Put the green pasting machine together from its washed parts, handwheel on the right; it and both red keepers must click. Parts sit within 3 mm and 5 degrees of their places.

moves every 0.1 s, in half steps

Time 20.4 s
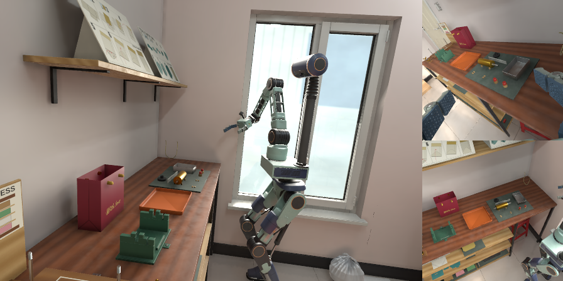C510 R539557681430538439437509577138e605470663

hold
hold
Re482500495
Re470500493
Re469502492
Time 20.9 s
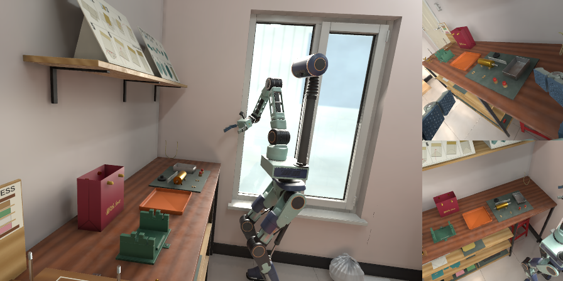C510 R539557681430538439437509577138e601470662

Re471502492
Re470504493
Re470504493
Re467506493
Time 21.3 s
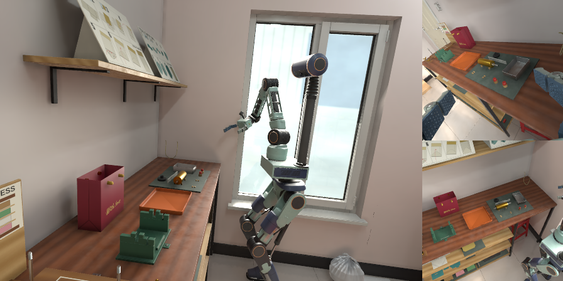C510 R539557681430538439437509577138e595470661

Re464506492
Re464506492
Re462508493
Re457512492
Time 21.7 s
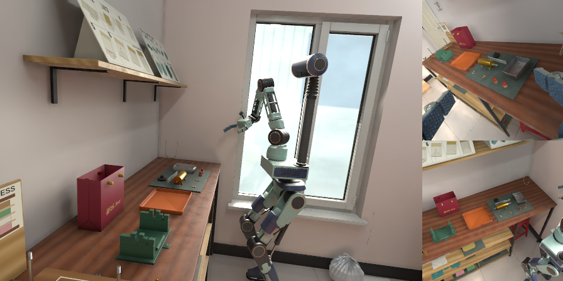C510 R539557682430538439437509578138e587472659

Re454514491
Re451516491
Re447520491
Re441526493
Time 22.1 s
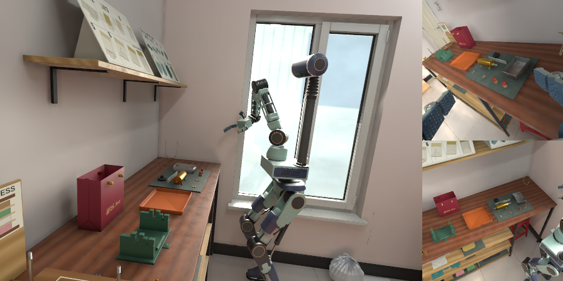C510 R540557681430538439437509578138e577475657

R501498497e449524490
R512482490e495498484
R526460481
R542438473
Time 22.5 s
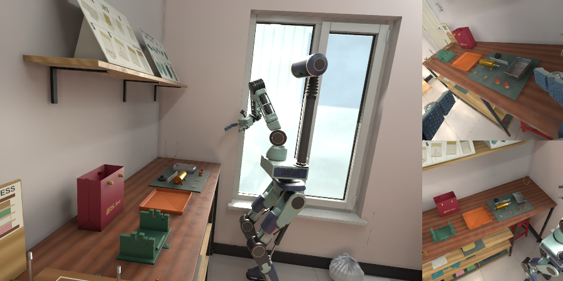C510 R542553679430538439438509578138e575474653

R547428465
R541438471
R529456479
R519468485
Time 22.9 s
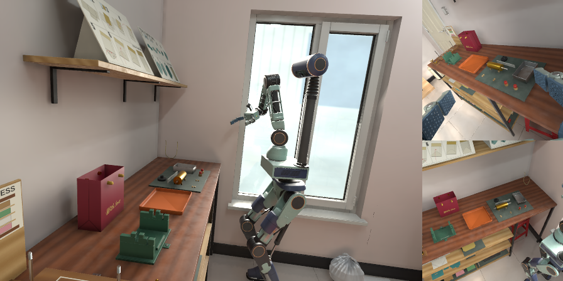C510 R551540673430538440438509578138e595466642

R519468485
R522468486
R525460484
R534448478
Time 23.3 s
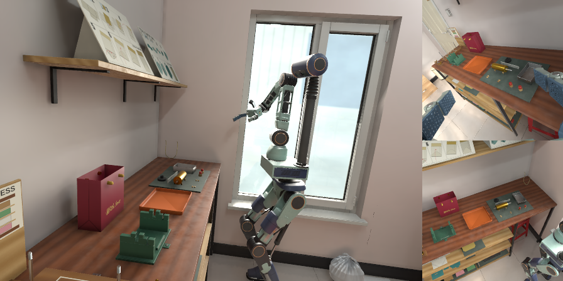C510 R555533670431538439437509577138e624464639

R542436473
R545430466
R548424464
R548426467
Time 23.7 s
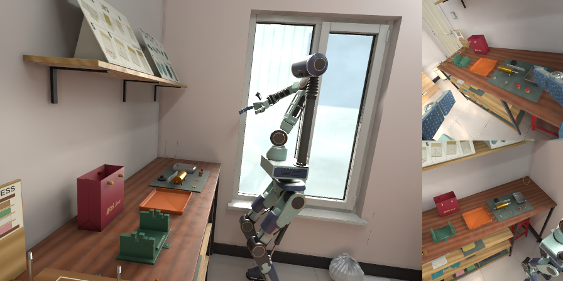C510 R565518663430539439437509578138e649471628

R539438472498500501500
R525458479
R517472486
R508486495
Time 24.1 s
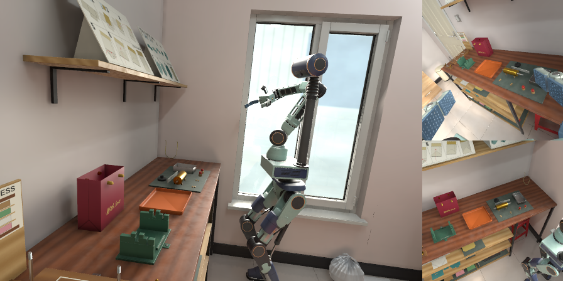C510 R572508658430539440438509578138e656475620

hold
R500500500
hold
hold
B500501500
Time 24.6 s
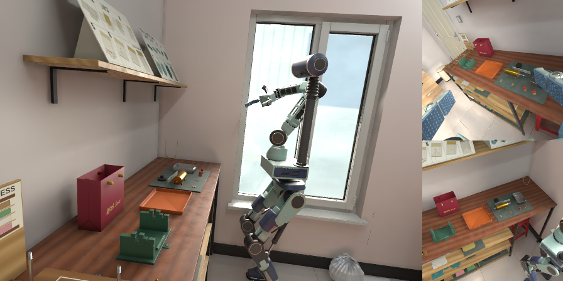C510 R572507658430538439437509577138e656475620

B501504499
B502508498
R499500498 B503511498
B504514497
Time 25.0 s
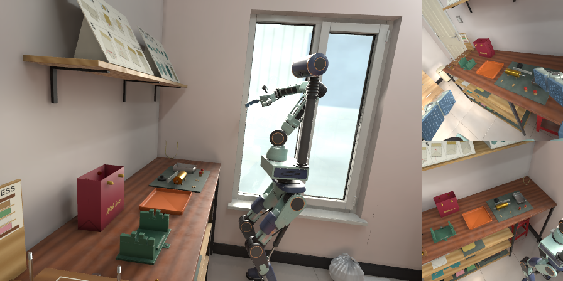C510 R572507655430538439438509578138e656475617

B504516496
B505519496
B506522496
B506525495
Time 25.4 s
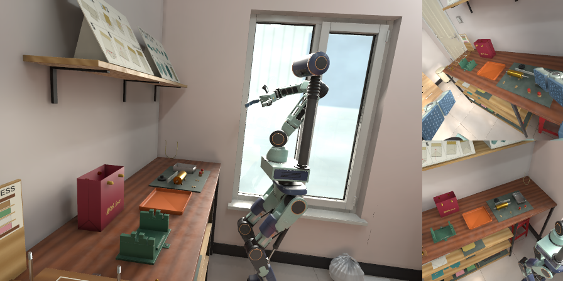C510 R570507648429538440439509578138e654475609

B507527494
B508529493
B508531493
B508533493
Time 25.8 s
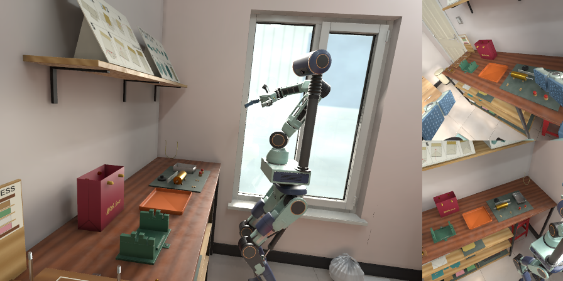C510 R568507636428538442440509580138e651475595

B509535492
B510536492
B510538492
B510539492
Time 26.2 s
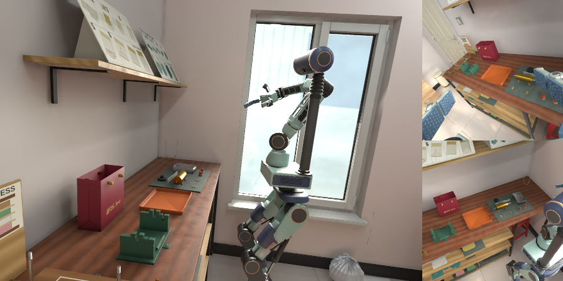C510 R565507621427538443442509581138e647475579

B510539491
B510539491
B511539491
B511540492
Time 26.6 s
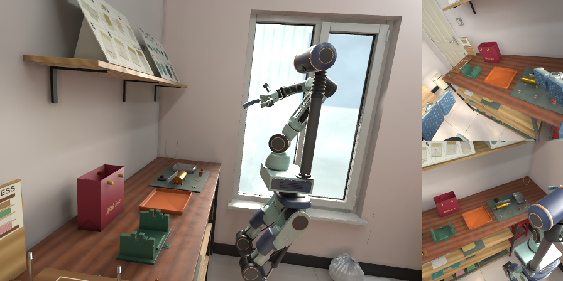C510 R561507606425538445444509583138e642475561

B510539492
B510538492
B510536492
B510537492
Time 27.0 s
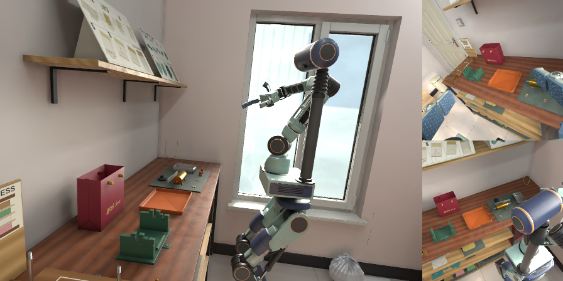C510 R557507590424538447446509584138e636475543

B509535492
B508533492
B508531493
B508530494
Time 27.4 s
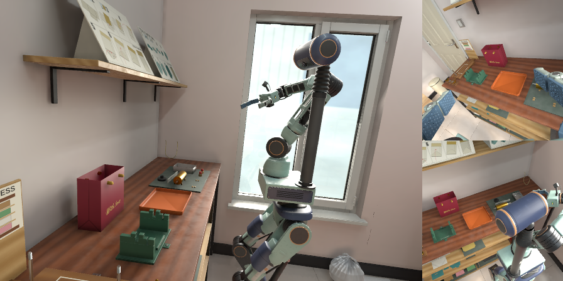C510 R553507577423538449448509585138e631475528

B507528494
B506525494
B506522495
B505519496
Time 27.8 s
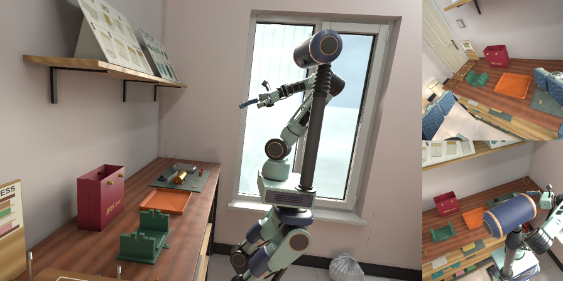C510 R549507566422538450450509586138e627475517

B504517497
B504514497
B503511497
B502507498
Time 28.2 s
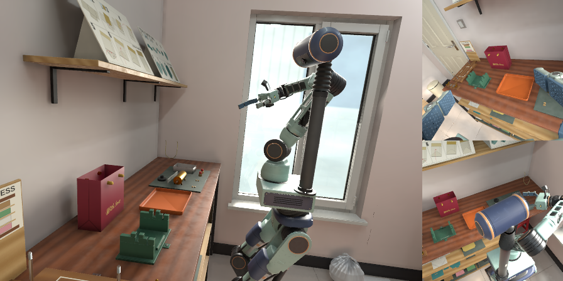C510 R547507561421538451451509586138e625475510

B501504499
hold
hold
hold
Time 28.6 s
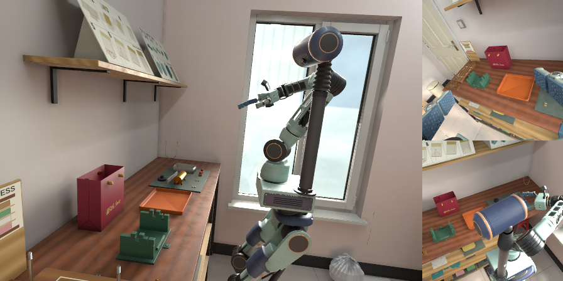C510 R547507560421538451451509587138e624475509

R486516516502504499500
R470532531503508498496
R455548545502510496500
R447560555502512496495
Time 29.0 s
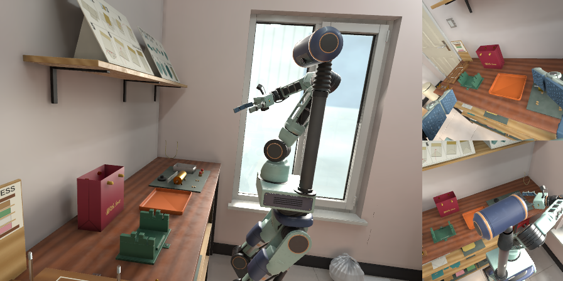C510 R540515568419540456456509589133e620472513

R443564563504514495500
R443564563506516494500e471484547
R442564561506516494500e468486547
R443564563505516497495
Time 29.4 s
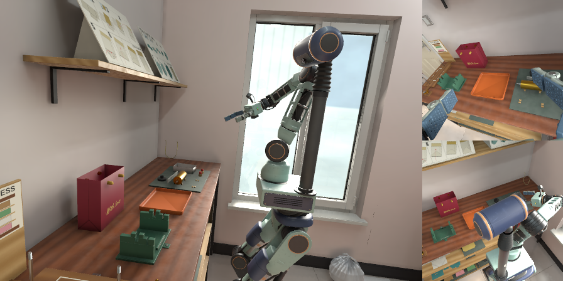C510 R528529581417544466465507594131e610467525

R441564564504518495500
R441566564506518494497
R441566564506516494500
R440566562504516495500
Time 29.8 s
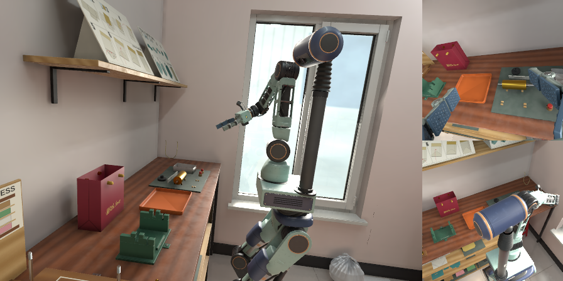C510 R515543594415548477476506597125e584463535

R441568564504516495500
R443568563504516495497
R446566561504516495500
R443566560504516495500
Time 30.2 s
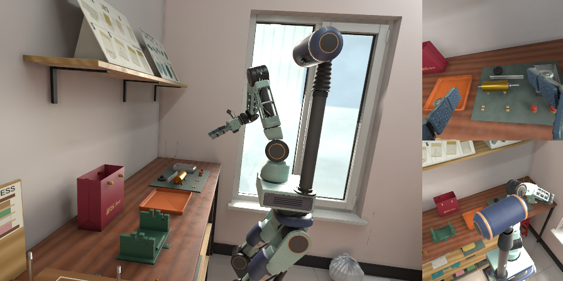C510 R503558608415552487487504599122e554470545

R443566560504516495500
R442566561504516495500
R443566560502516496500
R445564559502514496496
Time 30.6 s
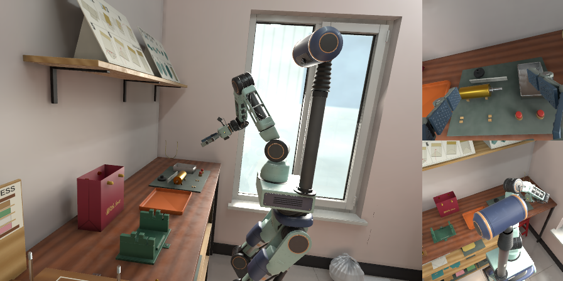C510 R491573621417555497498503600122e538480553

R445566559503514493500e441552526
R443566560503516493500e443554522
R441566559504516495500e449554524
R442564561502516496500e456554524
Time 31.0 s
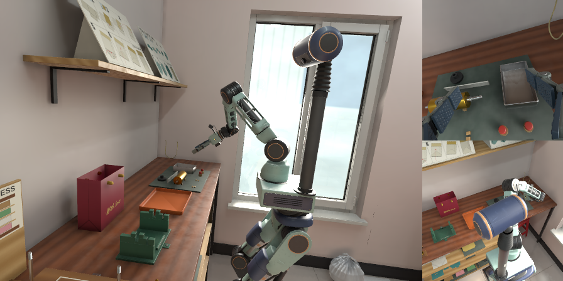C510 R479587634419559506508502600118e526492560

R445564559502516496500e459556521
R445566555502516496500e461558520
R451564546502512496500
R459556533502508496500
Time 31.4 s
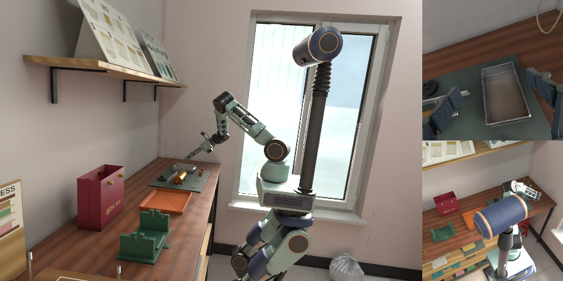C510 R468602645422562513517501599118e518505566

R471544518502506499500
R483530506
R492514503
R497502499
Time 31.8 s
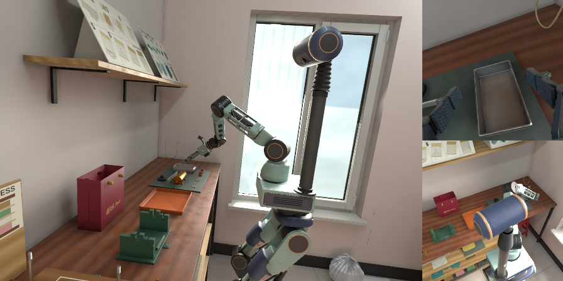C510 R465608647423562515519500598118e515510568

hold
hold
hold
hold
R492516503500500500497
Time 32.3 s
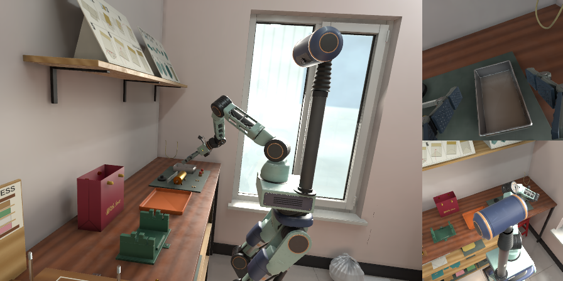C510 R465608647422561515519500598118e515510568

R484534505500498500492
R480542506e485538510
R483540506501500502493
R487532501
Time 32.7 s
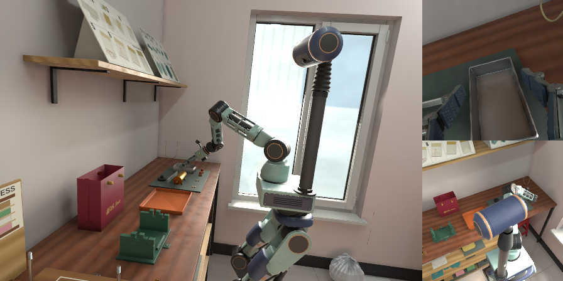C510 R461617648422561514518500598103e513517570

R492526503
R496514500
hold
hold
R500500500502500499473
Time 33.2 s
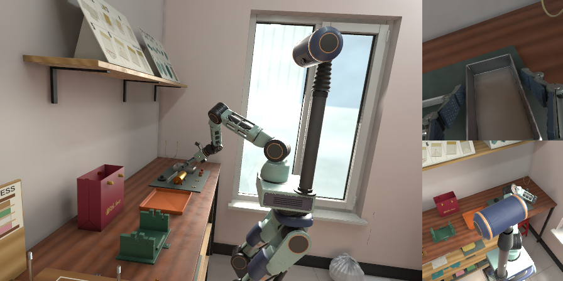C510 R460619648422561514518500598103e512520571

hold
hold
hold
hold
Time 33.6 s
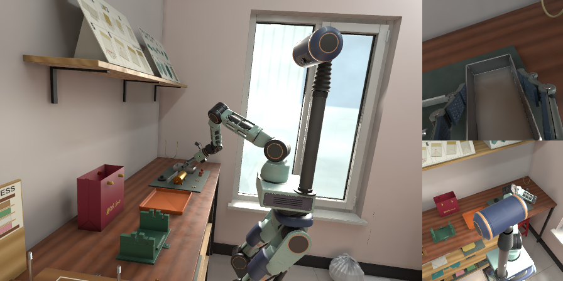C510 R460619648422561515518499598090e512520571

hold
hold
hold
R500480500
R500462500
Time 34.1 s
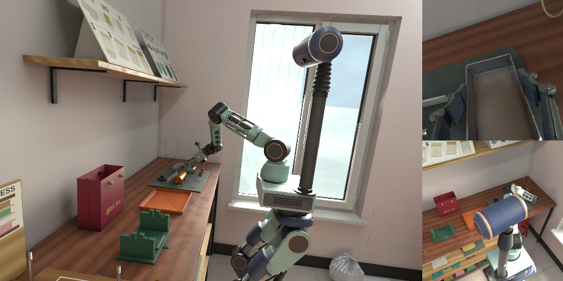C510 R460618648422561515518499598089e512519571

R500446500
R500440496500498500500e508466483
R503432475498494501500e510456472
R504432447500488500500
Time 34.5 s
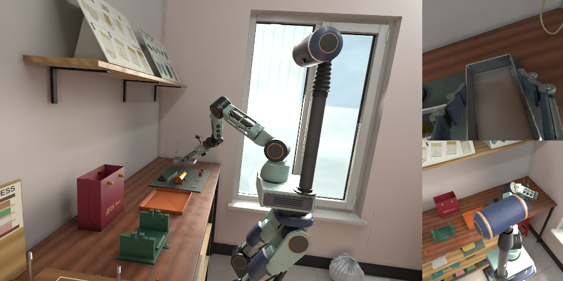C510 R460606646422561513516500599089e514510566

R505434423500482500500
R507440410499478498500
R508448405499476498500e521446451
R507452400499476498500e521450451
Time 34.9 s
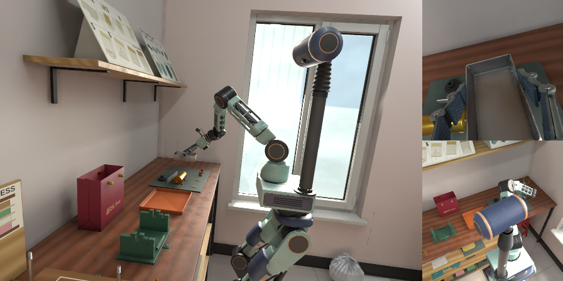C510 R462592628421562502502499600089e519497556

R506458394499474498500e525452451
R506464391500472500500e529456453
R506474391500474500500e529462456
R507478389499472498500e530462457
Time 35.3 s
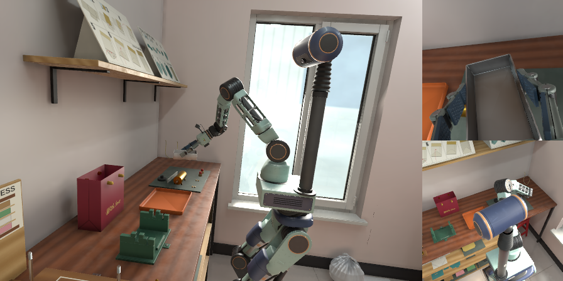C510 R463585605423562488484499599089e525487545

R506484387499472498500e529466460
R506488387499472498500e527470461
R504492388499472498500e527474464
R503494386499472498500e528476466
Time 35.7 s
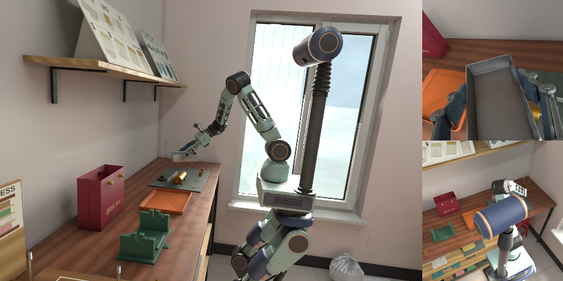C510 R464582580427563473464499593089e531480536

R504496388500472500500e529480467
R507498389500472500500e529480467
R509498388499474498500e528482470
R509498388499474498500e528482470
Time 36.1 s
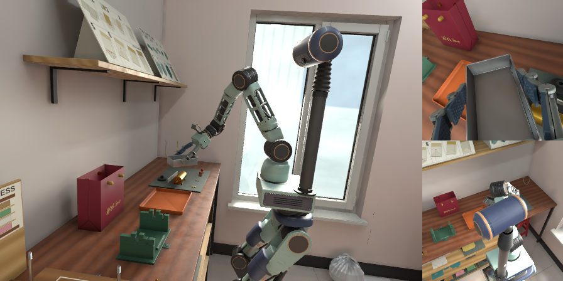C510 R465582556434563459447500585089e538475528

R507498389500474500500
R508500390500474500500
R510500389499472498500
R510500389499474498500
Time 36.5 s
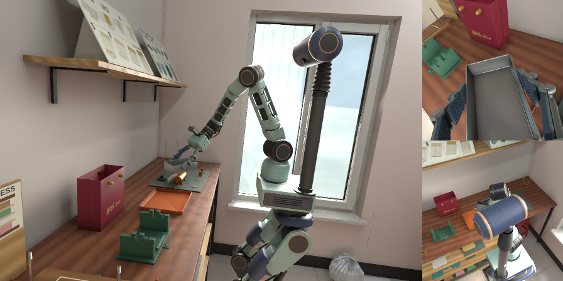C510 R467582532444564447431500572089e544472523

R511502391502474499500
R512502385500474500500e515496471
R511502388500474500500
R511502391500474500500
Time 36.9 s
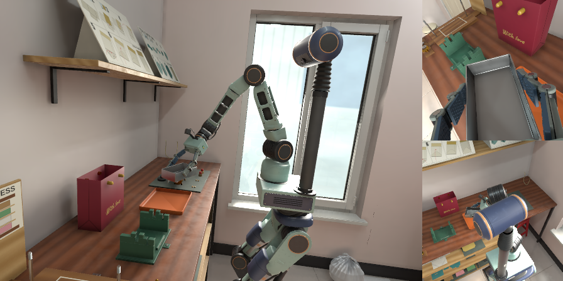C510 R469582507456564438418500558089e547471517

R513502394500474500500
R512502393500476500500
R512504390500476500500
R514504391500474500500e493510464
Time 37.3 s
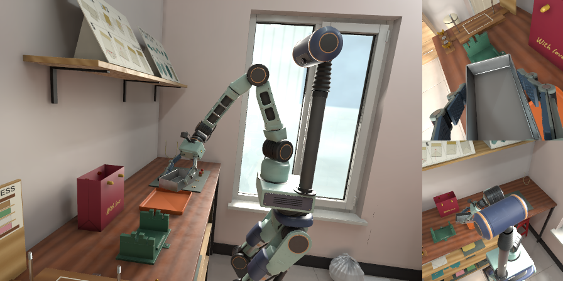C510 R472583483468565431409500541089e548472512

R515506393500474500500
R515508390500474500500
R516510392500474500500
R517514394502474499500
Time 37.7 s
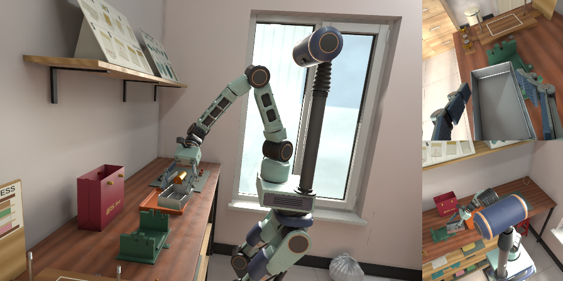C510 R475585460483565426403500522076e545474504

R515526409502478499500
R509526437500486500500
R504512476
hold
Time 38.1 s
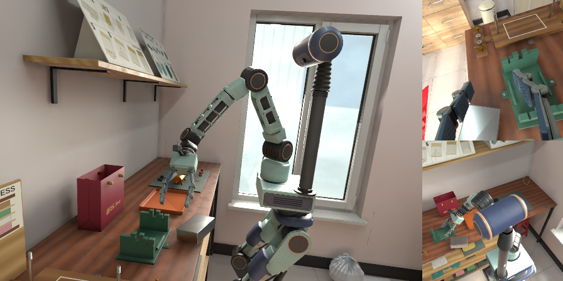C510 R477589446492566425401500511076e542478498

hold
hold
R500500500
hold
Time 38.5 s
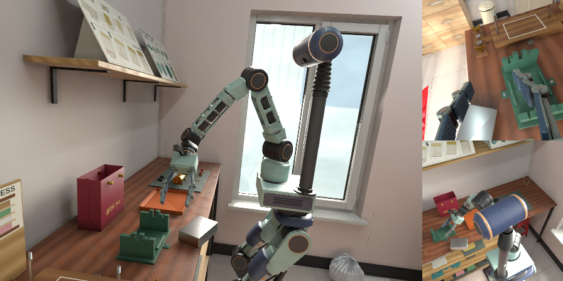C510 R477589446491566425401500512076e542478498

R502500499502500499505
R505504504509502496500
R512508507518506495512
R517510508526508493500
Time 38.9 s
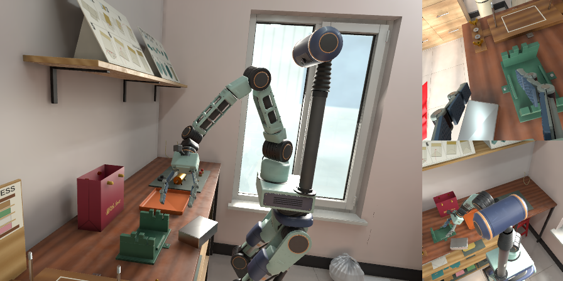C510 R479590447492573432401502514088e545477498

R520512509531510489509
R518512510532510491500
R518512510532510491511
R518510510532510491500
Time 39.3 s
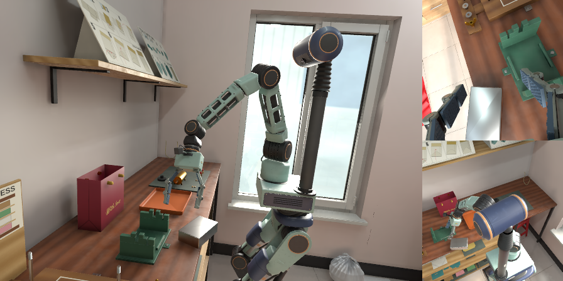C510 R483593449494587452403505522105e552475495

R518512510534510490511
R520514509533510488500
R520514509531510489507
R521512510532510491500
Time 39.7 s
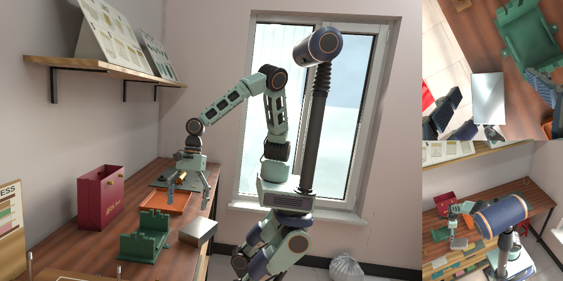C510 R488596451498597475405506531117e557476487

R521512510532510491504
R521514510533510488500
R521514510533510488505
R521514510534510490500
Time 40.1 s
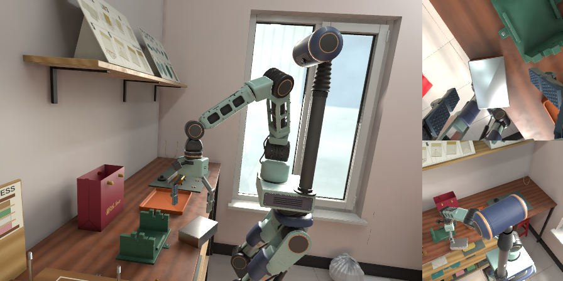C510 R492599453505600499408505539127e560482476

R522514512534510490500
R521514510534510490500e505548442
R519516511531510489500e502550444
R520524509530508491500e496550453
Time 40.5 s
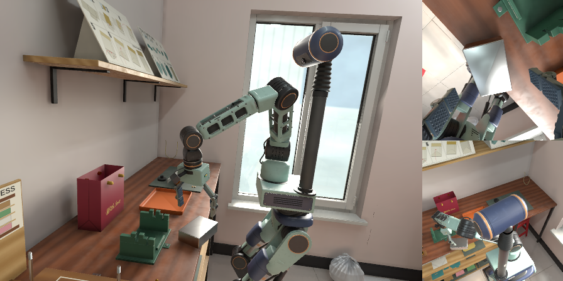C510 R497602456513597523412501547127e561492464

R515530509523506492500e492546462
R510534508
R504530507503502498500
R502516503
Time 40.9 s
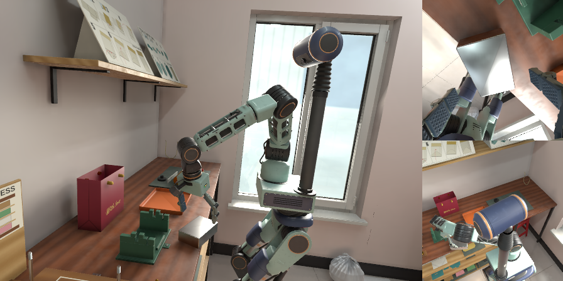C510 R499608457517594530413500549127e560499458

R500506500
hold
hold
R504522502498498501493
R507542507498498501484
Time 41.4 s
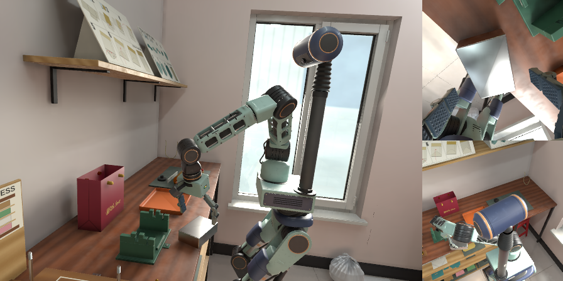C510 R499610458517594530413500549125e560499458

R508550509
R503546508498500501488
R502542506
R502534503
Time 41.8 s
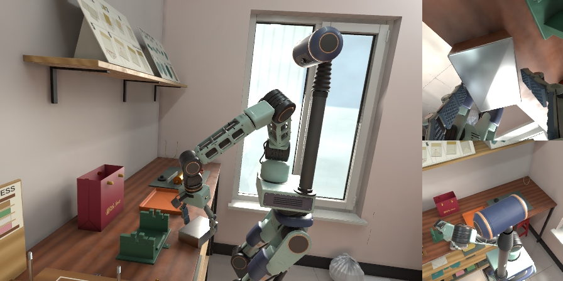C510 R500621459516594529413500549104e558503456

R501520502
hold
hold
R500500500500500500472
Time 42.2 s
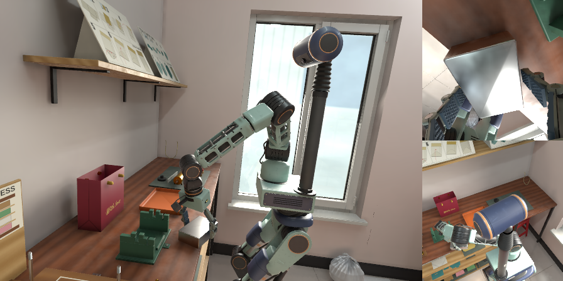C510 R500623460516594529413500549104e557504455

hold
hold
hold
hold
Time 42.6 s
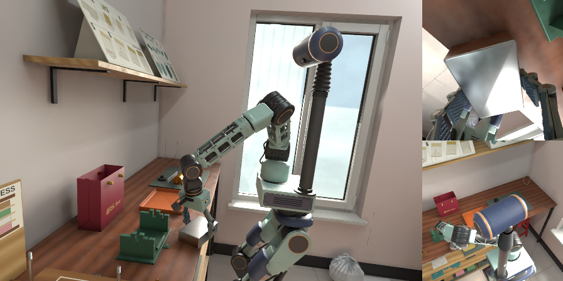C510 R500623460516594529413500549090e557504455

hold
hold
hold
R500482500
R500462500498498501500
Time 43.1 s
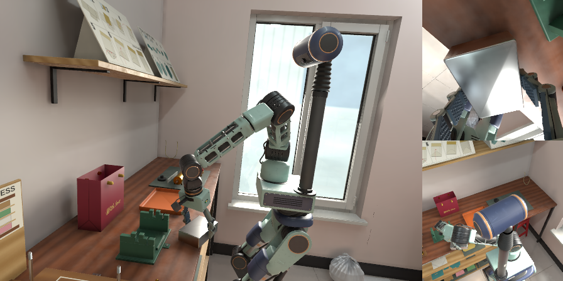C510 R500622459516594529413500549089e557504456

R498442504492498503500
R492434510483496504500
R488440515474494505500
R485454517469494508500
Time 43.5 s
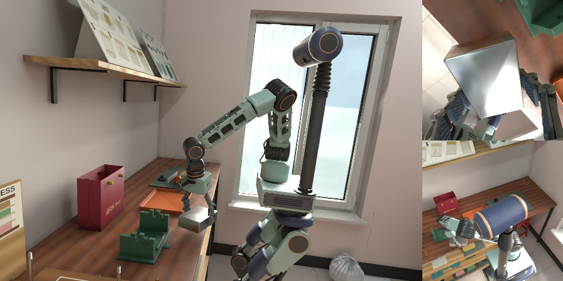C510 R499610461512598518411503545089e560491465

R483468518466494510500
R484478520466492510500
R481486519466492510500
R483490518465492508500
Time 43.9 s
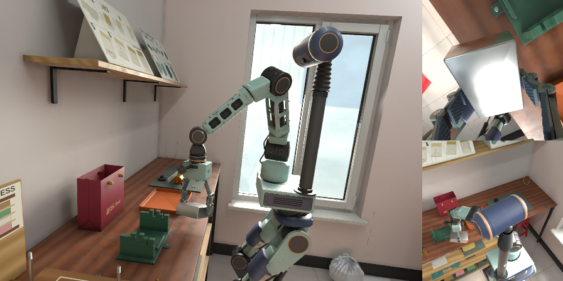C510 R495605465504600493408507539089e559479482

R484492520465492508500
R484494520463492509500e474478564
R484496520466492510500
R484496520466490510500
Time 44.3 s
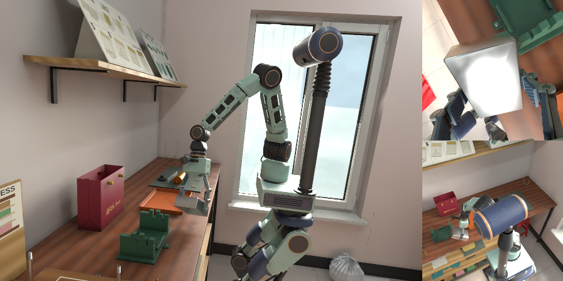C510 R492603469499594466406510531089e553474496

R484498520466490510500
R484498520463492509500
R486500519463492509500
R486500519466490510500
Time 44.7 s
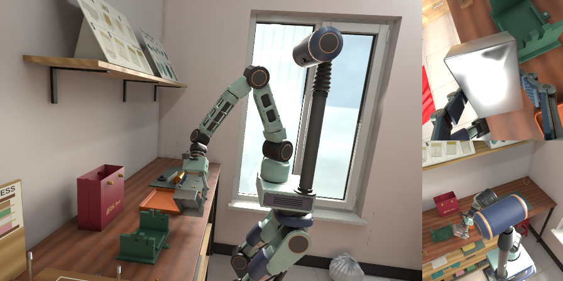C510 R488603473494582442403510523089e543475504

R485500517466490510500
R483500518463492509500
R484500520463492509500e424548525
R484502520464492511500
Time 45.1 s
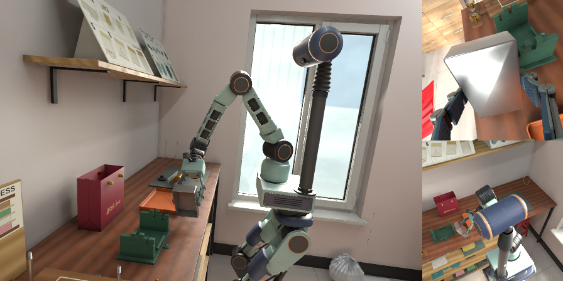C510 R484603477493563422401507514089e528483510

R486504519466492510500
R487504518465492508500
R486508519468492509500
R488516515472494508500
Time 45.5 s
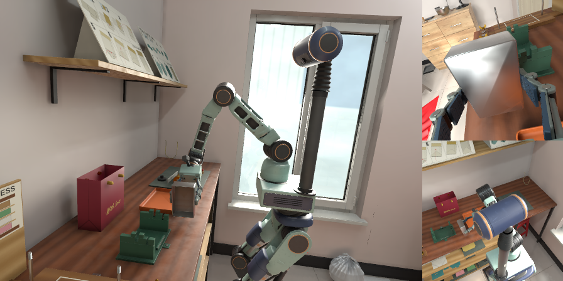C510 R481604482494541409400502507089e513497519

R494524509482496505500
R498530504
R500520500498500501500
hold
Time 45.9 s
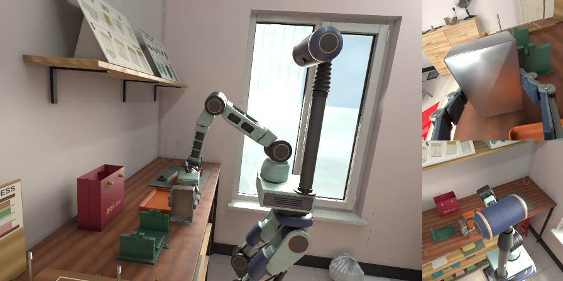C510 R480609483495532405400500505089e506506523

hold
hold
R500502500
R500504500
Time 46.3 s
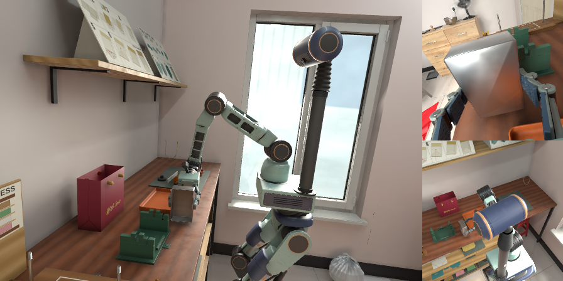C510 R480610483495532406400500505089e506506523

R500508500
R500508500
R500508500
R500508500
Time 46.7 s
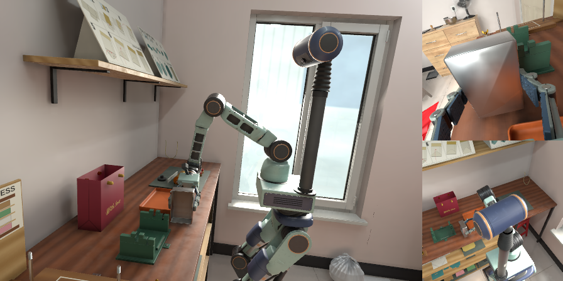C510 R480612483495532405400500505089e505508523

R500508500
R500508500
R501506502
R500500500
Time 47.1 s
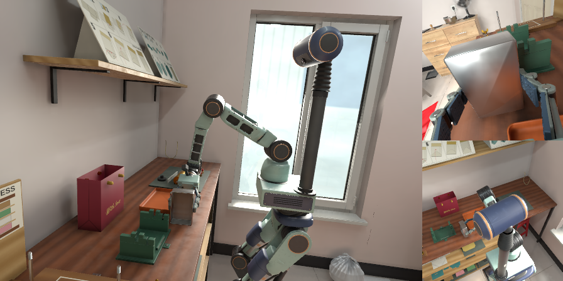C510 R480613483495532405400499505089e505509524

hold
hold
hold
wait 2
R501500502500500500510
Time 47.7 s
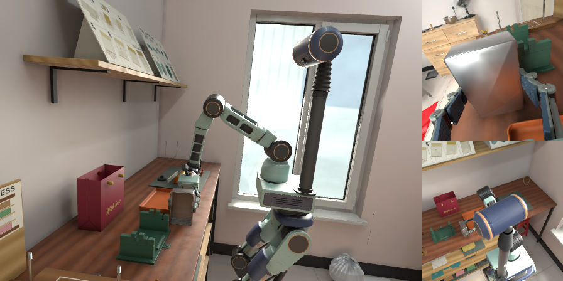C510 R480613483495532405400499505089e505509524

R501500502500500500507
hold
hold
R500500500500500500522
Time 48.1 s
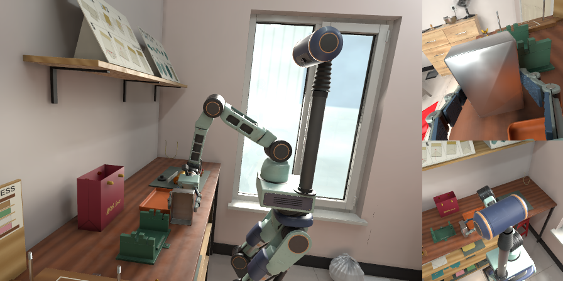C510 R480613483495532405400499505096e505509524

hold
hold
hold
hold
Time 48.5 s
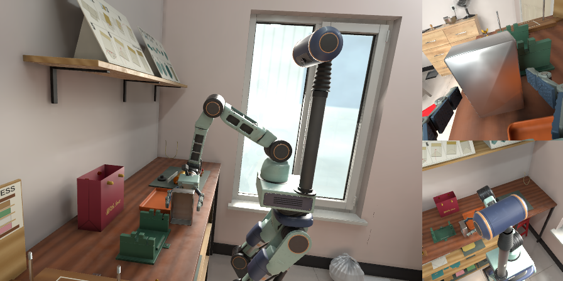C510 R480613483495532405400499505118e505509524

hold
R500498500502500499512
R500494512511500498500
R501488523521500499516
R502482525531500499500
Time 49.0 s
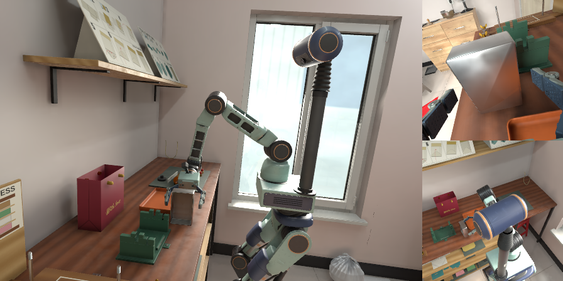C510 R480611485495540408400500505135e508504522

R502480518537500498500
R499480510538500500500
R499482506538500500500
R501482502539500498500
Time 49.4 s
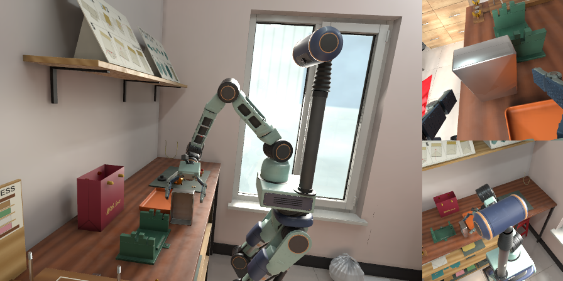C510 R480607488495563422400500506135e521489514

R502484499539500498500
R500484496538500497500
R498486494538500497500e565468456
R498486489539498498500
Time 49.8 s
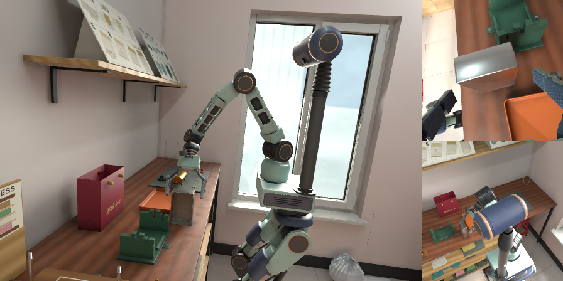C510 R481604487497583444400500506135e536479505

R499488484539498498500
R498488482539500498500
R500492481538502500500
R499494479538500500500
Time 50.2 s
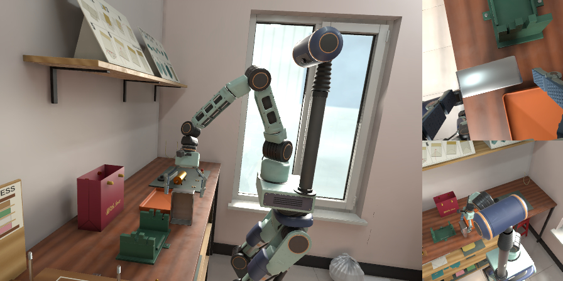C510 R481602484498595469400500505135e547477496

R499498479539500498500
R499502479539500498500
R500504478539500498500
R500506478538500500500
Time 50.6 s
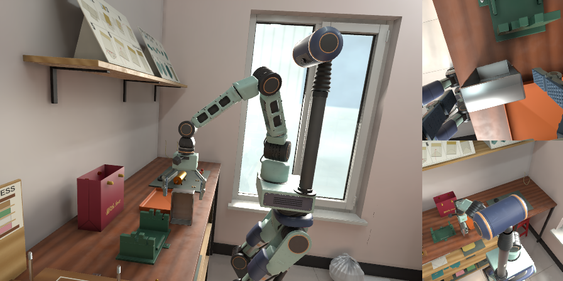C510 R480602480500600498400500505135e552481482

R498508478539502498500
R499510479539502498500
R500512481538500500500e515566419
R502514484537500498500
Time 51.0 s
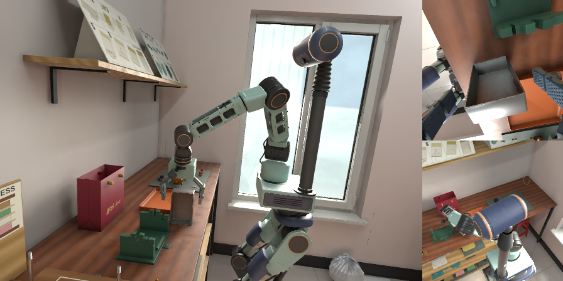C510 R480604475501596527400500506135e556493465

R500516486537500498500
R499516487535500499500
R501514490532500498500
R502510492523500499500
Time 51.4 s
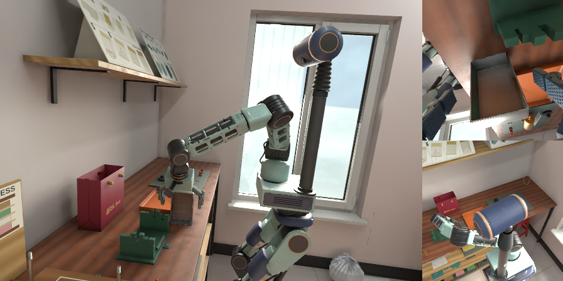C510 R480607472503586551400500506135e556509452

R500508496514500500500
R499504498507500500500
hold
hold
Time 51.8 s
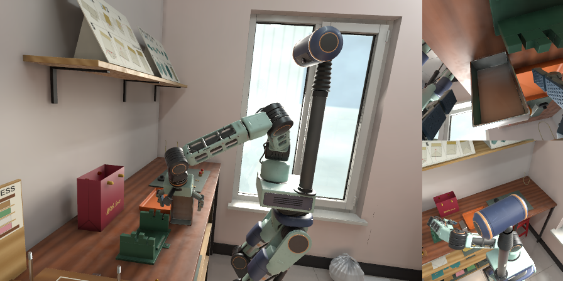C510 R480608472503582558400500506135e556514450

hold
R500512507501498497486
R501524516501498497475
R500528519
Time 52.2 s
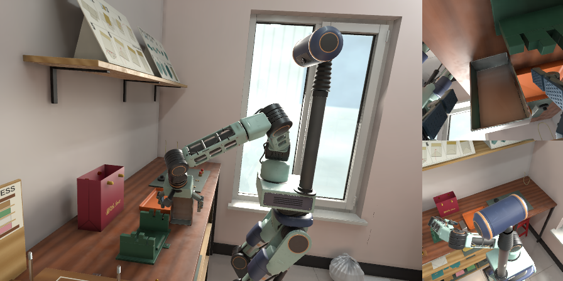C510 R480610473504582558400501505127e555515450

R502526518499500498476
R503524515
R501520513
hold
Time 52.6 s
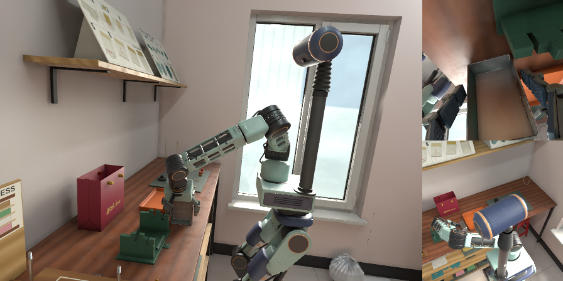C510 R481615477504582558400502505103e554516450

hold
hold
R500500500500500500473
hold
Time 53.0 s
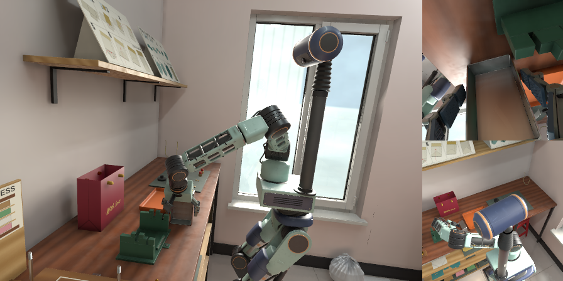C510 R481616477504582557400502505100e554516450

hold
hold
hold
hold
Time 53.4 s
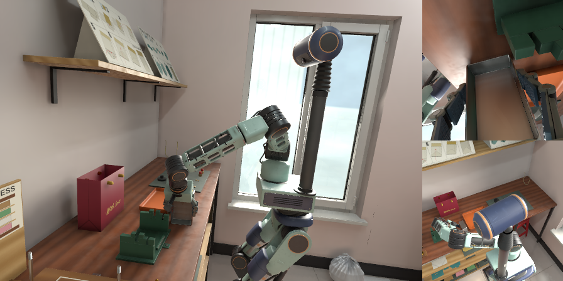C510 R481616477504582558400501505089e554516449

hold
hold
R500482500
R500462500
R498440497496500500500
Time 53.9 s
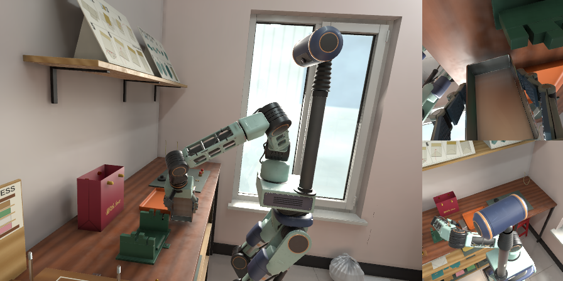C510 R481611477504582557400501505089e554514450

R499428491489500502500
R499414484479500501500
R499414477469500501500
R498428475465502501500
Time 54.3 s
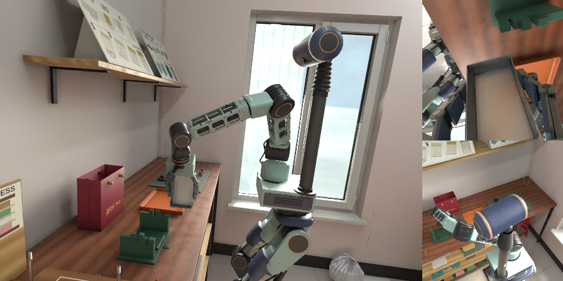C510 R480593473503591541400501505089e558498459

R497446476465502501500
R497464473463502502500
R497478473463502502500e506458546
R496488472463500502500e503464546
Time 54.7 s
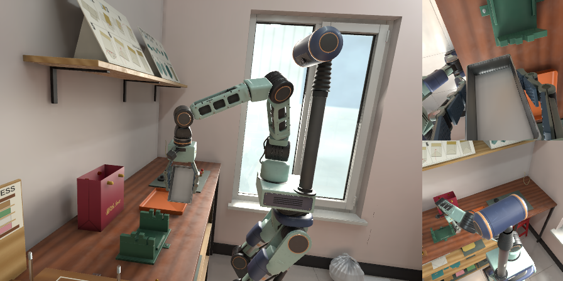C510 R480586467501599514400500506089e559486471

R497494473464500504500
R497496473463502502500
R499498472463502502500
R497500473463500502500
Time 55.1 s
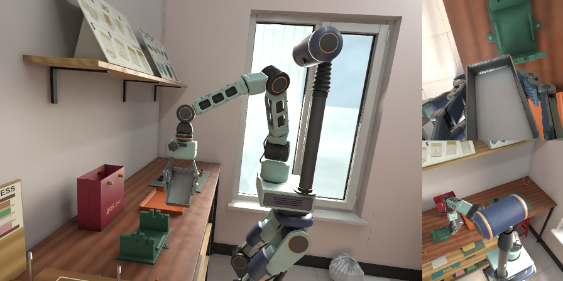C510 R479586461499599487400500506089e558479481

R497498473463500502500
R498498475463502502500
R499498472463502502500
R499500472463500502500
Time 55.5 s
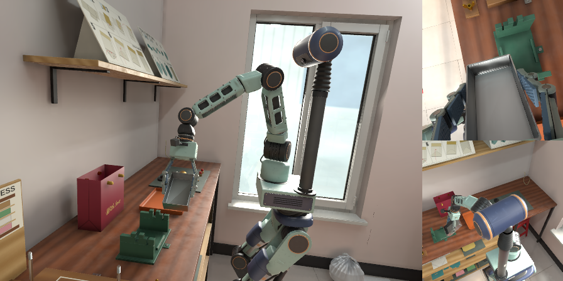C510 R478586455497592460400500507089e555475491

R498500475463500502500
R498502475463502502500
R500502474463502502500
R500506474463500502500
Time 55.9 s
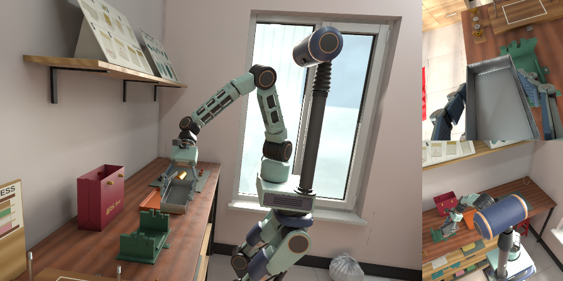C510 R478586449495577436400500508089e550475496

R498512475465500501500e457520496
R499524477468500502500
R499534479473500503500
R498538489484502501500
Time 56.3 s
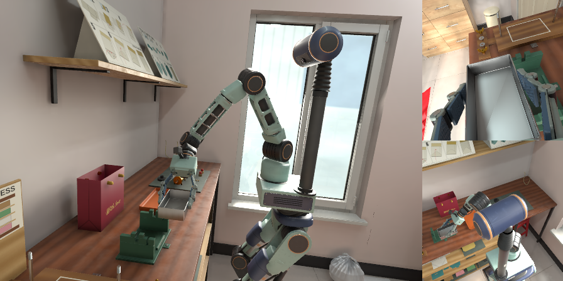C510 R477592445493561421400500509089e539481495

R501534497
R503518501
R501504502
hold
hold
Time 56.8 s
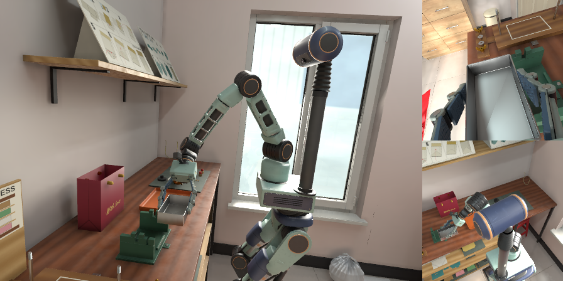C510 R477595445493560421400500509089e536484494

R480500491
R457500485
R439504480
R430502476e469536482
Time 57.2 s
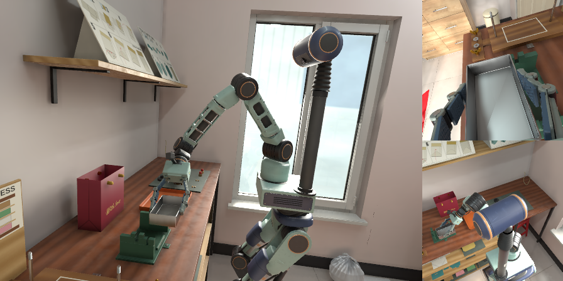C510 R469596442494561421400501508089e532487492

R430500476e469536482
R439500480e474530488
R454500487e480524494
R470500491
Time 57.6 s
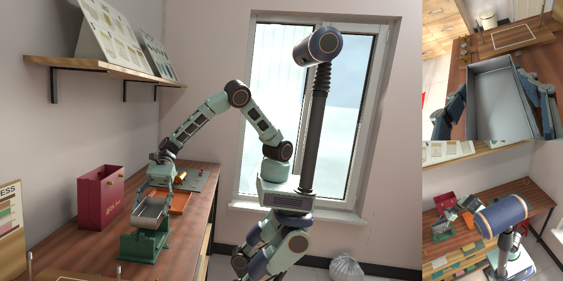C510 R456596438494561421400501508089e525495489

R485500495
hold
R500498500
hold
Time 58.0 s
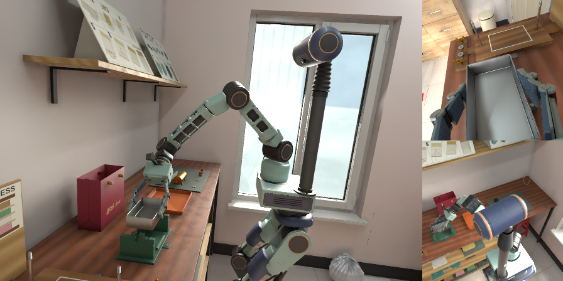C510 R454596437493560421400500509089e525496489

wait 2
R500500500
R500502500
R501506502
R501506502
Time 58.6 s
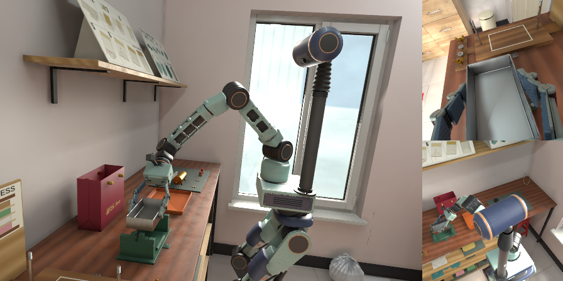C510 R455597437493560421400500509089e524496489

R500506500
R500506500
R500506500
R501504502
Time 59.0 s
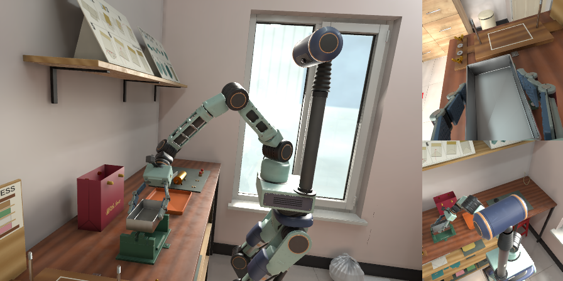C510 R455599437493560421400500509089e524497489

R500504500
R500504496
R498504494
R500504496
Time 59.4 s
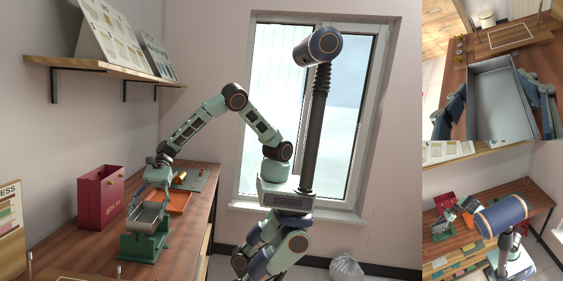C510 R454600436493561421400500509089e523498488

R501506497
R501508497
R501506497
hold
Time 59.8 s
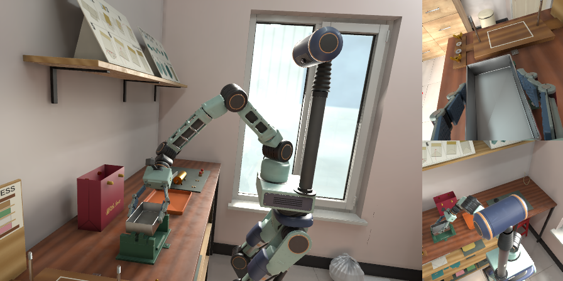C510 R454601436493560421400500509089e523498488

hold
R500514500494500502500
R501530502489500502500
R501548502493500500500
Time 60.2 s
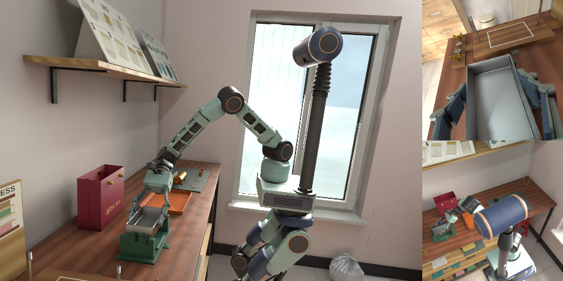C510 R454605437493556418400500509089e520501489

R501556502e475538490
R503550501
R500538500
R500518500
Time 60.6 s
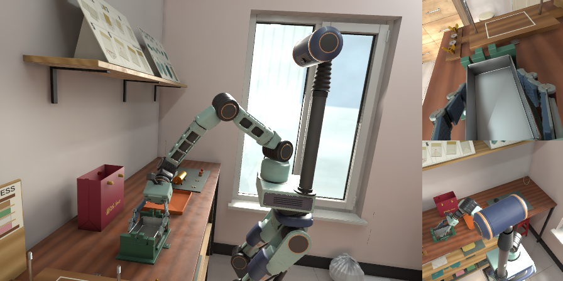C510 R454615437493556418400500509089e516508488

hold
hold
R501500502
R500504500
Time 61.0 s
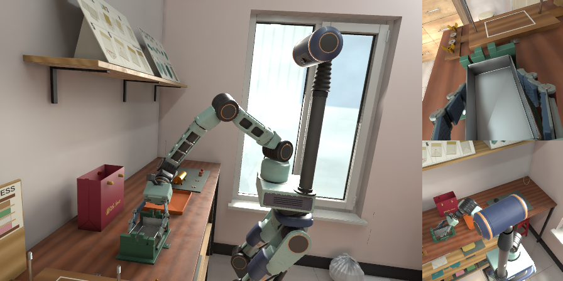C510 R455616437493557418400500509089e515508488

R498508501
R498508501
R500508500
R500508500
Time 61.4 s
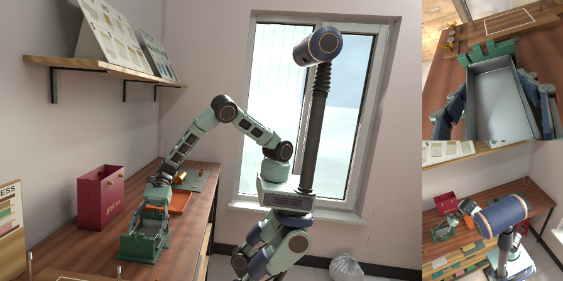C510 R454618437493556418400500509089e514510488

R500508500
R500508500
R501508502
hold
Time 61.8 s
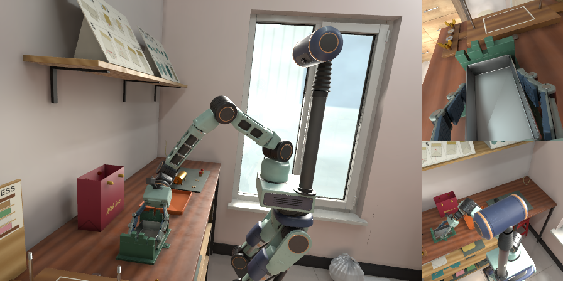C510 R454619437493557418400500509089e514511487

hold
R500502500
hold
R500500500500500500500
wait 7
R500500500500500500511
hold
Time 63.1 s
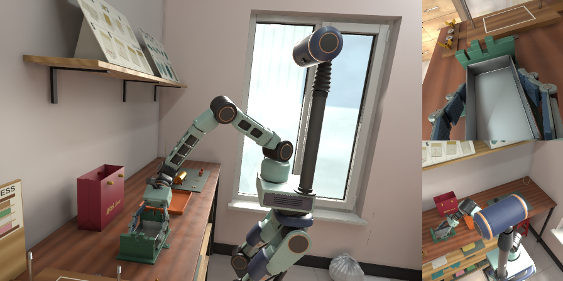C510 R454619437493557418400500509096e514511487

hold
R500502500
hold
R500500500
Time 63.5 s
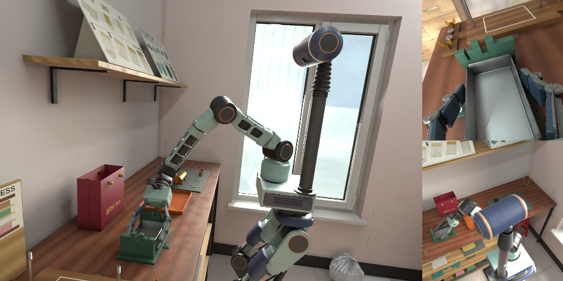C510 R454619437493557418400500509100e514511487

R500498500
hold
hold
R501496502
R502482506
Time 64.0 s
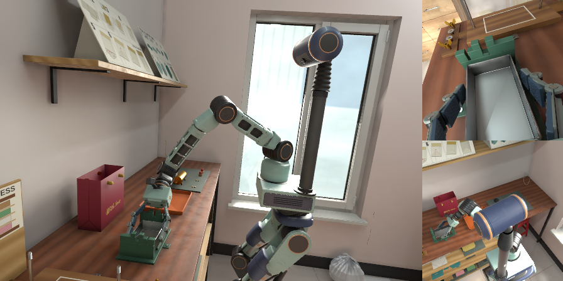C510 R454619437493557418400500509100e514510488

R500468512
R501460516
R501458516
R500450519
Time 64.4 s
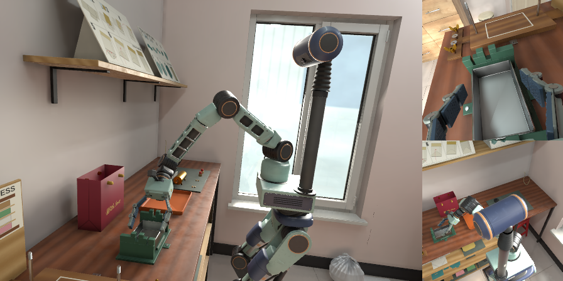C510 R455611440492557418400500509100e517504490

R501444523
R502438537e522462516
R505438552500500500497
R505452575
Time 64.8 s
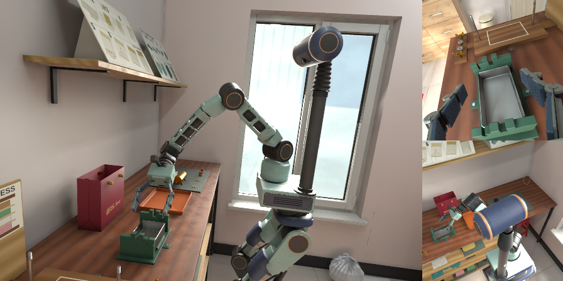C510 R455598448492557418400500509098e521496494

R503466598502500499497
R504480607503500498500
R504488609504500500497e494492535
R505492608504500500500e488498534
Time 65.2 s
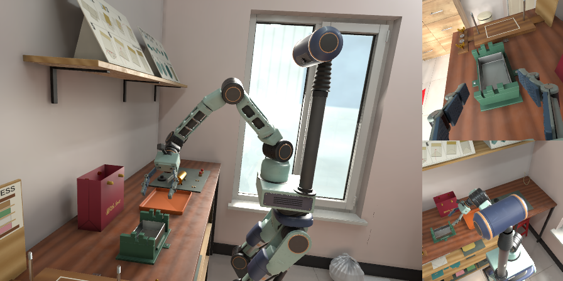C510 R457593470492559420401499510092e522491503

R504494607503500498497e486500537
R505494608503500498500e485502540
R505496611504500500500e484506541
R505496611504500500500e483508544
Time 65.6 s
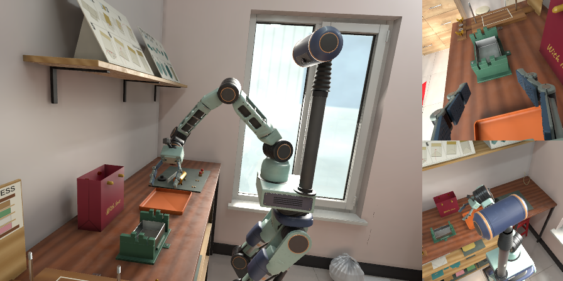C510 R458591494491561421401500510089e519491512

R505498611504500500495e481512545
R505498608504500500500e480514546
R505498608e481516548
R505500608504500500500e479520549
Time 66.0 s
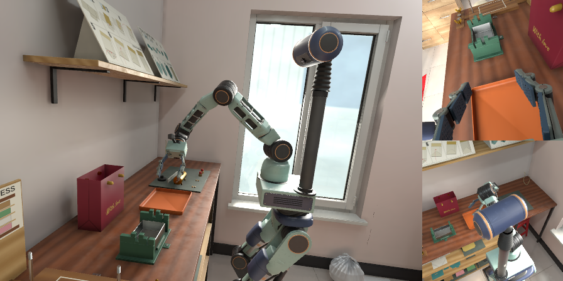C510 R459591518491563423401499511084e515494522

R506502613504500500497e480522553
R505502608504500500500e481524555
R506504610e482528557
R505504608504502500500
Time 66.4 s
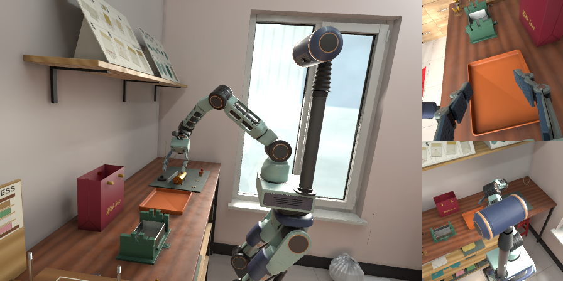C510 R461591542492565425401500511081e511500534

R505506611504502500497
R504506607504500500500
R505508611504500500500e489544569
R505510608504502500500e499540577
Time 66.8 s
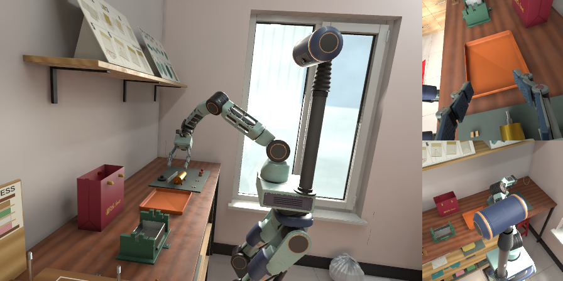C510 R462592566492568427401500511078e509508549

R504514607e509538584
R504516607503502501500e513544587
R504520607504502500500e520548590
R505530589e519552578
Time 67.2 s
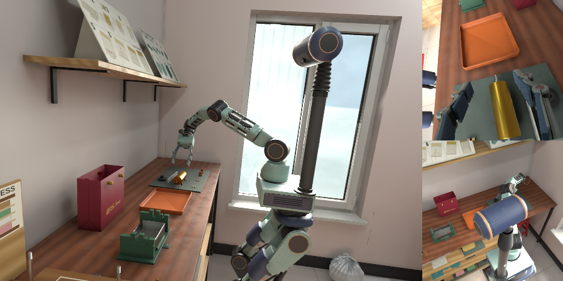C510 R463596589492570429401500512078e511518568

R504538569504502502500
R498542534
R498534504
R498520494
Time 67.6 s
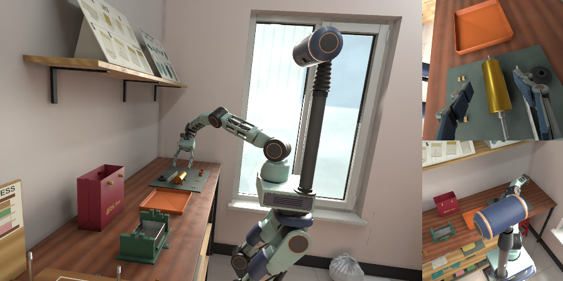C510 R463604598491570430401499513078e513526576

R501508497502500499500
hold
hold
R498518494498500501496
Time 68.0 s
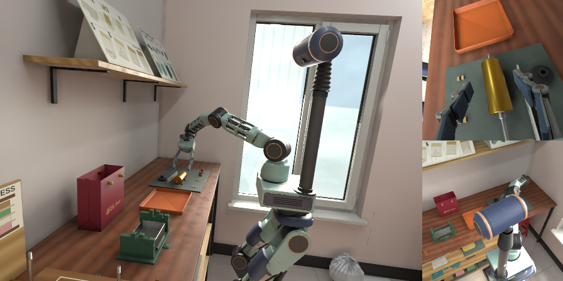C510 R464605598491571430401500513078e512526576

R499538487498500501489
R500546486
R500540486500500500491
R500536488
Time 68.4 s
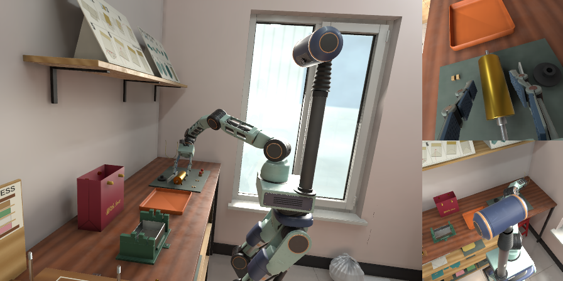C510 R463613595491570429401499513062e511529575

R499528491
R500516496
hold
hold
R501500502500500500475
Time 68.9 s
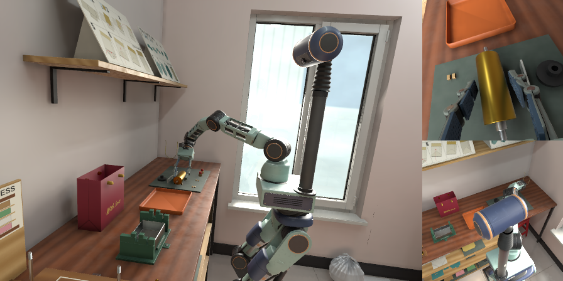C510 R463617594491570429401499513061e510530575

hold
hold
hold
hold
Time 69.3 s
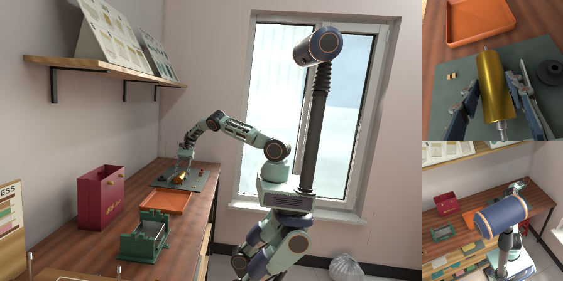C510 R463617594491570429401500512049e510530575

hold
hold
hold
R499482498
R499464498
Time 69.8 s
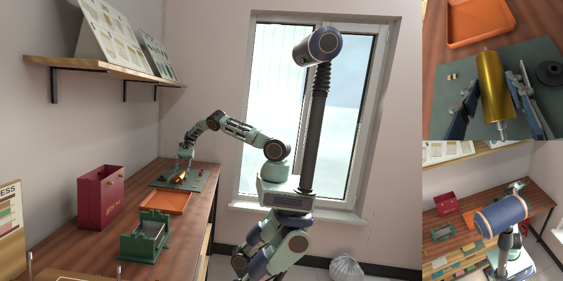C510 R463615594491570429401500513049e510530575

R500446500
R501438497e504468488
R498430478e500454471
R496430450
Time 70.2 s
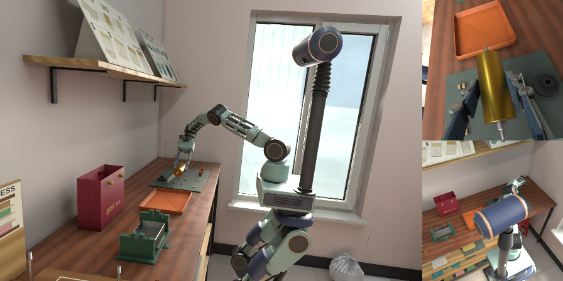C510 R463602590490570430401499513049e511522571

R496436427501498502500
R498446411
R496454401
R497460400500498500500
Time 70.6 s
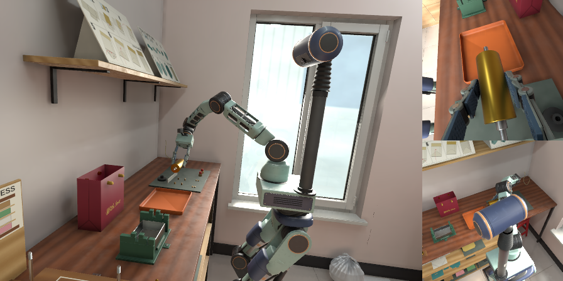C510 R462592571490571430401498512049e513505556

R496468398e514448425
R496476393500498500500
R494484394
R495486396500498500500
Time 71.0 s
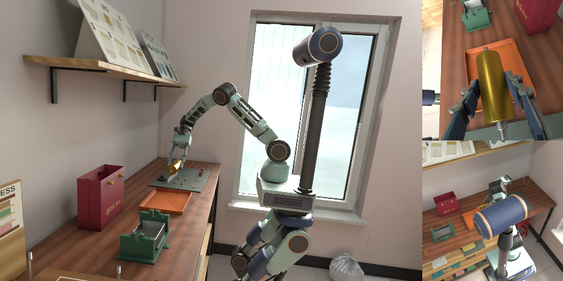C510 R461588548491572431401498511049e516494540

R496490393
R495492392501500502500
R495494396e523474443
R496494393500498500500
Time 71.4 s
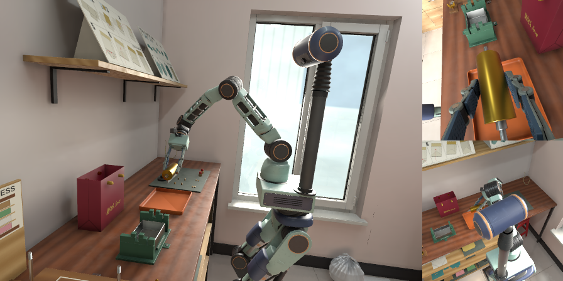C510 R459587524490572432401497511049e522487528

R495496392
R495496396501500502500
R496498393501500502500
R496500393
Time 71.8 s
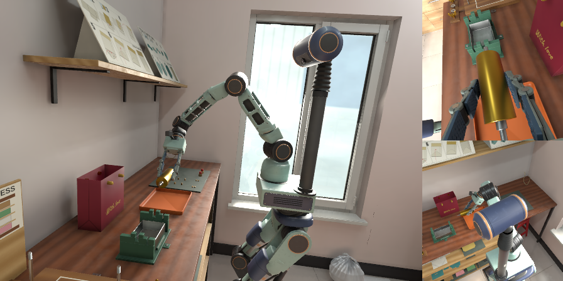C510 R458587501491573433401497511049e527483518

R495500396500498500500
R497500395501498502500e515498457
R496500393
R496504393
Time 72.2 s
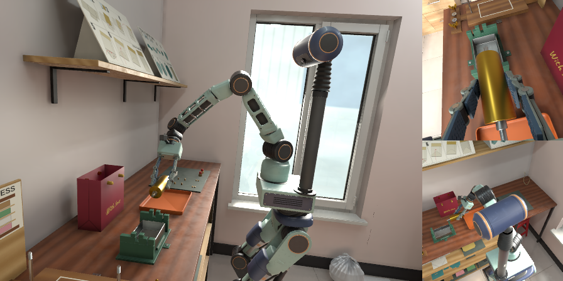C510 R457588477491574433401497510049e530482509

R494504394
R495506396501500502500
R496508393
R496512401e501518454
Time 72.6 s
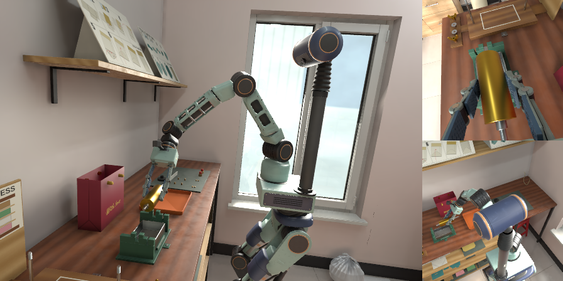C510 R456590454491574434401496509049e532484501

R496522412500498500500e495524456
R496532431501498502500
R498534463
R499528491
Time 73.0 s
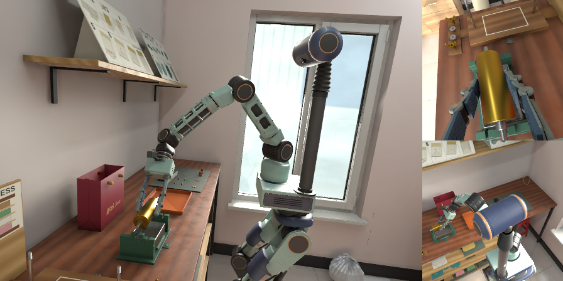C510 R455598441491575434400496508049e530489493

R499516506
hold
hold
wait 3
R501498502
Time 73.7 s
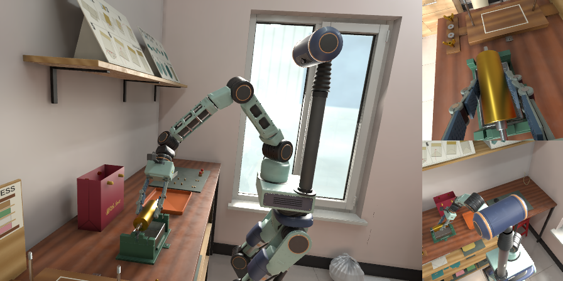C510 R455599442491575434400496509049e528490493

R501502502
R501506502
R501506502
R501504502
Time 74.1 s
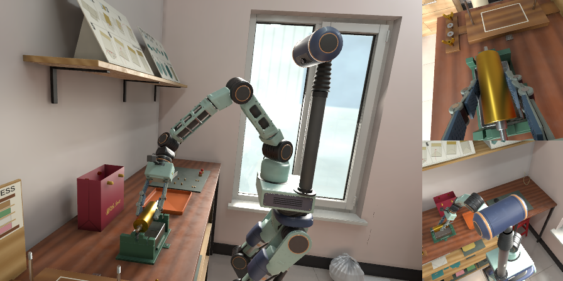C510 R455601442491575434400496509049e528491492

R501504502498500501500
R500504500
R500506500
R500506500
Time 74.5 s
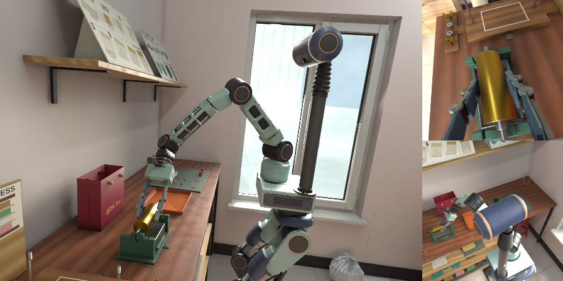C510 R455603442491575434400495509049e527492492

R500504496
R500502496
R501504497
R500506500
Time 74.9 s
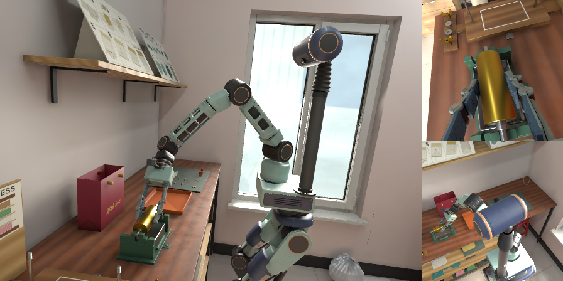C510 R455604441491575434400495509049e526493492

R500506500
R501504502497500499500
R501504502496500500500
R502508503494500502500
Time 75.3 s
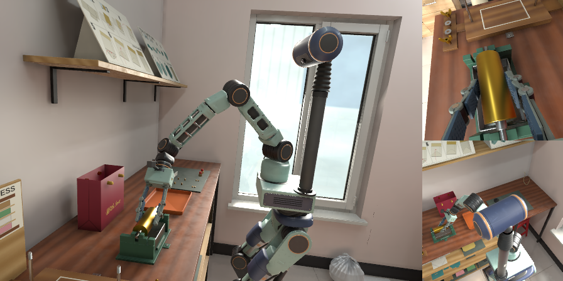C510 R455606441491573433400495509049e525494492

R502508503491500501500
R500506504493500500500
R499506503
R503506501
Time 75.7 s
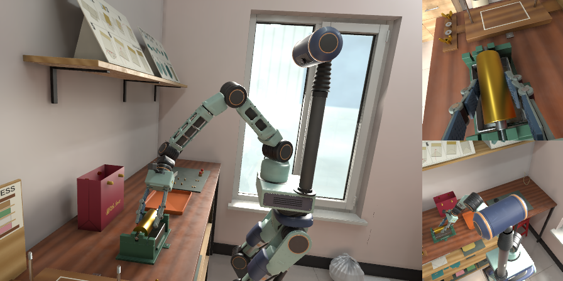C510 R455608442490571430401496509049e522495494

R503506501
R501506502
R500506500
R500504500
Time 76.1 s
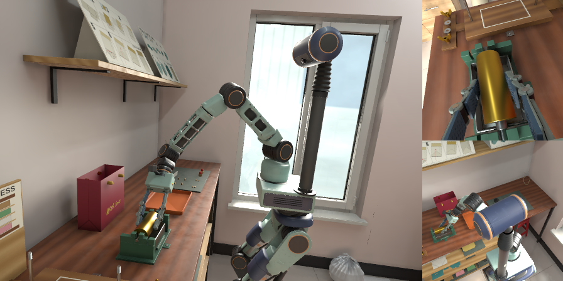C510 R455610442490570430401495509049e522496494

hold
hold
R500498500
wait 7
R500500500500500500510
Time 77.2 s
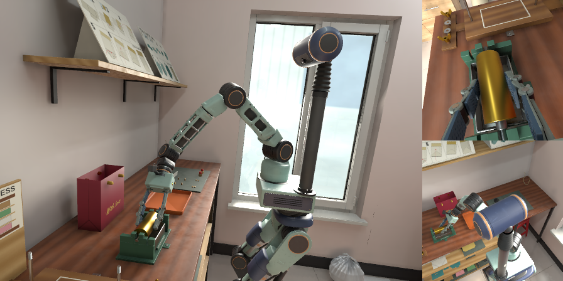C510 R455610442490571430401495509049e522496494

R501502502500500500508
R501506502
hold
hold
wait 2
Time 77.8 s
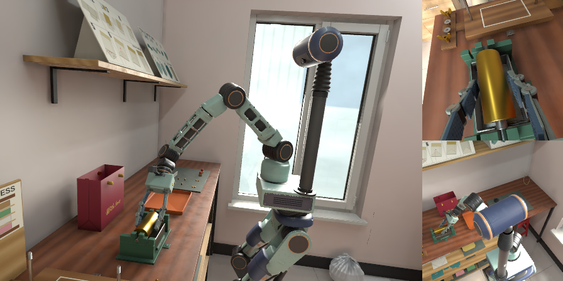C510 R455610442490571430401495509057e521496494

hold
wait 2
R501498502
hold
hold
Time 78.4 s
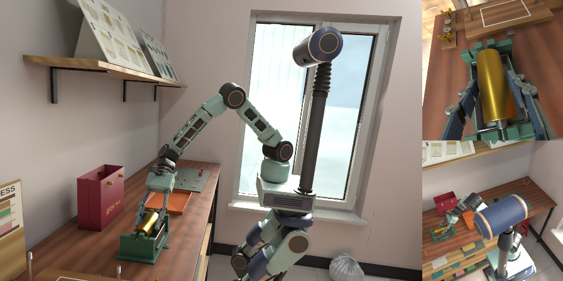C510 R455610442490571430401495509057e521496494

hold
R500488512
R502474525
R504466533
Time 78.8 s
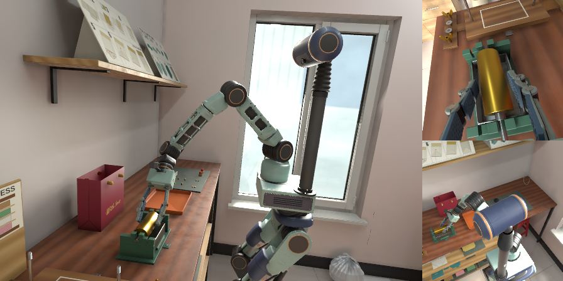C510 R456607446490570430401495509057e523494495

R507466536
R507458548500502500500
R511456565500504500500
R516462585497512499500
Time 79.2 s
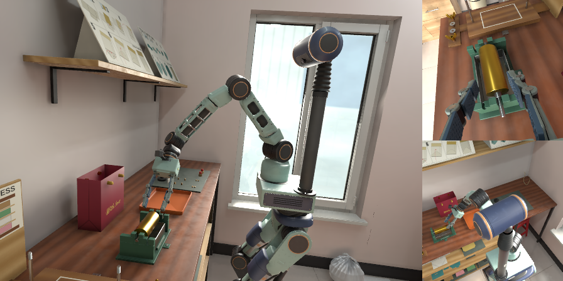C510 R458598458488570430401495512057e527487501

R520476599497518499500e528466539
R521484607497522499500e527468538
R522488605497522499497
R521492607499522498500
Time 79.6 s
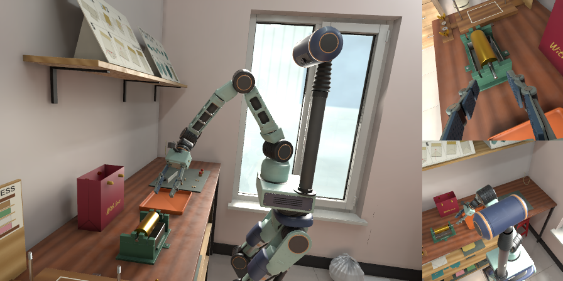C510 R463594481476569431404495529054e533480510

R518494610499524498500
R515494609497524499500
R514494607497522499500
R514496607499522498500
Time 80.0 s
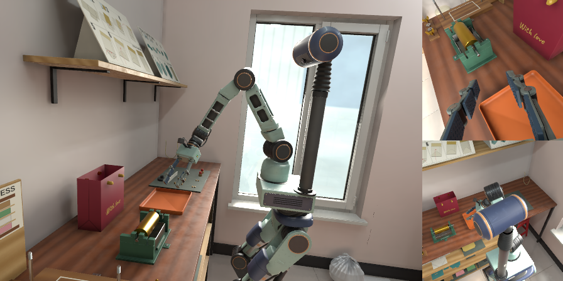C510 R466593505464567435411496546054e536477519

R515496612500524500500e503496531
R514496610498524501500e500500529
R514498610497524499497e496504534
R517500612497524499500e495504537
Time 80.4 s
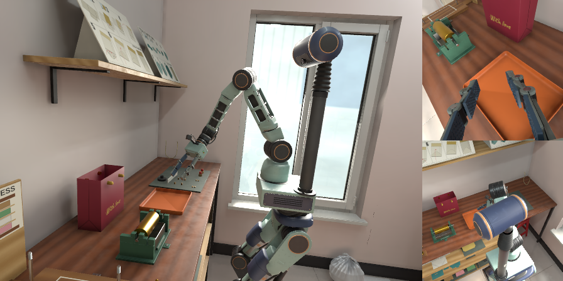C510 R470592529452566442421497561051e537476527

R521500610498524501500e493504538
R523500606498524501500e493506538
R526500607497524499500
R529502608498524501500
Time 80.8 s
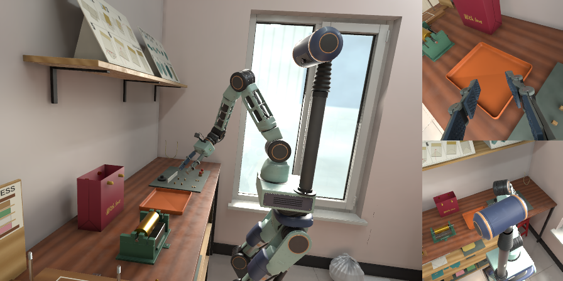C510 R475592552442565450433498574051e535477535

R530502609498524501500
R533504607498524501500
R535504606498524501500e488518544
R536506605498524501500
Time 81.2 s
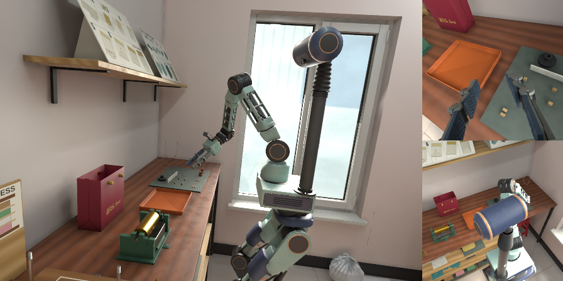C510 R483593576433563460448498585051e533481546

R536508605500524500500
R533510607498524501500
R532512605498524501500
R531518608498524501500e490536559
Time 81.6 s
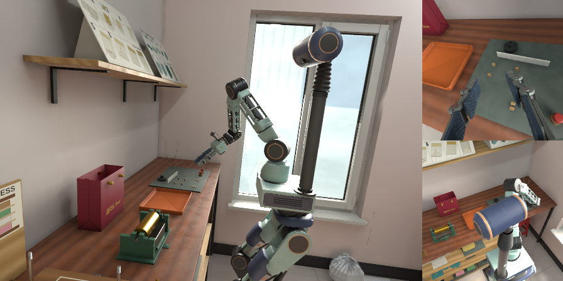C510 R490595599427562472464499593051e532486558

R529522605499524503500e487540558
R525526603499524503500
R524532604501524502500
R518540591501522502500
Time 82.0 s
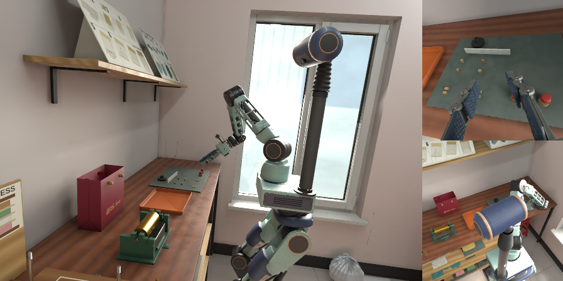C510 R496601621422561484480500598051e530496572

R508546568500518500500
R498544537500510500500
R490536511e485528514
R493518500
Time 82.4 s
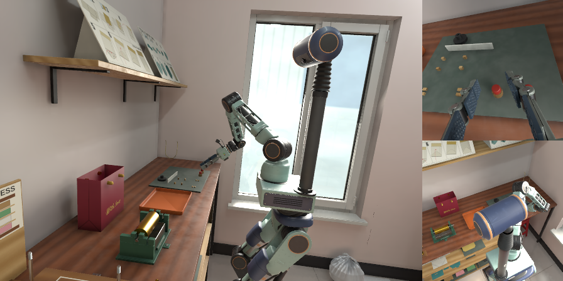C510 R495610628421560488486500599051e529504579

hold
hold
hold
R494518499500500500489
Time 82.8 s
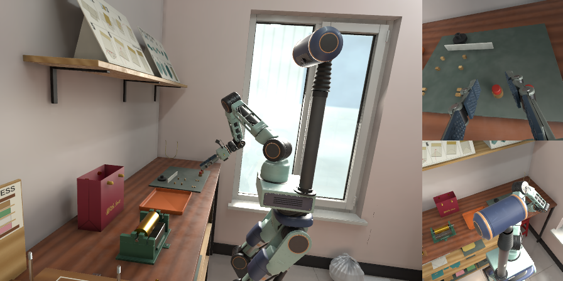C510 R495610628421560489486500599051e528504579

R490534499501500502480
R488538500
R493530500500502500500
R496516498
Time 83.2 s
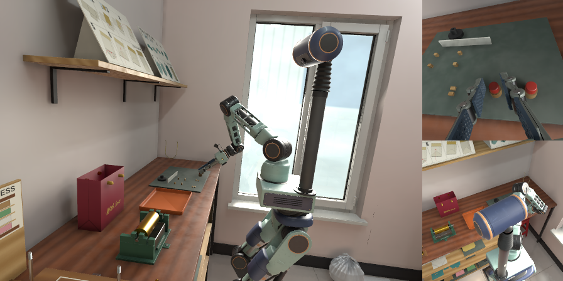C510 R493617628421560489486499599031e527509582

R497506499
hold
R500500500
R500500500500500500469
hold
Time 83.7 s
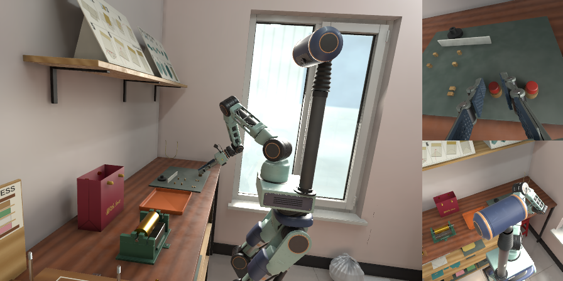C510 R493618628421560490487499599031e527509582

hold
hold
hold
hold
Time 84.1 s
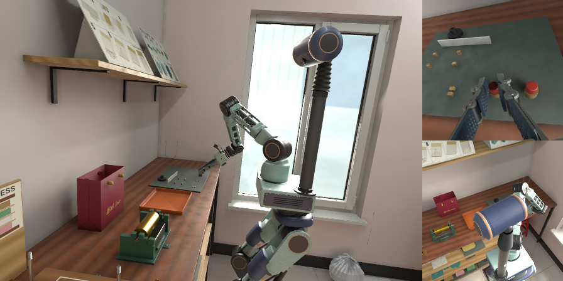C510 R493618628421560490487499599017e527509582

hold
hold
R500482500
R500462500
R502450499e507468477
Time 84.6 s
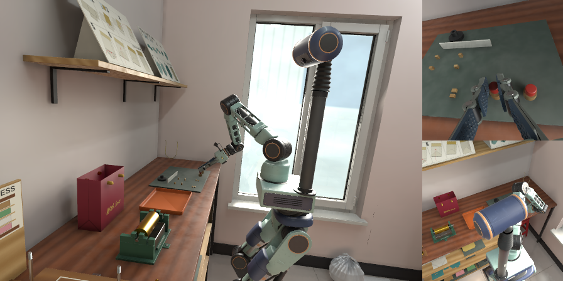C510 R493614628421560490487499599017e528506580

R500446496500498500500e507468474
R494440475500496500500e510456463
R489434450500492500500e513444449
R487440425500488500500e514440441
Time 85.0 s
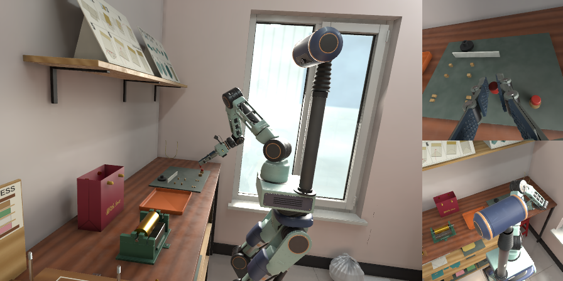C510 R492601623421560488484499599017e529497572

R483448411498486501500e514444436
R479454404498484501500
R477458401498484501500
R474464400500484500500
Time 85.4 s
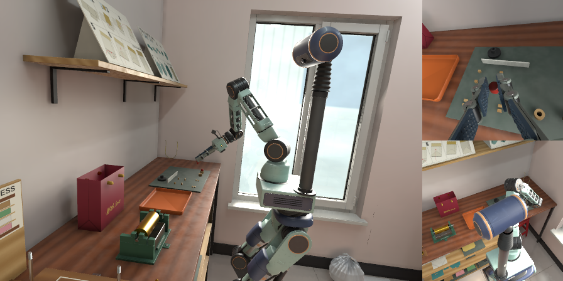C510 R488590602423560480474499597017e534484557

R470470401500484500500
R465476401497482499500
R461480399497484499500e520474447
R458486398500484500500e519478448
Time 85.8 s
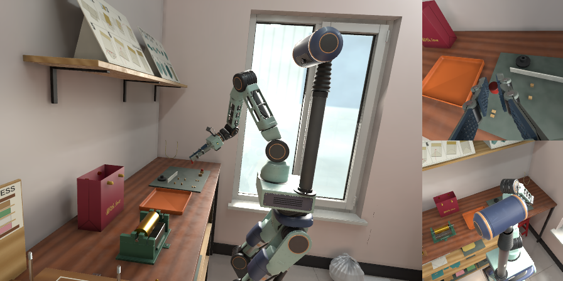C510 R480585581426560470463500593017e540476544

R457490399500484500500e519482455
R457492404500486500500e516486461
R455494403498486501500
R457496399500484500500
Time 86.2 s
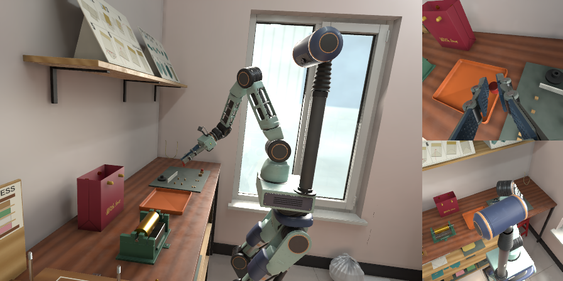C510 R470583559430560462453500588017e543473535

R457496399500484500500
R462496401498484501500
R466498398498484501500
R472498397500486500500
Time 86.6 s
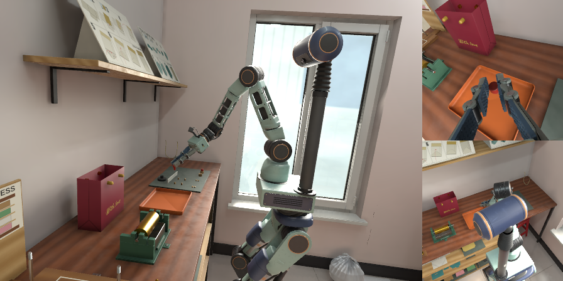C510 R462583537435560454442500582017e544472529

R477498394500484500500
R481500393501484502500
R485500391501484502500e500502467
R491500394498484501500e501502468
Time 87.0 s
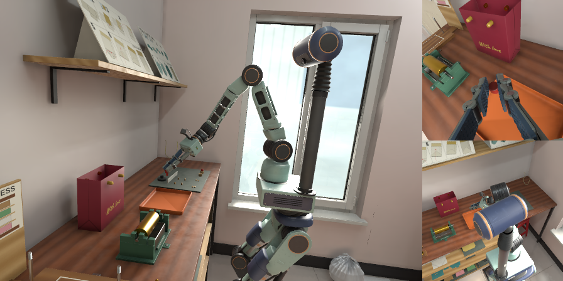C510 R457583514440560447433499574017e545471522

R496500391498484501500e502504473
R503502394500484500500e503502475
R506502391500482500500e502502473
R509504392500484500500
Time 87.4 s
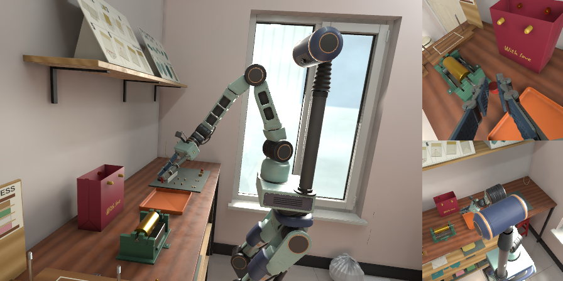C510 R457583490448560440424499565017e546472516

R508504390497484499500
R507504393498484501500
R503504394500482500500
R502504392500482500500
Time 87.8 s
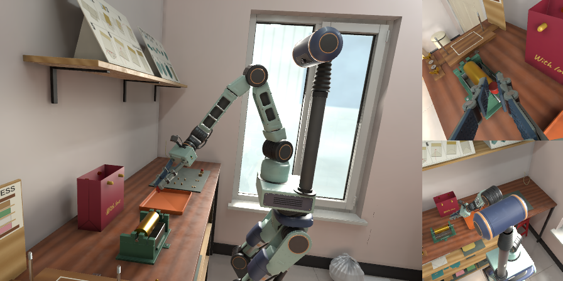C510 R459584466456560433417500555017e545474510

R498506390500484500500
R494506390498484501500
R489508393498484501500e475526454
R484512394500484500500e473532451
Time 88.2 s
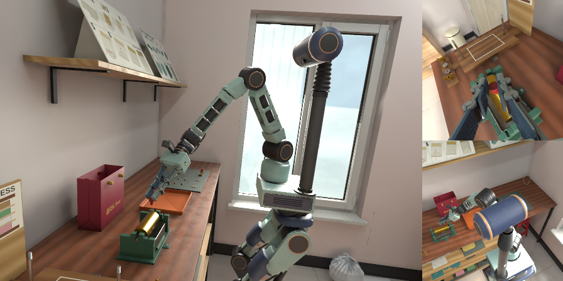C510 R457585443465560428410500544017e540478502

R482514398500486500500e470536453
R483522414498488501500
R487530432498490501500
R492536462
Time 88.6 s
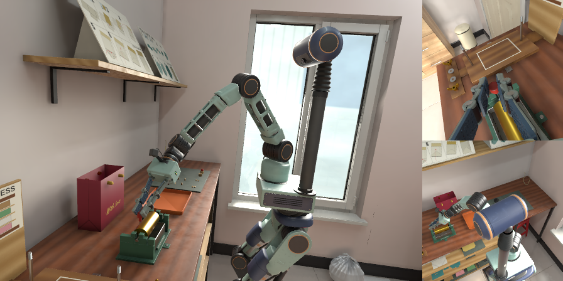C510 R454590423472560425406500535017e533486493

R498532489
R499518503
R499508503500500500500
hold
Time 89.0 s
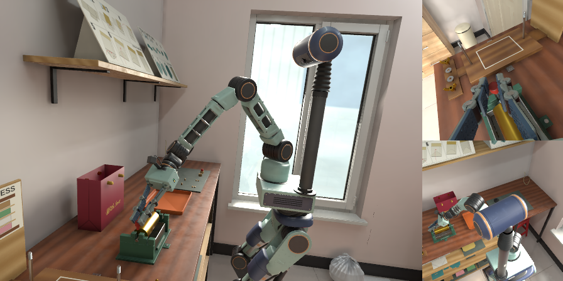C510 R453595422472560425406500535017e530489491

hold
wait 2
R499500503
R499504503
R500510500
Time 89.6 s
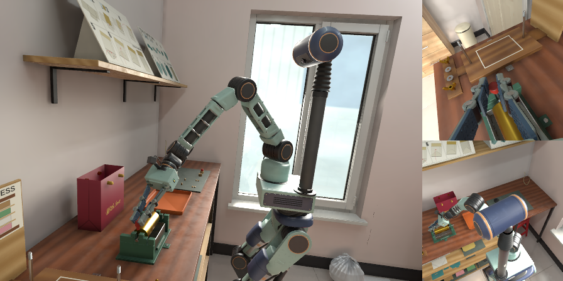C510 R453596422472560425406500535017e530489491

R500512500
R500510500
R500510500
R500510500
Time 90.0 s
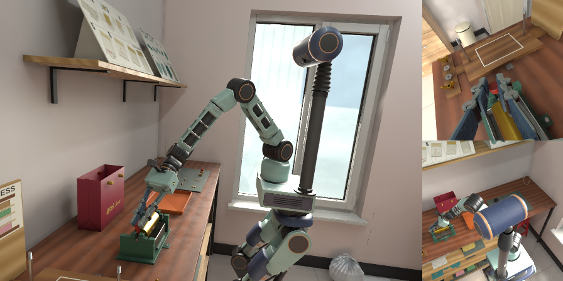C510 R453598422472560425406500535017e529490491

R500510500
R500510500
R502512499
R502510499
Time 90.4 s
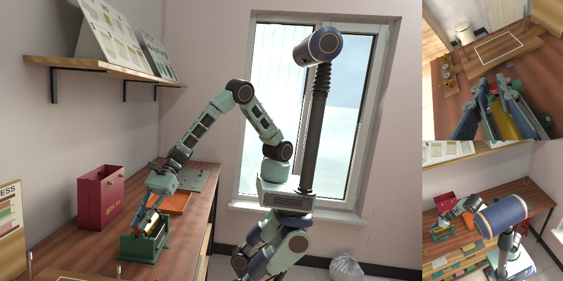C510 R453600422472560425406500535017e528492490

R500510500
R500510500
hold
hold
R501510502
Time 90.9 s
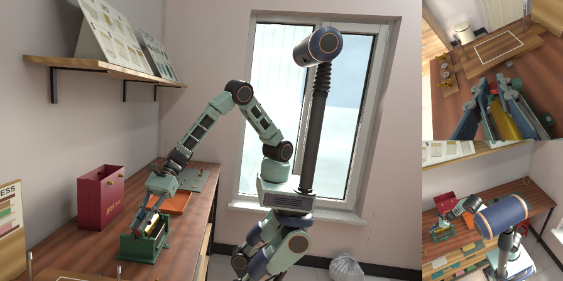C510 R453601422472559425406500535017e527493490

R501516502
R502522503
R502526503
R503532505
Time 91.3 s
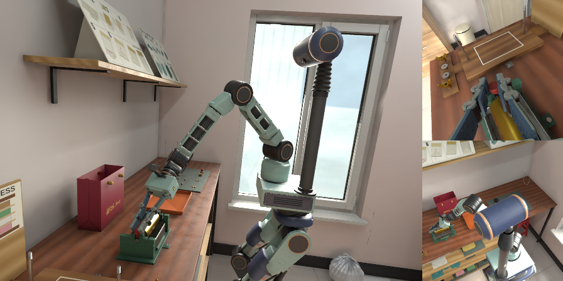C510 R453602422471558424406500535017e526493490

R504536507
hold
hold
R503526505
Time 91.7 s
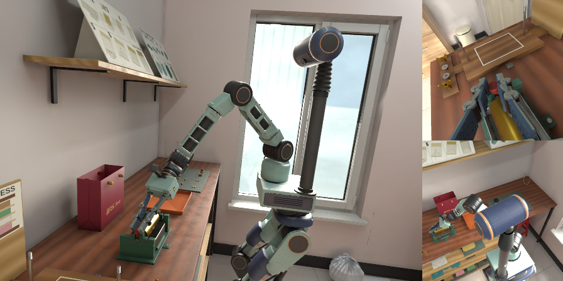C510 R453602422471557423406500535017e526494490

R502516503
R501506502
R500498500
R501496502
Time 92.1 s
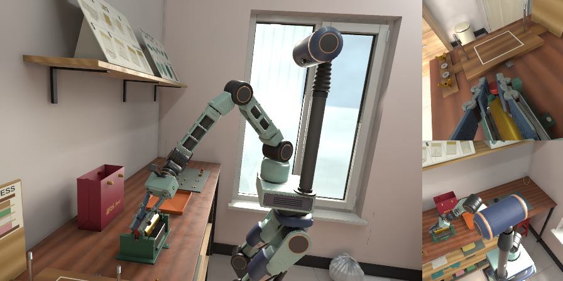C510 R453602422472559424406500535017e527493490

R501496502
hold
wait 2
R500500500
hold
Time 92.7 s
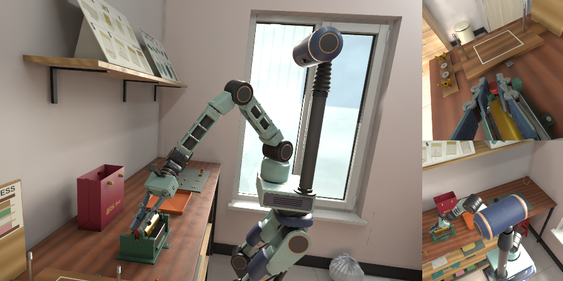C510 R453602422472560425406500535017e527493490

hold
hold
R501498502500500500511
hold
R501498502
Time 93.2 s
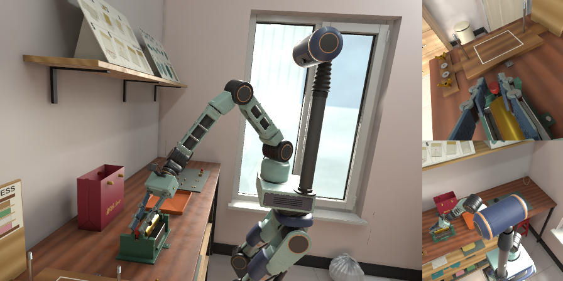C510 R453601422472560425406500535028e527492490

hold
hold
R500498500
hold
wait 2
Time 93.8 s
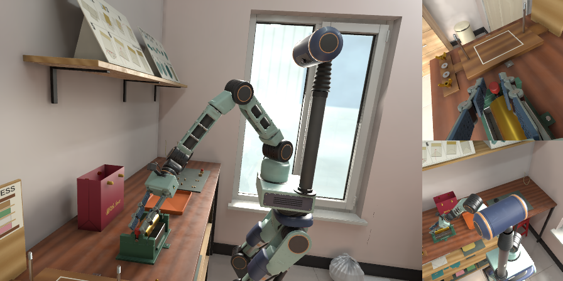C510 R453601422472560425406500535028e527492491

R502484506
R504464514
R507450526
R510450541500504500503
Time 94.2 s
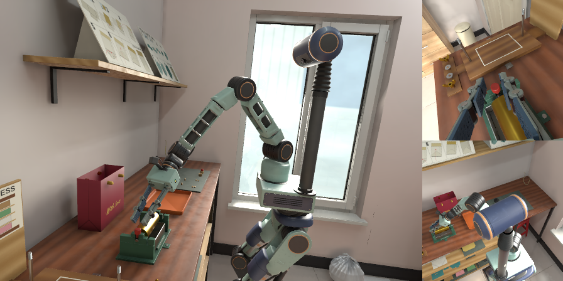C510 R454595425472560425406500535028e531488494

R514464570500510500500
R518478595500514500500
R519488607502516499500
R519492611502516499500e531470537
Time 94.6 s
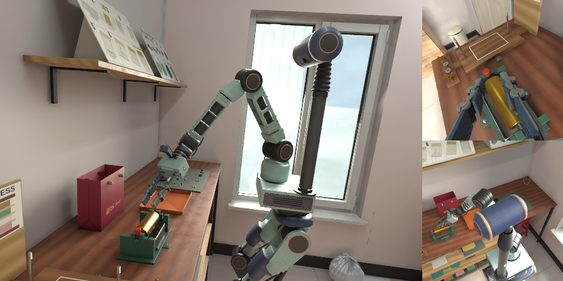C510 R458589444464560428410500544031e538479503

R515494609502516499500
R508494609502516499504
R503494612502518499500
R499496610501518497505
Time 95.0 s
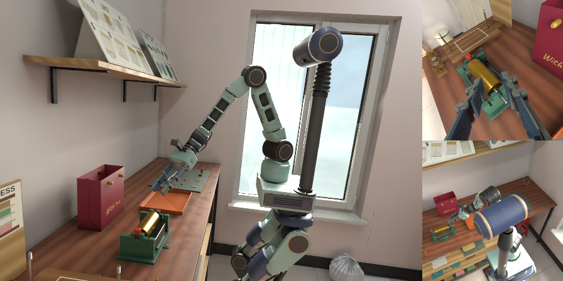C510 R460587468455560434417500556035e544474511

R496498609500516500500
R496498609500516500500
R494496613502518499500
R493496611502518499503
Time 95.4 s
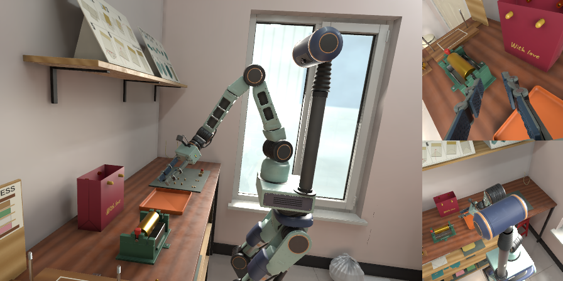C510 R460586492447560440425500566038e545472518

R492498610502518499500e495502522
R493500611502518499500e493502519
R499500610502516499500
R504498614502518499504
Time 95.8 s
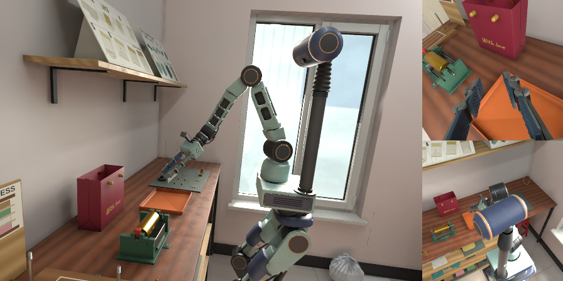C510 R459586516440561448434500575041e544472523

R509498611500518500500
R515500609500518500500
R521502610502518499500
R526500604502516499500
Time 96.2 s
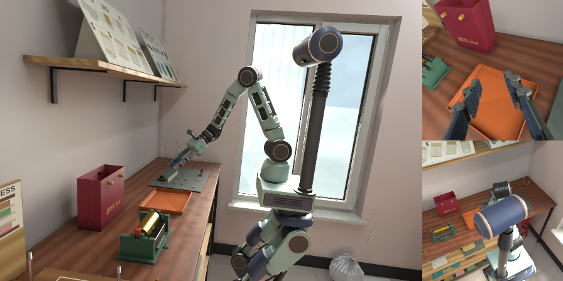C510 R462586540434561456444500583045e543473530

R533502607502518499500e491506527
R538502607499518498503e490508528
R540502600499516498500e492508531
R544502602502516499500e494508535
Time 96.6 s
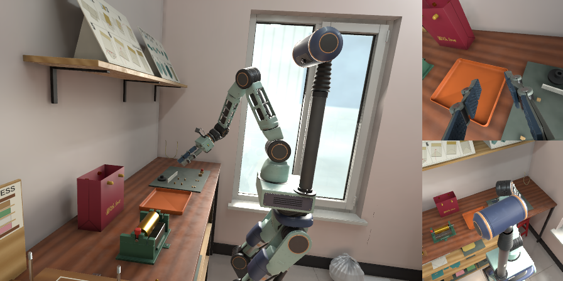C510 R470586563430562465455500589048e541474537

R549504602502516499500e490510537
R548506597502516499500e489514538
R547508598500518500500
R546510601500518500500
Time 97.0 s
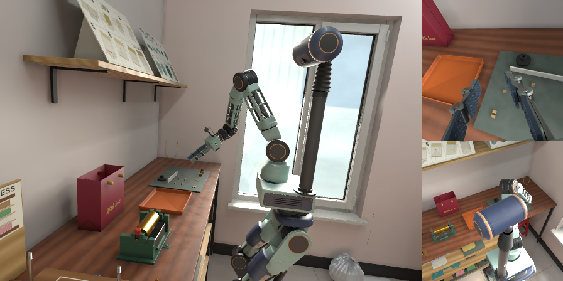C510 R481587585426562474467500594048e539477546

R544512602502516499503
R542516602501516497500
R540520603499518498500e479536556
R536522600500518500500e480540558
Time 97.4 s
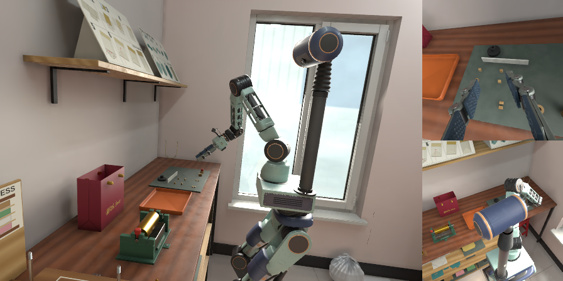C510 R491590607424563483479501598051e535484558

R530528602502518499500e484542560
R526534604502518499500e486548564
R523542602502516499500e489554564
R518544595502516499500e493554559
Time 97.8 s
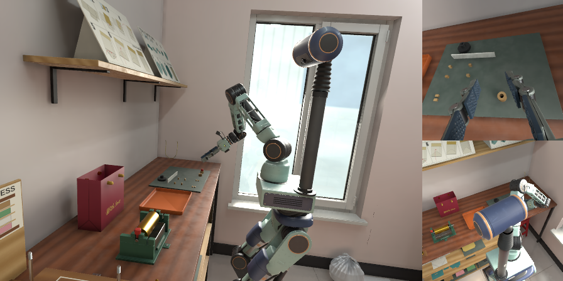C510 R497597630423563492491500600051e532494572

R512546582502516499500e494550554
R505548568502512499500e494548547
R496544538503508501500e492538529
R491536513
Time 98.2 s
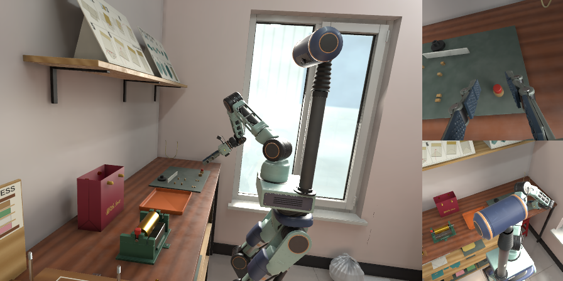C510 R498607644423564499498500600051e531505582

R492520498
hold
R499500498500500500500
hold
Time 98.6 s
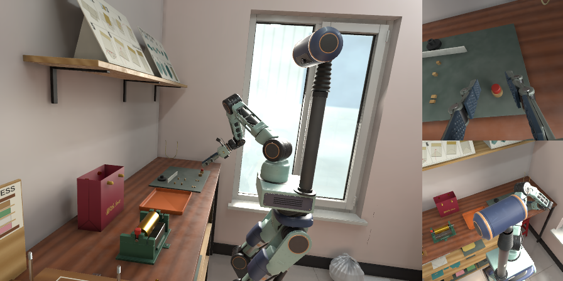C510 R497610644423563500499499600051e530506583

R500504500500500500490
R496516500
R490532499500500500480
R487536499
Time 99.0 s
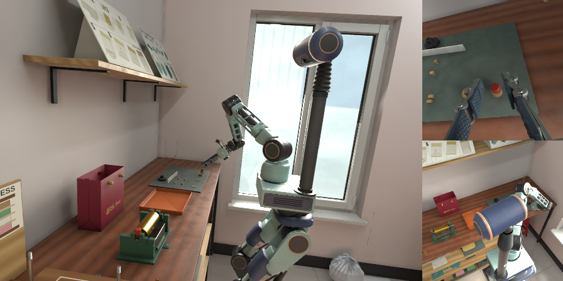C510 R496614644423563500499500600031e530509584

R490528499
R496516500
hold
hold
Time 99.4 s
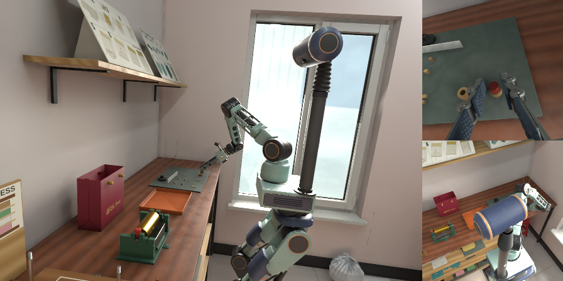C510 R495617644423563500499499600031e529511585

R500500500500500500469
R500500500
hold
hold
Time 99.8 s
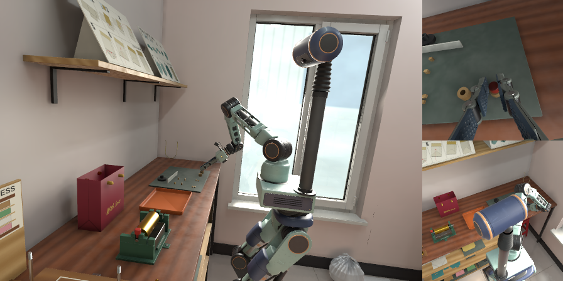C510 R495617644423563500499499600018e529511585

hold
hold
hold
hold
R500482500
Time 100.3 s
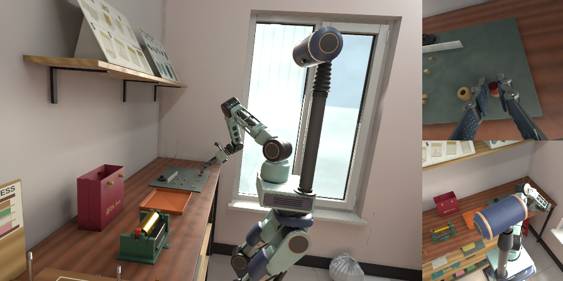C510 R495617644423563500499500600017e529511585

R500464500
R500450500e503470479
R498446497e503468475
R495438477500496500500e506456465
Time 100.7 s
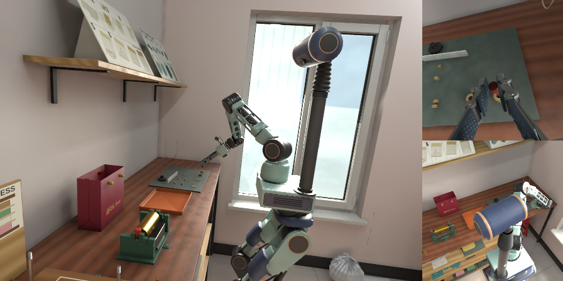C510 R495606643423563500499499600017e530505581

R491434453500490500500e509446454
R486436430500486500500e509444447
R481444415497484499500
R478452407497482499500
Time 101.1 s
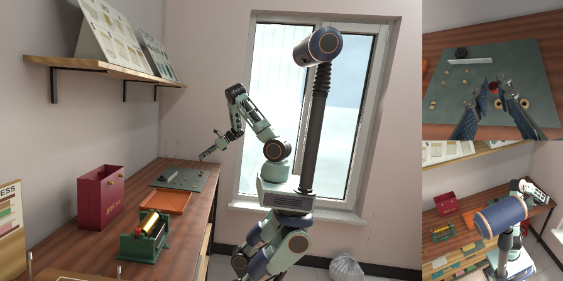C510 R491593627423564492489500599017e532493569

R478456403500480500500
R476462399500478500500
R473470399498478501500e514464444
R471478400498478501500e511472447
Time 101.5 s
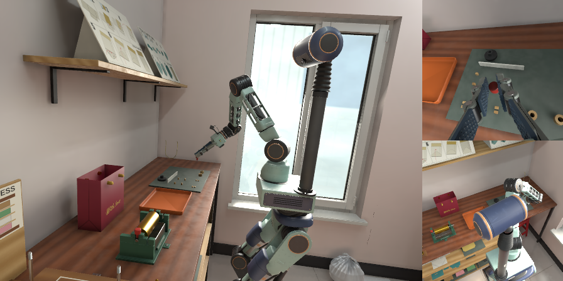C510 R486586605425563481475499597017e536482556

R468482399498478501500e515472450
R467486397499478498500e518474450
R467492397499480498500e519478455
R466496396498480501500e516480459
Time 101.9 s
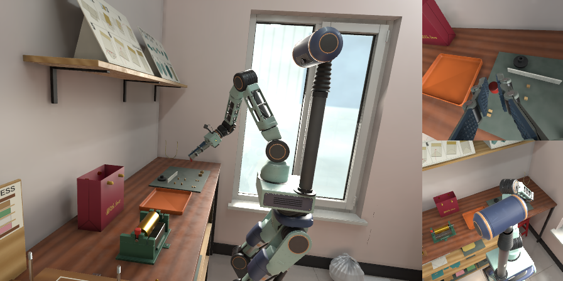C510 R479583583429564469460500592017e540477545

R469496396498480501500e514484463
R470496394500478500500
R471498395500478500500
R474498396500480500500
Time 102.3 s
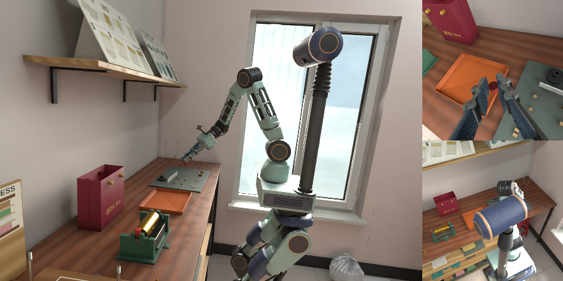C510 R472582560435564459446500584017e543473537

R478498395498480501500
R481500396498480501500
R481500393500480500500
R484502394500480500500
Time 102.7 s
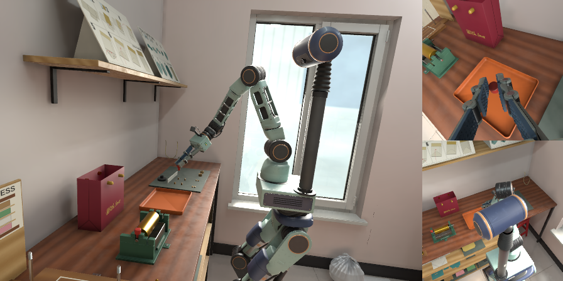C510 R468582537442564449434500575017e546471531

R489502393500480500500e502498470
R489502393498480501500
R489502393498480501500
R490504395500480500500
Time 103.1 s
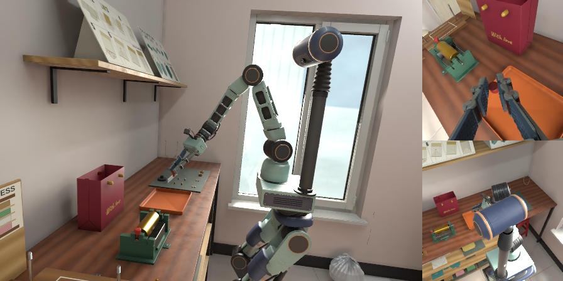C510 R465583514450563441424500564017e547471525

R490504395500480500500
R489504393500480500500
R487506394500480500500
R486508393498480501500
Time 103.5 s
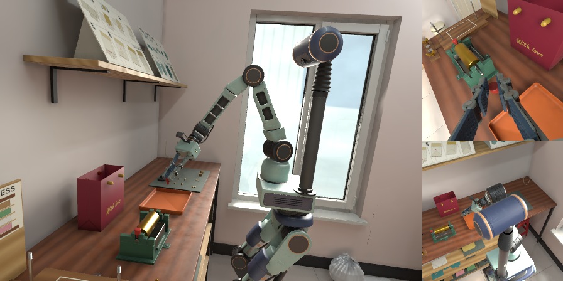C510 R462584490460564434415500552017e545472519

R486510393498480501500e475518461
R482510395498480501500
R482514398500480500500
R484524415500484500500
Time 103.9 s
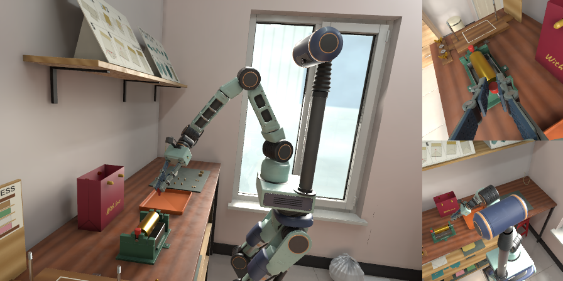C510 R458587468471564429408500538017e538477511

R488532434498488501500
R492536462498494501500
R498532489
R501518502
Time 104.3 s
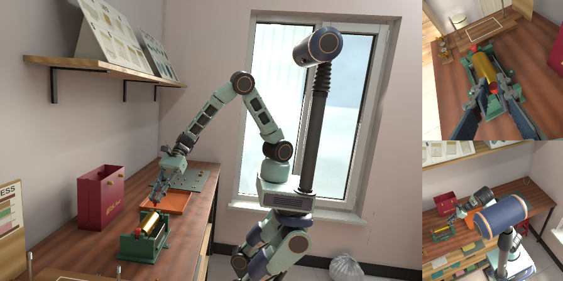C510 R457594461473563427406500535017e532482507

R501506502
hold
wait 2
R498500501
R498502501
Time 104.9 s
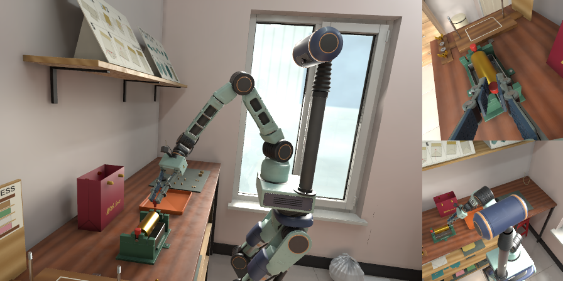C510 R457595461473563427406500535017e531482507

R500508500
R500510500
R500512500
R500510500
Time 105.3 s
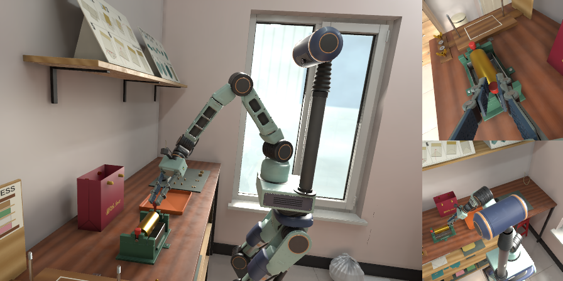C510 R457597461473563427406500535017e530483506

R500510500
R500510500
R500512500
R500512500
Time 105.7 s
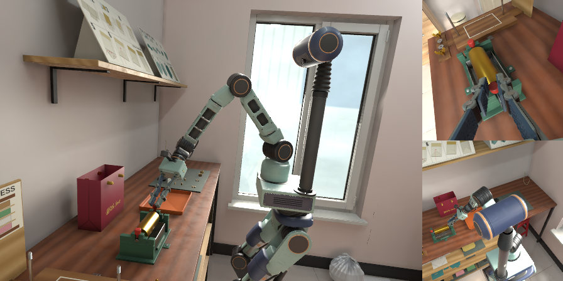C510 R457599461473563427406500535017e528485506

R500512500
R500510500
R500510500
R500508500
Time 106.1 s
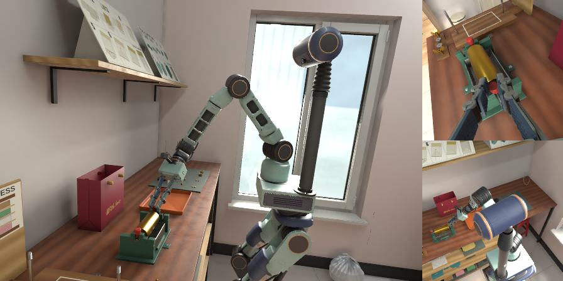C510 R457601461473563427406500535017e527486506

hold
R500500500
hold
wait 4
R501506502
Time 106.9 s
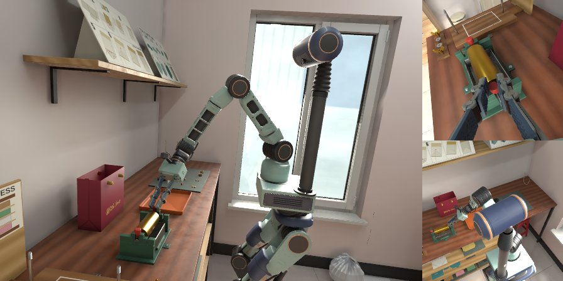C510 R457601461473563427406500535017e527486506

R499512503
R500518504
R500524504
R502530506503500498500
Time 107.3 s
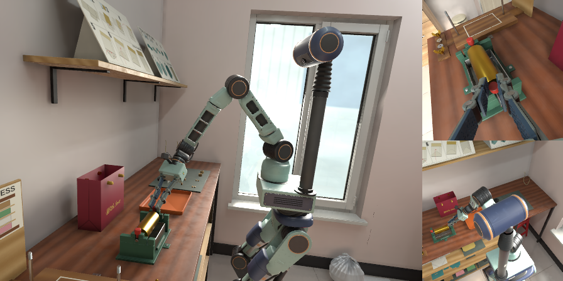C510 R457601461472561426406500535017e526487506

R502534506
R502534506
R503532505
R502524503
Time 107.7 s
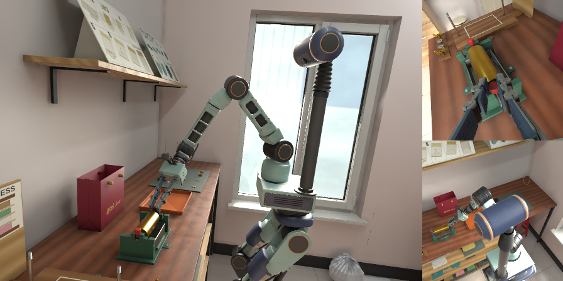C510 R457602461472560425406499534017e525487506

R501514502
R501504502
R500496500
R500494500
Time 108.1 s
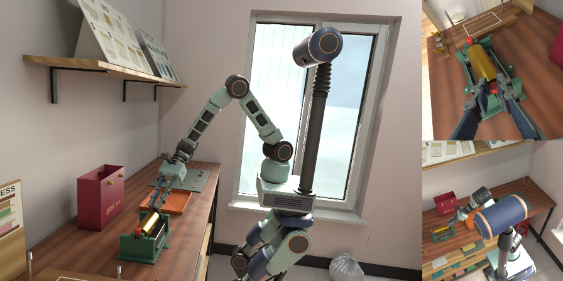C510 R457602461473563427406500535017e527486506

hold
hold
hold
hold
R501494502500500500511
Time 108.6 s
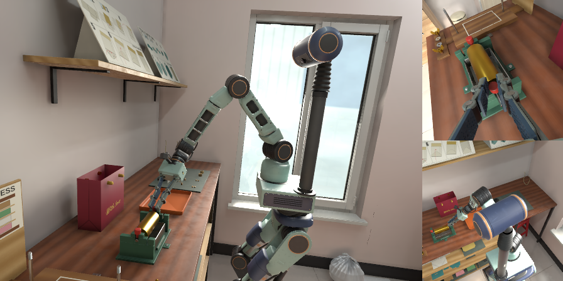C510 R457602461473563427406500535018e527486506

R501496502
hold
R501506502500500500500
hold
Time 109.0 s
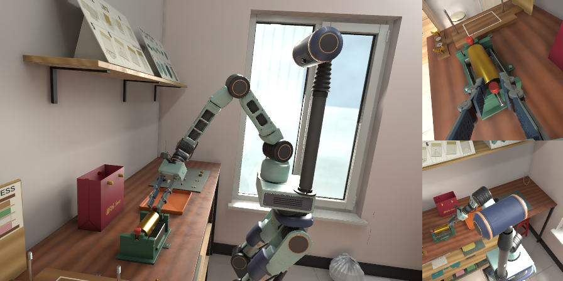C510 R457601461473563427406500535029e527486506

hold
R500500500
hold
R500496500
R502482506
R504466509
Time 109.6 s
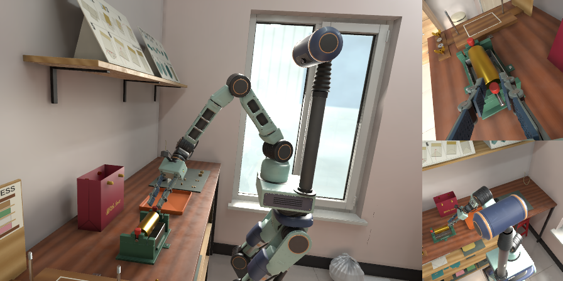C510 R457598462473563427406500535029e528485507

R505446511
R503432515500502500500
R501428528500512500500
R499432543500522500500
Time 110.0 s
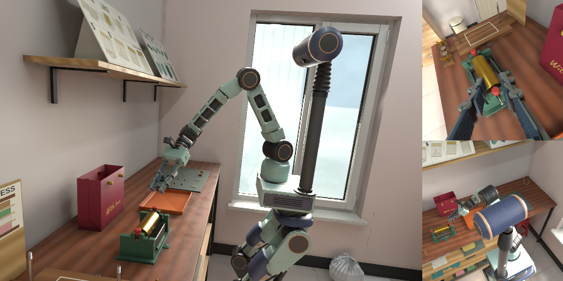C510 R458584467469563429408500540029e538477511

R496446553500532500500
R490460559498536501500
R486476556498536501500
R480482558500538500500
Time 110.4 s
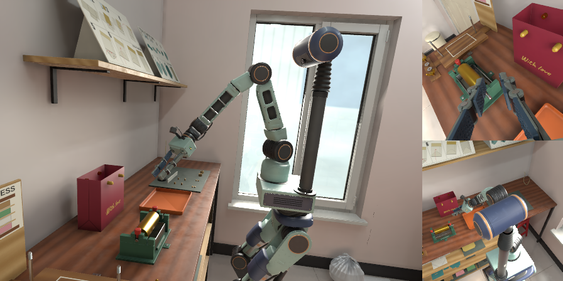C510 R456576479451562439422500563029e550470516

R476486558500538500500
R472490556500538500503
R469494556500538500500
R468496554500538500500
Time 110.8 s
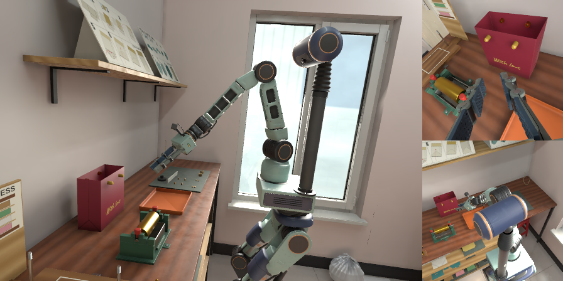C510 R449574491436562455443500582032e555468518

R468496554500538500500
R468498558501540502500
R474498559501540502500
R480498558500538500500
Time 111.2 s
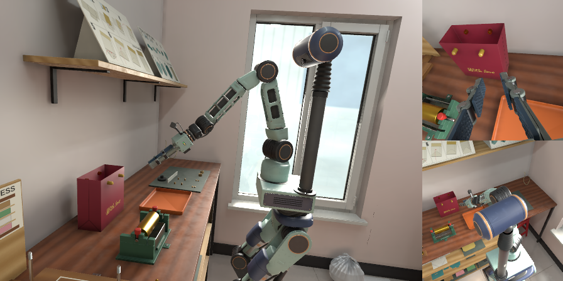C510 R443574504425562476469500595032e557468517

R484498560498538501500
R488498560501538502500e506502468
R493498564501538502500e506506451
R496498564500538500500e506510439
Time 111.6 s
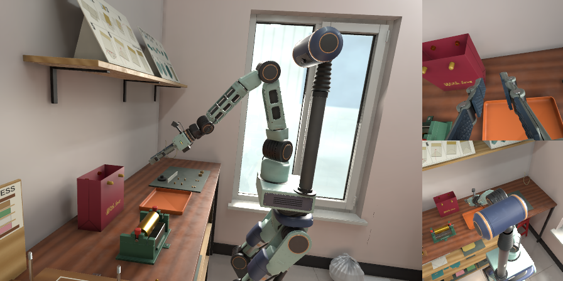C510 R441574518421562497497500600032e558468511

R497496566500540500500e504516429
R499496565501540502503e500522419
R503498564502540503500e498530411
R508498564501540502500e496536412
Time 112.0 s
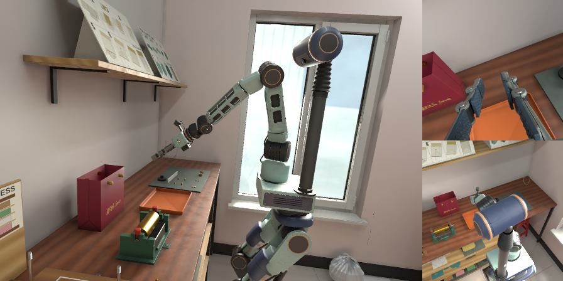C510 R442573532424561520526501597035e558472496

R511498562501540502500
R513498561503538501500
R516502559503538501500
R519504559501540502500
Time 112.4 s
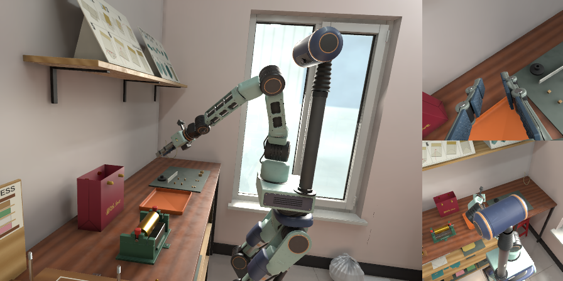C510 R445573545432561541552500585035e556479482

R519502559501540502500
R517502560503538501500
R514504562503538501500e469526484
R509502558501538502500e462518500
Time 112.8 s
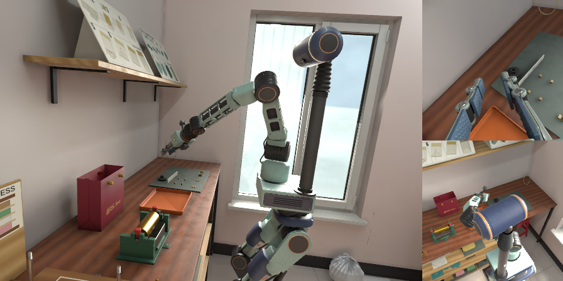C510 R449574558446560559574500567035e551486476

R506500561500540500500e457514511
R503502557500538500500e454512520
R502504558501538502500e448510531
R500504559501538502500e444508538
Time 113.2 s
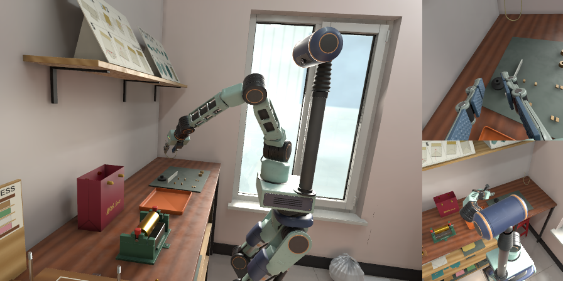C510 R450575571465560572590501543035e541489480

R497510562502538499500e437514543
R495516558502538499500e435520547
R496526557501538502500e431526552
R496538557501536502500e430532554
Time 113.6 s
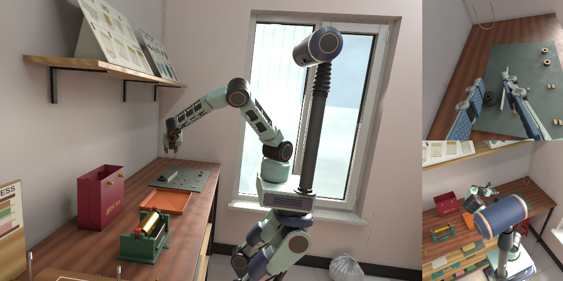C510 R449579583488559580599500515035e527493490

R498556560500538500500e424546563
R497570559500536500500e423554573
R497580554501534502500e428558577
R498584549501528502500e435560577
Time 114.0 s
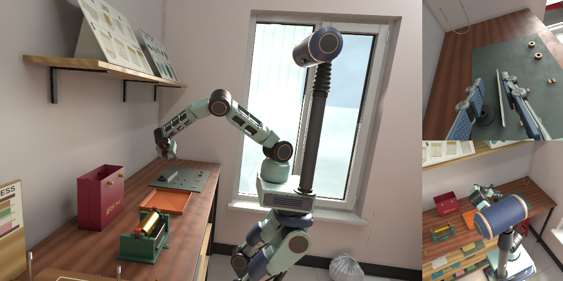C510 R448594595509559580599500488035e510504505

R500584538500518500500e452552566
R501578528500510500500e468542554
R500560514
R500540507
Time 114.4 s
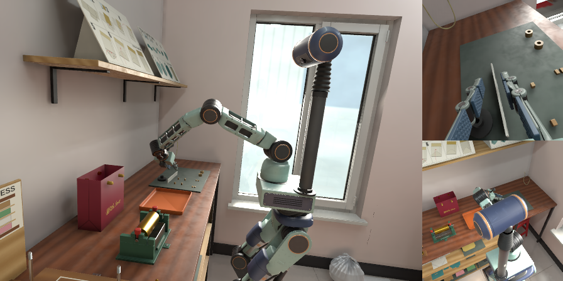C510 R448609601516558580598500481035e502515517

R501520502
R501506502
hold
hold
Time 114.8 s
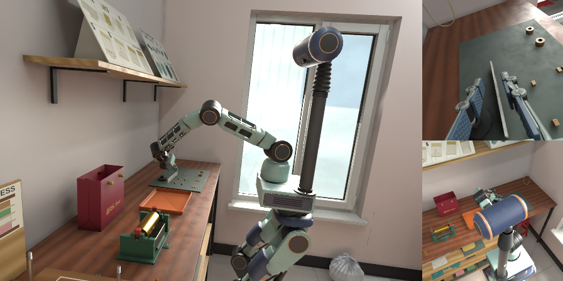C510 R449611601515558580598500481035e501516517

R500518504498498501492
R502536511497498499482
R503540512
R502532511
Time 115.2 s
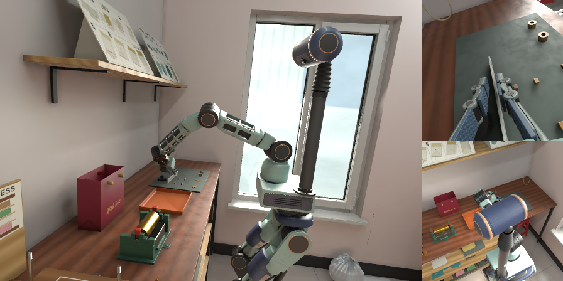C510 R449618603515559579598500482017e500519518

R503518505
R501506502
hold
R499500498500500500484
hold
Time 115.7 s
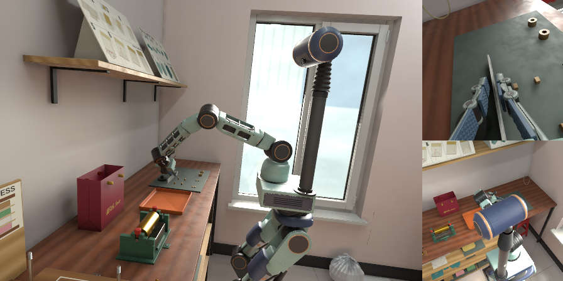C510 R449619603515559579598500482016e499521519

hold
hold
hold
hold
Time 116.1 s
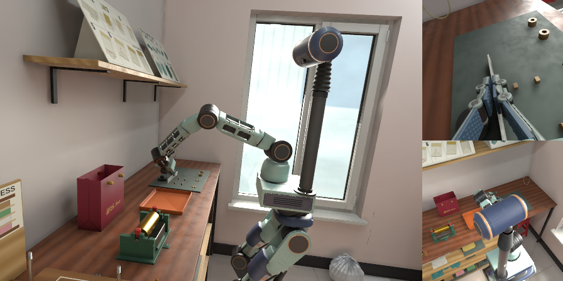C510 R449619603515559579598500482003e499521519

hold
hold
Re501496509
Re502488532
R501500502e504484550
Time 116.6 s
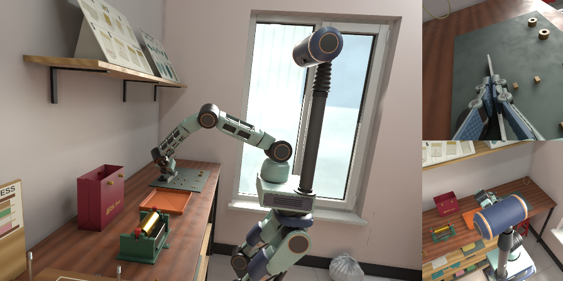C510 R449619603515559579598500482003e499520521

Re505484559
Re506486561
Re507490559
Re508494561
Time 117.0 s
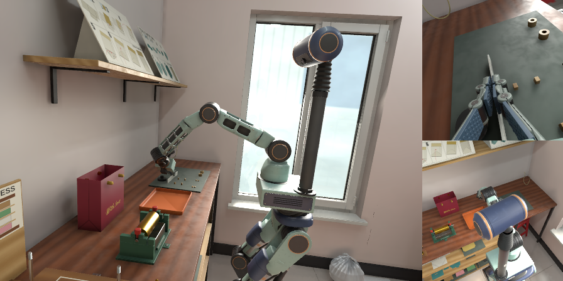C510 R449619603515559579598500482003e501517534

Re508500561
Re509502563
Re509508563
Re511510562
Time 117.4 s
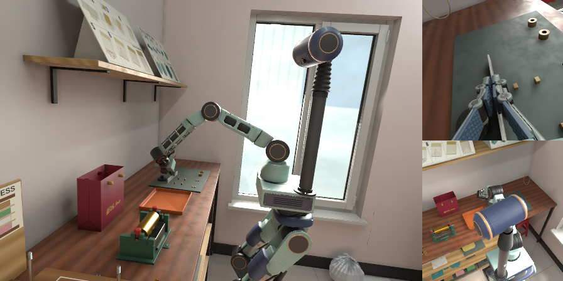C510 R449619603515559579598500482003e503517547

R498502501e510518560
Re512520559
Re512526559
Re513528558
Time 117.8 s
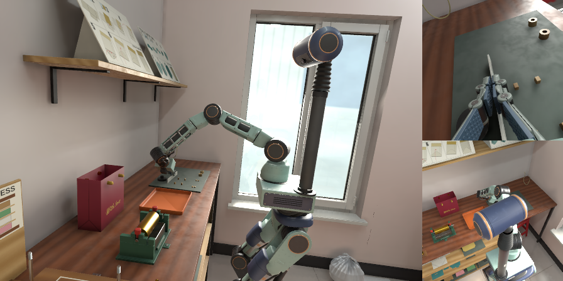C510 R449619603515559579598500482003e506522560

R501498502e515528552
R500482500e512512533
R500466500
R499452498
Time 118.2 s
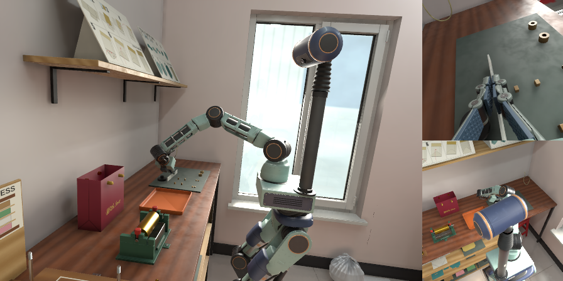C510 R449615603515559579598500482003e508524568

R501442502
R503428501
R502418499
R500412493500498500500
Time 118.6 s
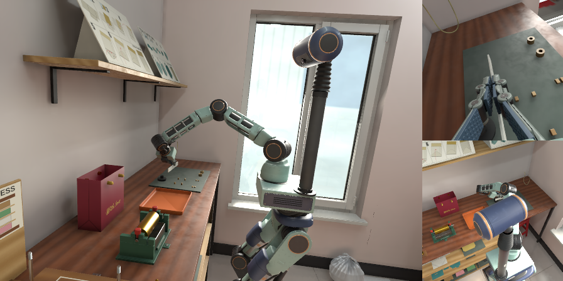C510 R449600603514560579598500482003e513514567

R500410488500494500500
R502410477500488500500e536442493
R503408467502482499500
R504410457502474499500
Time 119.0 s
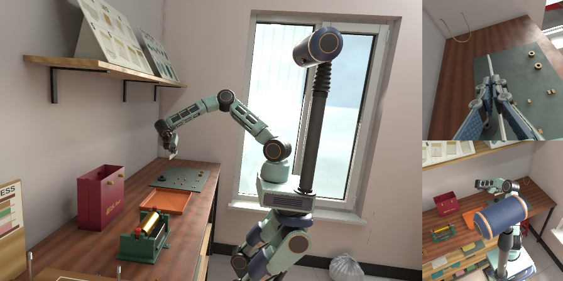C510 R450581599507559580600500492003e521501565

R501410447500470500500
R504418440500466500500
R506434439500466500500e564440481
R503450438500464500500
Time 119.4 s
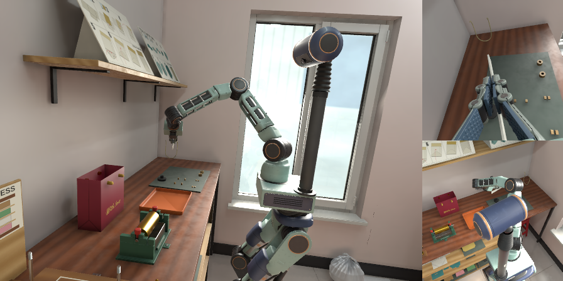C510 R450563586486559580599500517003e534485560

R502462437500464500500
R503474434500464500500
R504484436499464498500
R504490436499462498500
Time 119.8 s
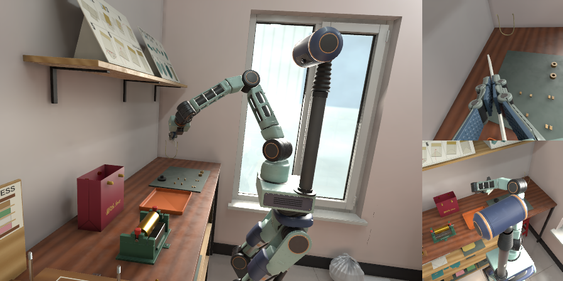C510 R451557572465559573590500543003e547476554

R504494436500462500500e551472479
R501498435500462500500
R497498436499464498500
R496498434499462498500
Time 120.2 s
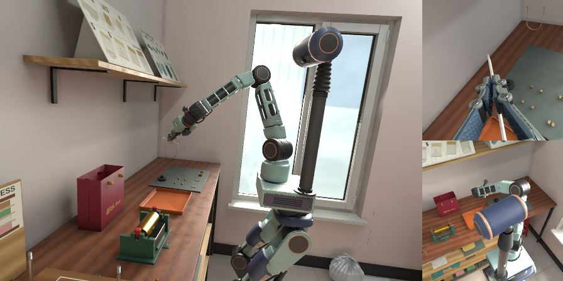C510 R451556558446559561575500567003e557470549

R495498432500462500500
R491498434500462500500e539484475
R488498434500462500500e534488478
R487498435498464501500e531490478
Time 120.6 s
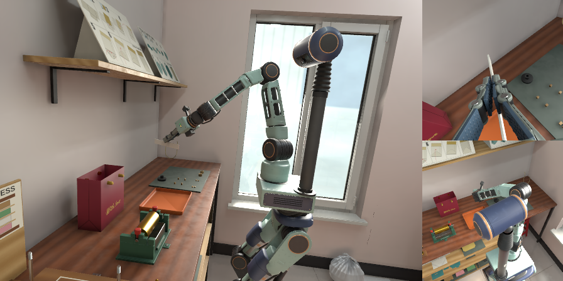C510 R449556543431558543552500585003e565467543

R487498435500464500500e525492479
R486496433500462500500e520492483
R487498432500462500500e517494489
R491500430500462500500e514498496
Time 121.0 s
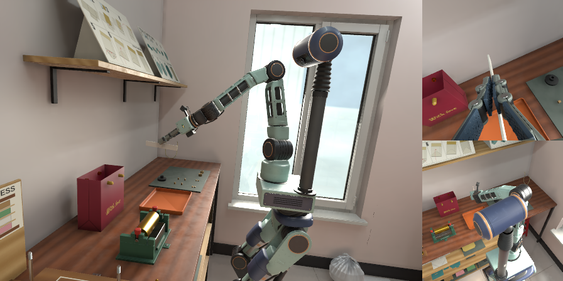C510 R447555529422558522527499596003e570465539

R493500433497462499500e509500506
R497500433498462501500e504502521
R501500431500462500500e497506540
R504502429500462500500e489514557
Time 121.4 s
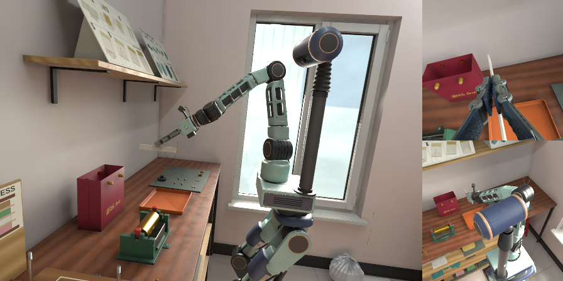C510 R446555514419558500500500600003e570466543

R505500430500462500500e485516557
R509502432498462501500e485514547
R512502430498462501500e483512537
R515504431500462500500e483512532
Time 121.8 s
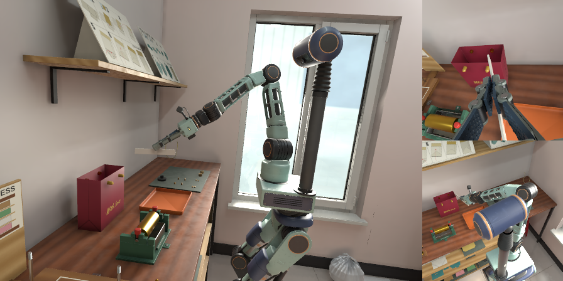C510 R448555499422558477472500596003e567468552

R514502434500462500500
R516502435499462498500
R518502436499462498500
R521502437500462500500
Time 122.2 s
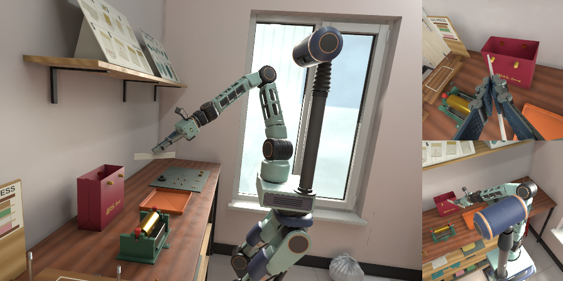C510 R451556485432558456446500584003e564470555

R524504437500462500500
R522504438498462501500
R524504437498462501500
R522510441500464500500
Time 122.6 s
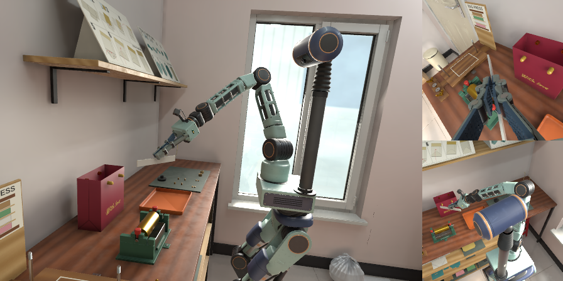C510 R456557471447558438424500565003e557472557

R522514438500462500500
R519520438500462500500
R518528439500464500500
R515538438500464500500
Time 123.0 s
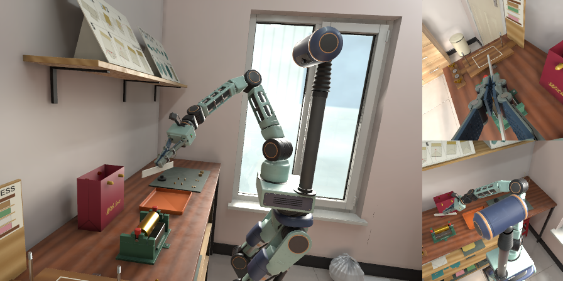C510 R461561458466558426409500542003e545477556

R512550438500464500500
R509564440500466500500
R508576442500468500500
R505584459500476500500
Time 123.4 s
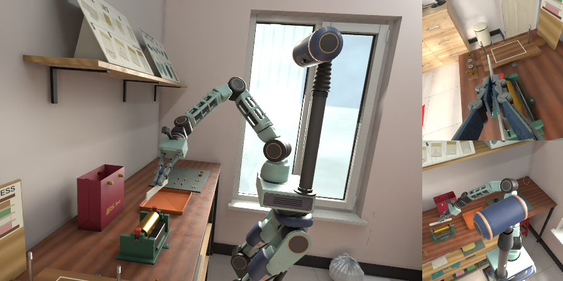C510 R463575444487558419401500516003e526489553

R504586476500486500500e433570503
R501580490500494500500
R501574497
R500560500
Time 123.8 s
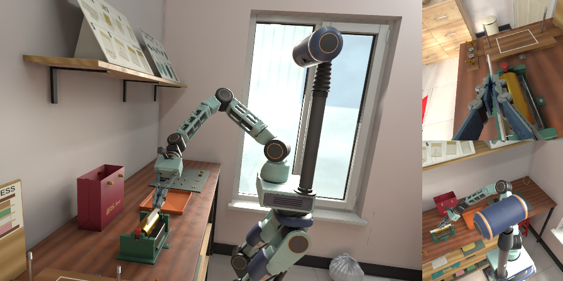C510 R463592441493558419400500509003e514503555

R501538502
R501518502
hold
hold
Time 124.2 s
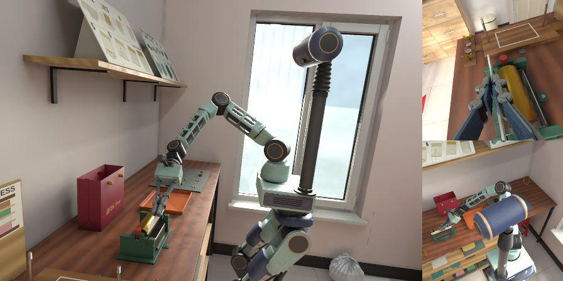C510 R463598441493558419400500509003e511507555

hold
hold
hold
R501504502
R501508502
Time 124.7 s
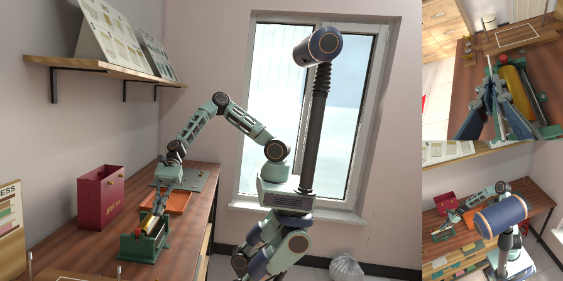C510 R464598441493558419400500509003e511507555

R501510502
R503510501
R503510501
R503510501
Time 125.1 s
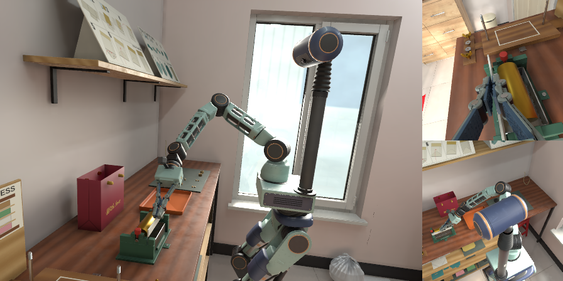C510 R464600441492558419400500509003e511508556

R503510501
R500510500
R497508499
R496506500
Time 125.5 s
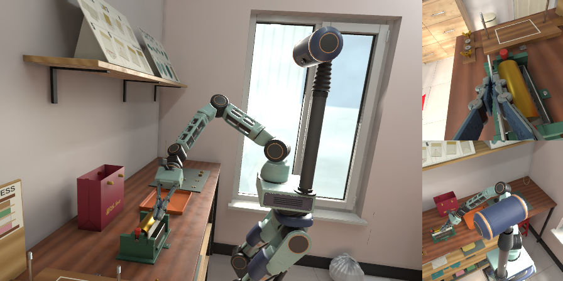C510 R464602441493558419400500509003e510510556

R491506501
R491508501
hold
R500502500
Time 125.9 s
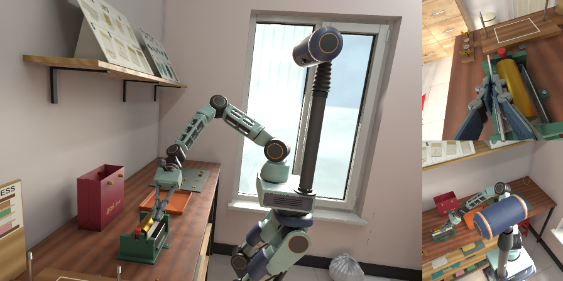C510 R463603441493558419400501509003e509510556

R500504500
R500506500
R502506499
R502506499
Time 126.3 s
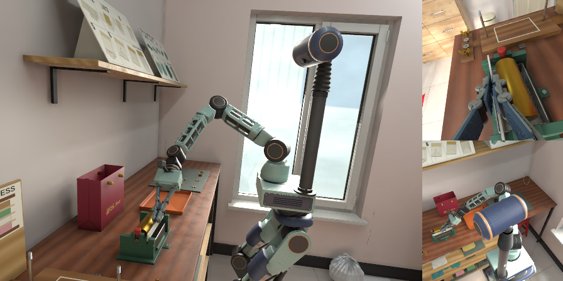C510 R463604441493558419400500509003e509511556

hold
hold
hold
R500496500500500500510
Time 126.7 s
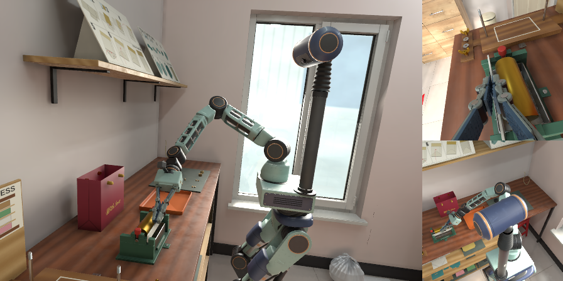C510 R464604441492558419400500509003e509512556

R500494500500500500507
R500494500
R498496501
hold
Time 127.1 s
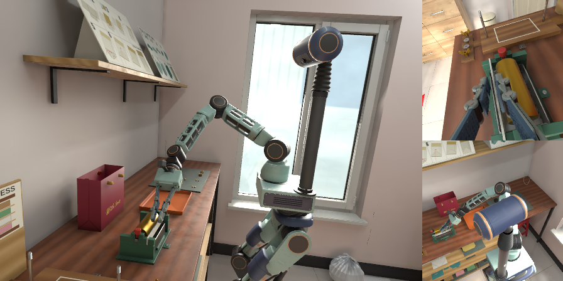C510 R463603441493558419400500509013e509511556

hold
hold
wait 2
R500482500
R500464500
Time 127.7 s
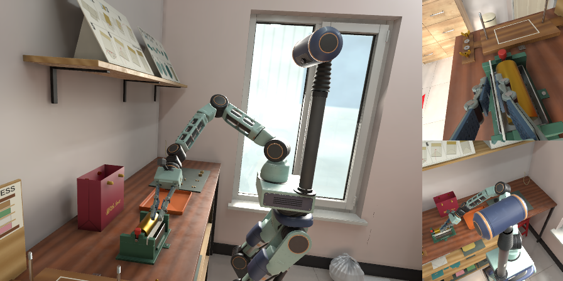C510 R463600441492558419400500509013e510510556

R502450499
R500446504500500500505
R496448531498504501500
R491452560497508499511
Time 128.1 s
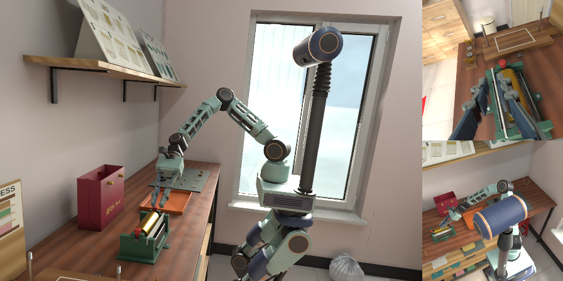C510 R463589446490557419401500512020e516501557

R489466586496512500500
R487482599496514500508
R485488610496516500500e551502576
R485490607496514500510e552504569
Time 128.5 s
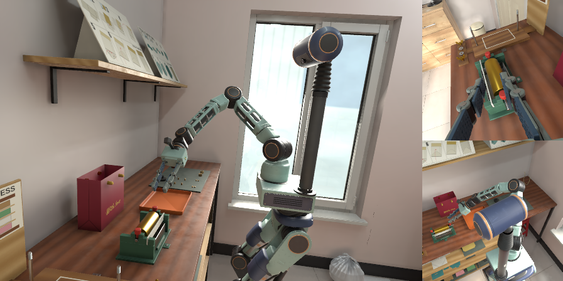C510 R460585467481555419403500523033e527497570

R485494607496514500500
R485494607496516500512
R486496609497516502500
R485496607497514502510
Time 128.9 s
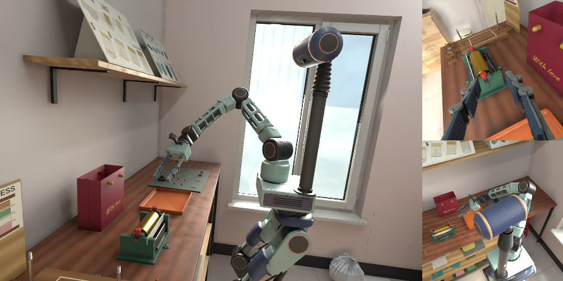C510 R457583491471552420406499534051e539498582

R485496607496516500500
R485498607496516500510
R485498610497516502500e545512537
R484498605497514502507
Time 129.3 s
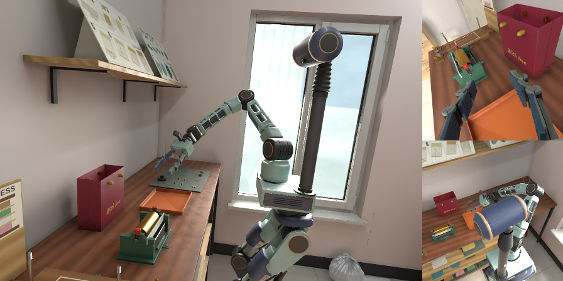C510 R454583514461549422411499545067e550499591

R485500607497516502500
R485502607497516502504
R485502610497516502500
R484502605497516502504
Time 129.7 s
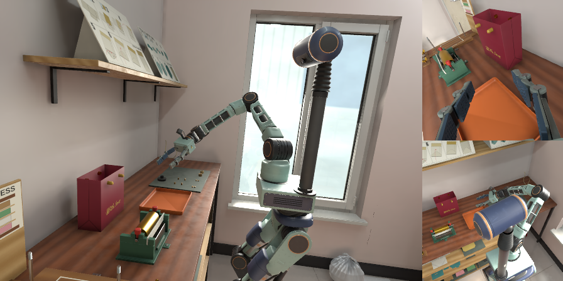C510 R451583538451546426417499555075e558502596

R486504604497516502500e528522525
R486506604497516502504e526526526
R485512610497516502500
R486518604498514504500
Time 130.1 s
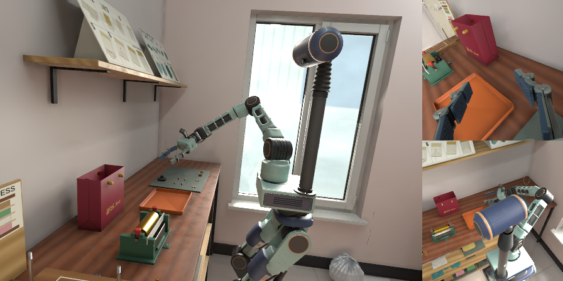C510 R448585561442543431423500564082e563507601

R485526602498516504500
R486534604498516504500
R487544599497516502500
R487552591498514501503
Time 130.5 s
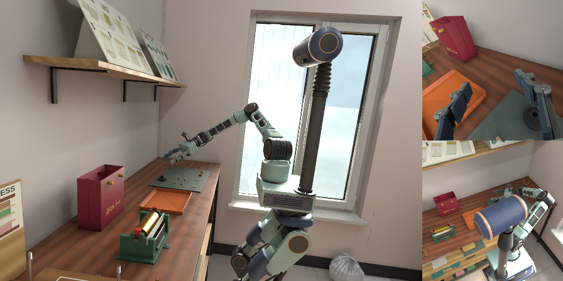C510 R446593583434541437431500572082e564516606

R487560587499514503500e498566527
R487566580499514503500
R487568565499512503500
R484564546499508503500
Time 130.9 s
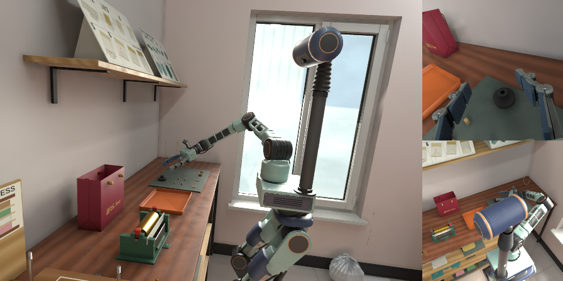C510 R443607599428539442437499578085e562530611

R484552520
R488536500500504500500
R494516494
hold
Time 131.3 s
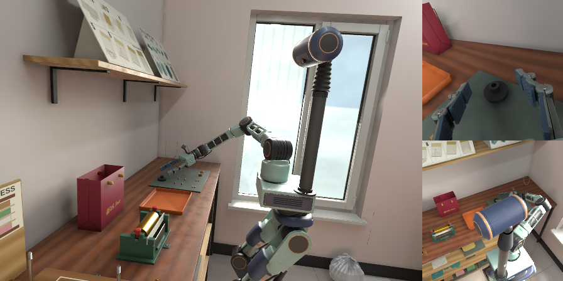C510 R441613599427538444439499579085e560538612

hold
hold
R495514496500500500494
R493528493500500500487
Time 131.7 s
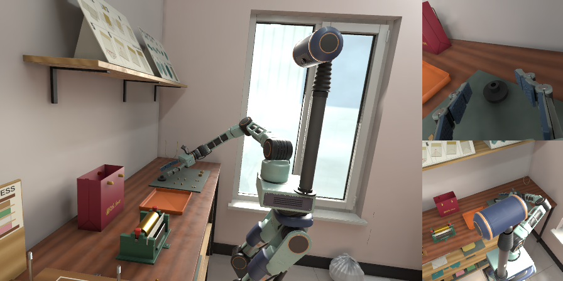C510 R440615599427538444439499579080e560538612

R491536489
R491532489500500500492
R492526491
R492520495
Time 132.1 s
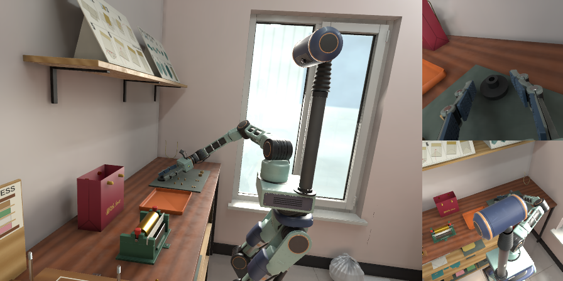C510 R438622597427538444439499579067e557543612

R496512498
hold
hold
R500498500500500500471
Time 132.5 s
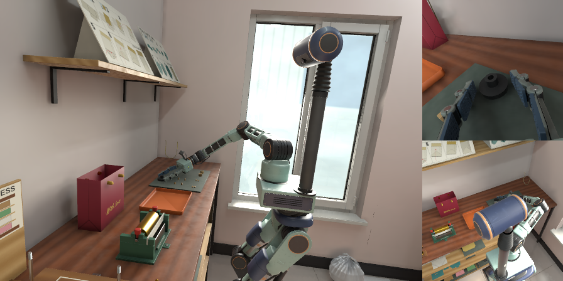C510 R438623597427538444439499579067e556545612

hold
R500500500
hold
hold
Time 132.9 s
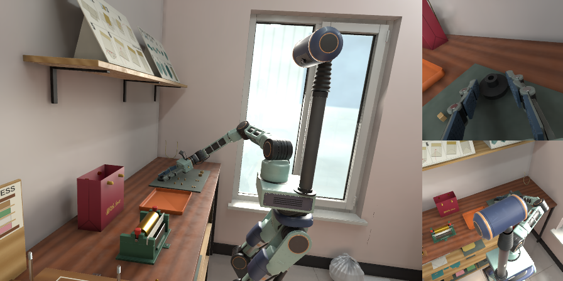C510 R438623597427538444439499579052e556545612

hold
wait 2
R500482500
R500464500
R500448500
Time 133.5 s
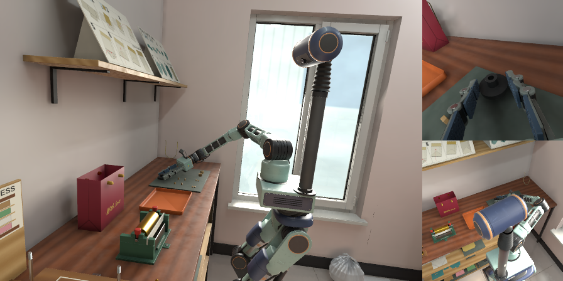C510 R438619597427538444439499579052e557542612

R501442497502498499500
R504438473508494495500e507436488
R509438447515492490500e504410476
R512446426525490487500e494390461
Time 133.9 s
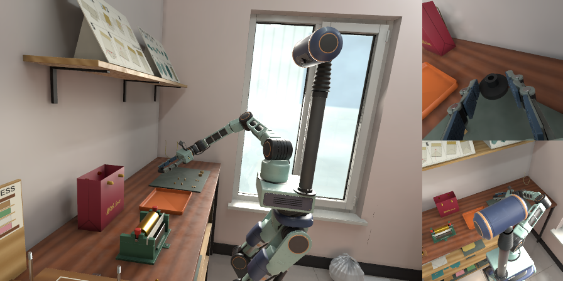C510 R439606591430544444436497577052e559527609

R514460415528486484500
R517470408530484483500
R517480408531484482500
R515486409531486482500
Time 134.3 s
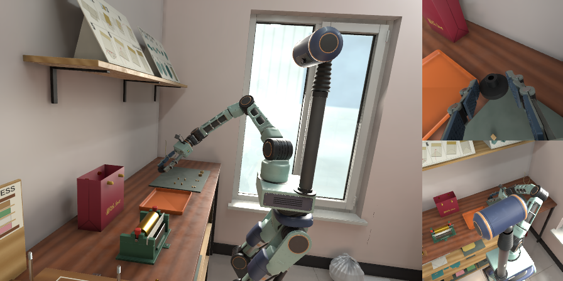C510 R442600572442564450428489569052e554504596

R514490408531486482500
R515492409530486483500
R517494411530486483500
R516496407531486482500
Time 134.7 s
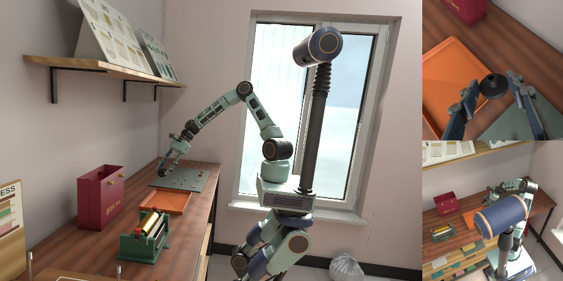C510 R446598552456581461420484557052e545487574

R515498409531486482500
R514500410530486483500
R515500409530486483500e476476396
R516500407532486484500
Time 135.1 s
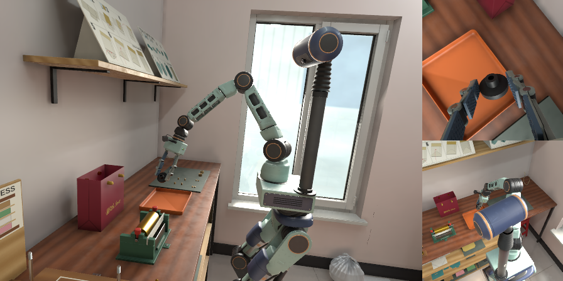C510 R449598533471593478412483544052e538478549

R515502409531486485500
R516504407530486483500
R514504408531486482500
R515504405531486482500
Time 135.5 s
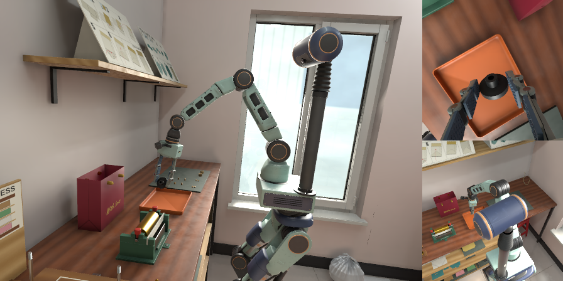C510 R452599513484599498406486531052e533478529

R516506407530486483500
R515508409530486483500
R517510408531486485500e463542424
R516514407531486485500
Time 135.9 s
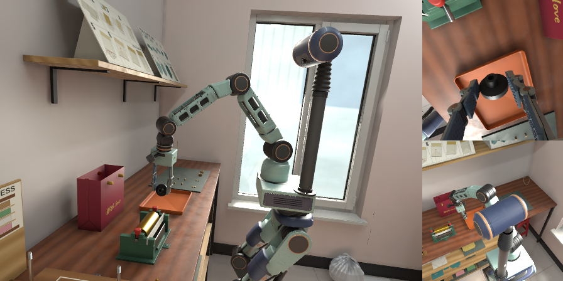C510 R456600494496598520402492518052e526485511

R515518409528486484500
R512530419523490488500
R508538431516492492500
R504536455507496496500
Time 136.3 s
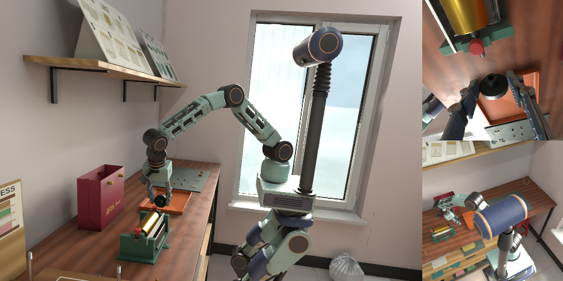C510 R458606476503593537400499510052e519499495

R500530474
R498516489
R498506497500500500500
hold
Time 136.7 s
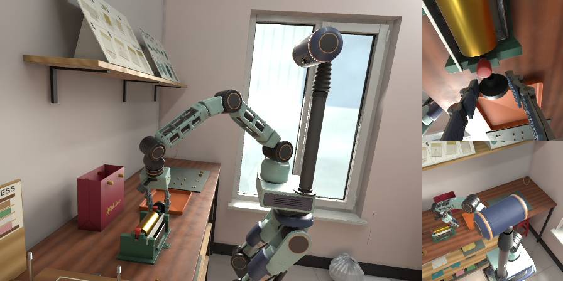C510 R458610472503592538400500509052e517503492

hold
R501500502
R502500499499500498500
hold
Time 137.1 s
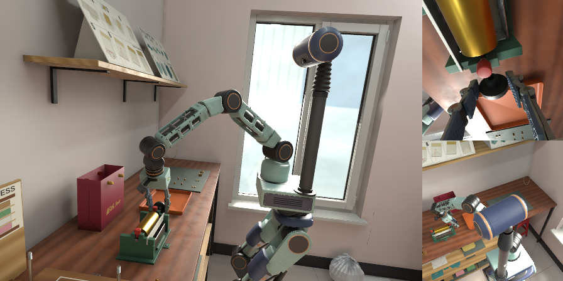C510 R458610472504592538400500509052e517503492

R501500494501500497500
R501500490
R500500488
R498500489
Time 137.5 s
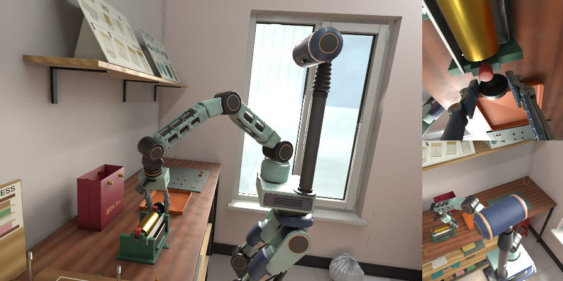C510 R458610470505592538400501509052e517504491

R498500489
R500502488
R500500488
R500500488
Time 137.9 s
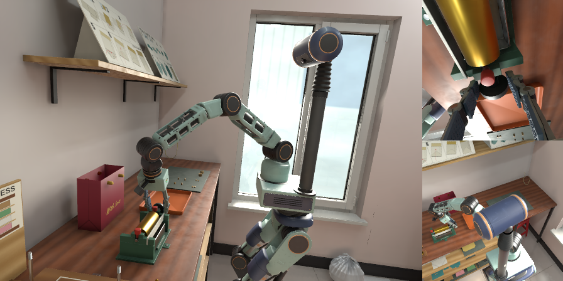C510 R458610468505592538400501509052e516506489

R500500488
R499500491
R499500491
R499500491
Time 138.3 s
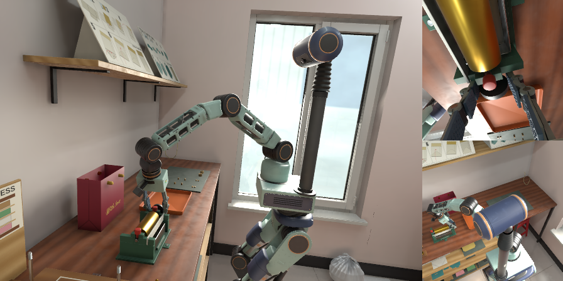C510 R457610466505592538400501509052e516507488

hold
R500500496
hold
hold
R500500493
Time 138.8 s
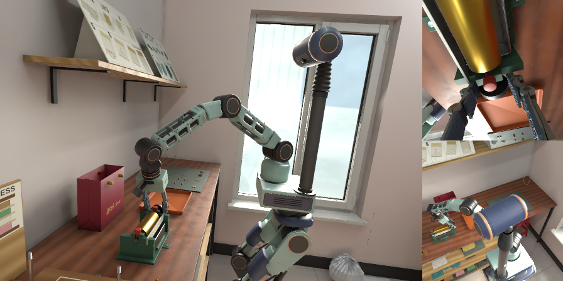C510 R457610466505592539400501509052e516507488

R500500488
R499500484
R498500482
hold
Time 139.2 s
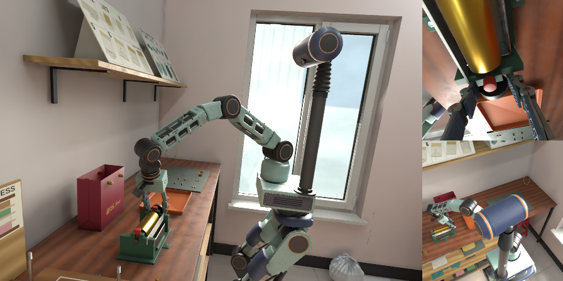C510 R457610465505592539400502509052e516508487

hold
R501500490
R501500497
R501500502
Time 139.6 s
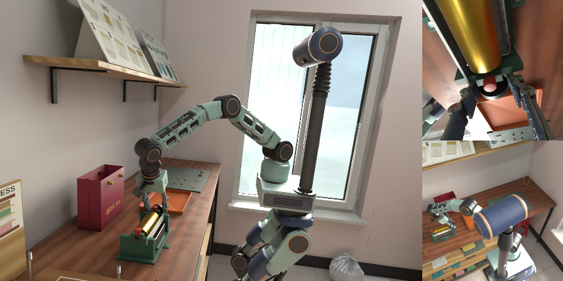C510 R457610465505592539400501509052e516508487

R502500506
R503500508
hold
hold
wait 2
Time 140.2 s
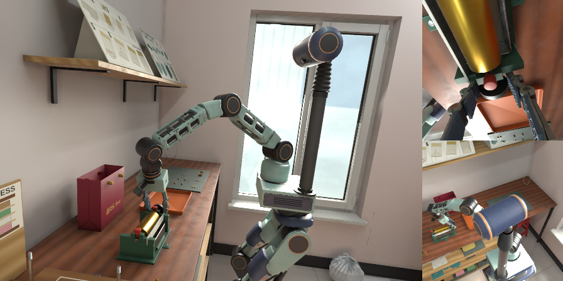C510 R458610466505592538400501509052e516506488

R499500503500500500512
hold
R499498503
R499494498
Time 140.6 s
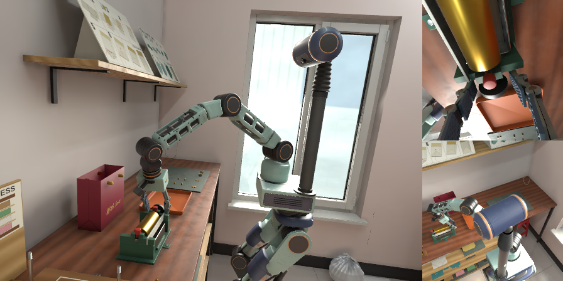C510 R458610466505592538400501509065e516506488

R499480498
R500460500
R500442500
R500430500500500500504
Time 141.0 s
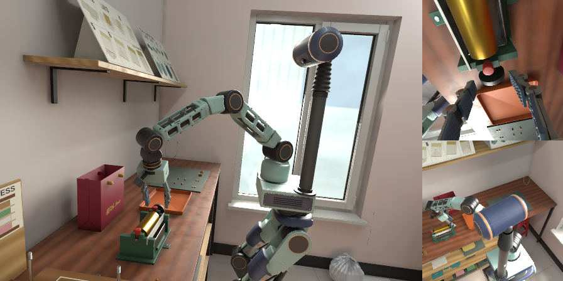C510 R458600466505592538400501509065e518503489

R508420502e517468515
R517414504500502500522e522462519
R525412505e528458518
R532416506502500499530e534456516
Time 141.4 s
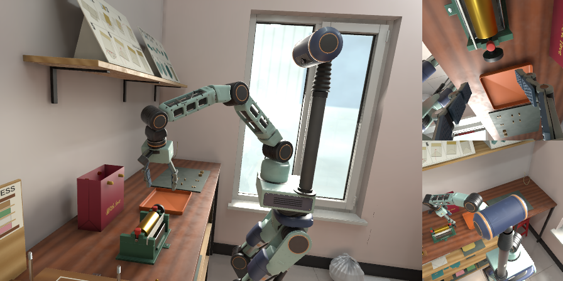C510 R462581467504593538400501510093e524495493

R537424505
R531438504502500499511
R523454502
R516468502
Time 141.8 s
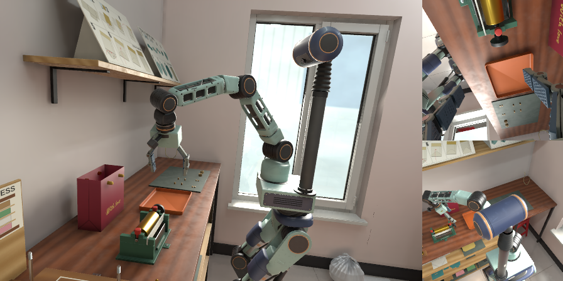C510 R468569467504592538400501509110e530487496

R508484502
hold
hold
hold
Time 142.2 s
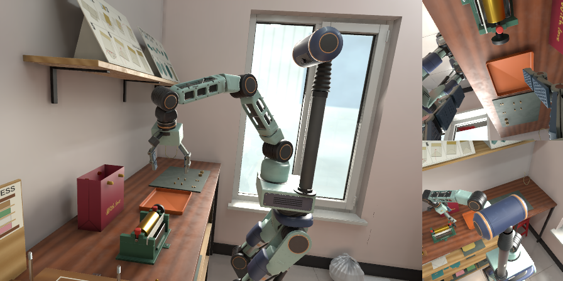C510 R468568468505592538400501509110e531486496

hold
hold
hold
hold
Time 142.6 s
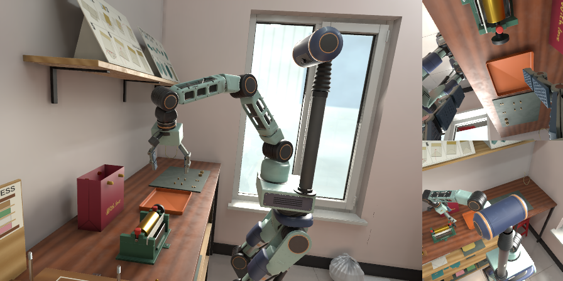C510 R468568468505592538400501509110e531486496

hold
hold
hold
hold
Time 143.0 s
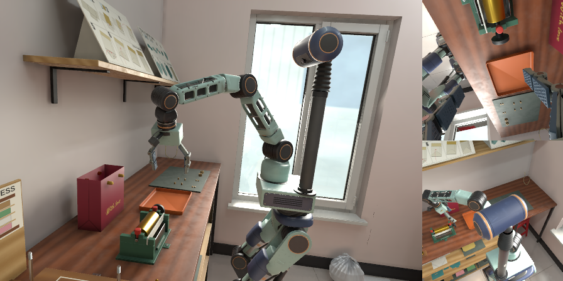C510 R468568468505592538400501509110e531486496

done
